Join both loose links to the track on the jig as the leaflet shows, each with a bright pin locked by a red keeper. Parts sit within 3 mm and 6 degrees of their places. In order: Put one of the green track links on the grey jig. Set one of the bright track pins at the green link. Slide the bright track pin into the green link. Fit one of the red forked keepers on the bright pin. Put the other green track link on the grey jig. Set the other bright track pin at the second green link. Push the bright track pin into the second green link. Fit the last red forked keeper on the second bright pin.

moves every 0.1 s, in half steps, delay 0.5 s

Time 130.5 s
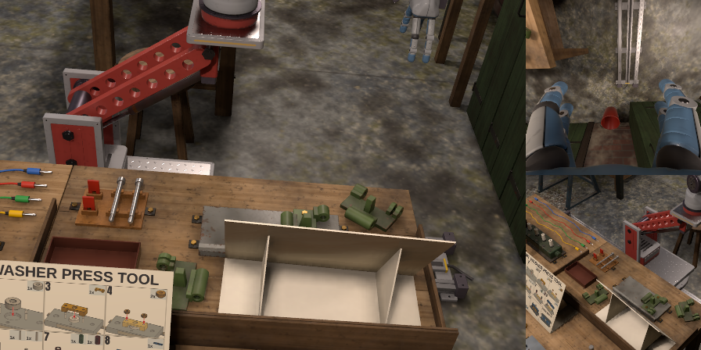C541 R618716644500600500502500600126t518426647i518574647m482574647r482426647e551592671

hold
B498500495
B494500484
B489500468
B483500453
B479499440
B476498432
B475497428
B475495428
B477494433
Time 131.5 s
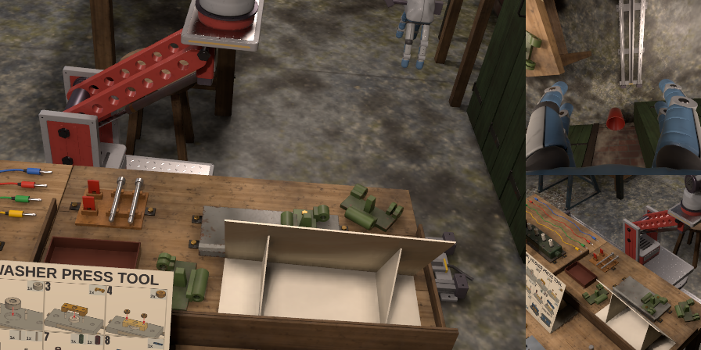C541 R609716630500600500510500599126t518426647i518574647m482574647r482426647e544593662

B480494441
B484494453
B489496467
B495498484
hold
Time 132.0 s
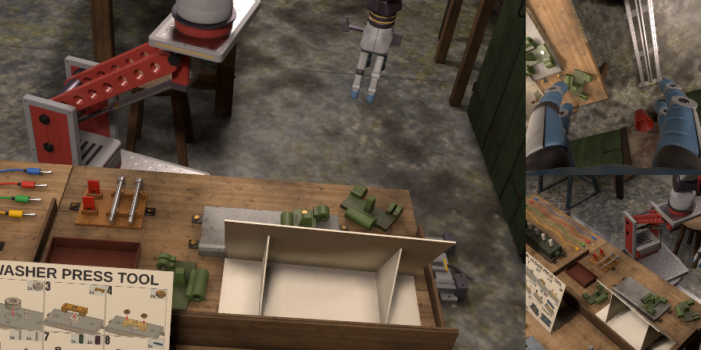C541 R578716592500600500533500594126t518426647i518574647m482574647r482426647e525592641

hold
hold
hold
hold
R513518487500522500500t500502500i500498500m500498500r500502500
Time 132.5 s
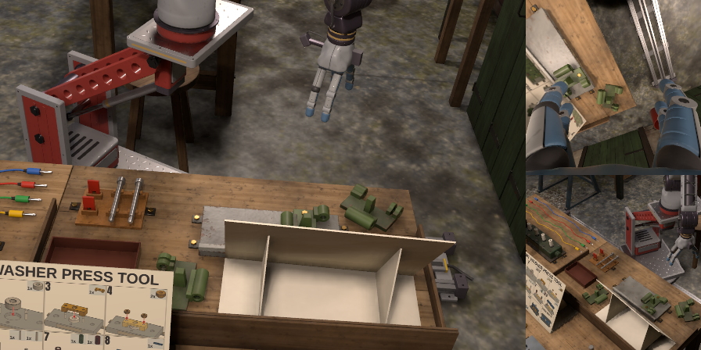C541 R557716573500600500545500590126t518426647i518574647m482574647r482426647e508592626

R528536476500546500500t500506500i500494500m500494500r500506500
R536544469500556500500t500509500i500491500m500491500r500509500
R534540468500556500500t500510500i500490500m500490500r500510500
R532542467500556500500t500509500i500490500m500490500r500510500
R533542470500556500500t500507500i500490500m500490500r500510500
R535540470498556499500t500506500i500489500m500489500r500511500
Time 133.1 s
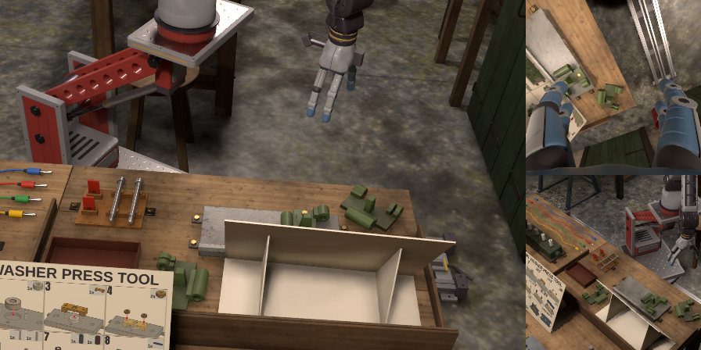C541 R558717573500600500549500587126t518427647i518573647m482573647r482427647e509593625

R536540469498556499500t500505500i500496500m500496500r500504500
R536540469500556500500t500506500i500496500m500496500r500504500
R534540468500556500500t500499500i500496500m500496500r500504500
R533540470498558499500t500510501i500478499m500478499r500522499
R533540470498558499500t500499500i500499500m500499500r500501500
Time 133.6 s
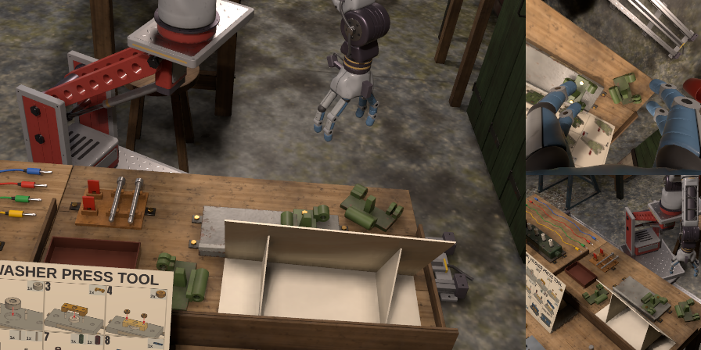C541 R567728564500600500586500551102t518441647i518559647m482559647r482441647e518604616

R534540468501556498500t500502500
R533540465501556498500t500501499i500508500m500508500r500492500
R533542465498556499500t500501499i500504499m500504499r500496499
R531546469498554499500
R525548477498542499500t500499500
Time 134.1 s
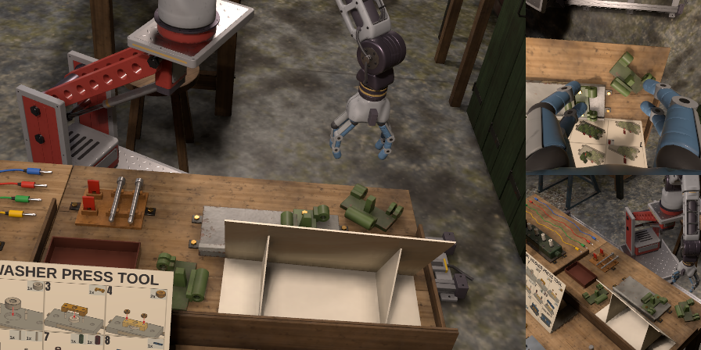C541 R576739556499600500600501502084t518447647i518547647m482547647r482453647e526616608

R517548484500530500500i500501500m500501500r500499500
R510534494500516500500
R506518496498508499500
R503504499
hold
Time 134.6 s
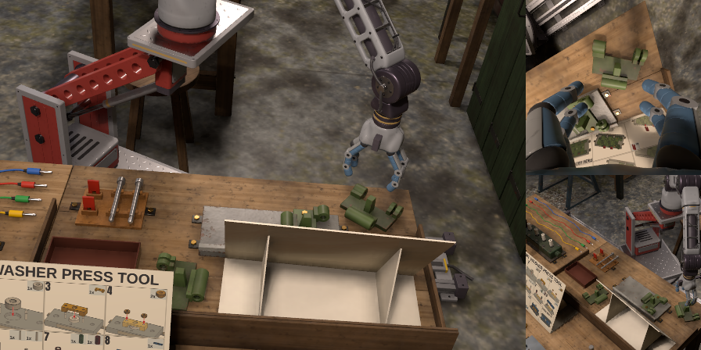C541 R586751546500600500586500449084t518449647i518550646m482550646r482450646e534633600

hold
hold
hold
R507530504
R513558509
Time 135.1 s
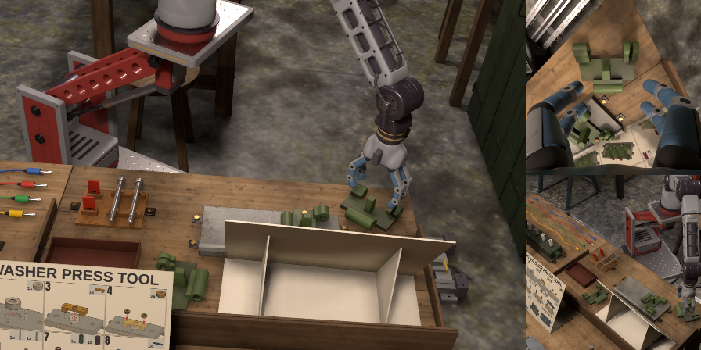C541 R588758545500600500579500439085t518449647i518550647m482550647r482450647e536637599

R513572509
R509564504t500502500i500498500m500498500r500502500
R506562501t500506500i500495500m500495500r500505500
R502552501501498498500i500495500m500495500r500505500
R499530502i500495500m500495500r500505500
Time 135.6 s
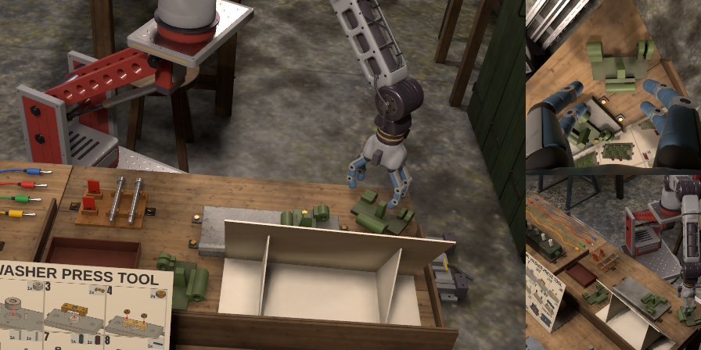C541 R588759545500600500580500439085t518449647i518550647m482550647r482450647e536639599

Ri500495500m500499501r500505500
R497504501i500495500m500498501r500505500
Rt500501500i500495500m500499501r500505500
Rt500503500i500495500m500499500r500505500
Rt500503500i500495500m500499500r500505500
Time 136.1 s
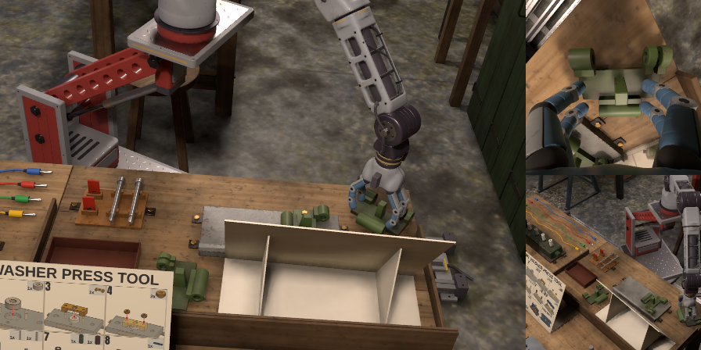C541 R591776546500600500580500440077t518454647i518547646m482550646r482453646e540651597

Rt500504500i500495500m500499500r500505500
Rt500505500i500495500r500505500
Ri500495500m500499500r500505500
Rt500505500i500495500r500505500
Rt500505499i500495500r500505500
Rt500505499i500495500r500505500
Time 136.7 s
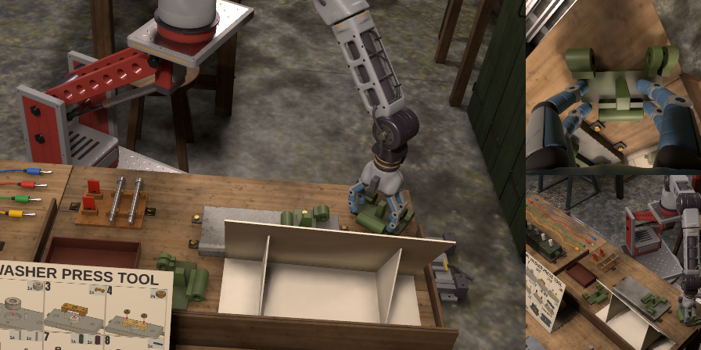C541 R590777546500600500580500440065t518458647i518539646m482553646r482459646e541652596

Rt500505500i500495500
Rt500504500i500495500r500505500
Rt500504500i500495500
Rt500504500i500495500r500504500
Rt500504500i500495500r500504500
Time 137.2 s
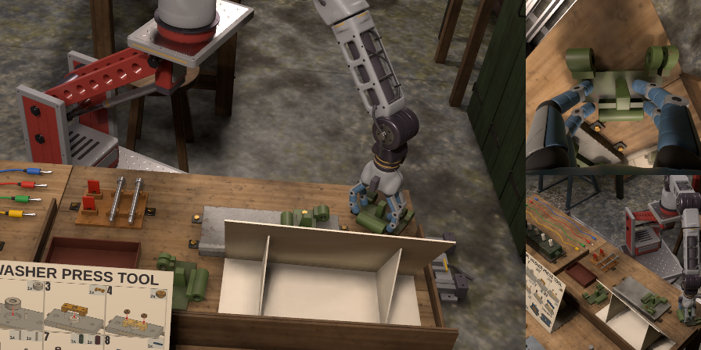C541 R590777546501600500580500440052t518466646i518534646m482554646r482464646e540652596

Rt500504500i500495500r500504500
Rt500504500i500495500r500504500
Rt500504500i500496500r500504500
Rt500504500i500501500r500499500
Rt500504500i500501500
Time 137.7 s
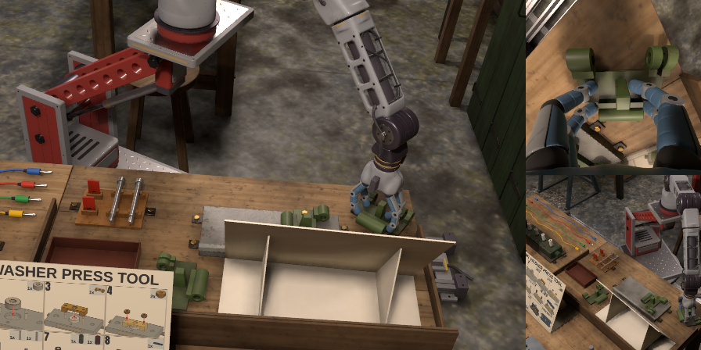C541 R590777546501600500580500440041t518472646i518529646m482554646r482468646e540652596

Rt500504500
Rt500504500
Rt500504500
Rt500504500
Rt500504500
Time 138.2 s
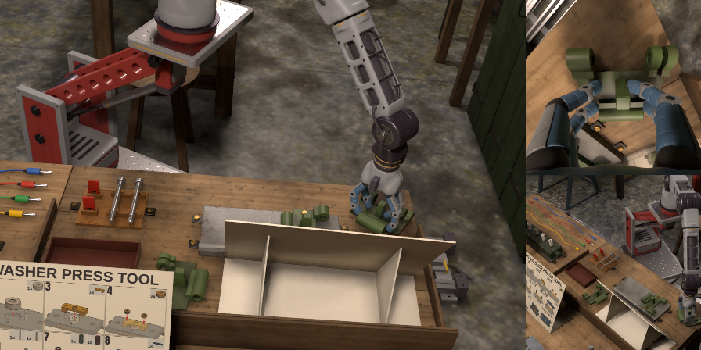C541 R590777546501600500580500440032t518478646i518526646m482554646r482469646e540652596

Rt500504500
Rt500504500
Rt500504500
Rt500504500
Rt500504500
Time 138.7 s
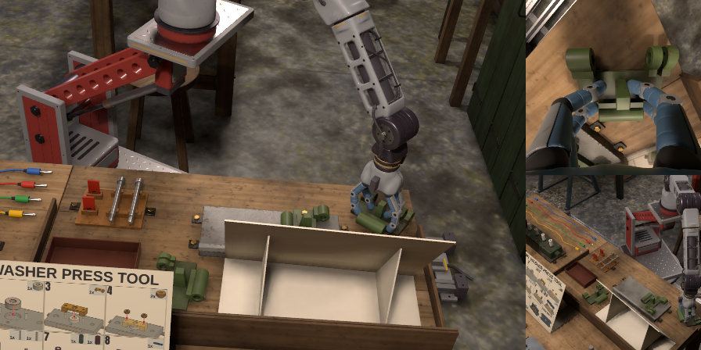C541 R590778546501600500580500440026t518484646i518526646m482554646r482469646e540652596

Rt500504500
Rt500504500
Rt500504500
Rt500506497i500489497m500486500r500511498
Rt500516490i500472489m500466497r500529491
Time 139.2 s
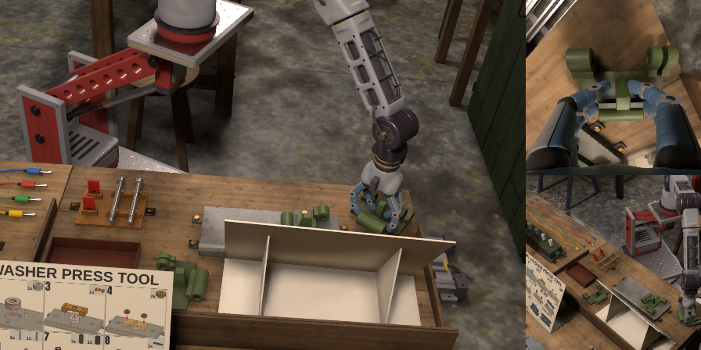C541 R590778546501600500580500440020t518490646i518526646m482554646r482469646e540652596

Rt500524483i500458478m500449489r500543481
Rt500524483i500457477m500447487r500544479
Rt500523484
hold
R497500501502500501500i500459478
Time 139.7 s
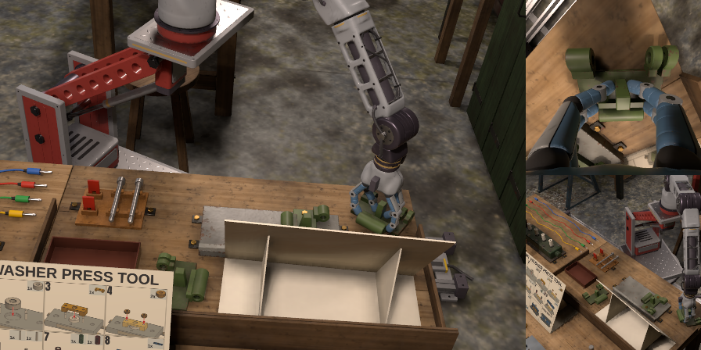C541 R590778546501600500580500440011t518497644i518524646m482551646r482471646e540652596

hold
R497496501
R497482501
R498462499
R502432496
R504412496
R498398499500502500500
R486406497500506500500
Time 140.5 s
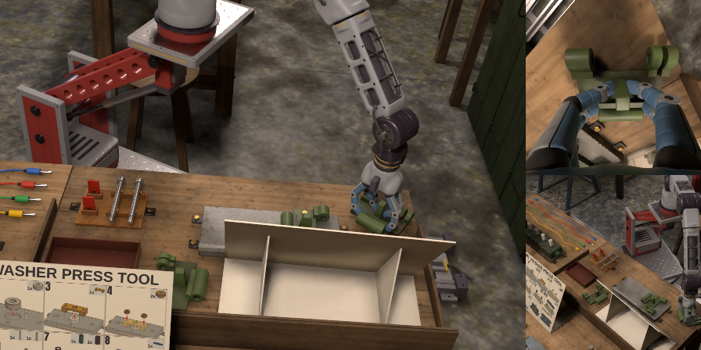C541 R590778546500600500580499440009t518498644i518523645m482550646r482471645e541652596

R459422488501518498500
R430448479501530498500
R409468472500538500500
R400486472500544500500t500522485m500449488
R398494471501546498500
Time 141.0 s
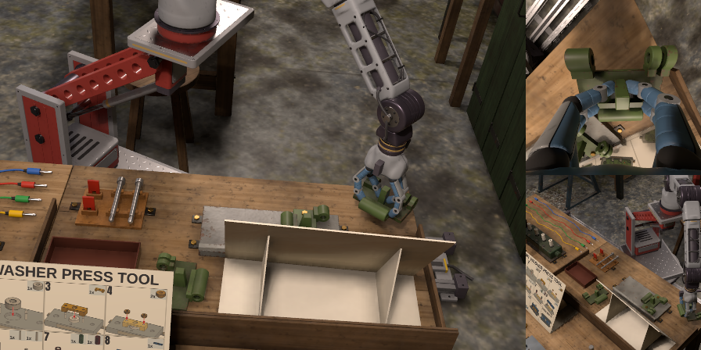C541 R590763546499600500580501440009t518498644i518523646m482550646r482471646e538642599

R399494470501544498500
R402492467500544500500
R400492468498544499500
R397490469498544499500
R398492467500544500500
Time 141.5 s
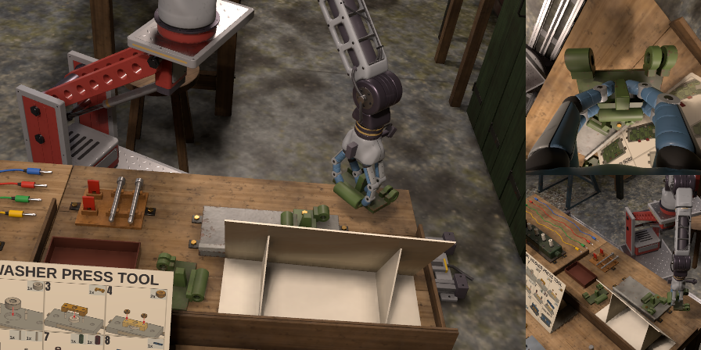C541 R571753541499600500560501420009t518498644i518523646m482550646r482471646e527629597

R405504471500540500500
R419520478500534500500
R451532487498522499500
R480534495
R496522498498502499500
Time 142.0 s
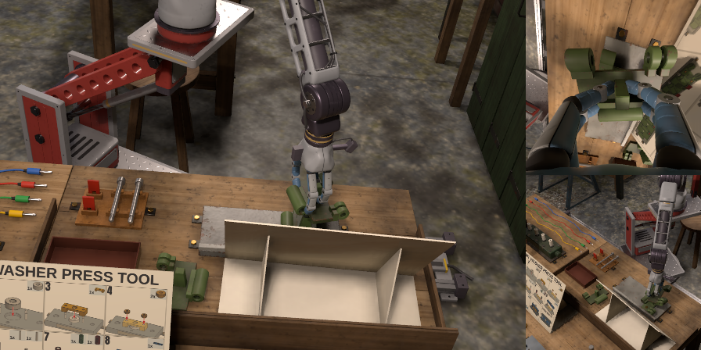C541 R545754533500600500524500403009t518497644i518523646m482550646r482471646e512624591

R498506499
hold
R500490500
R500490500500500500500
hold
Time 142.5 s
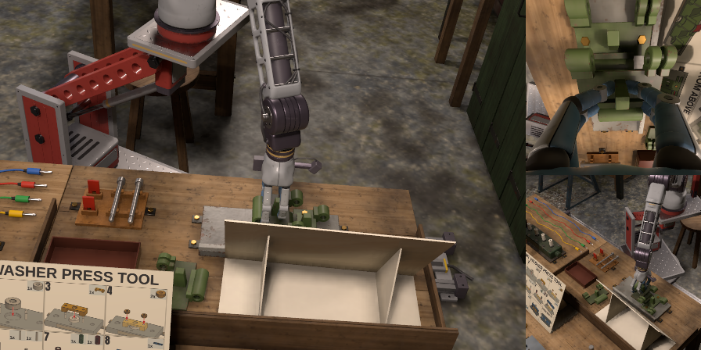C541 R528761528500600501498501400009t518497644i518523646m482550646r482471646e504627585

R500490500498500499500t500522486m500450488r500545478
hold
hold
hold
hold
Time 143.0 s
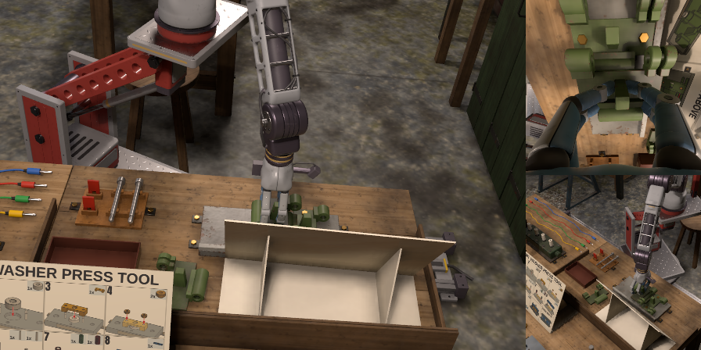C541 R527763528500600501498501400009t518497644i518523646m482550646r482471646e504628584

hold
hold
R489488508
R479486512
R479486512
R491488504
R497490505
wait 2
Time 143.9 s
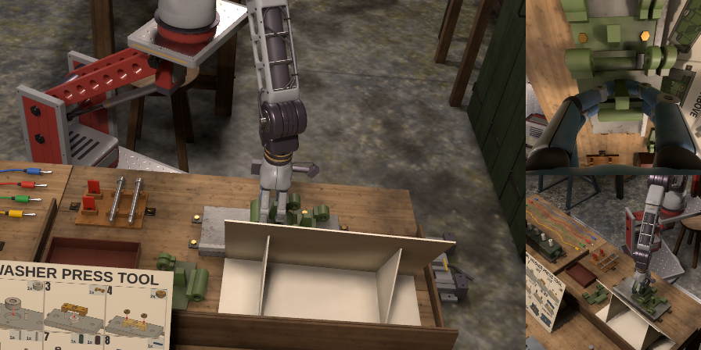C541 R526763529500600500498500400009t518497644i518523646m482550646r482471646e504628584

hold
R500492500t500521487
R497496501
R497500501
R498502504
R501502503
R499500502
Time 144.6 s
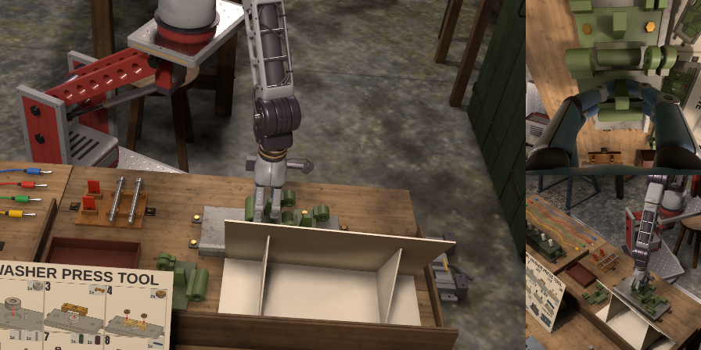C541 R524763530500600500498500400009t518497644i518522646m482550646r482471646e502626585

R500500500
R500502500
R500502500
R499500502
R499500502
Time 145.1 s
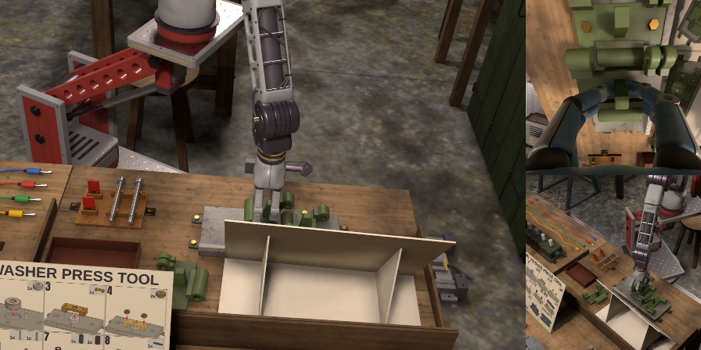C541 R524765531500600500498500400009t518497645i518522646m482549646r482470646e503627584

R501502503
R501502503
R499502502
R499502502
R501502503
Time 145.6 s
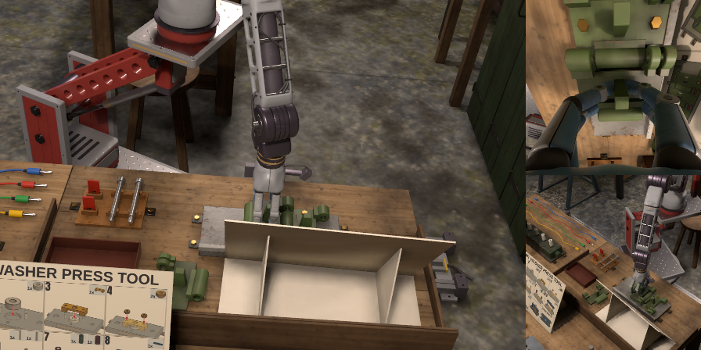C541 R524767531500600500498500400009t518497645i518522646m482549646r482470646e503629583

R502502501
R499502502
R499502502
R499502502
R499502502
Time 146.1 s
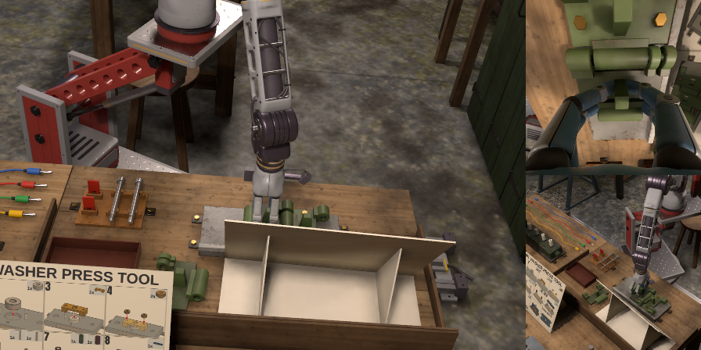C541 R524771531500600500498500400009t518497645i518522646m482549646r482470646e503631582

R500490500500500500500
hold
hold
hold
hold
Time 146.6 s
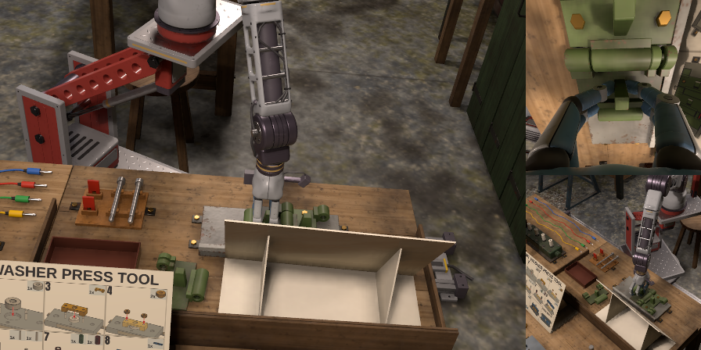C541 R524772531500600500498500400009t518497644i518522646m482549646r482470646e504632581

Rt500520487m500451487r500545476
R501500503t500513493i500474489m500469496r500530489
Rt500502499i500495499m500495500r500506499
R501498503502500501500t500499500i500500501m500501500r500500501
Ri500501500r500499500
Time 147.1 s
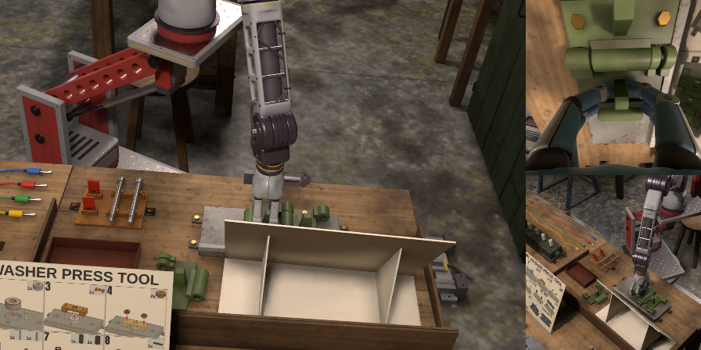C541 R524772531500600500498500400009t518497645i518522646m482549647r482470646e503632581

Rt500499500
Ri500500499m500499500r500499499
Rt500496500i500502500m500503501r500496500
Rt500488501i500507500m500507500r500492500
Rt500480501i500513500m500511500r500490500
Rt500476501i500514500m500511499r500489500
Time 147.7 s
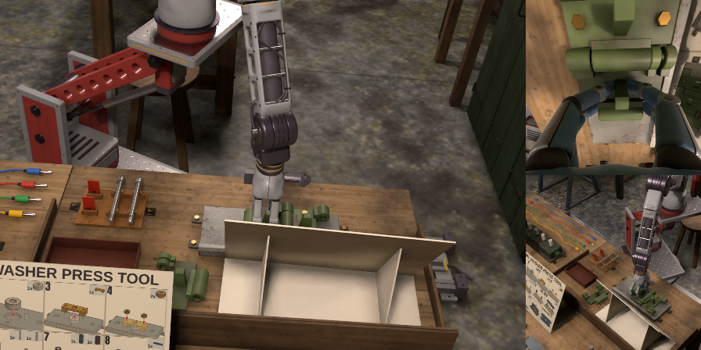C541 R524772531500600500498500400013t518495645i518525647m482552646r482469647e504632581

Rt500476501i500513500m500510500r500488500
Rt500480500i500511500m500510500r500488500
Rt500484500i500511500m500508500r500488500
R498500499t500487500i500511500m500505500r500488500
Ri500507500r500493500
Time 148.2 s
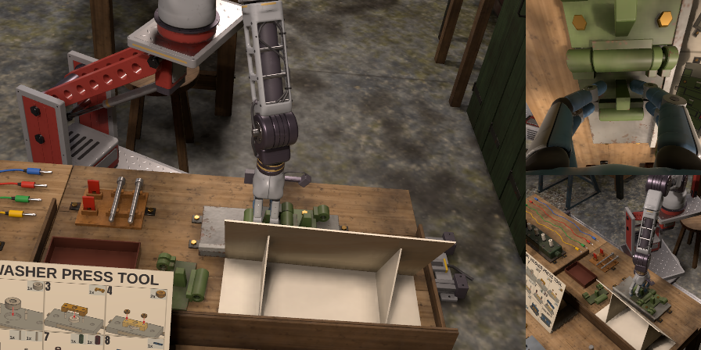C541 R524772531500600501498501400038t518480646i518534646m482561647r482460646e504632581

Ri500503500r500497500
R500502500i500499500r500501500
Rr500502500
Rr500503500
Rr500503500
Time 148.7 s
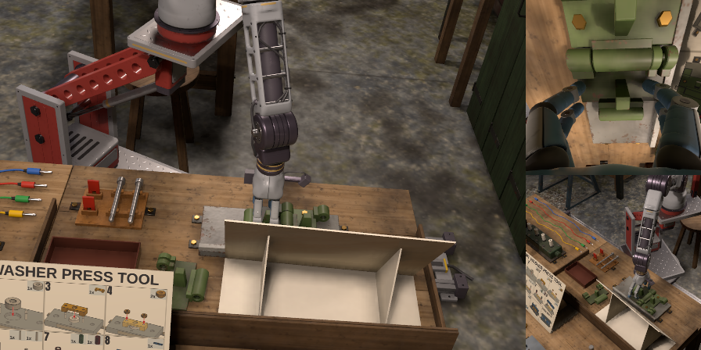C541 R524772531500600500498500400083t518451647i518551647m482574646r482443647e504632581

Rm500499500r500503500
R500496500m500498500r500503500
R500470500m500498500r500503500
R496438503500498500500t500495500i500498500r500502500
R473426509500484500500t500499500i500495500m500496500r500504500
R445436515500466500500t500503500i500492500m500493500r500507500
R420462521500452500500t500508500i500489500m500490500r500510500
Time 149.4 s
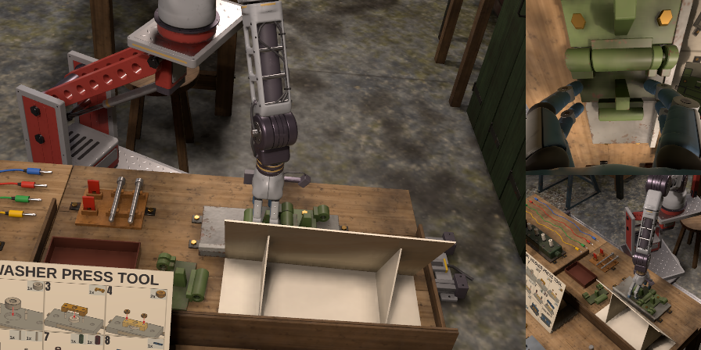C541 R524772531500600500498500400087t518449647i518552646m482574646r482445646e504632581

R408486523500444500500t500508500i500488500m500490500r500511500
R403498525500440500500t500506500i500488500m500489500r500512500
R403498525500440500500t500504500i500488500m500489500r500512500
R403500525499440502500t500504500i500488500m500489500r500512500
R403502525501440503500t500505500i500488500m500489500r500512500
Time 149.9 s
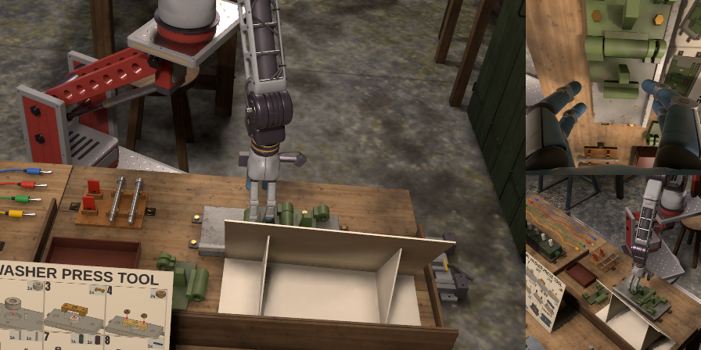C541 R518759533500600500510500400084t518448647i518547646m482568647r482450646e499621586

R402502527502440501500t500507500i500489500m500488500r500512500
R400502526500440500500t500509500i500495500m500488500r500511500
R400500526500440500500t500510500i500496500m500488500r500505500
R402498527499440502500t500511500m500489500r500504500
R402500527499440502500t500511500m500488500
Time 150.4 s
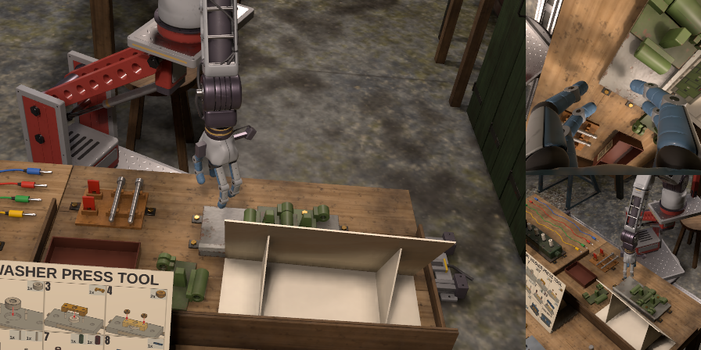C541 R491757540500600499563499423054t518458647i518528647m482550647r482468646e481613588

R404506526499442502500t500511500m500488500
R428522520502454501500t500505500m500488500
R455534513502470501500t500502499i500497499m500497499r500504499
R477530506501484503500t500508497i500488496m500490496r500512496
R487516503499494502500t500502500i500500501m500498500r500500501
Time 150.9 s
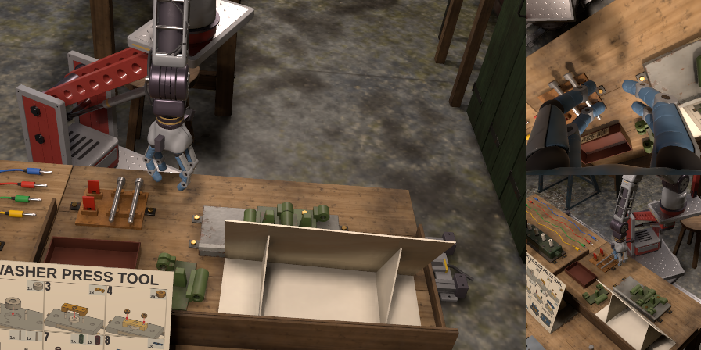C541 R467757547501600500592499462034t518470647i518520647m482535647r482479646e467610590

R496508500500498500500t500502500i500498500m500496500r500502500
R497504501t500497502i500506502m500500502r500494502
Rt500498501m500500501
hold
hold
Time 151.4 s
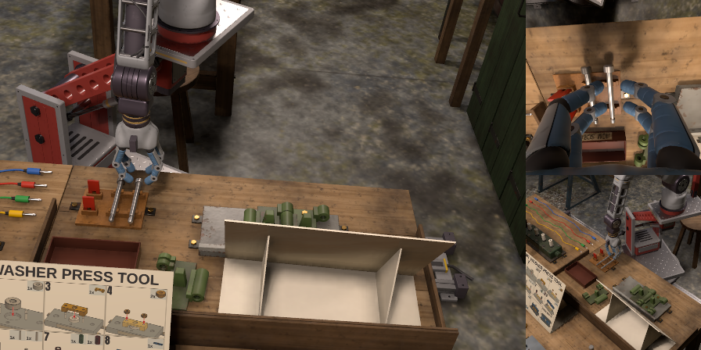C541 R450763551500600500600500496019t518481646i518516645m482522646r482484645e456613588

R498526499500498500500r500499500
R495552497t500502500i500498500m500498500r500501500
R495560497499498502500t500506500i500495500m500495500r500505500
R498544499m500495500
R500526500t500506500i500495500m500495500r500505500
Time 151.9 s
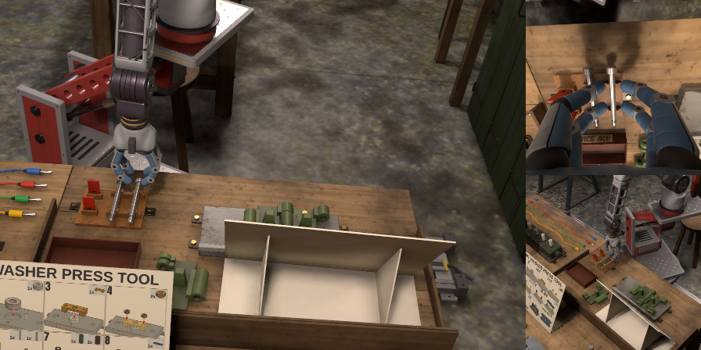C541 R450764552500600500600500497021t518481647i518518646m482519647r482482646e455614588

Rt500506500i500495500m500495500r500505500
Rt500506500i500499500m500495500r500505500
Rt500501500m500499500r500505500
R500500500t500507497i500491496m500491496r500507497
Rt500519490i500473486m500474486r500524487
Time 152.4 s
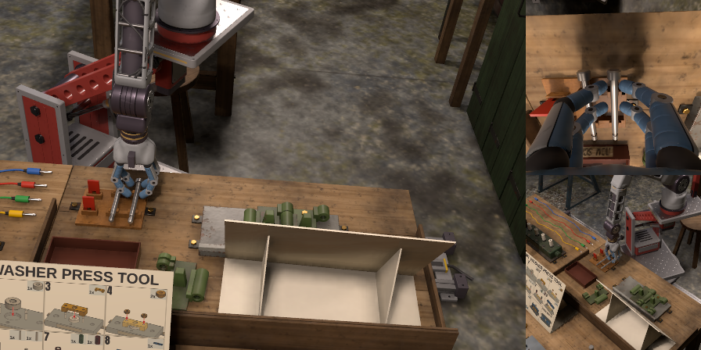C541 R449774551500600500600500498013t518486647i518515647m482516647r482485647e454622582

Rt500529482i500460474m500460473r500537474
Rt500532479i500457470m500457469r500541470
Rt500531480m500458471r500540471
hold
R500494500
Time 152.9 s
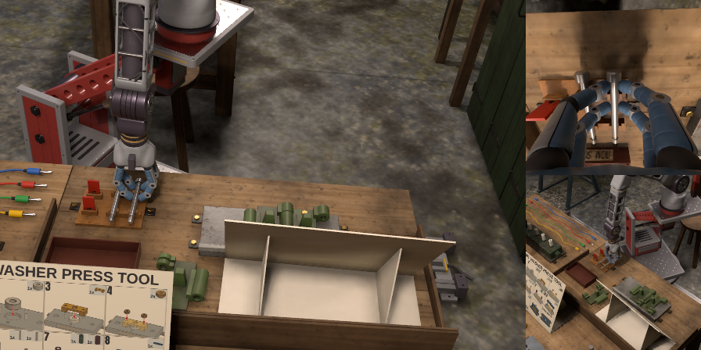C541 R449775551500600499600500498009t518489647i518514647m482514647r482489647e454623581

R499466502i500458471
R504434504
R525418508
R551424514
R577452521
R594482527
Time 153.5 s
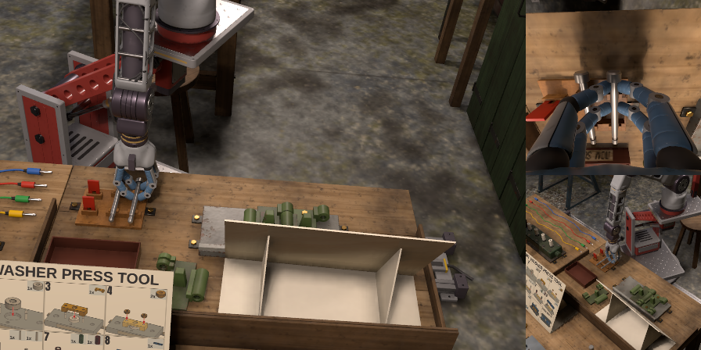C541 R449775551500600500600500498005t518491646i518512646m482512646r482491646e454623581

R604498529
R606498530
R606500530
R606502533
R605502532
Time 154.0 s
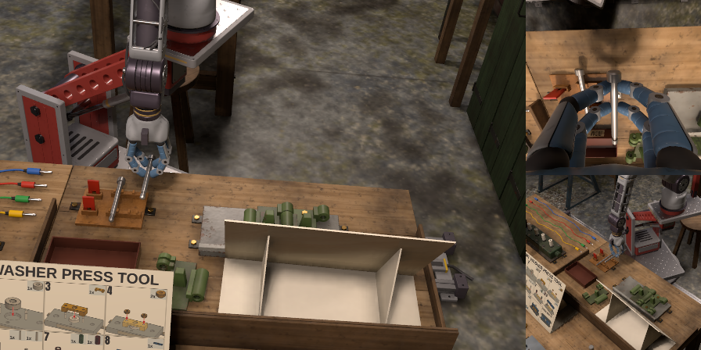C541 R459758554499600499600501498005t518491646i518512646m482512646r482491646e462609592

R605502532
R606500530
R607498531
R606498530
R604500529
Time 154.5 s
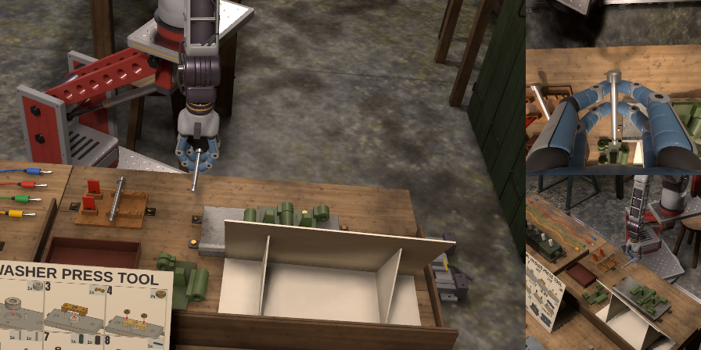C541 R489758563499600499600501498005t518491646i518512646m482512646r482491646e485607595

R604502529
R598508529
R574532517
R551556501
R527564491
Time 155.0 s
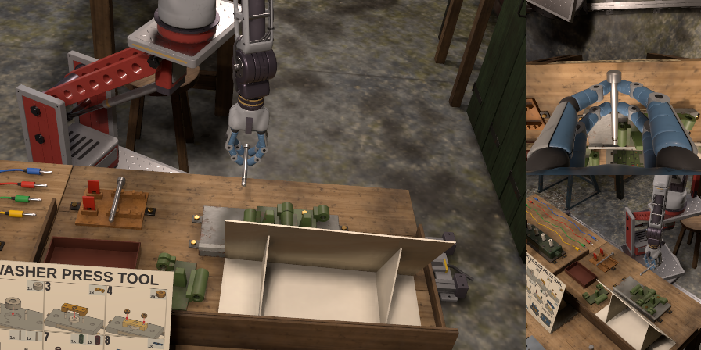C541 R514758570499600499600501498005t518491646i518512646m482512646r482491646e501607600

R510554489
R502534492
R501518494
hold
R500502500
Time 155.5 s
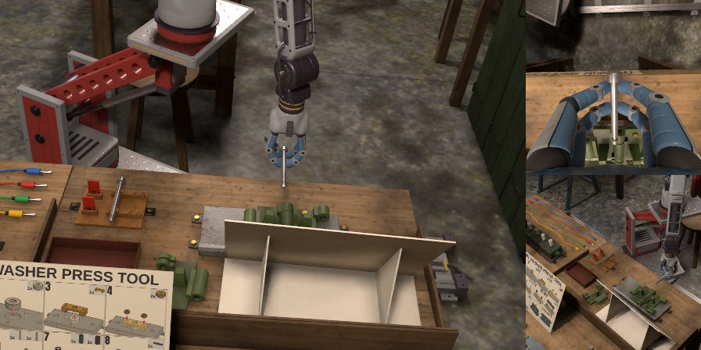C541 R536765575499600500600501498005t518491646i518512646m482512646r482491646e517614602

hold
hold
hold
R499500497
R499500493500498500500
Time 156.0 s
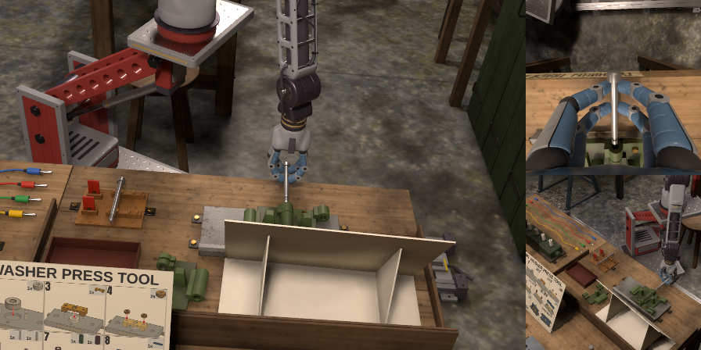C541 R538774573499600500600501498005t518491646i518512646m482512646r482491646e520621598

R498500490501496498500
R501498489
R501498489
R501500489
R499500488
R499498488
R499498493
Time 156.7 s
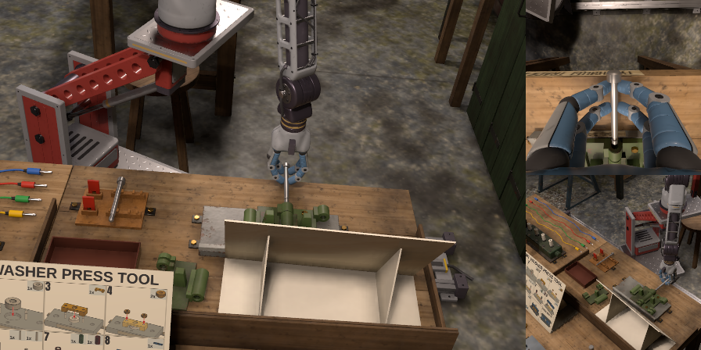C541 R538774572500600500600500500005t518491646i518512646m482512646r482491646e520622597

hold
hold
R500498482
R501498467
R500500464
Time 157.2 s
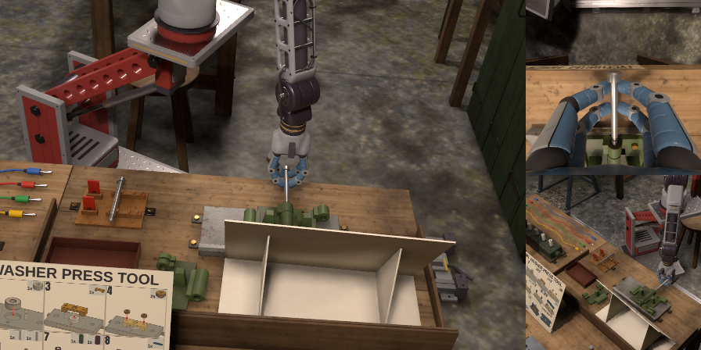C541 R538774569500600500600500500005t518491646i518512646m482512646r482491646e519622596

R501500471
R501500467
R502498461t500524487i500466481m500467481r500532480
R499498457t500508496i500487495m500488495r500512495
R500498460t500499500i500499500m500500501r500501500
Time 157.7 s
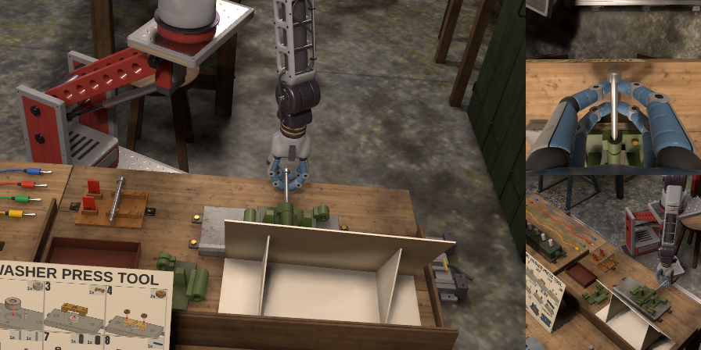C541 R538774565500600500600500500005t518491646i518512646m482512646r482491646e518623595

R499500475i500501500m500501500r500499500
R500500491
Rt500500499i500500499m500500499r500500499
Rt500498499i500502499m500502499r500499499
Rt500492499i500506499m500507499r500494499
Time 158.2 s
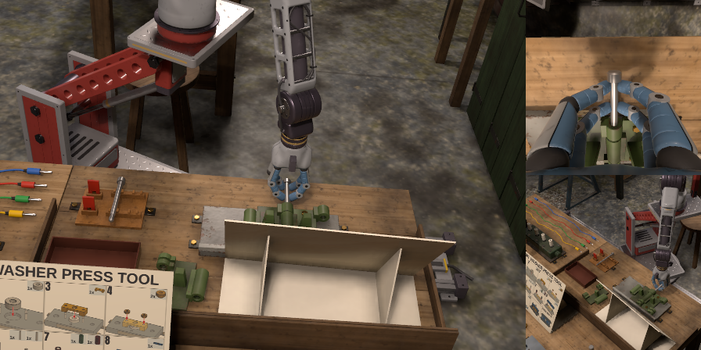C541 R538773556500600500600500500005t518491646i518512646m482512646r482490646e516626591

Rt500488500i500511500m500511500r500488500
Ri500508501m500508501r500490501
Rt500495501i500504501m500504501r500494501
R500500504
R499500524i500499500
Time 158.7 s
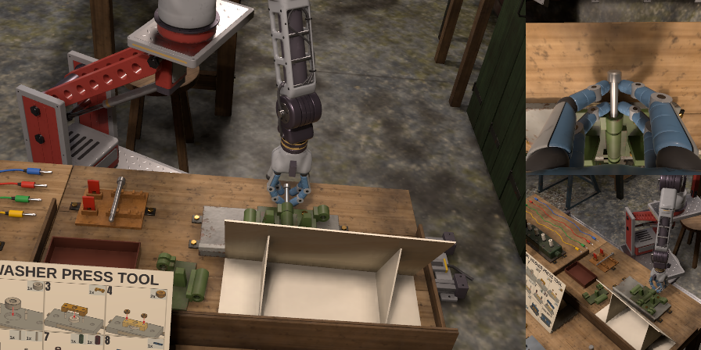C541 R538773552500600500600500500011t518488646i518515646m482514646r482487646e515627590

R500500545
R500500558
R500500563t500502500i500498500m500498500r500502500
R501498561t500505500i500495500m500495500r500505500
R501500552t500505500i500495500m500495500
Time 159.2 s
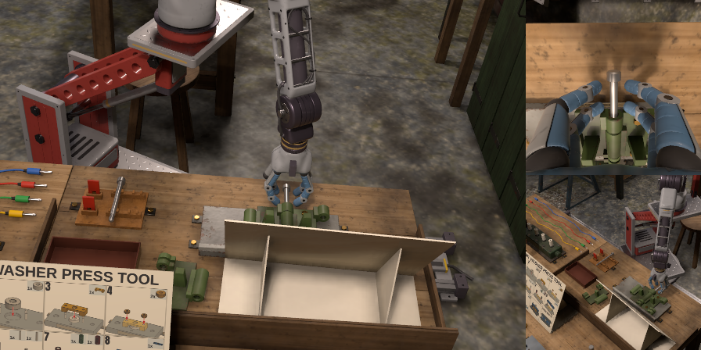C541 R538773552500600500600500500031t518477647i518524647m482523647r482477647e515627590

R500500531t500505500i500495500m500495500r500505500
Rt500505500i500495500m500495500r500505500
R500500500t500505500i500495500m500495500r500505500
Rt500505500i500495500m500495500r500505500
Rt500505500i500495500m500495500r500505500
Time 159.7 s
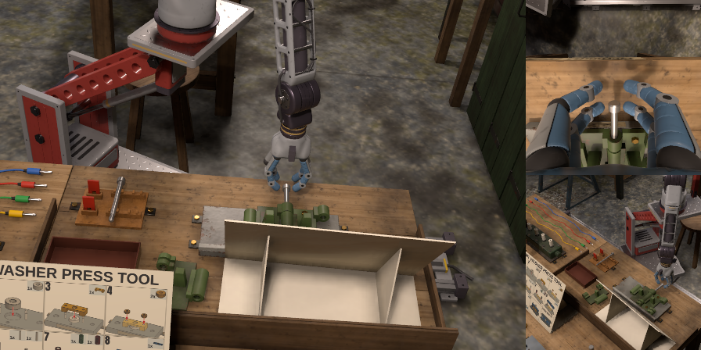C541 R538773567500600500600500500027t518479647i518522647m482522647r482479647e518623596

R500500500t500503498i500495498m500495498r500504498
Rt500511495i500484493m500484493r500515493
Rt500501500i500498500m500498500r500502500
Rt500504499i500494498m500494498r500506498
R500500491t500509496i500486494m500486494r500514494
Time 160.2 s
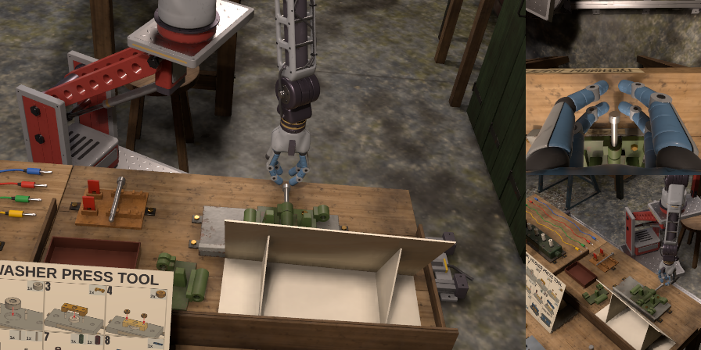C541 R538773571500600500600500500011t518487647i518514647m482514647r482486647e519622597

R499500479t500498501i500503501m500502501r500498501
R499502470i500504502r500496502
R500502469
R500502469m500502501
R500500469
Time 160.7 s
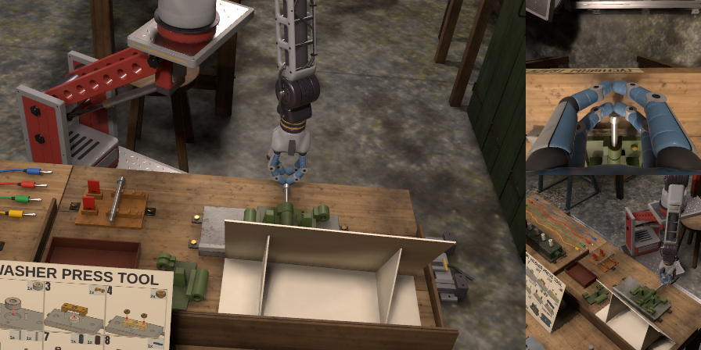C541 R538773571500600500600500500000t518492645i518507645m482507645r482493645e519622597

R500500469
R500500469
R500500469
R500498469
R499498475
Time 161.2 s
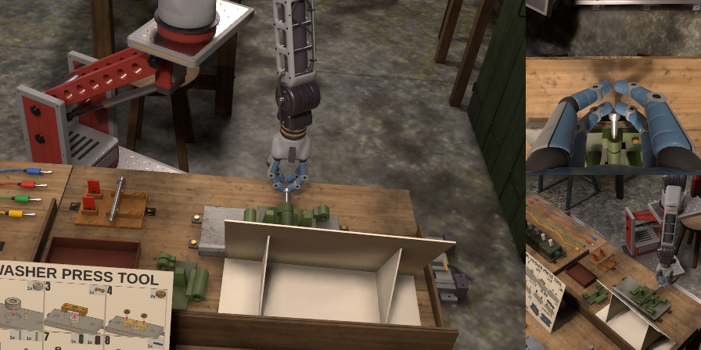C541 R538774564500600500600500500002t518491646i518509646m482509646r482491646e517624594

R500498482
R500500491
R500502496
hold
hold
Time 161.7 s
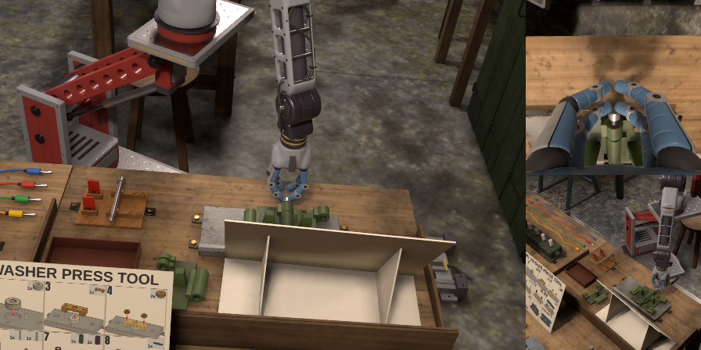C541 R537773556500600500600500500002t518491646i518509646m482509646r482490646e516626591

Rr500501500
hold
hold
R501476512
R499448524500502500500t500498500i500503500m500503500r500498500
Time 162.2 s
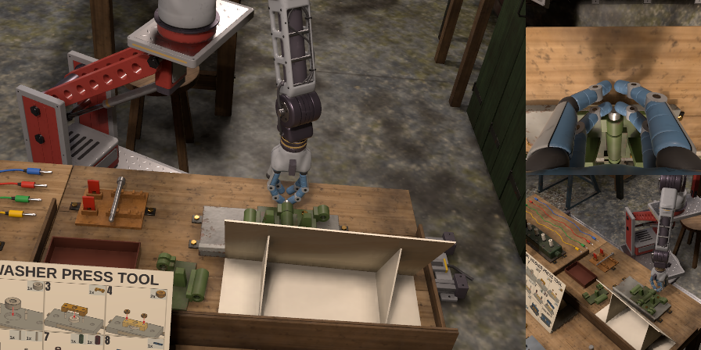C541 R537773553500600500600500500002t518490646i518509646m482509646r482490646e515627590

R485424521500506500500t500494500i500506500m500506500r500494500
R463420506502514501500t500491500i500509500m500509500r500491500
R430442496502528501500
R404474495500538500500
R390496492500542500500
R388500491499544502500
R386502490501544503500
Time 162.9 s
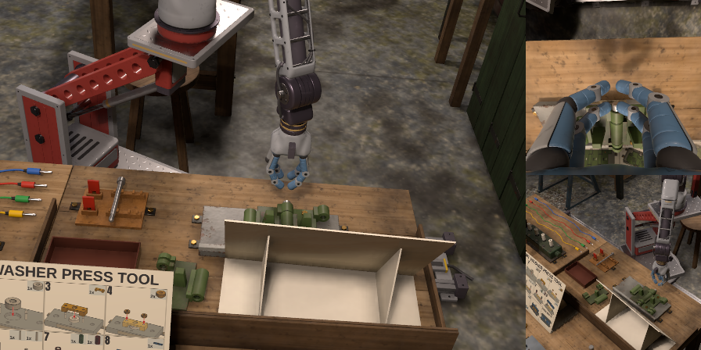C541 R534760557500600500600500495013t518485646i518514646m482514646r482486646e510615597

R385500494502544501500
R385498494500544500500
R387498493499542502500
R389500489499542502500
R389502489500544500500
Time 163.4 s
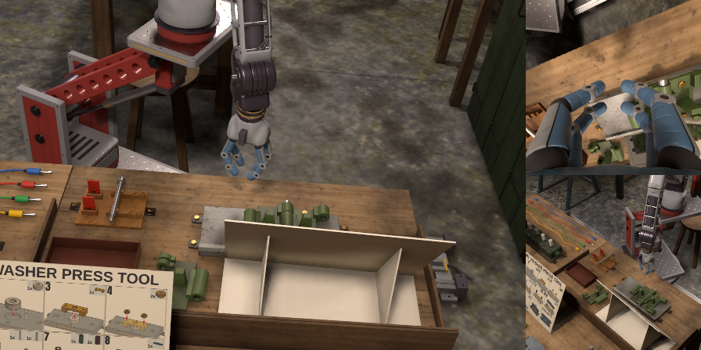C541 R509757555500600500593500462021t518481646i518519646m482519647r482482646e497610596

R389500494500544500500
R389500494501544503500
R390500492501544503500
R390500492499544502500
R386498490499542502500
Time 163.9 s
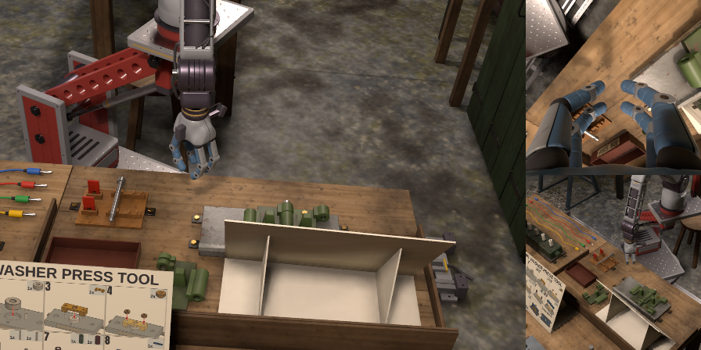C541 R479756553500600500571500429021t518481646i518519646m482519647r482482646e477608593

R385496489500542500500
R386496490500544500500
R394500494499542502500
R415514496501532503500
R439526496502522501500
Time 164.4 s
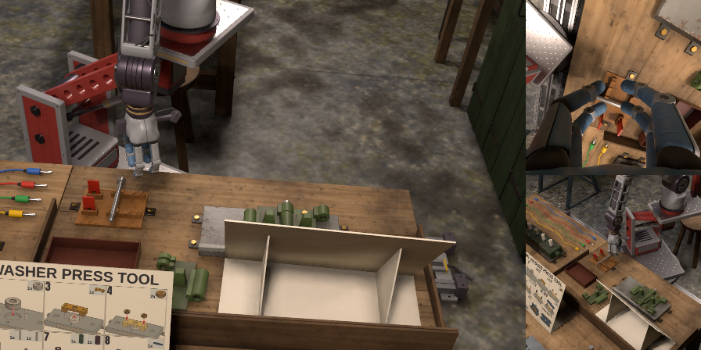C541 R450756552500600500537500407021t518481646i518519646m482519647r482481646e458609592

R466522496500514500500
R486512497
R496504498499502502500
hold
hold
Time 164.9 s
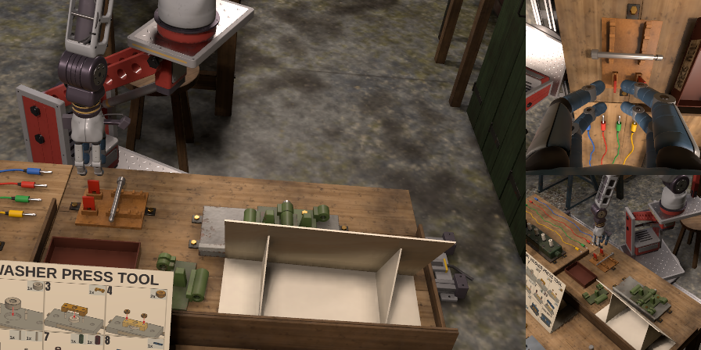C541 R423758550500600500504500400021t518481646i518519646m482519647r482481646e441612593

hold
R501518498
R502536496t500501500i500499500m500498500r500501500
R502542496t500504500i500496500m500495500r500505500
R501534498
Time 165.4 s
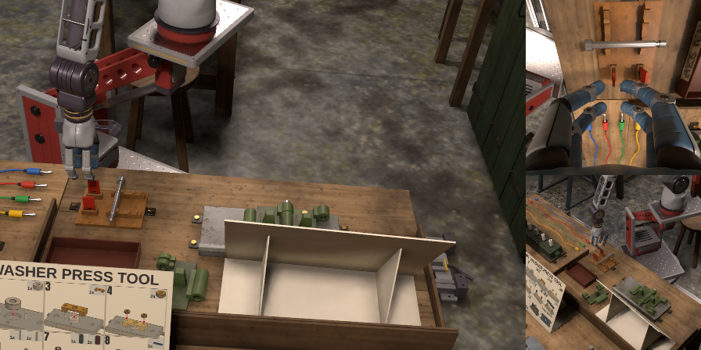C541 R420760549500600500499500400021t518481646i518519646m482519647r482481646e438615592

R500522500t500504500i500495500m500495500r500505500
Rt500504500i500495500m500495500r500505500
Rt500504500i500495500m500495500r500505500
Rt500504500i500495500m500495500r500505500
Rt500504500i500495500m500495500r500505500
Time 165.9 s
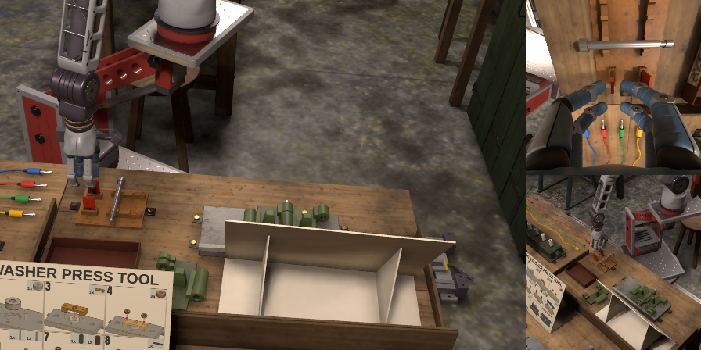C541 R420767549500600500499500400017t518483646i518517646m482516647r482484647e437619589

Rt500504500i500495500m500495500r500505500
Rt500504500i500495500m500495500r500505500
Rt500510495i500484492m500485492r500515492
Rt500521488i500469480m500470480r500530480
Rt500529479i500459467m500460467r500540467
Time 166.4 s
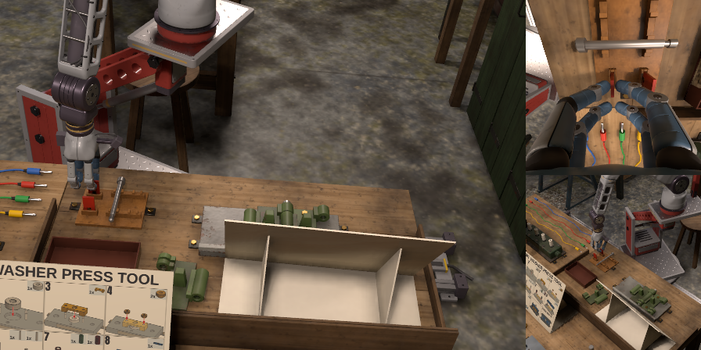C541 R420769549500600500499500400003t518490646i518509647m482509647r482491647e436621588

R500494500t500529481i500460469m500461469r500539469
R500468500t500529481i500460469m500461469r500539469
R501438503
R506418501
R518418496
R549436487
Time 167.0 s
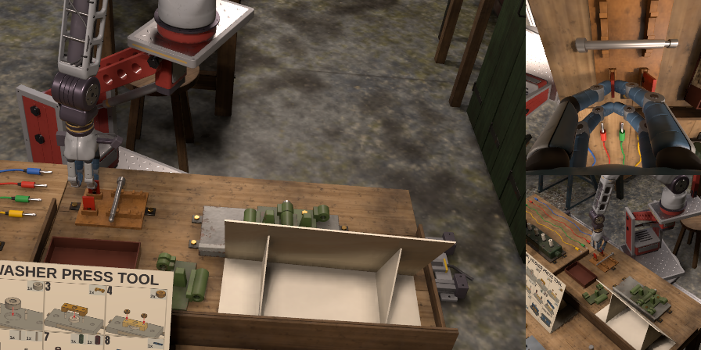C541 R420769549500600500499500400000t518493645i518507646m482505645r482495645e436621588

R578460478
R597480472
R602494470
R606500468
R606500470
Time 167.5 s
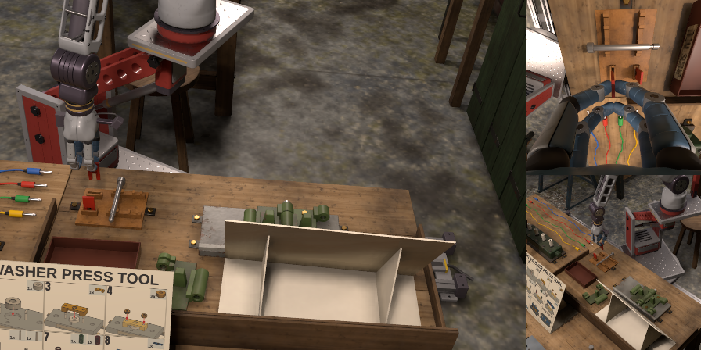C541 R422753549500600500499500400000t518493645i518507646m482505645r482496645e440610595

R606502472
R604502471
R604502471
R606500472
R605498470
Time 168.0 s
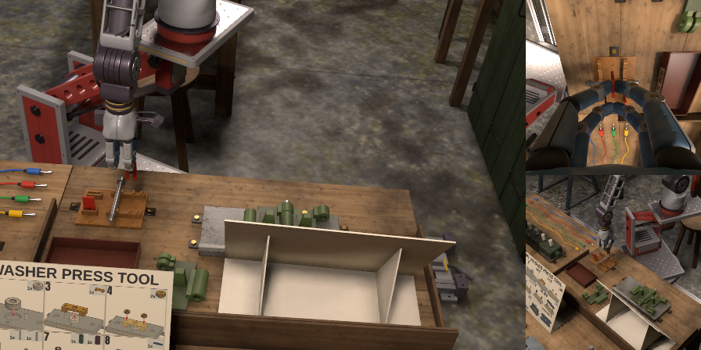C541 R446748542499600500499500400000t518493645i518507646m482505645r482496645e456607594

R606496468
R605498470
R603500469
R601502468
R604502467
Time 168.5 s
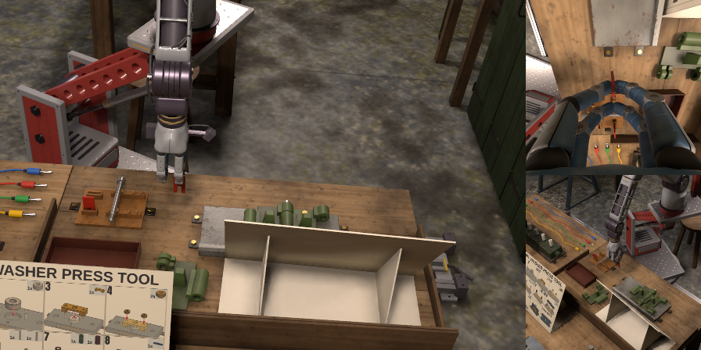C541 R474748534499600500499500400000t518493645i518507646m482505645r482496645e472610590

R604502467
R604502467
R601508468
R590518471
R561534481
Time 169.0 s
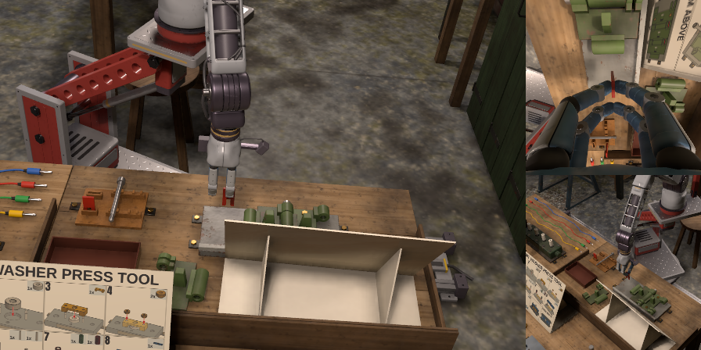C541 R501748525499600500499500400000t518493645i518507646m482505645r482496645e487616587

R531544491
R513534497
R505516498
R500506500
R500504500
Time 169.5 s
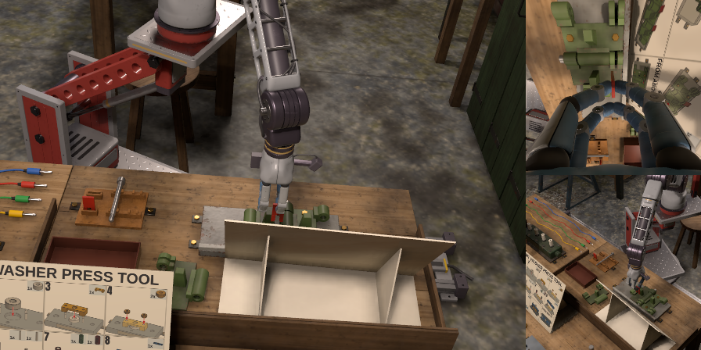C541 R528750517499600500499500400000t518493645i518507646m482505645r482496645e502627584

hold
R502500501500502500500
hold
Rt500528482i500459468
hold
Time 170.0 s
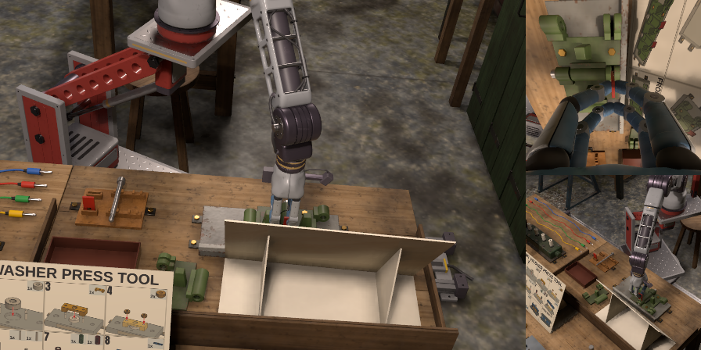C541 R532757515500600500499500400000t518493645i518507646m482505645r482496645e505633582

R502502501496500500500
R504506502491500500500
R503508504
R499510502
R500512500
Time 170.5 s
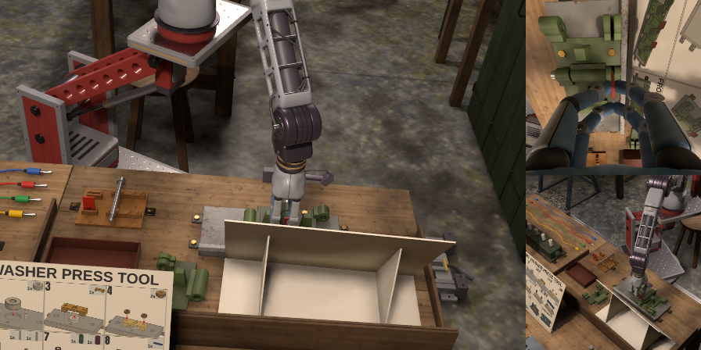C541 R533757515500600500498500400000t518493645i518507646m482505645r482496645e505633582

R501512498
R501510498
R500510500
R499510502
R499510502
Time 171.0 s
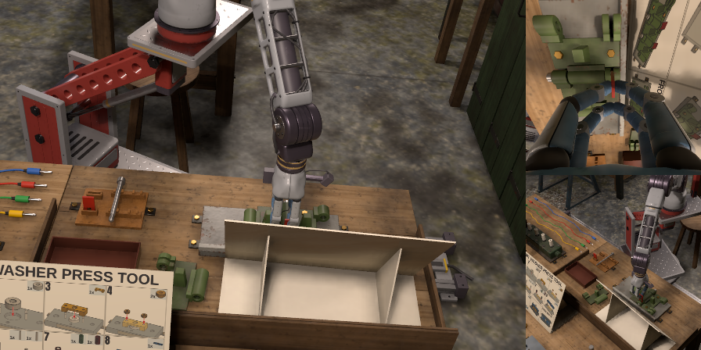C541 R533759516500600496498496400000t518493645i518507646m482505645r482496645e506633582

R500510500
R500512500
R500512500
R502510501
R502510501
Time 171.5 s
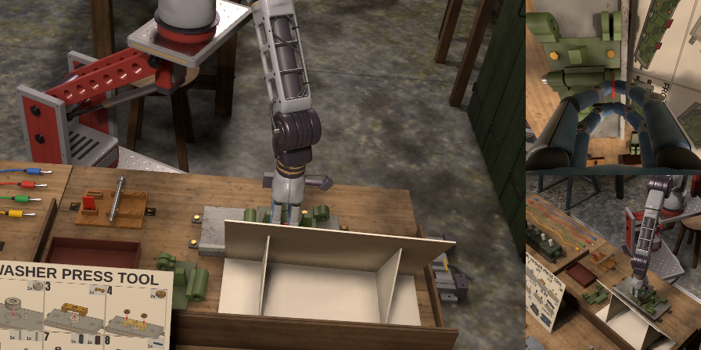C541 R533762516500600496498496400000t518493645i518507646m482505645r482496645e506634581

R500510500
R500510500
R500510500
R500510500
R500500500
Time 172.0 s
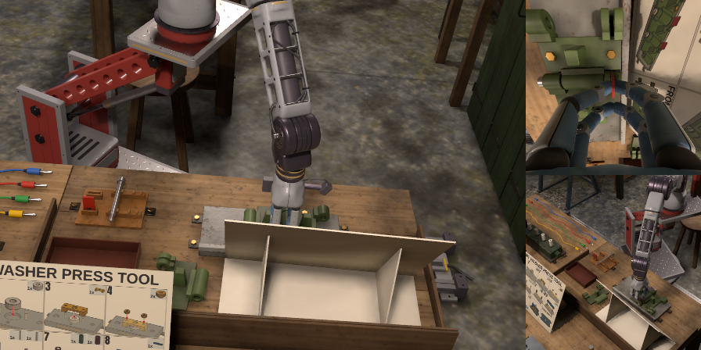C541 R533765516500600496498496400000t518493645i518507646m482505645r482496645e507636580

hold
hold
hold
hold
hold
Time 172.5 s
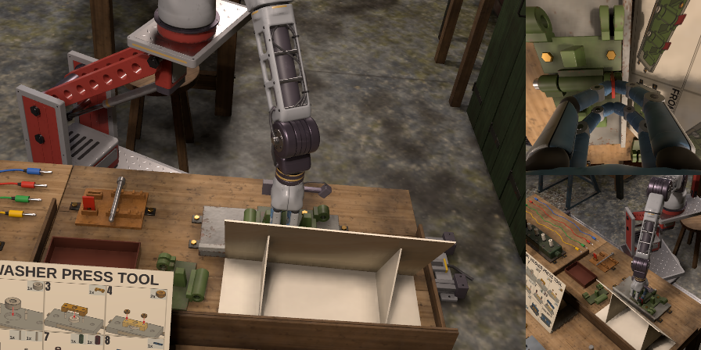C541 R533767516500600496498496400000t518493645i518507646m482505645r482496645e507638580

Rt500526484i500460470m500462472r500537472
R500500500t500513493i500478488m500480489r500520489
R500498500t500500499i500499500m500499500r500501500
Rt500499500i500501500m500501500r500499500
hold
Rt500500499i500500499m500500499r500500499
Rt500499499i500501499m500500499r500500499
Rt500495500i500505500m500505500r500495500
Rt500493501i500507500m500507500r500493500
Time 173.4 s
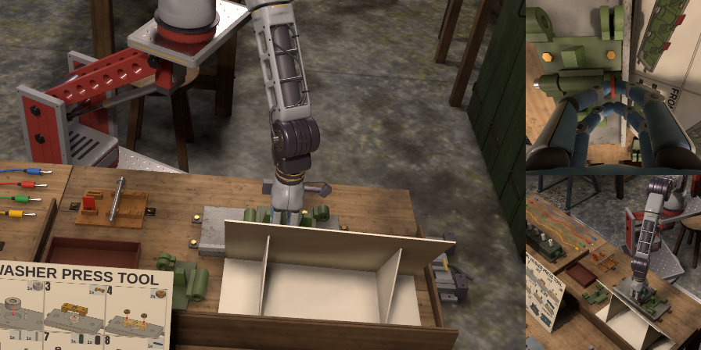C541 R533766516500600496498496400001t518491646i518508647m482506646r482494646e507637580

Rt500495501m500507501r500493501
R496490500500496500500t500498501i500503501
R487464498500482500500
R474444494500466500500t500498500i500503500m500504500r500496500
R461454489500442500500t500494500i500506500m500507500r500492500
R449476486500424500500t500491500i500509500m500510500r500490500
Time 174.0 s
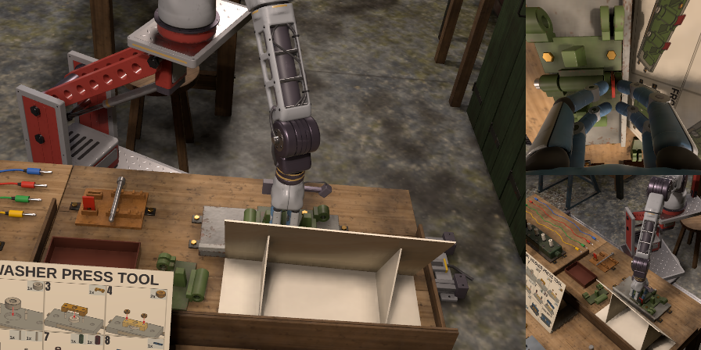C541 R533766516500600496498496400013t518485646i518514646m482512646r482488646e507637580

R445490486500416500500t500489500i500511500m500512500r500488500
R445496486500416500500t500489500i500512500m500512500r500488500
R445500484500416500500t500489500i500512500m500512500r500488500
R446502482500416500500t500489500i500512500m500512500r500488500
R448502479500416500500t500489500i500512500m500512500r500488500
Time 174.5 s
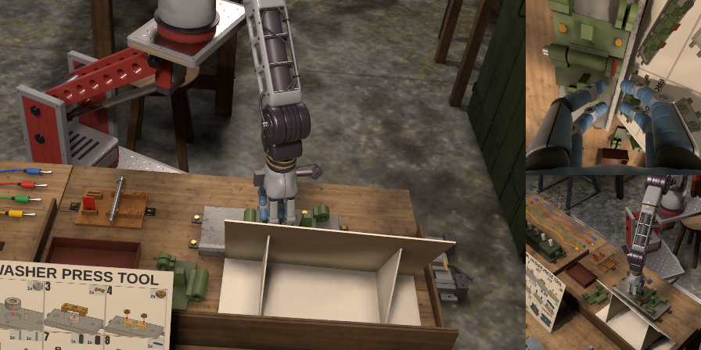C541 R527757514501600496530496405023t518480647i518519647m482519646r482481646e503631582

R447502476499416502500t500488500i500512500m500512500r500488500
R449500472499414502500t500488500i500512500m500512500r500488500
R453498470501414503500i500509500m500509500r500491500
R455500469501416503500
R456500467499416502500
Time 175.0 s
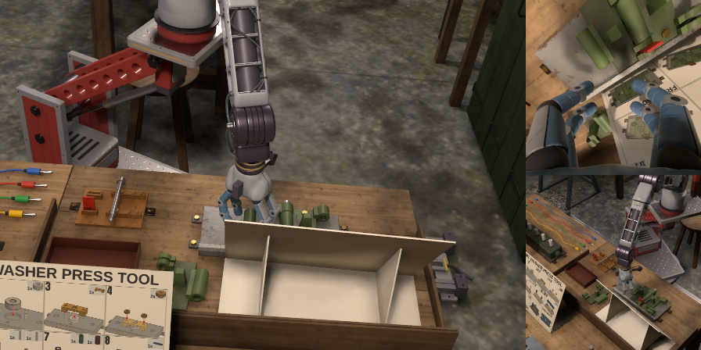C541 R512757510504600498588495452056t518463647i518536647m482536647r482464647e493630579

R455500464499416502500
R457502461499416502500
R461500458499416502500
R461502458497416501500
R462504459496416503500
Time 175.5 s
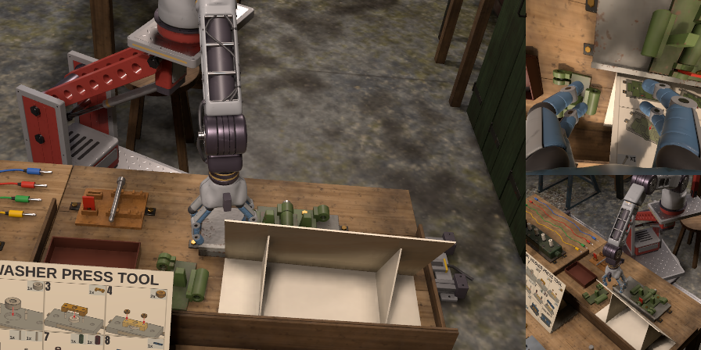C541 R498756502503600501594497534084t518450647i518550647m482550647r482450647e484635574

R463512462496422503500
R472526471497438501500
R481536479498458499500
R490526488500478500500
R496512494499490502500
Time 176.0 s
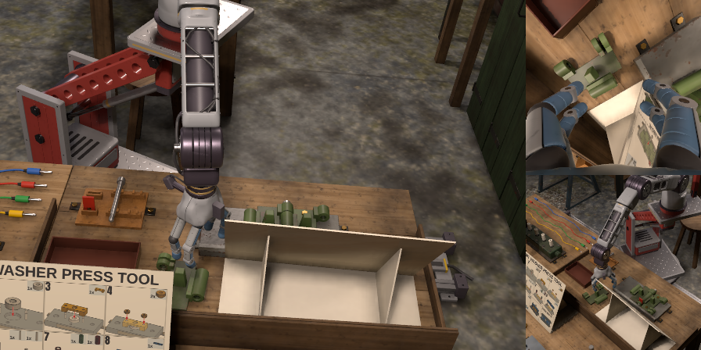C541 R487757491501600501544499590084t518450647i518550647m482550647r482450647e479644570

hold
R500502500498498499500
hold
R498500499500500500500
hold
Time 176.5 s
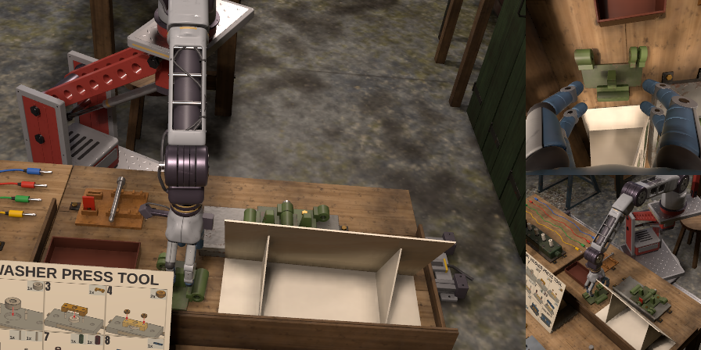C541 R483763486500600500510500599084t518450647i518550647m482550647r482450647e476652567

hold
R503520499
R503540499
R501550498
R499546497t500504500i500499500m500499500r500502500
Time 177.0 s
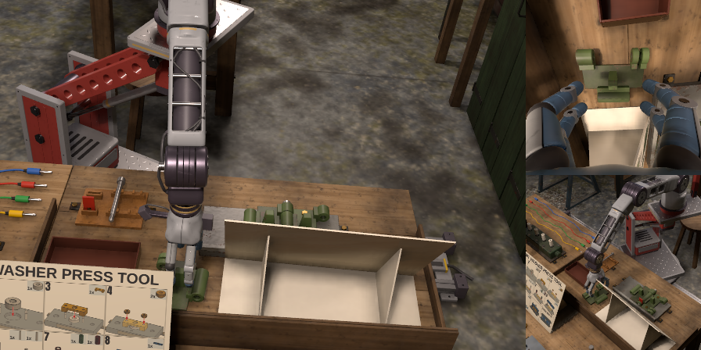C541 R482763486500600500509500600084t518450647i518550647m482550647r482450647e476652567

R501544498t500507500i500496500m500495500r500505500
R503538499
R502522501t500503500i500496500m500495500r500505500
R500508500i500496500m500495500r500505500
Ri500496500m500495500r500505500
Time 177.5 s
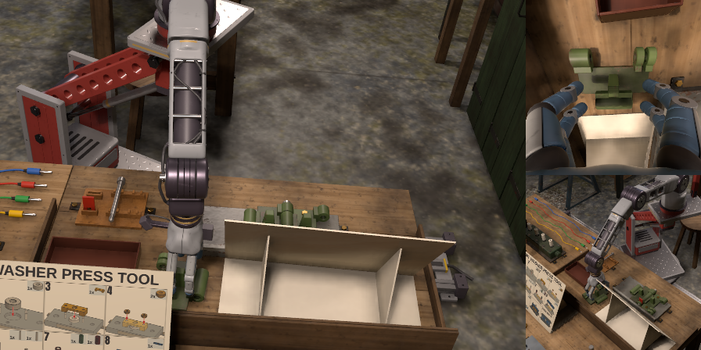C541 R483771486500600500509500600084t518450647i518550647m482550647r482450647e477657566

Rt500502500i500496500m500495500r500505500
Rt500504500i500495500m500501500r500505500
Rt500505500m500501500r500505500
Rt500505500i500495500r500499500
Rt500505500i500495500r500499500
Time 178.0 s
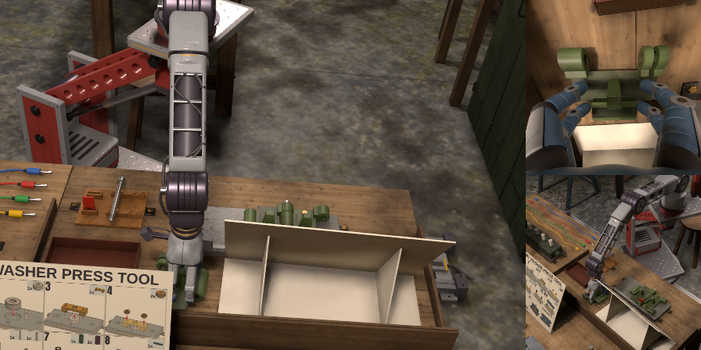C541 R483777485500600500509500600073t518456647i518545647m482544647r482457647e477663564

R500500500t500505500i500495500
Rt500505500i500495500
Rt500505500i500495500
Rt500505500i500495500
Rt500505500i500495500
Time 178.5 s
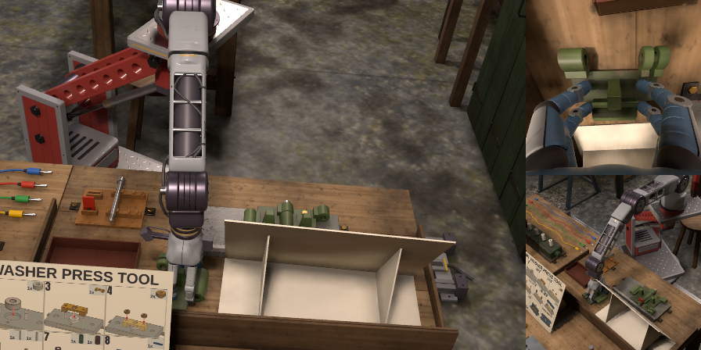C541 R483777485500600500509500600060t518462647i518539647m482544647r482459647e477663564

Rt500505500i500494500
Rt500505500i500494500
Rt500505500i500494500
Rt500505500i500494500
Rt500505500i500494500
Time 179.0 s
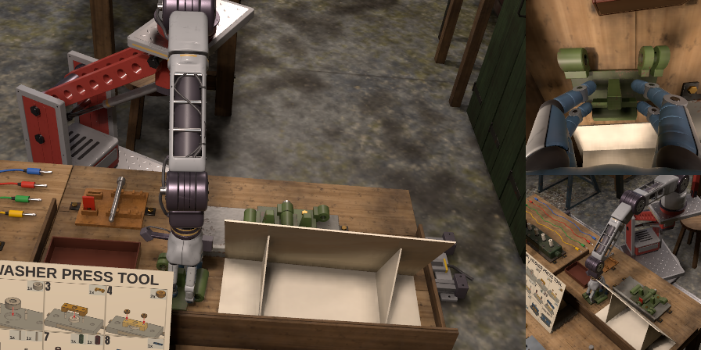C541 R483777485500600500509500600048t518469647i518533647m482544647r482459647e477663564

Rt500505500i500494500
Rt500505500i500494500
Rt500505500i500494500
Rt500505500i500494500
Rt500505500i500494500
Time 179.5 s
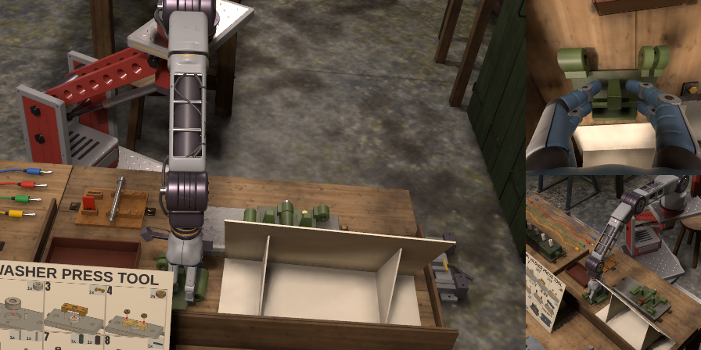C541 R483777485500600500509500600032t518477647i518525647m482544647r482459647e477663564

Rt500505500i500494500
Rt500505500i500499499
Rt500506497i500490496m500491499r500509499
Rt500517491i500473486m500471495r500529494
Rt500527483i500459473m500455486r500544485
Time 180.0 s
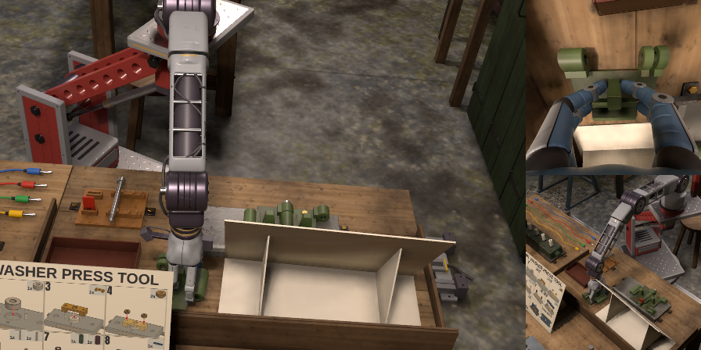C541 R483777485500600500509500600016t518485647i518517647m482544647r482459647e477663564

R500496500t500530482i500456470m500451483r500547482
R500482500t500529482m500452483
R501460498
R502430496
R502408496r500547482
R503396504500502500500
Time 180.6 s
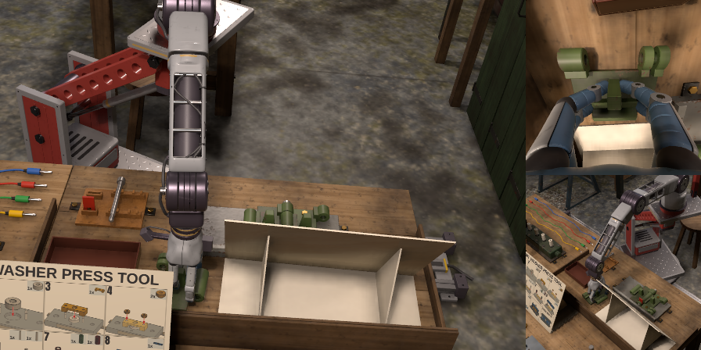C541 R483777485500600500509500600009t518489646i518514646m482541646r482462646e477663564

R505400512502506501500
R515424532501518503500
R522454551501530503500
R522474551500542500500
R516482539500548500500
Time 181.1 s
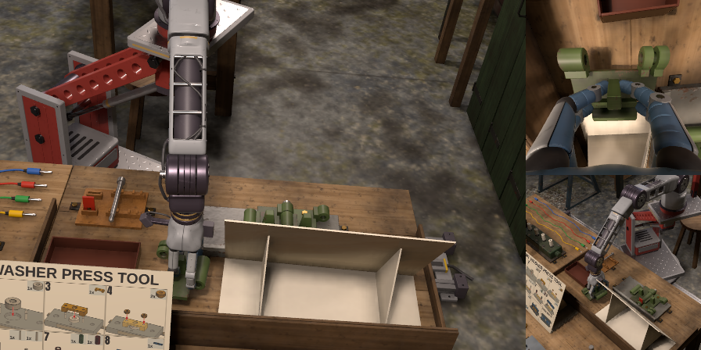C541 R483765485500600500510500600009t518489646i518514646m482541646r482462646e477655566

R515490532502552501500
R513492529502552501500
R511492528500550500500
R510490525500550500500
R511488523502552501500
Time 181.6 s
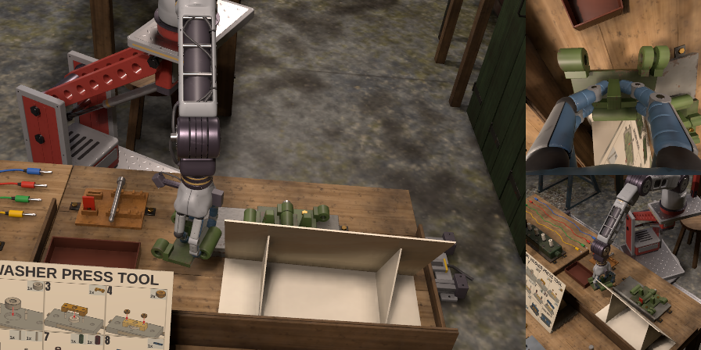C541 R488752496500600500538500592009t518489646i518514646m482541646r482462646e479636573

R511492523502552501500
R511490523501550503500
R509490522502550501500
R510490521500550500500
R507492521500550500500
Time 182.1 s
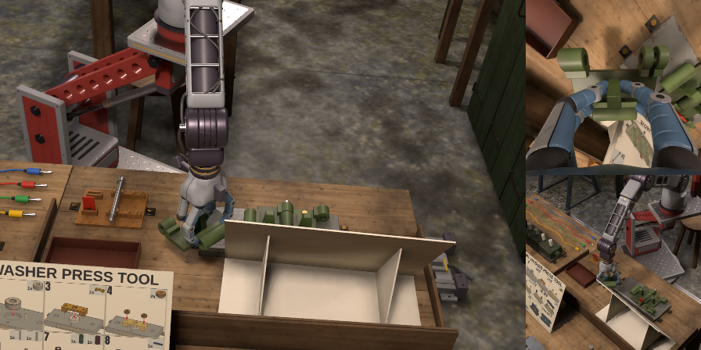C541 R491752502501600500573500568009t518489646i518514646m482541646r482462646e481631576

R510490521502550501500
R508492520502552501500
R510490521502552501500
R510490521502550501500
R510490521500550500500
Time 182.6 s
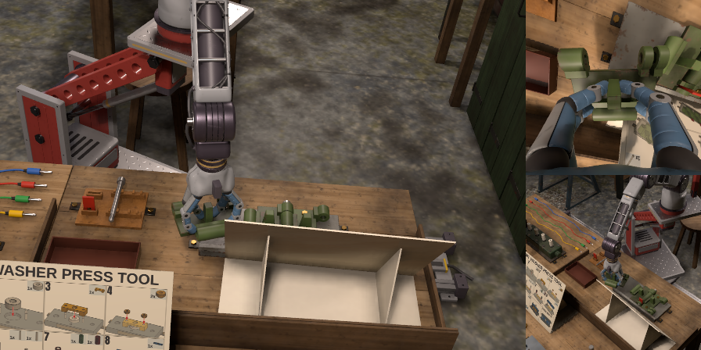C541 R494753509500600500597500523009t518489646i518514646m482541646r482462646e483627579

R510490521500552500500
R508488520501552498500
R508490520503550499500
R508490520503550499500
R510490521500550500500
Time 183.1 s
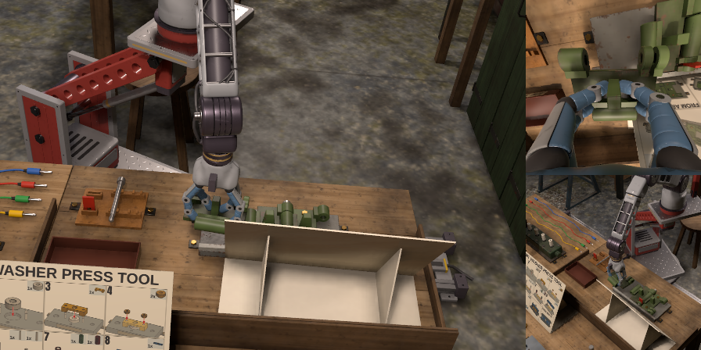C541 R496753513499600500598501481009t518489646i518514646m482541646r482462646e484625580

R510488521500552500500
R509490522500552500500
R510492521501550498500
R509494522501550498500
R508496520501552498500
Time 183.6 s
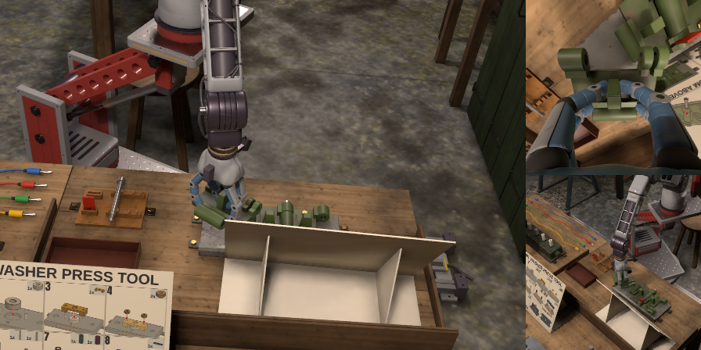C541 R498753518500600501579500439009t518489646i518514646m482541646r482462646e485622582

R509498522502552501500
R510504521500550500500
R510510521500548500500
R505522516501538498500
R504530511501526498500
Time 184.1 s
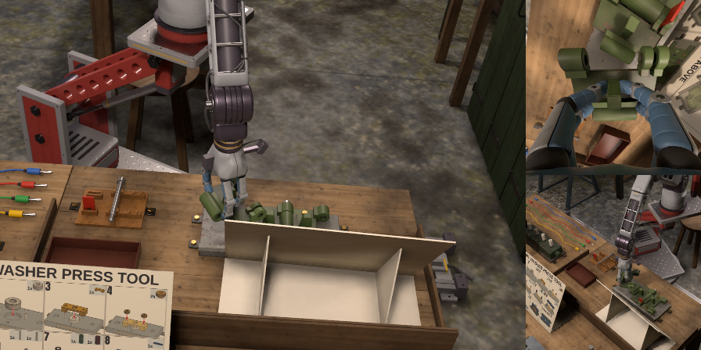C541 R501753524500600500543500410009t518489646i518514646m482541646r482462646e487619585

R501524507501514498500
R500510504500506500500
R500496500498502499500
hold
hold
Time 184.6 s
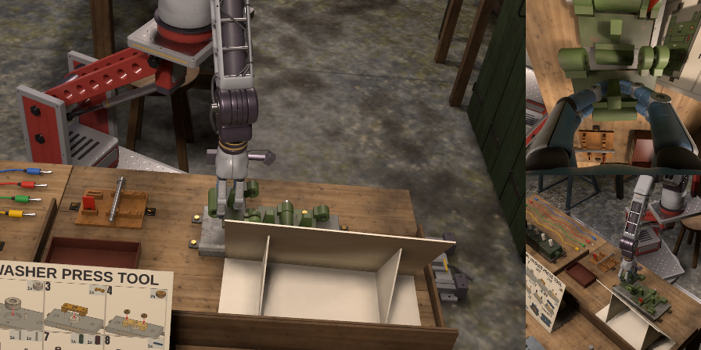C541 R503759529500600500503500400009t518489646i518514646m482541646r482462646e489620585

hold
R497492501
R496494498
R495498497
R496500496
R498502499
R500502500
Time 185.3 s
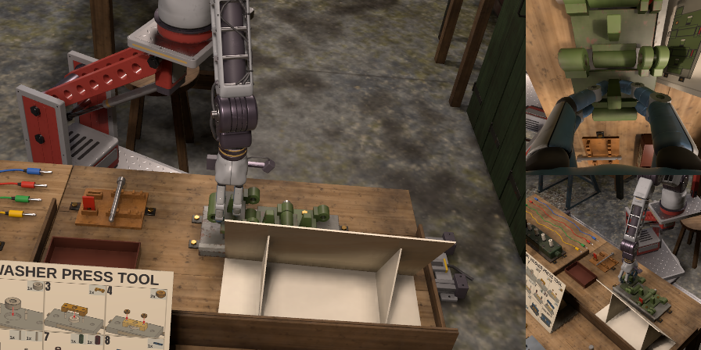C541 R503762529500600500498500400009t518489646i518514646m482541646r482462646e490623583

R501502503
R500500500
R500500500
R500500500
R500502500
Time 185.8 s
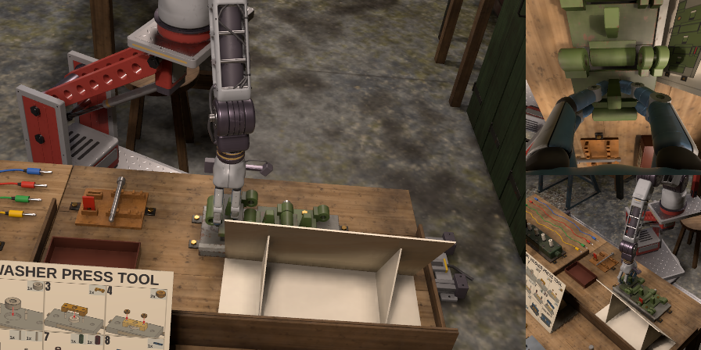C541 R502765529500600500498500400009t518489646i518514646m482541646r482462646e490624582

R500502500
R498502499
R498500499
R498500499
R500500500
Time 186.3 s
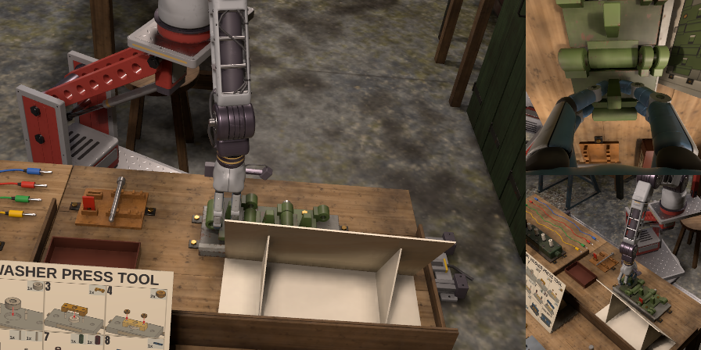C541 R502767529500600500498500400009t518489646i518514646m482541646r482462646e490626580

R500502500
R502502501
R500502500
R500502500
R499506502500502500500
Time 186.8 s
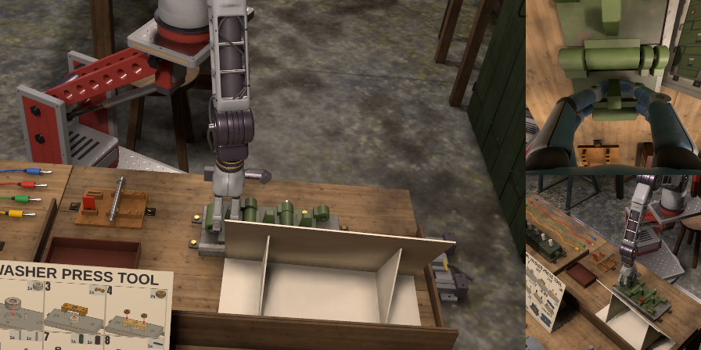C541 R502770529500600500498500400009t518489646i518514646m482541646r482462646e490629579

R500490500
R500490500500500500500
hold
hold
hold
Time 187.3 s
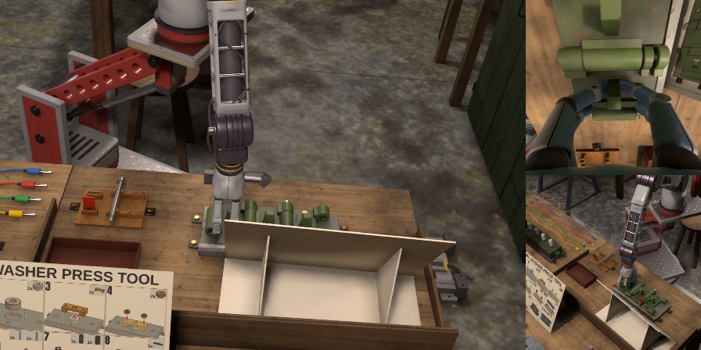C541 R502772529500600500499500400009t518489646i518514646m482541646r482462646e490630578

hold
R500500500t500516492i500476488m500474495r500526494
R500498500t500501500i500499500m500499500r500501500
Rt500499500i500501500m500501500r500499500
hold
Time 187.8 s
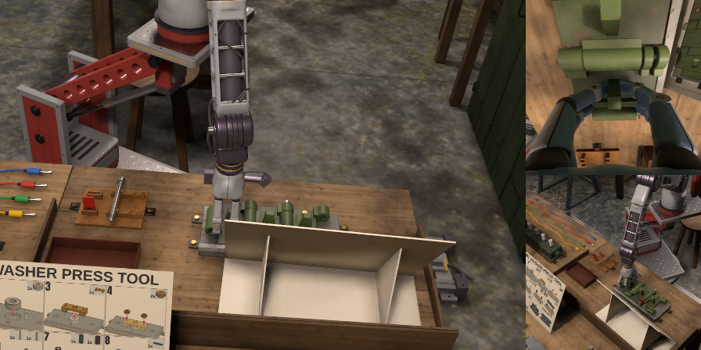C541 R502772529500600500498500400009t518489646i518514646m482541646r482462646e490630578

Rt500500499i500500499m500501500
R499500502t500500499i500500499r500501500
Rt500496499i500505500m500504500r500497500
Rt500486500i500513500m500508500r500492500
Rt500480501i500520500m500511500r500488500
Rt500480501i500519500m500511500r500488500
Rt500484500i500516500m500511500r500489500
Rt500487500i500513500m500511500r500490500
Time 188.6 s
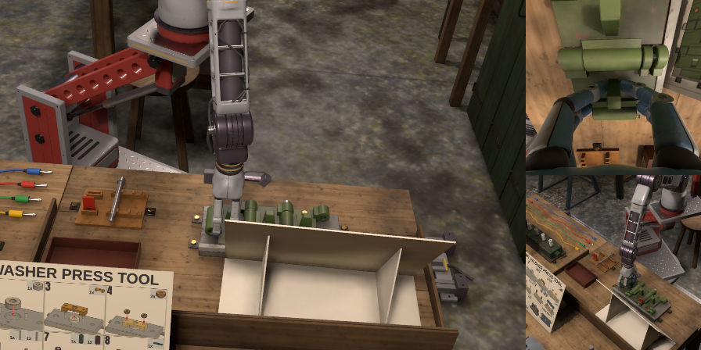C541 R502772529500600500498500400015t518486646i518517646m482544647r482459646e490630579

Rt500488500i500512500m500511500r500489500
R500490500t500490500i500510500m500509500r500491500
R498458499m500504500r500495500
R490432502502494501500t500505500i500496500m500496500r500504500
R468428511500478500500t500510500i500491500m500491500r500509500
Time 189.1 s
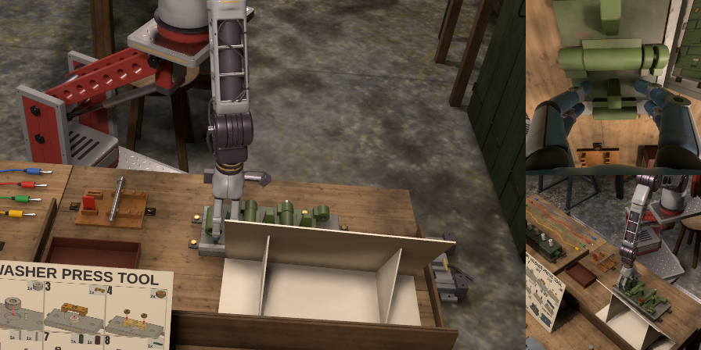C541 R502772529500600500498500400066t518459646i518541647m482560647r482442647e490630579

R445444520500460500500i500488500m500489500r500512500
R428468527500448500500t500503500i500489500m500489500r500511500
R420492530502442501500t500498500i500489500m500489500r500511500
R416500530502442501500t500498500i500488500m500489500r500511500
R416498530500442500500t500502500i500488500m500489500r500512500
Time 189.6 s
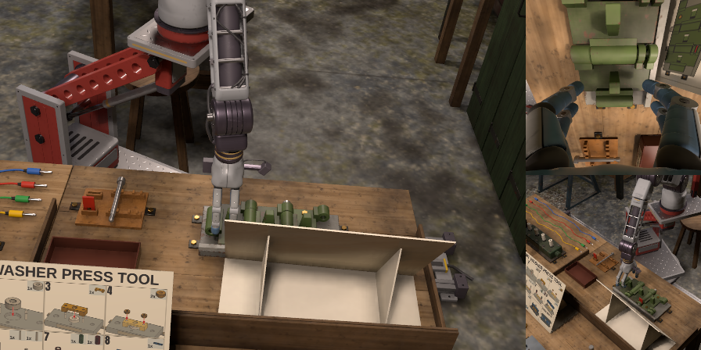C541 R499761530500600500505500400075t518455647i518546647m482563647r482439647e487621583

R414498529500442500500t500505500i500489500m500489500r500512500
R414500529499440502500t500507500i500495500m500488500r500512500
R415502531499440502500t500509500i500496500m500488500r500512500
R417502532500440500500t500510500m500488500r500512500
R418502530502440501500t500511500i500499500m500488500r500512500
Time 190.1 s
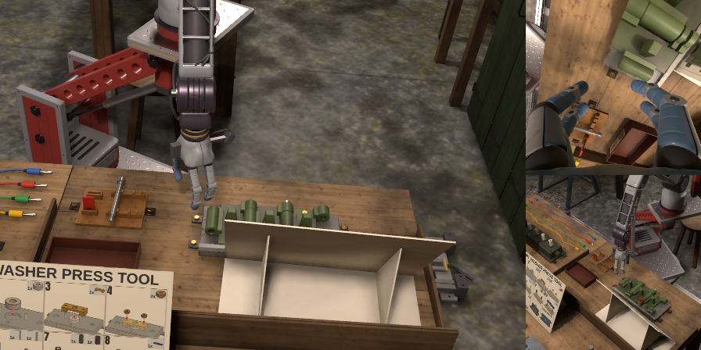C541 R481757536500600500548500412058t518457647i518531647m482549647r482454647e478615587

R418502530501440503500t500510500m500489500r500505500
R417504532499442502500t500505500m500494500r500505500
R422510530500446500500i500498499m500498499
R441526520502460501500t500505499i500492498m500492498r500510498
R463536511502474501500t500501500i500499500m500499500r500501500
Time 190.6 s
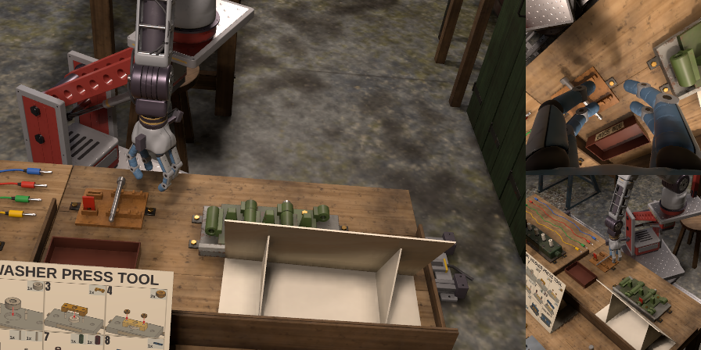C541 R459757545501600500587499450037t518469647i518522647m482532647r482471647e463611589

R482528504499486502500i500502501r500499500
R492512503499494502500t500499500m500502501
R498504499
R498502499500500500500i500501500
hold
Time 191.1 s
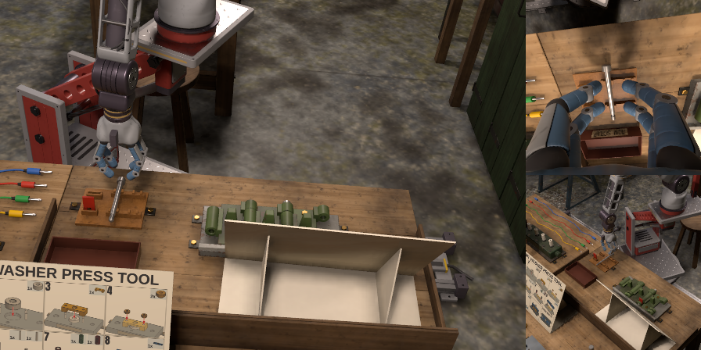C541 R440761552500600500600500493024t518478646i518519646m482521646r482481646e450612591

hold
hold
R502528496
R502556492500498500500t500501500i500498500m500498500r500502500
R501562494t500504500i500495500m500495500r500505500
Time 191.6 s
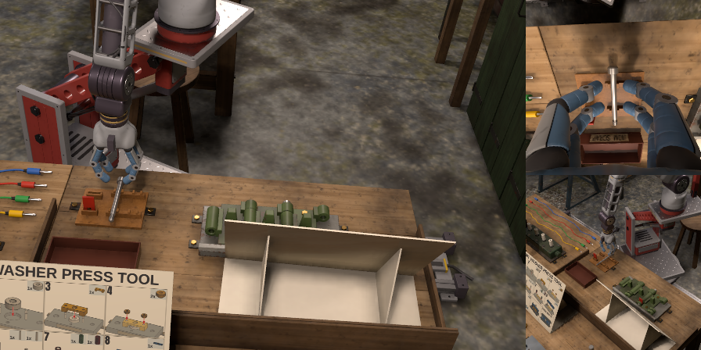C541 R438764552500600500600500497028t518478646i518522647m482522647r482478647e448614589

R500546500i500495500m500495500
R500526500t500504500i500495500m500495500r500505500
Rt500504500i500495500m500495500r500505500
R500500500t500504500i500495500m500495500r500505500
Rt500504500i500495500m500495500r500505500
Rt500504500i500494500m500495500r500505500
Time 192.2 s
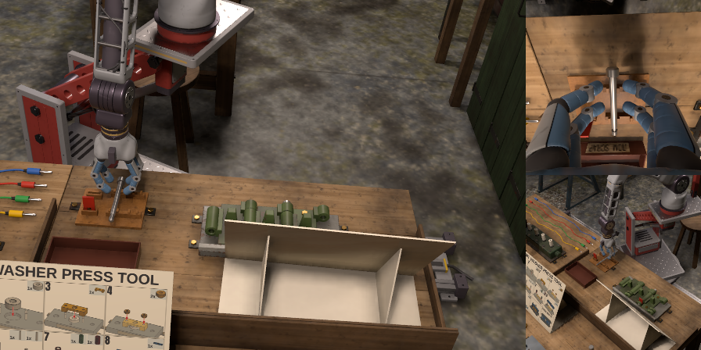C541 R439772551500600500600500498025t518479646i518520647m482521647r482479647e447621584

Rt500504501i500494500m500495500r500505500
Rt500499500i500498499m500498499r500501499
Rt500511495i500482491m500482491r500518491
Rt500523487i500467479m500467480r500533480
Rt500531481i500458469m500458470r500543469
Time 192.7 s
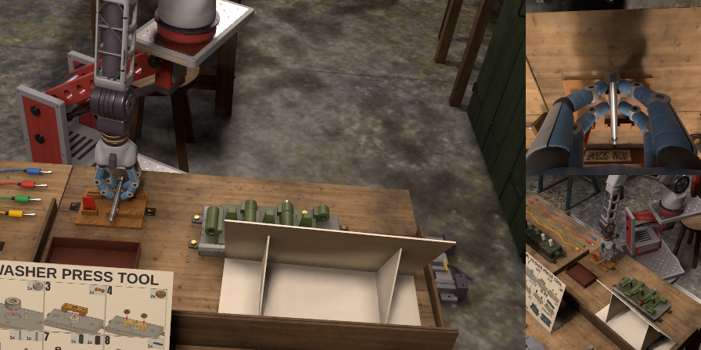C541 R439776551500600500600500498012t518485646i518513647m482514647r482486647e447624582

R500494500t500529482i500459470r500542470
R499464502i500460471m500460471
R503432504r500541471
R522416509
R548424515
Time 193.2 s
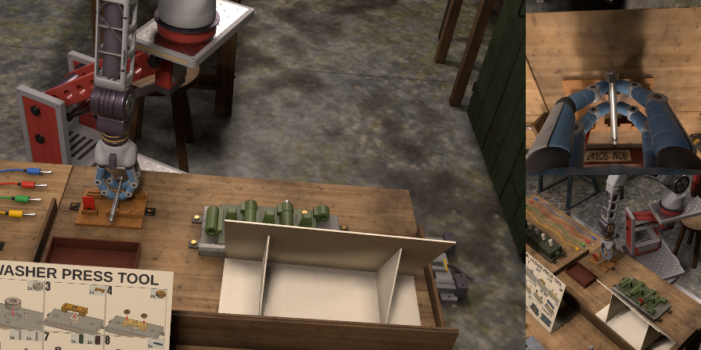C541 R439776551500600500600500498006t518488646i518510646m482510646r482488646e447624582

R578454523
R597484530
R608500534
R608498534
R609500537
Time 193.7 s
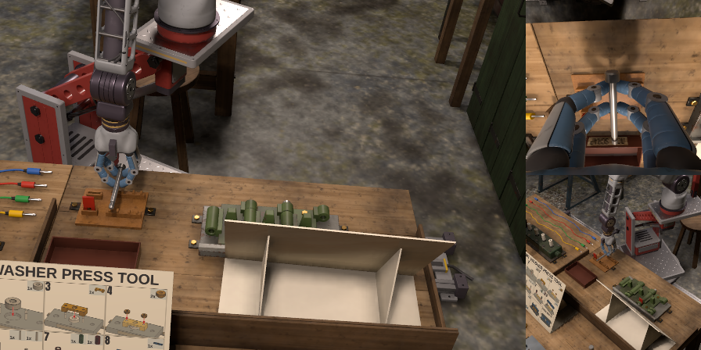C541 R440764552500600500600500498004t518489645i518510646m482510646r482489646e449615589

R606498537
R605498537501502498500
R604498534
R605500537
R606500535
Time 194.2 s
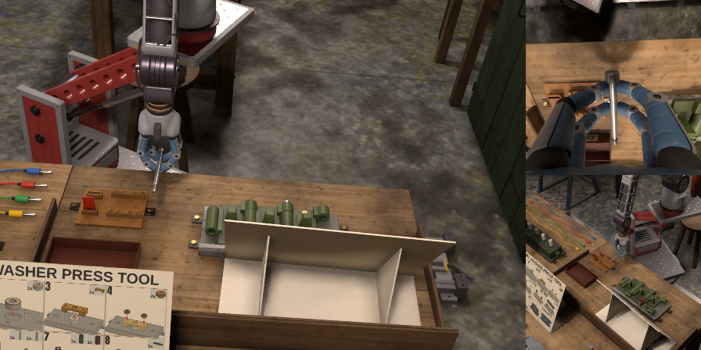C541 R465758559499600500600501498004t518489645i518510646m482510646r482489646e466607593

R604500534
R597506530
R579530517
R555554503
R530562493
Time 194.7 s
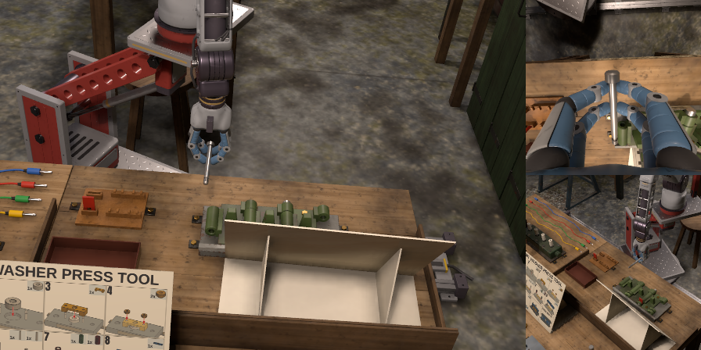C541 R493758569500600500600500497004t518489645i518510646m482510646r482490646e486605597

R513554488
R503536490
R500518496
R498506499
hold
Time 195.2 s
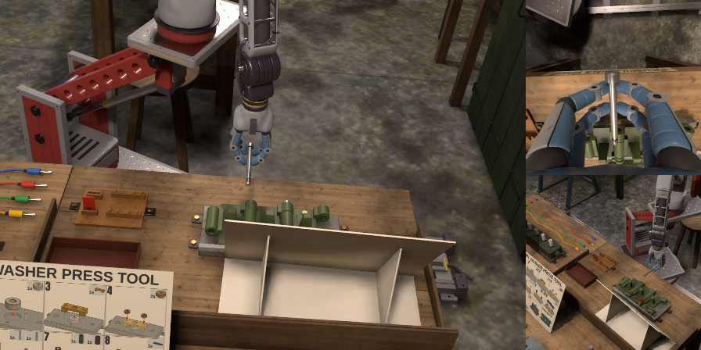C541 R516764574500600500600500497004t518489645i518510646m482510646r482490646e504611598

R500500500
hold
hold
hold
R498500499
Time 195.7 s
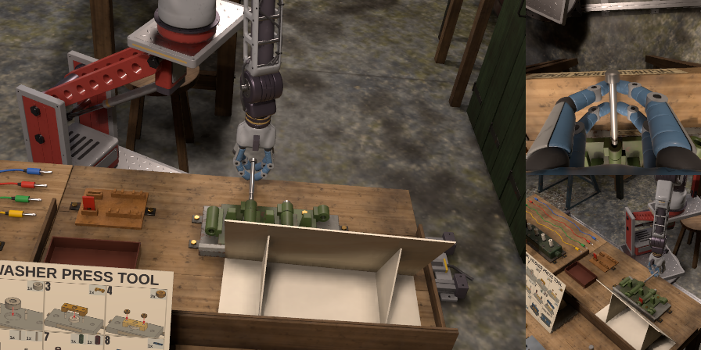C541 R517773572500600500600500497004t518489645i518510646m482510646r482490646e507618592

R499502497
R501504494
R502504492
R500502491
R500502491
R500502491
R500500491
R499498493
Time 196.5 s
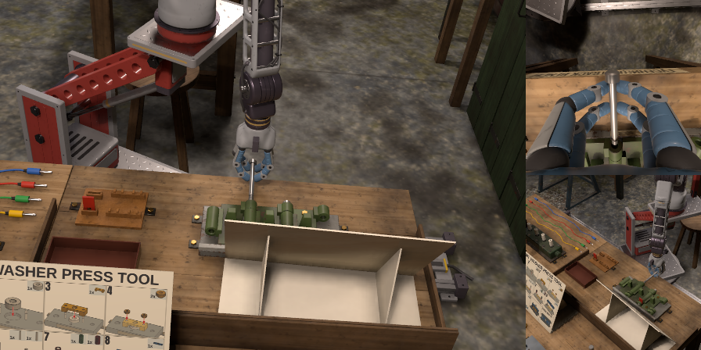C541 R517774572500600500600500497004t518489645i518510646m482510646r482490646e507619592

R500498491
hold
R500500496
hold
hold
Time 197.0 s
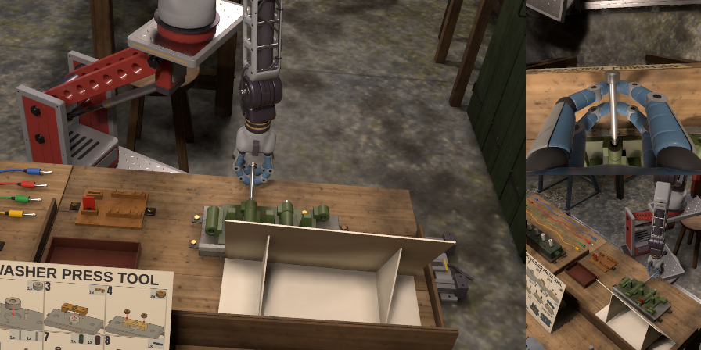C541 R517774569500600500600500497004t518489645i518510646m482510646r482490646e506620591

hold
R501500485
R502500470
R499500466
R499500470
R499500466
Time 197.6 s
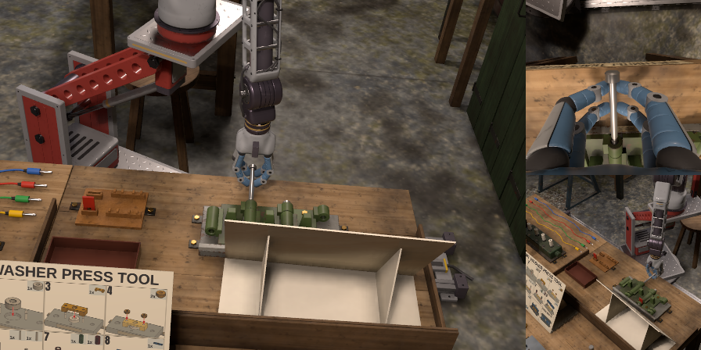C541 R517774568500600500600500497004t518489645i518510646m482510646r482489646e506620591

R499500462t500521488i500468481m500468480r500533480
R499500457t500508497i500488495m500488495r500512495
R500500460t500499500i500500501m500500501r500500501
R500500473i500501500m500501500r500499500
Rt500500499
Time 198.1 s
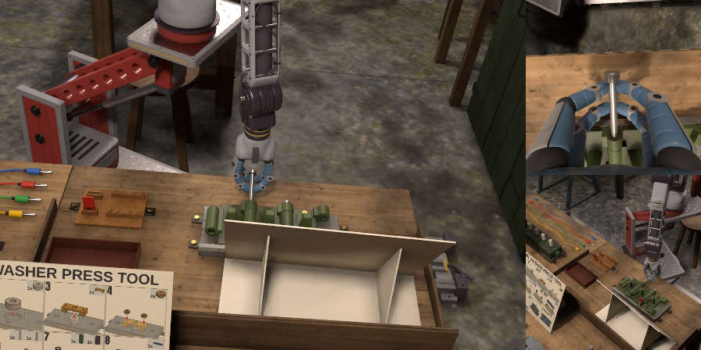C541 R517774562500600500600500497004t518489645i518510646m482510646r482489646e505622589

Rt500500499i500500499m500500499r500500499
Rt500498499i500502499m500502499r500499499
Rt500493500i500509499m500508499r500493499
Rt500489501i500512500m500512500r500489500
Rt500492502i500509501m500509501r500491501
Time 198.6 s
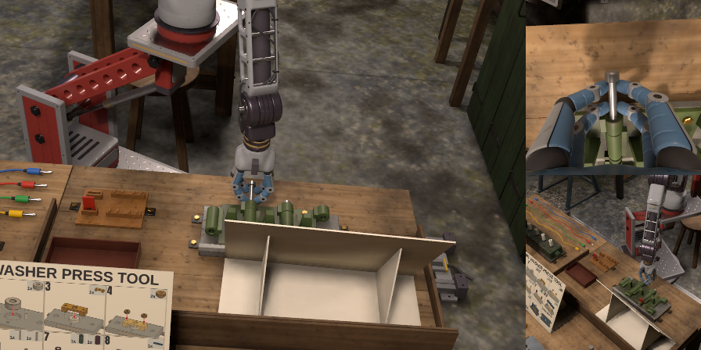C541 R517774552500600500600500497009t518487646i518512647m482512647r482487647e503624586

Rt500497501r500495501
R500500504
R500500522
R501500543
R500500558
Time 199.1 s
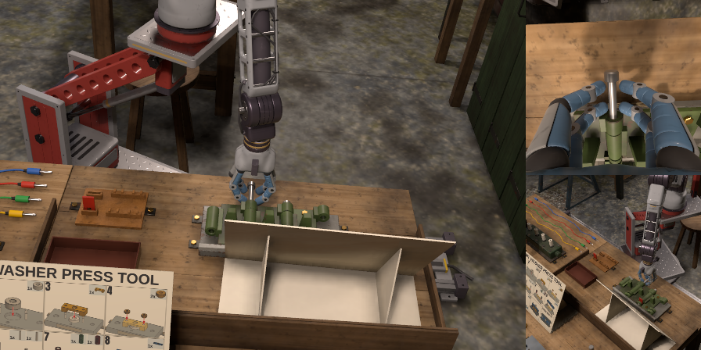C541 R517774552500600500600500497022t518480645i518519646m482518645r482482646e503624586

R500500563t500501500i500498500m500499500r500502500
R501498561t500505500i500495500m500495500r500505500
R501500552i500495500
R500502531t500505500i500495500m500495500r500505500
Rt500505500i500495500m500495500r500505500
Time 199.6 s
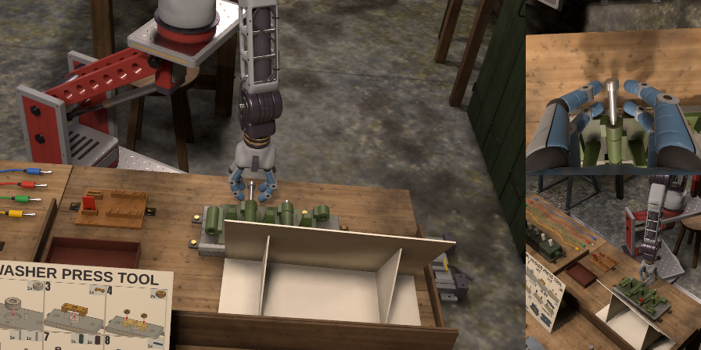C541 R517774557500600500600500497030t518477646i518523647m482523646r482477647e504623587

Rt500505500i500495500m500495500r500505500
R500500500t500505500i500495500m500495500r500505500
Rt500505500i500495500m500495500r500505500
Ri500495500m500495500r500505500
Rt500506497i500490496m500491496r500510496
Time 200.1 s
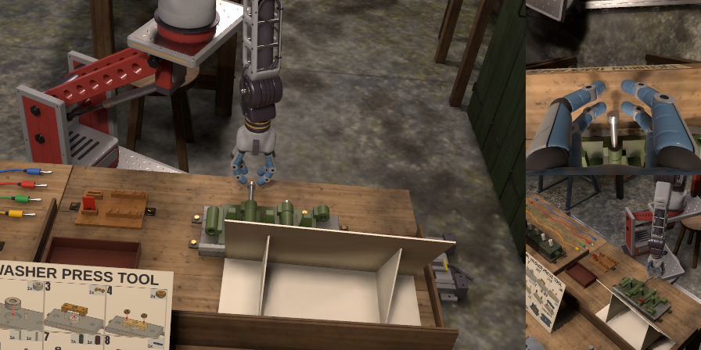C541 R517774570500600500600500497019t518483646i518518647m482518646r482482647e507620591

Rt500501500i500498500m500499500r500501500
R501500498m500500501r500500501
R500500491m500502502
R500500482
R499500475
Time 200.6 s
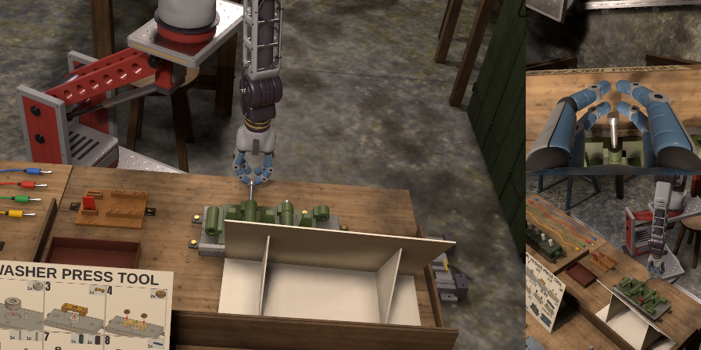C541 R517774571500600500600500497004t518490646i518511647m482511647r482489647e507620591

R499500470
R500500469r500500499
R500500469
R500498469
R498498468
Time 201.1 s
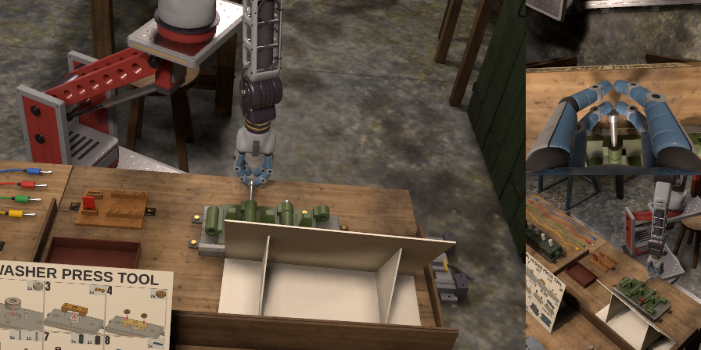C541 R517774569500600500600500497002t518490646i518509647m482510647r482491647e506620591

R498500468
R499502466
R500502473
R498500481r500499501
R500500491
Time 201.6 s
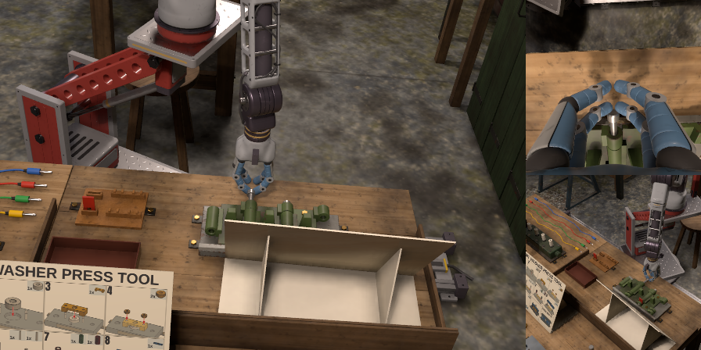C541 R517774560500600500600500497002t518490646i518509647m482510647r482491646e504622588

R500500496
hold
R500500496
hold
Rr500501500
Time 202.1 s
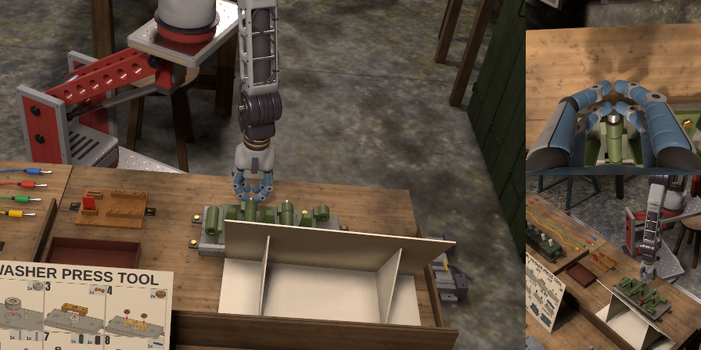C541 R517774554500600500600500497002t518490646i518509647m482510647r482491646e503624586

Rm500499499
hold
Rm500498499r500501499
hold
R501494498
R503476513r500502499
R501452525500502500500t500498500i500503500m500500499r500500499
R488428519500506500500t500495500i500506500m500505500r500495500
R470420501500514500500t500491500i500509500m500509501r500491501
R441440488500528500500t500493500m500508501
R415470482500540500500r500495500
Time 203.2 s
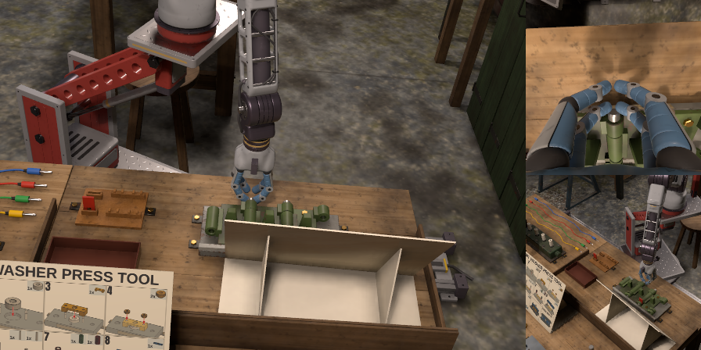C541 R517774554500600501600500497002t518490646i518509647m482510647r482490647e503622587

R396490480500546500500
R394496476500548500500
R394500476502548501500
R394502479501548503500
R397502478499548502500
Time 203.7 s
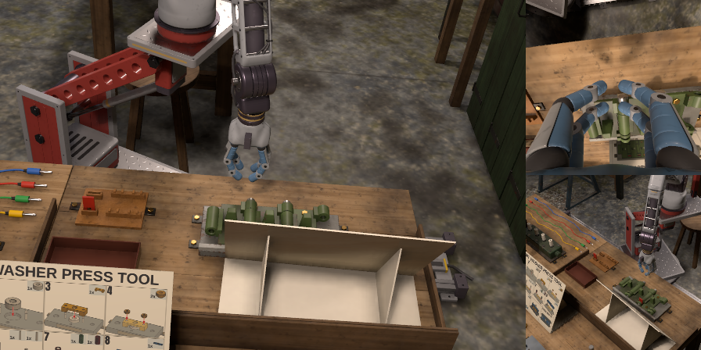C541 R510758555500600500599500486018t518483646i518516647m482516647r482484647e496611595

R398500476499548502500
R397500478500550500500
R397500482500548500500
R396498480499548502500
R394498476499548502500
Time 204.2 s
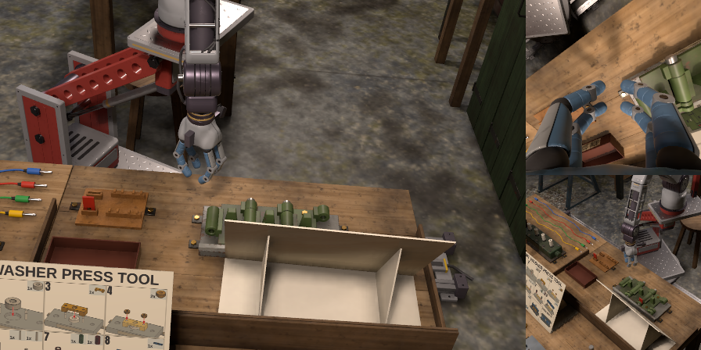C541 R483757550500600500584500446021t518482646i518518647m482518647r482482646e478609591

R393500473499548502500
R392502475500548500500
R394504476500548500500
R398504476500546500500
R422512481501536503500
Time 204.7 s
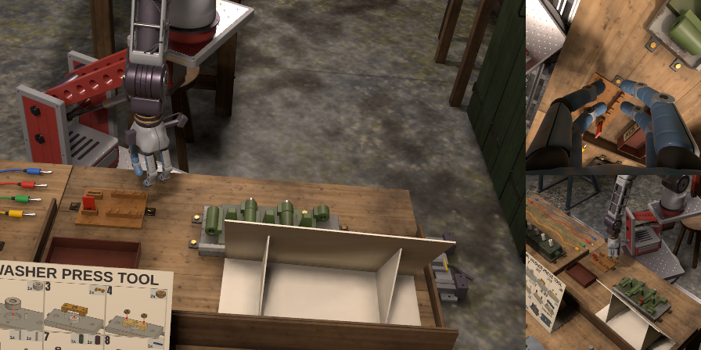C541 R456757545500600500552500415021t518482646i518518647m482518647r482482646e460611590

R449520486501524503500
R473518491499512502500
R487510496499506502500
R495504497
R498502499500502500500
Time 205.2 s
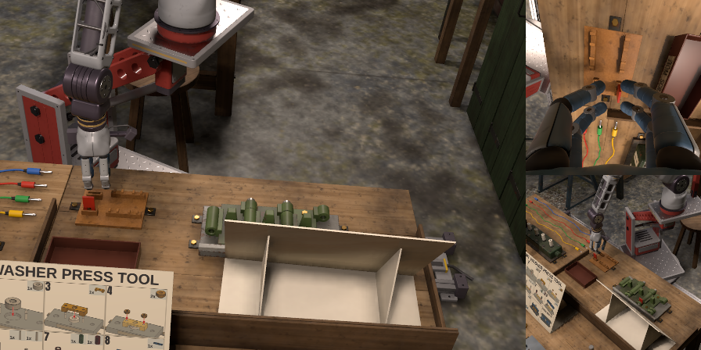C541 R427757538501600500511500401021t518482646i518518647m482518647r482482646e443616589

R500500500
hold
hold
R502518496500498500500
R503534495t500502500i500498500m500498500r500501500
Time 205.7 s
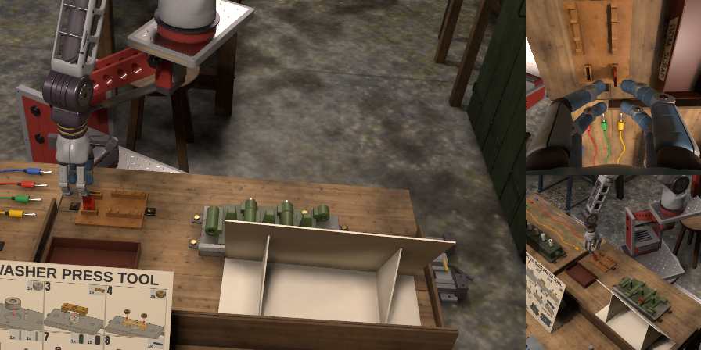C541 R420761536499600500499500400021t518482646i518518647m482518647r482482646e439621587

R502542496t500505500i500495500m500494500r500505500
R501534498i500495500
R501522498t500505500i500494500m500494500r500505500
Rt500505500i500494500m500494500r500505500
Rt500505500i500494500m500494500r500505500
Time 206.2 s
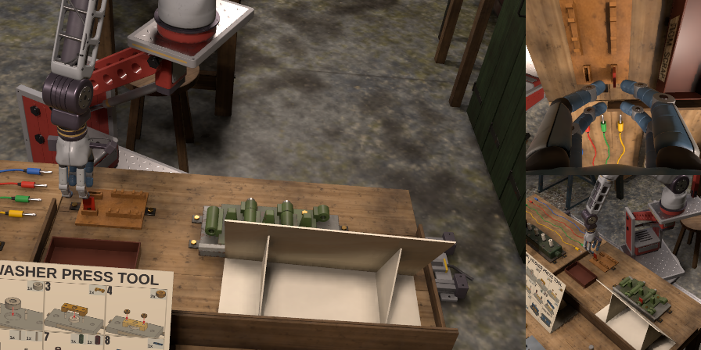C541 R420763536500600500499500400021t518482646i518518647m482518647r482482646e438622586

Rt500505500i500494500m500494500r500505500
Rt500505500i500494500m500495500r500505500
Rt500499500i500499499r500505500
Rt500502499i500496498m500497499r500501499
Rt500514493i500480489m500481490r500517491
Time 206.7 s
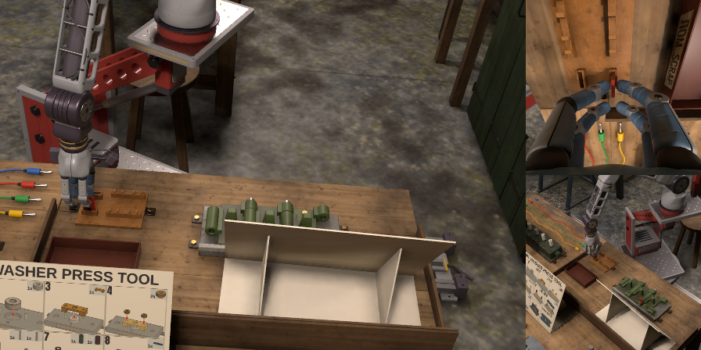C541 R420769535500600500499500400006t518489647i518511647m482510647r482488647e438627583

Rt500525486i500465478m500466477r500532479
Rt500531479i500457467m500459466r500540469
R500494500
R498470499t500530480i500458468m500461468
R500442500
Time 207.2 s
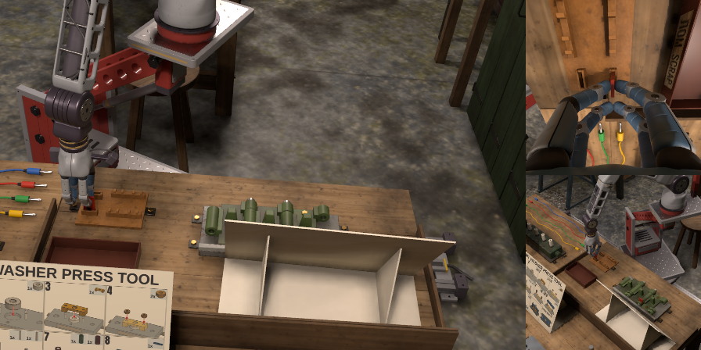C541 R420769535500600500499500400002t518491647i518508647m482506647r482492647e438627583

R504422500t500529481
R514416498
R545432491
R577456485
R599482480
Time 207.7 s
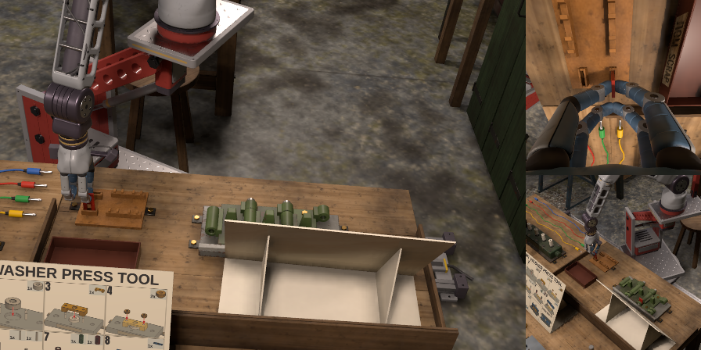C541 R420765535500600500499500400000t518493646i518507646m482503646r482494645e438625584

R606492477
R610500477
R611498479
R611500479
R609500478
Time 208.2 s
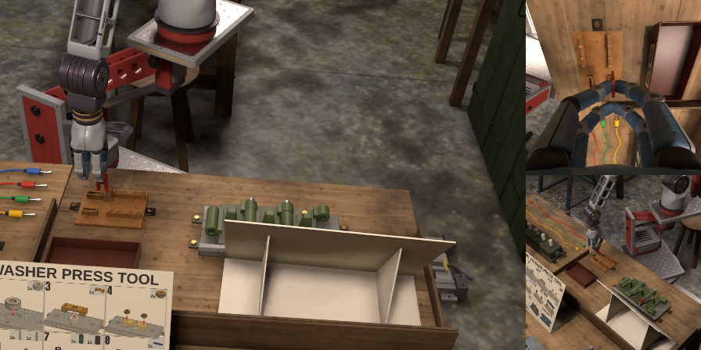C541 R431748533499600500499500400000t518493646i518507646m482503646r482494645e446613591

R607502478
R604502476
R604502476
R606502479
R608502480
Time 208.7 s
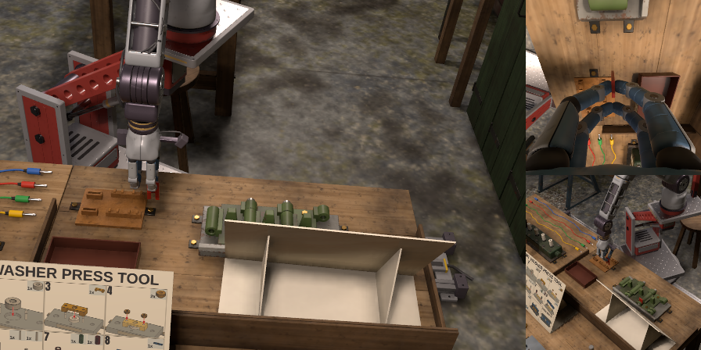C541 R460748527499600500499500400000t518493646i518507646m482503646r482494645e463613588

R608502480
R604508480
R592516481
R563532487
R533544492
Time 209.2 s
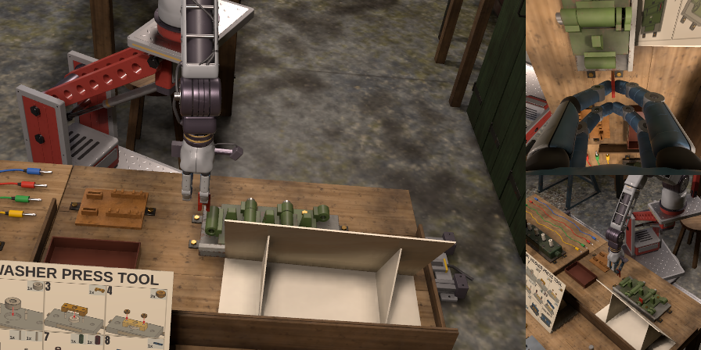C541 R488749521499600500499500400000t518493646i518507646m482503646r482494645e478617585

R513536497
R505516498
R503504499
R500502500
hold
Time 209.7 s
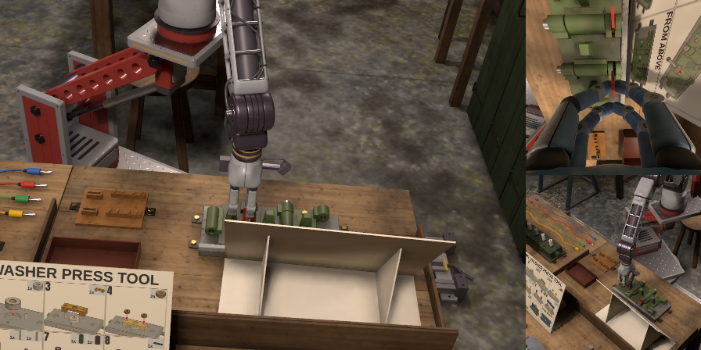C541 R511755516499600500499500400000t518493646i518507646m482503646r482494645e493627581

hold
hold
R500500500498502499500
R497504501496502498500
R496506500496500500500
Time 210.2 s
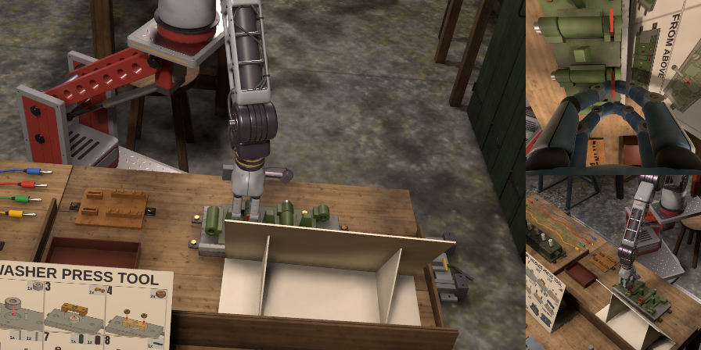C541 R512757516500600500499500400000t518493646i518507646m482503646r482494645e494628580

R496508498
R500510500
R500510500
R500510500
R498510499
R498510499
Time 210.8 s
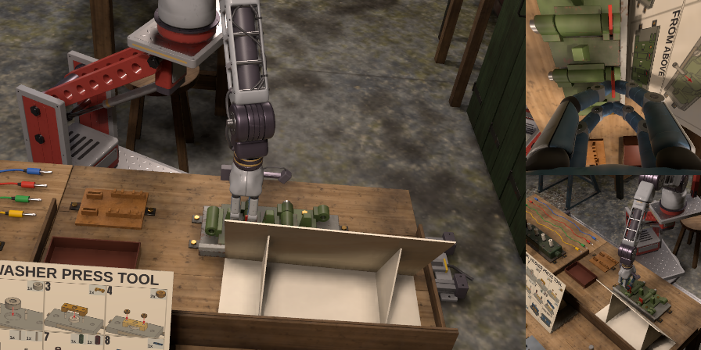C541 R511758516500600498498498400000t518493646i518507646m482503646r482494645e493628581

R500510500
R500510500
R500510500
R498510499
R500510500
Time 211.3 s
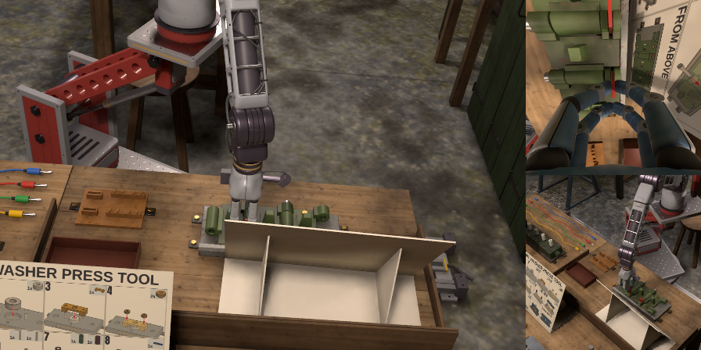C541 R511761516500600498498498400000t518493646i518507646m482503646r482494645e494629580

R500510500
R500510500
R500512500
R500512500
R500510500
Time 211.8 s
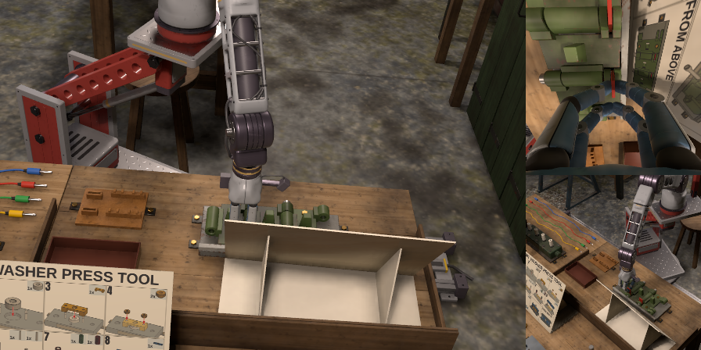C541 R511764516500600498498498400000t518493646i518507646m482503646r482494645e494631579

R500508500
R500510500
R500500500
hold
hold
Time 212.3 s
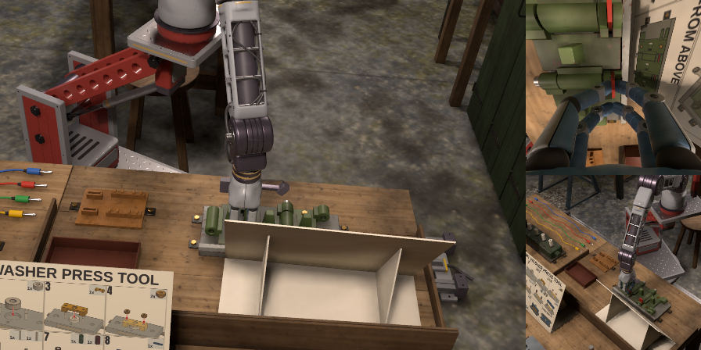C541 R511767516500600498498498400000t518493646i518507646m482503646r482494645e494633578

hold
hold
hold
R498500499t500527483i500461472m500464472r500536474
Rt500513494i500480490m500482490r500518491
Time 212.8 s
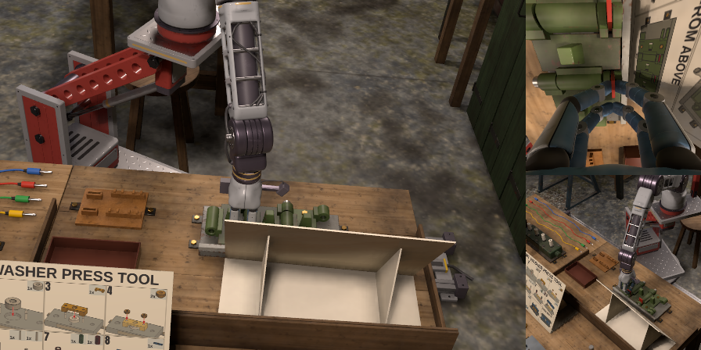C541 R511767516500600498498498400000t518493646i518507646m482503646r482494645e494633577

Rt500499500i500499500m500499500r500501500
R500500500i500501500m500501500r500499500
hold
R499500502t500500499i500500499m500500499r500500499
Rt500499499i500501499m500501499r500499499
Rt500495500i500506500m500505500r500495500
Rt500492500i500507500m500509500r500494501
R500490500t500494500
R500460500t500498501i500502500r500496501
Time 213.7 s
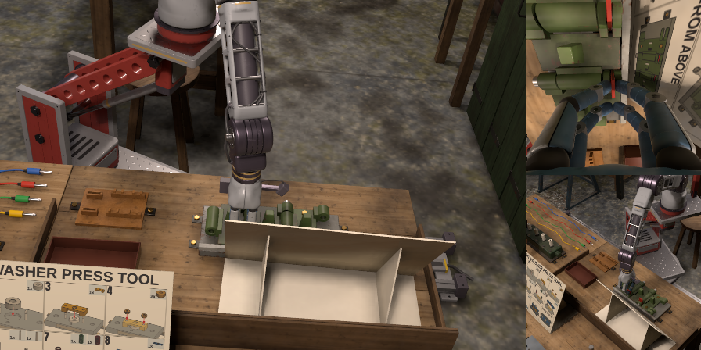C541 R511767516500600498498498400002t518491646i518509647m482506647r482492646e494633578

R502432505t500499500i500502500m500504500r500496500
R505418525t500496500i500505500m500506500r500493500
R511422550t500492500i500508500m500509500r500491500
R517432573t500489500i500511500m500511500r500489500
R522442587503500499500t500489500i500512500m500512500r500488500
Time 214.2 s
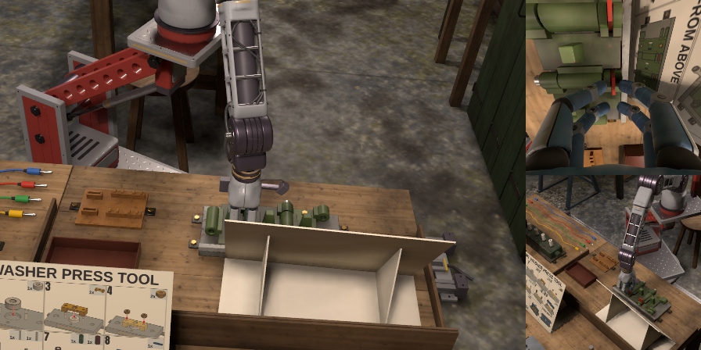C541 R511765516500600498498498400016t518484646i518516647m482514646r482486646e494633578

R522444594504500500500t500489500i500512500m500512500r500488500
R522446589t500489500i500512500m500512500r500488500
R520456577t500489500i500512500m500512500r500488500
R513470558503500499500t500491500i500510500m500510500r500490500
R508484533
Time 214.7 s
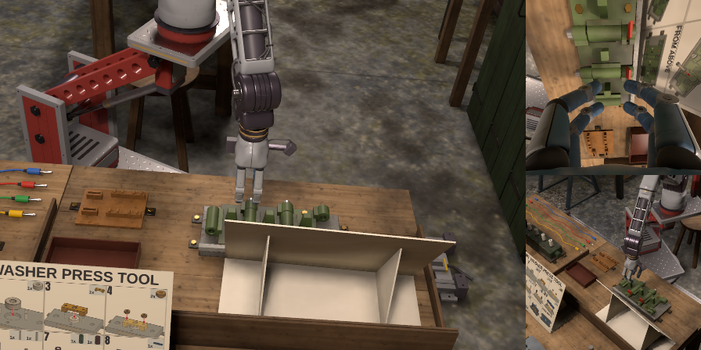C541 R514746528500600497499497400034t518475646i518525647m482524646r482476646e494616589

R506492514
hold
R501500503
R500500500
hold
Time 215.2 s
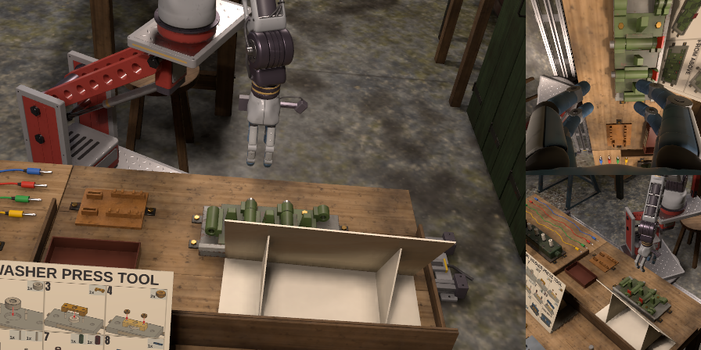C541 R518735547500600499498499400066t518459646i518541647m482541646r482459647e495601604

hold
hold
hold
hold
hold
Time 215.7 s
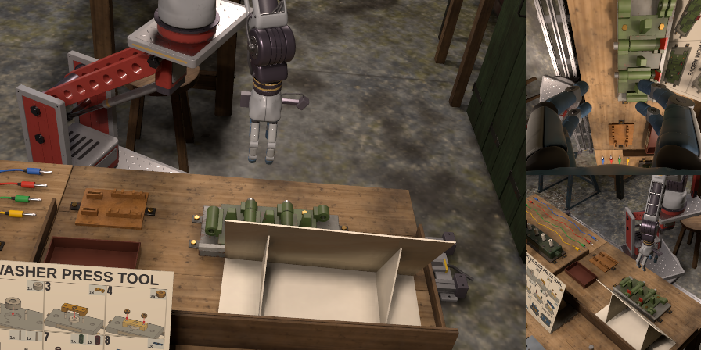C541 R519734548500600499498499400069t518457646i518543647m482543646r482457646e495600606

hold
hold
hold
hold
hold
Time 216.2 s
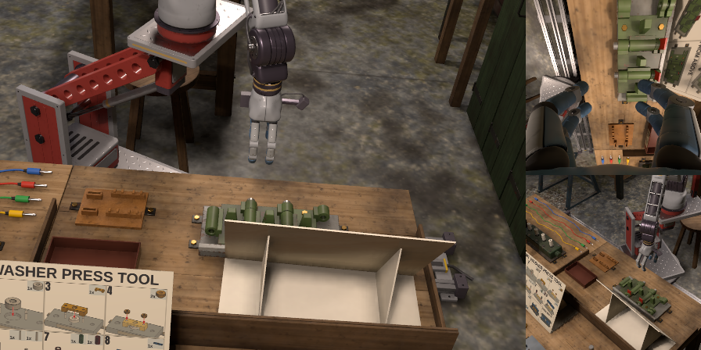C541 R519734548500600499498499400069t518457646i518543647m482543646r482457646e495600606

done
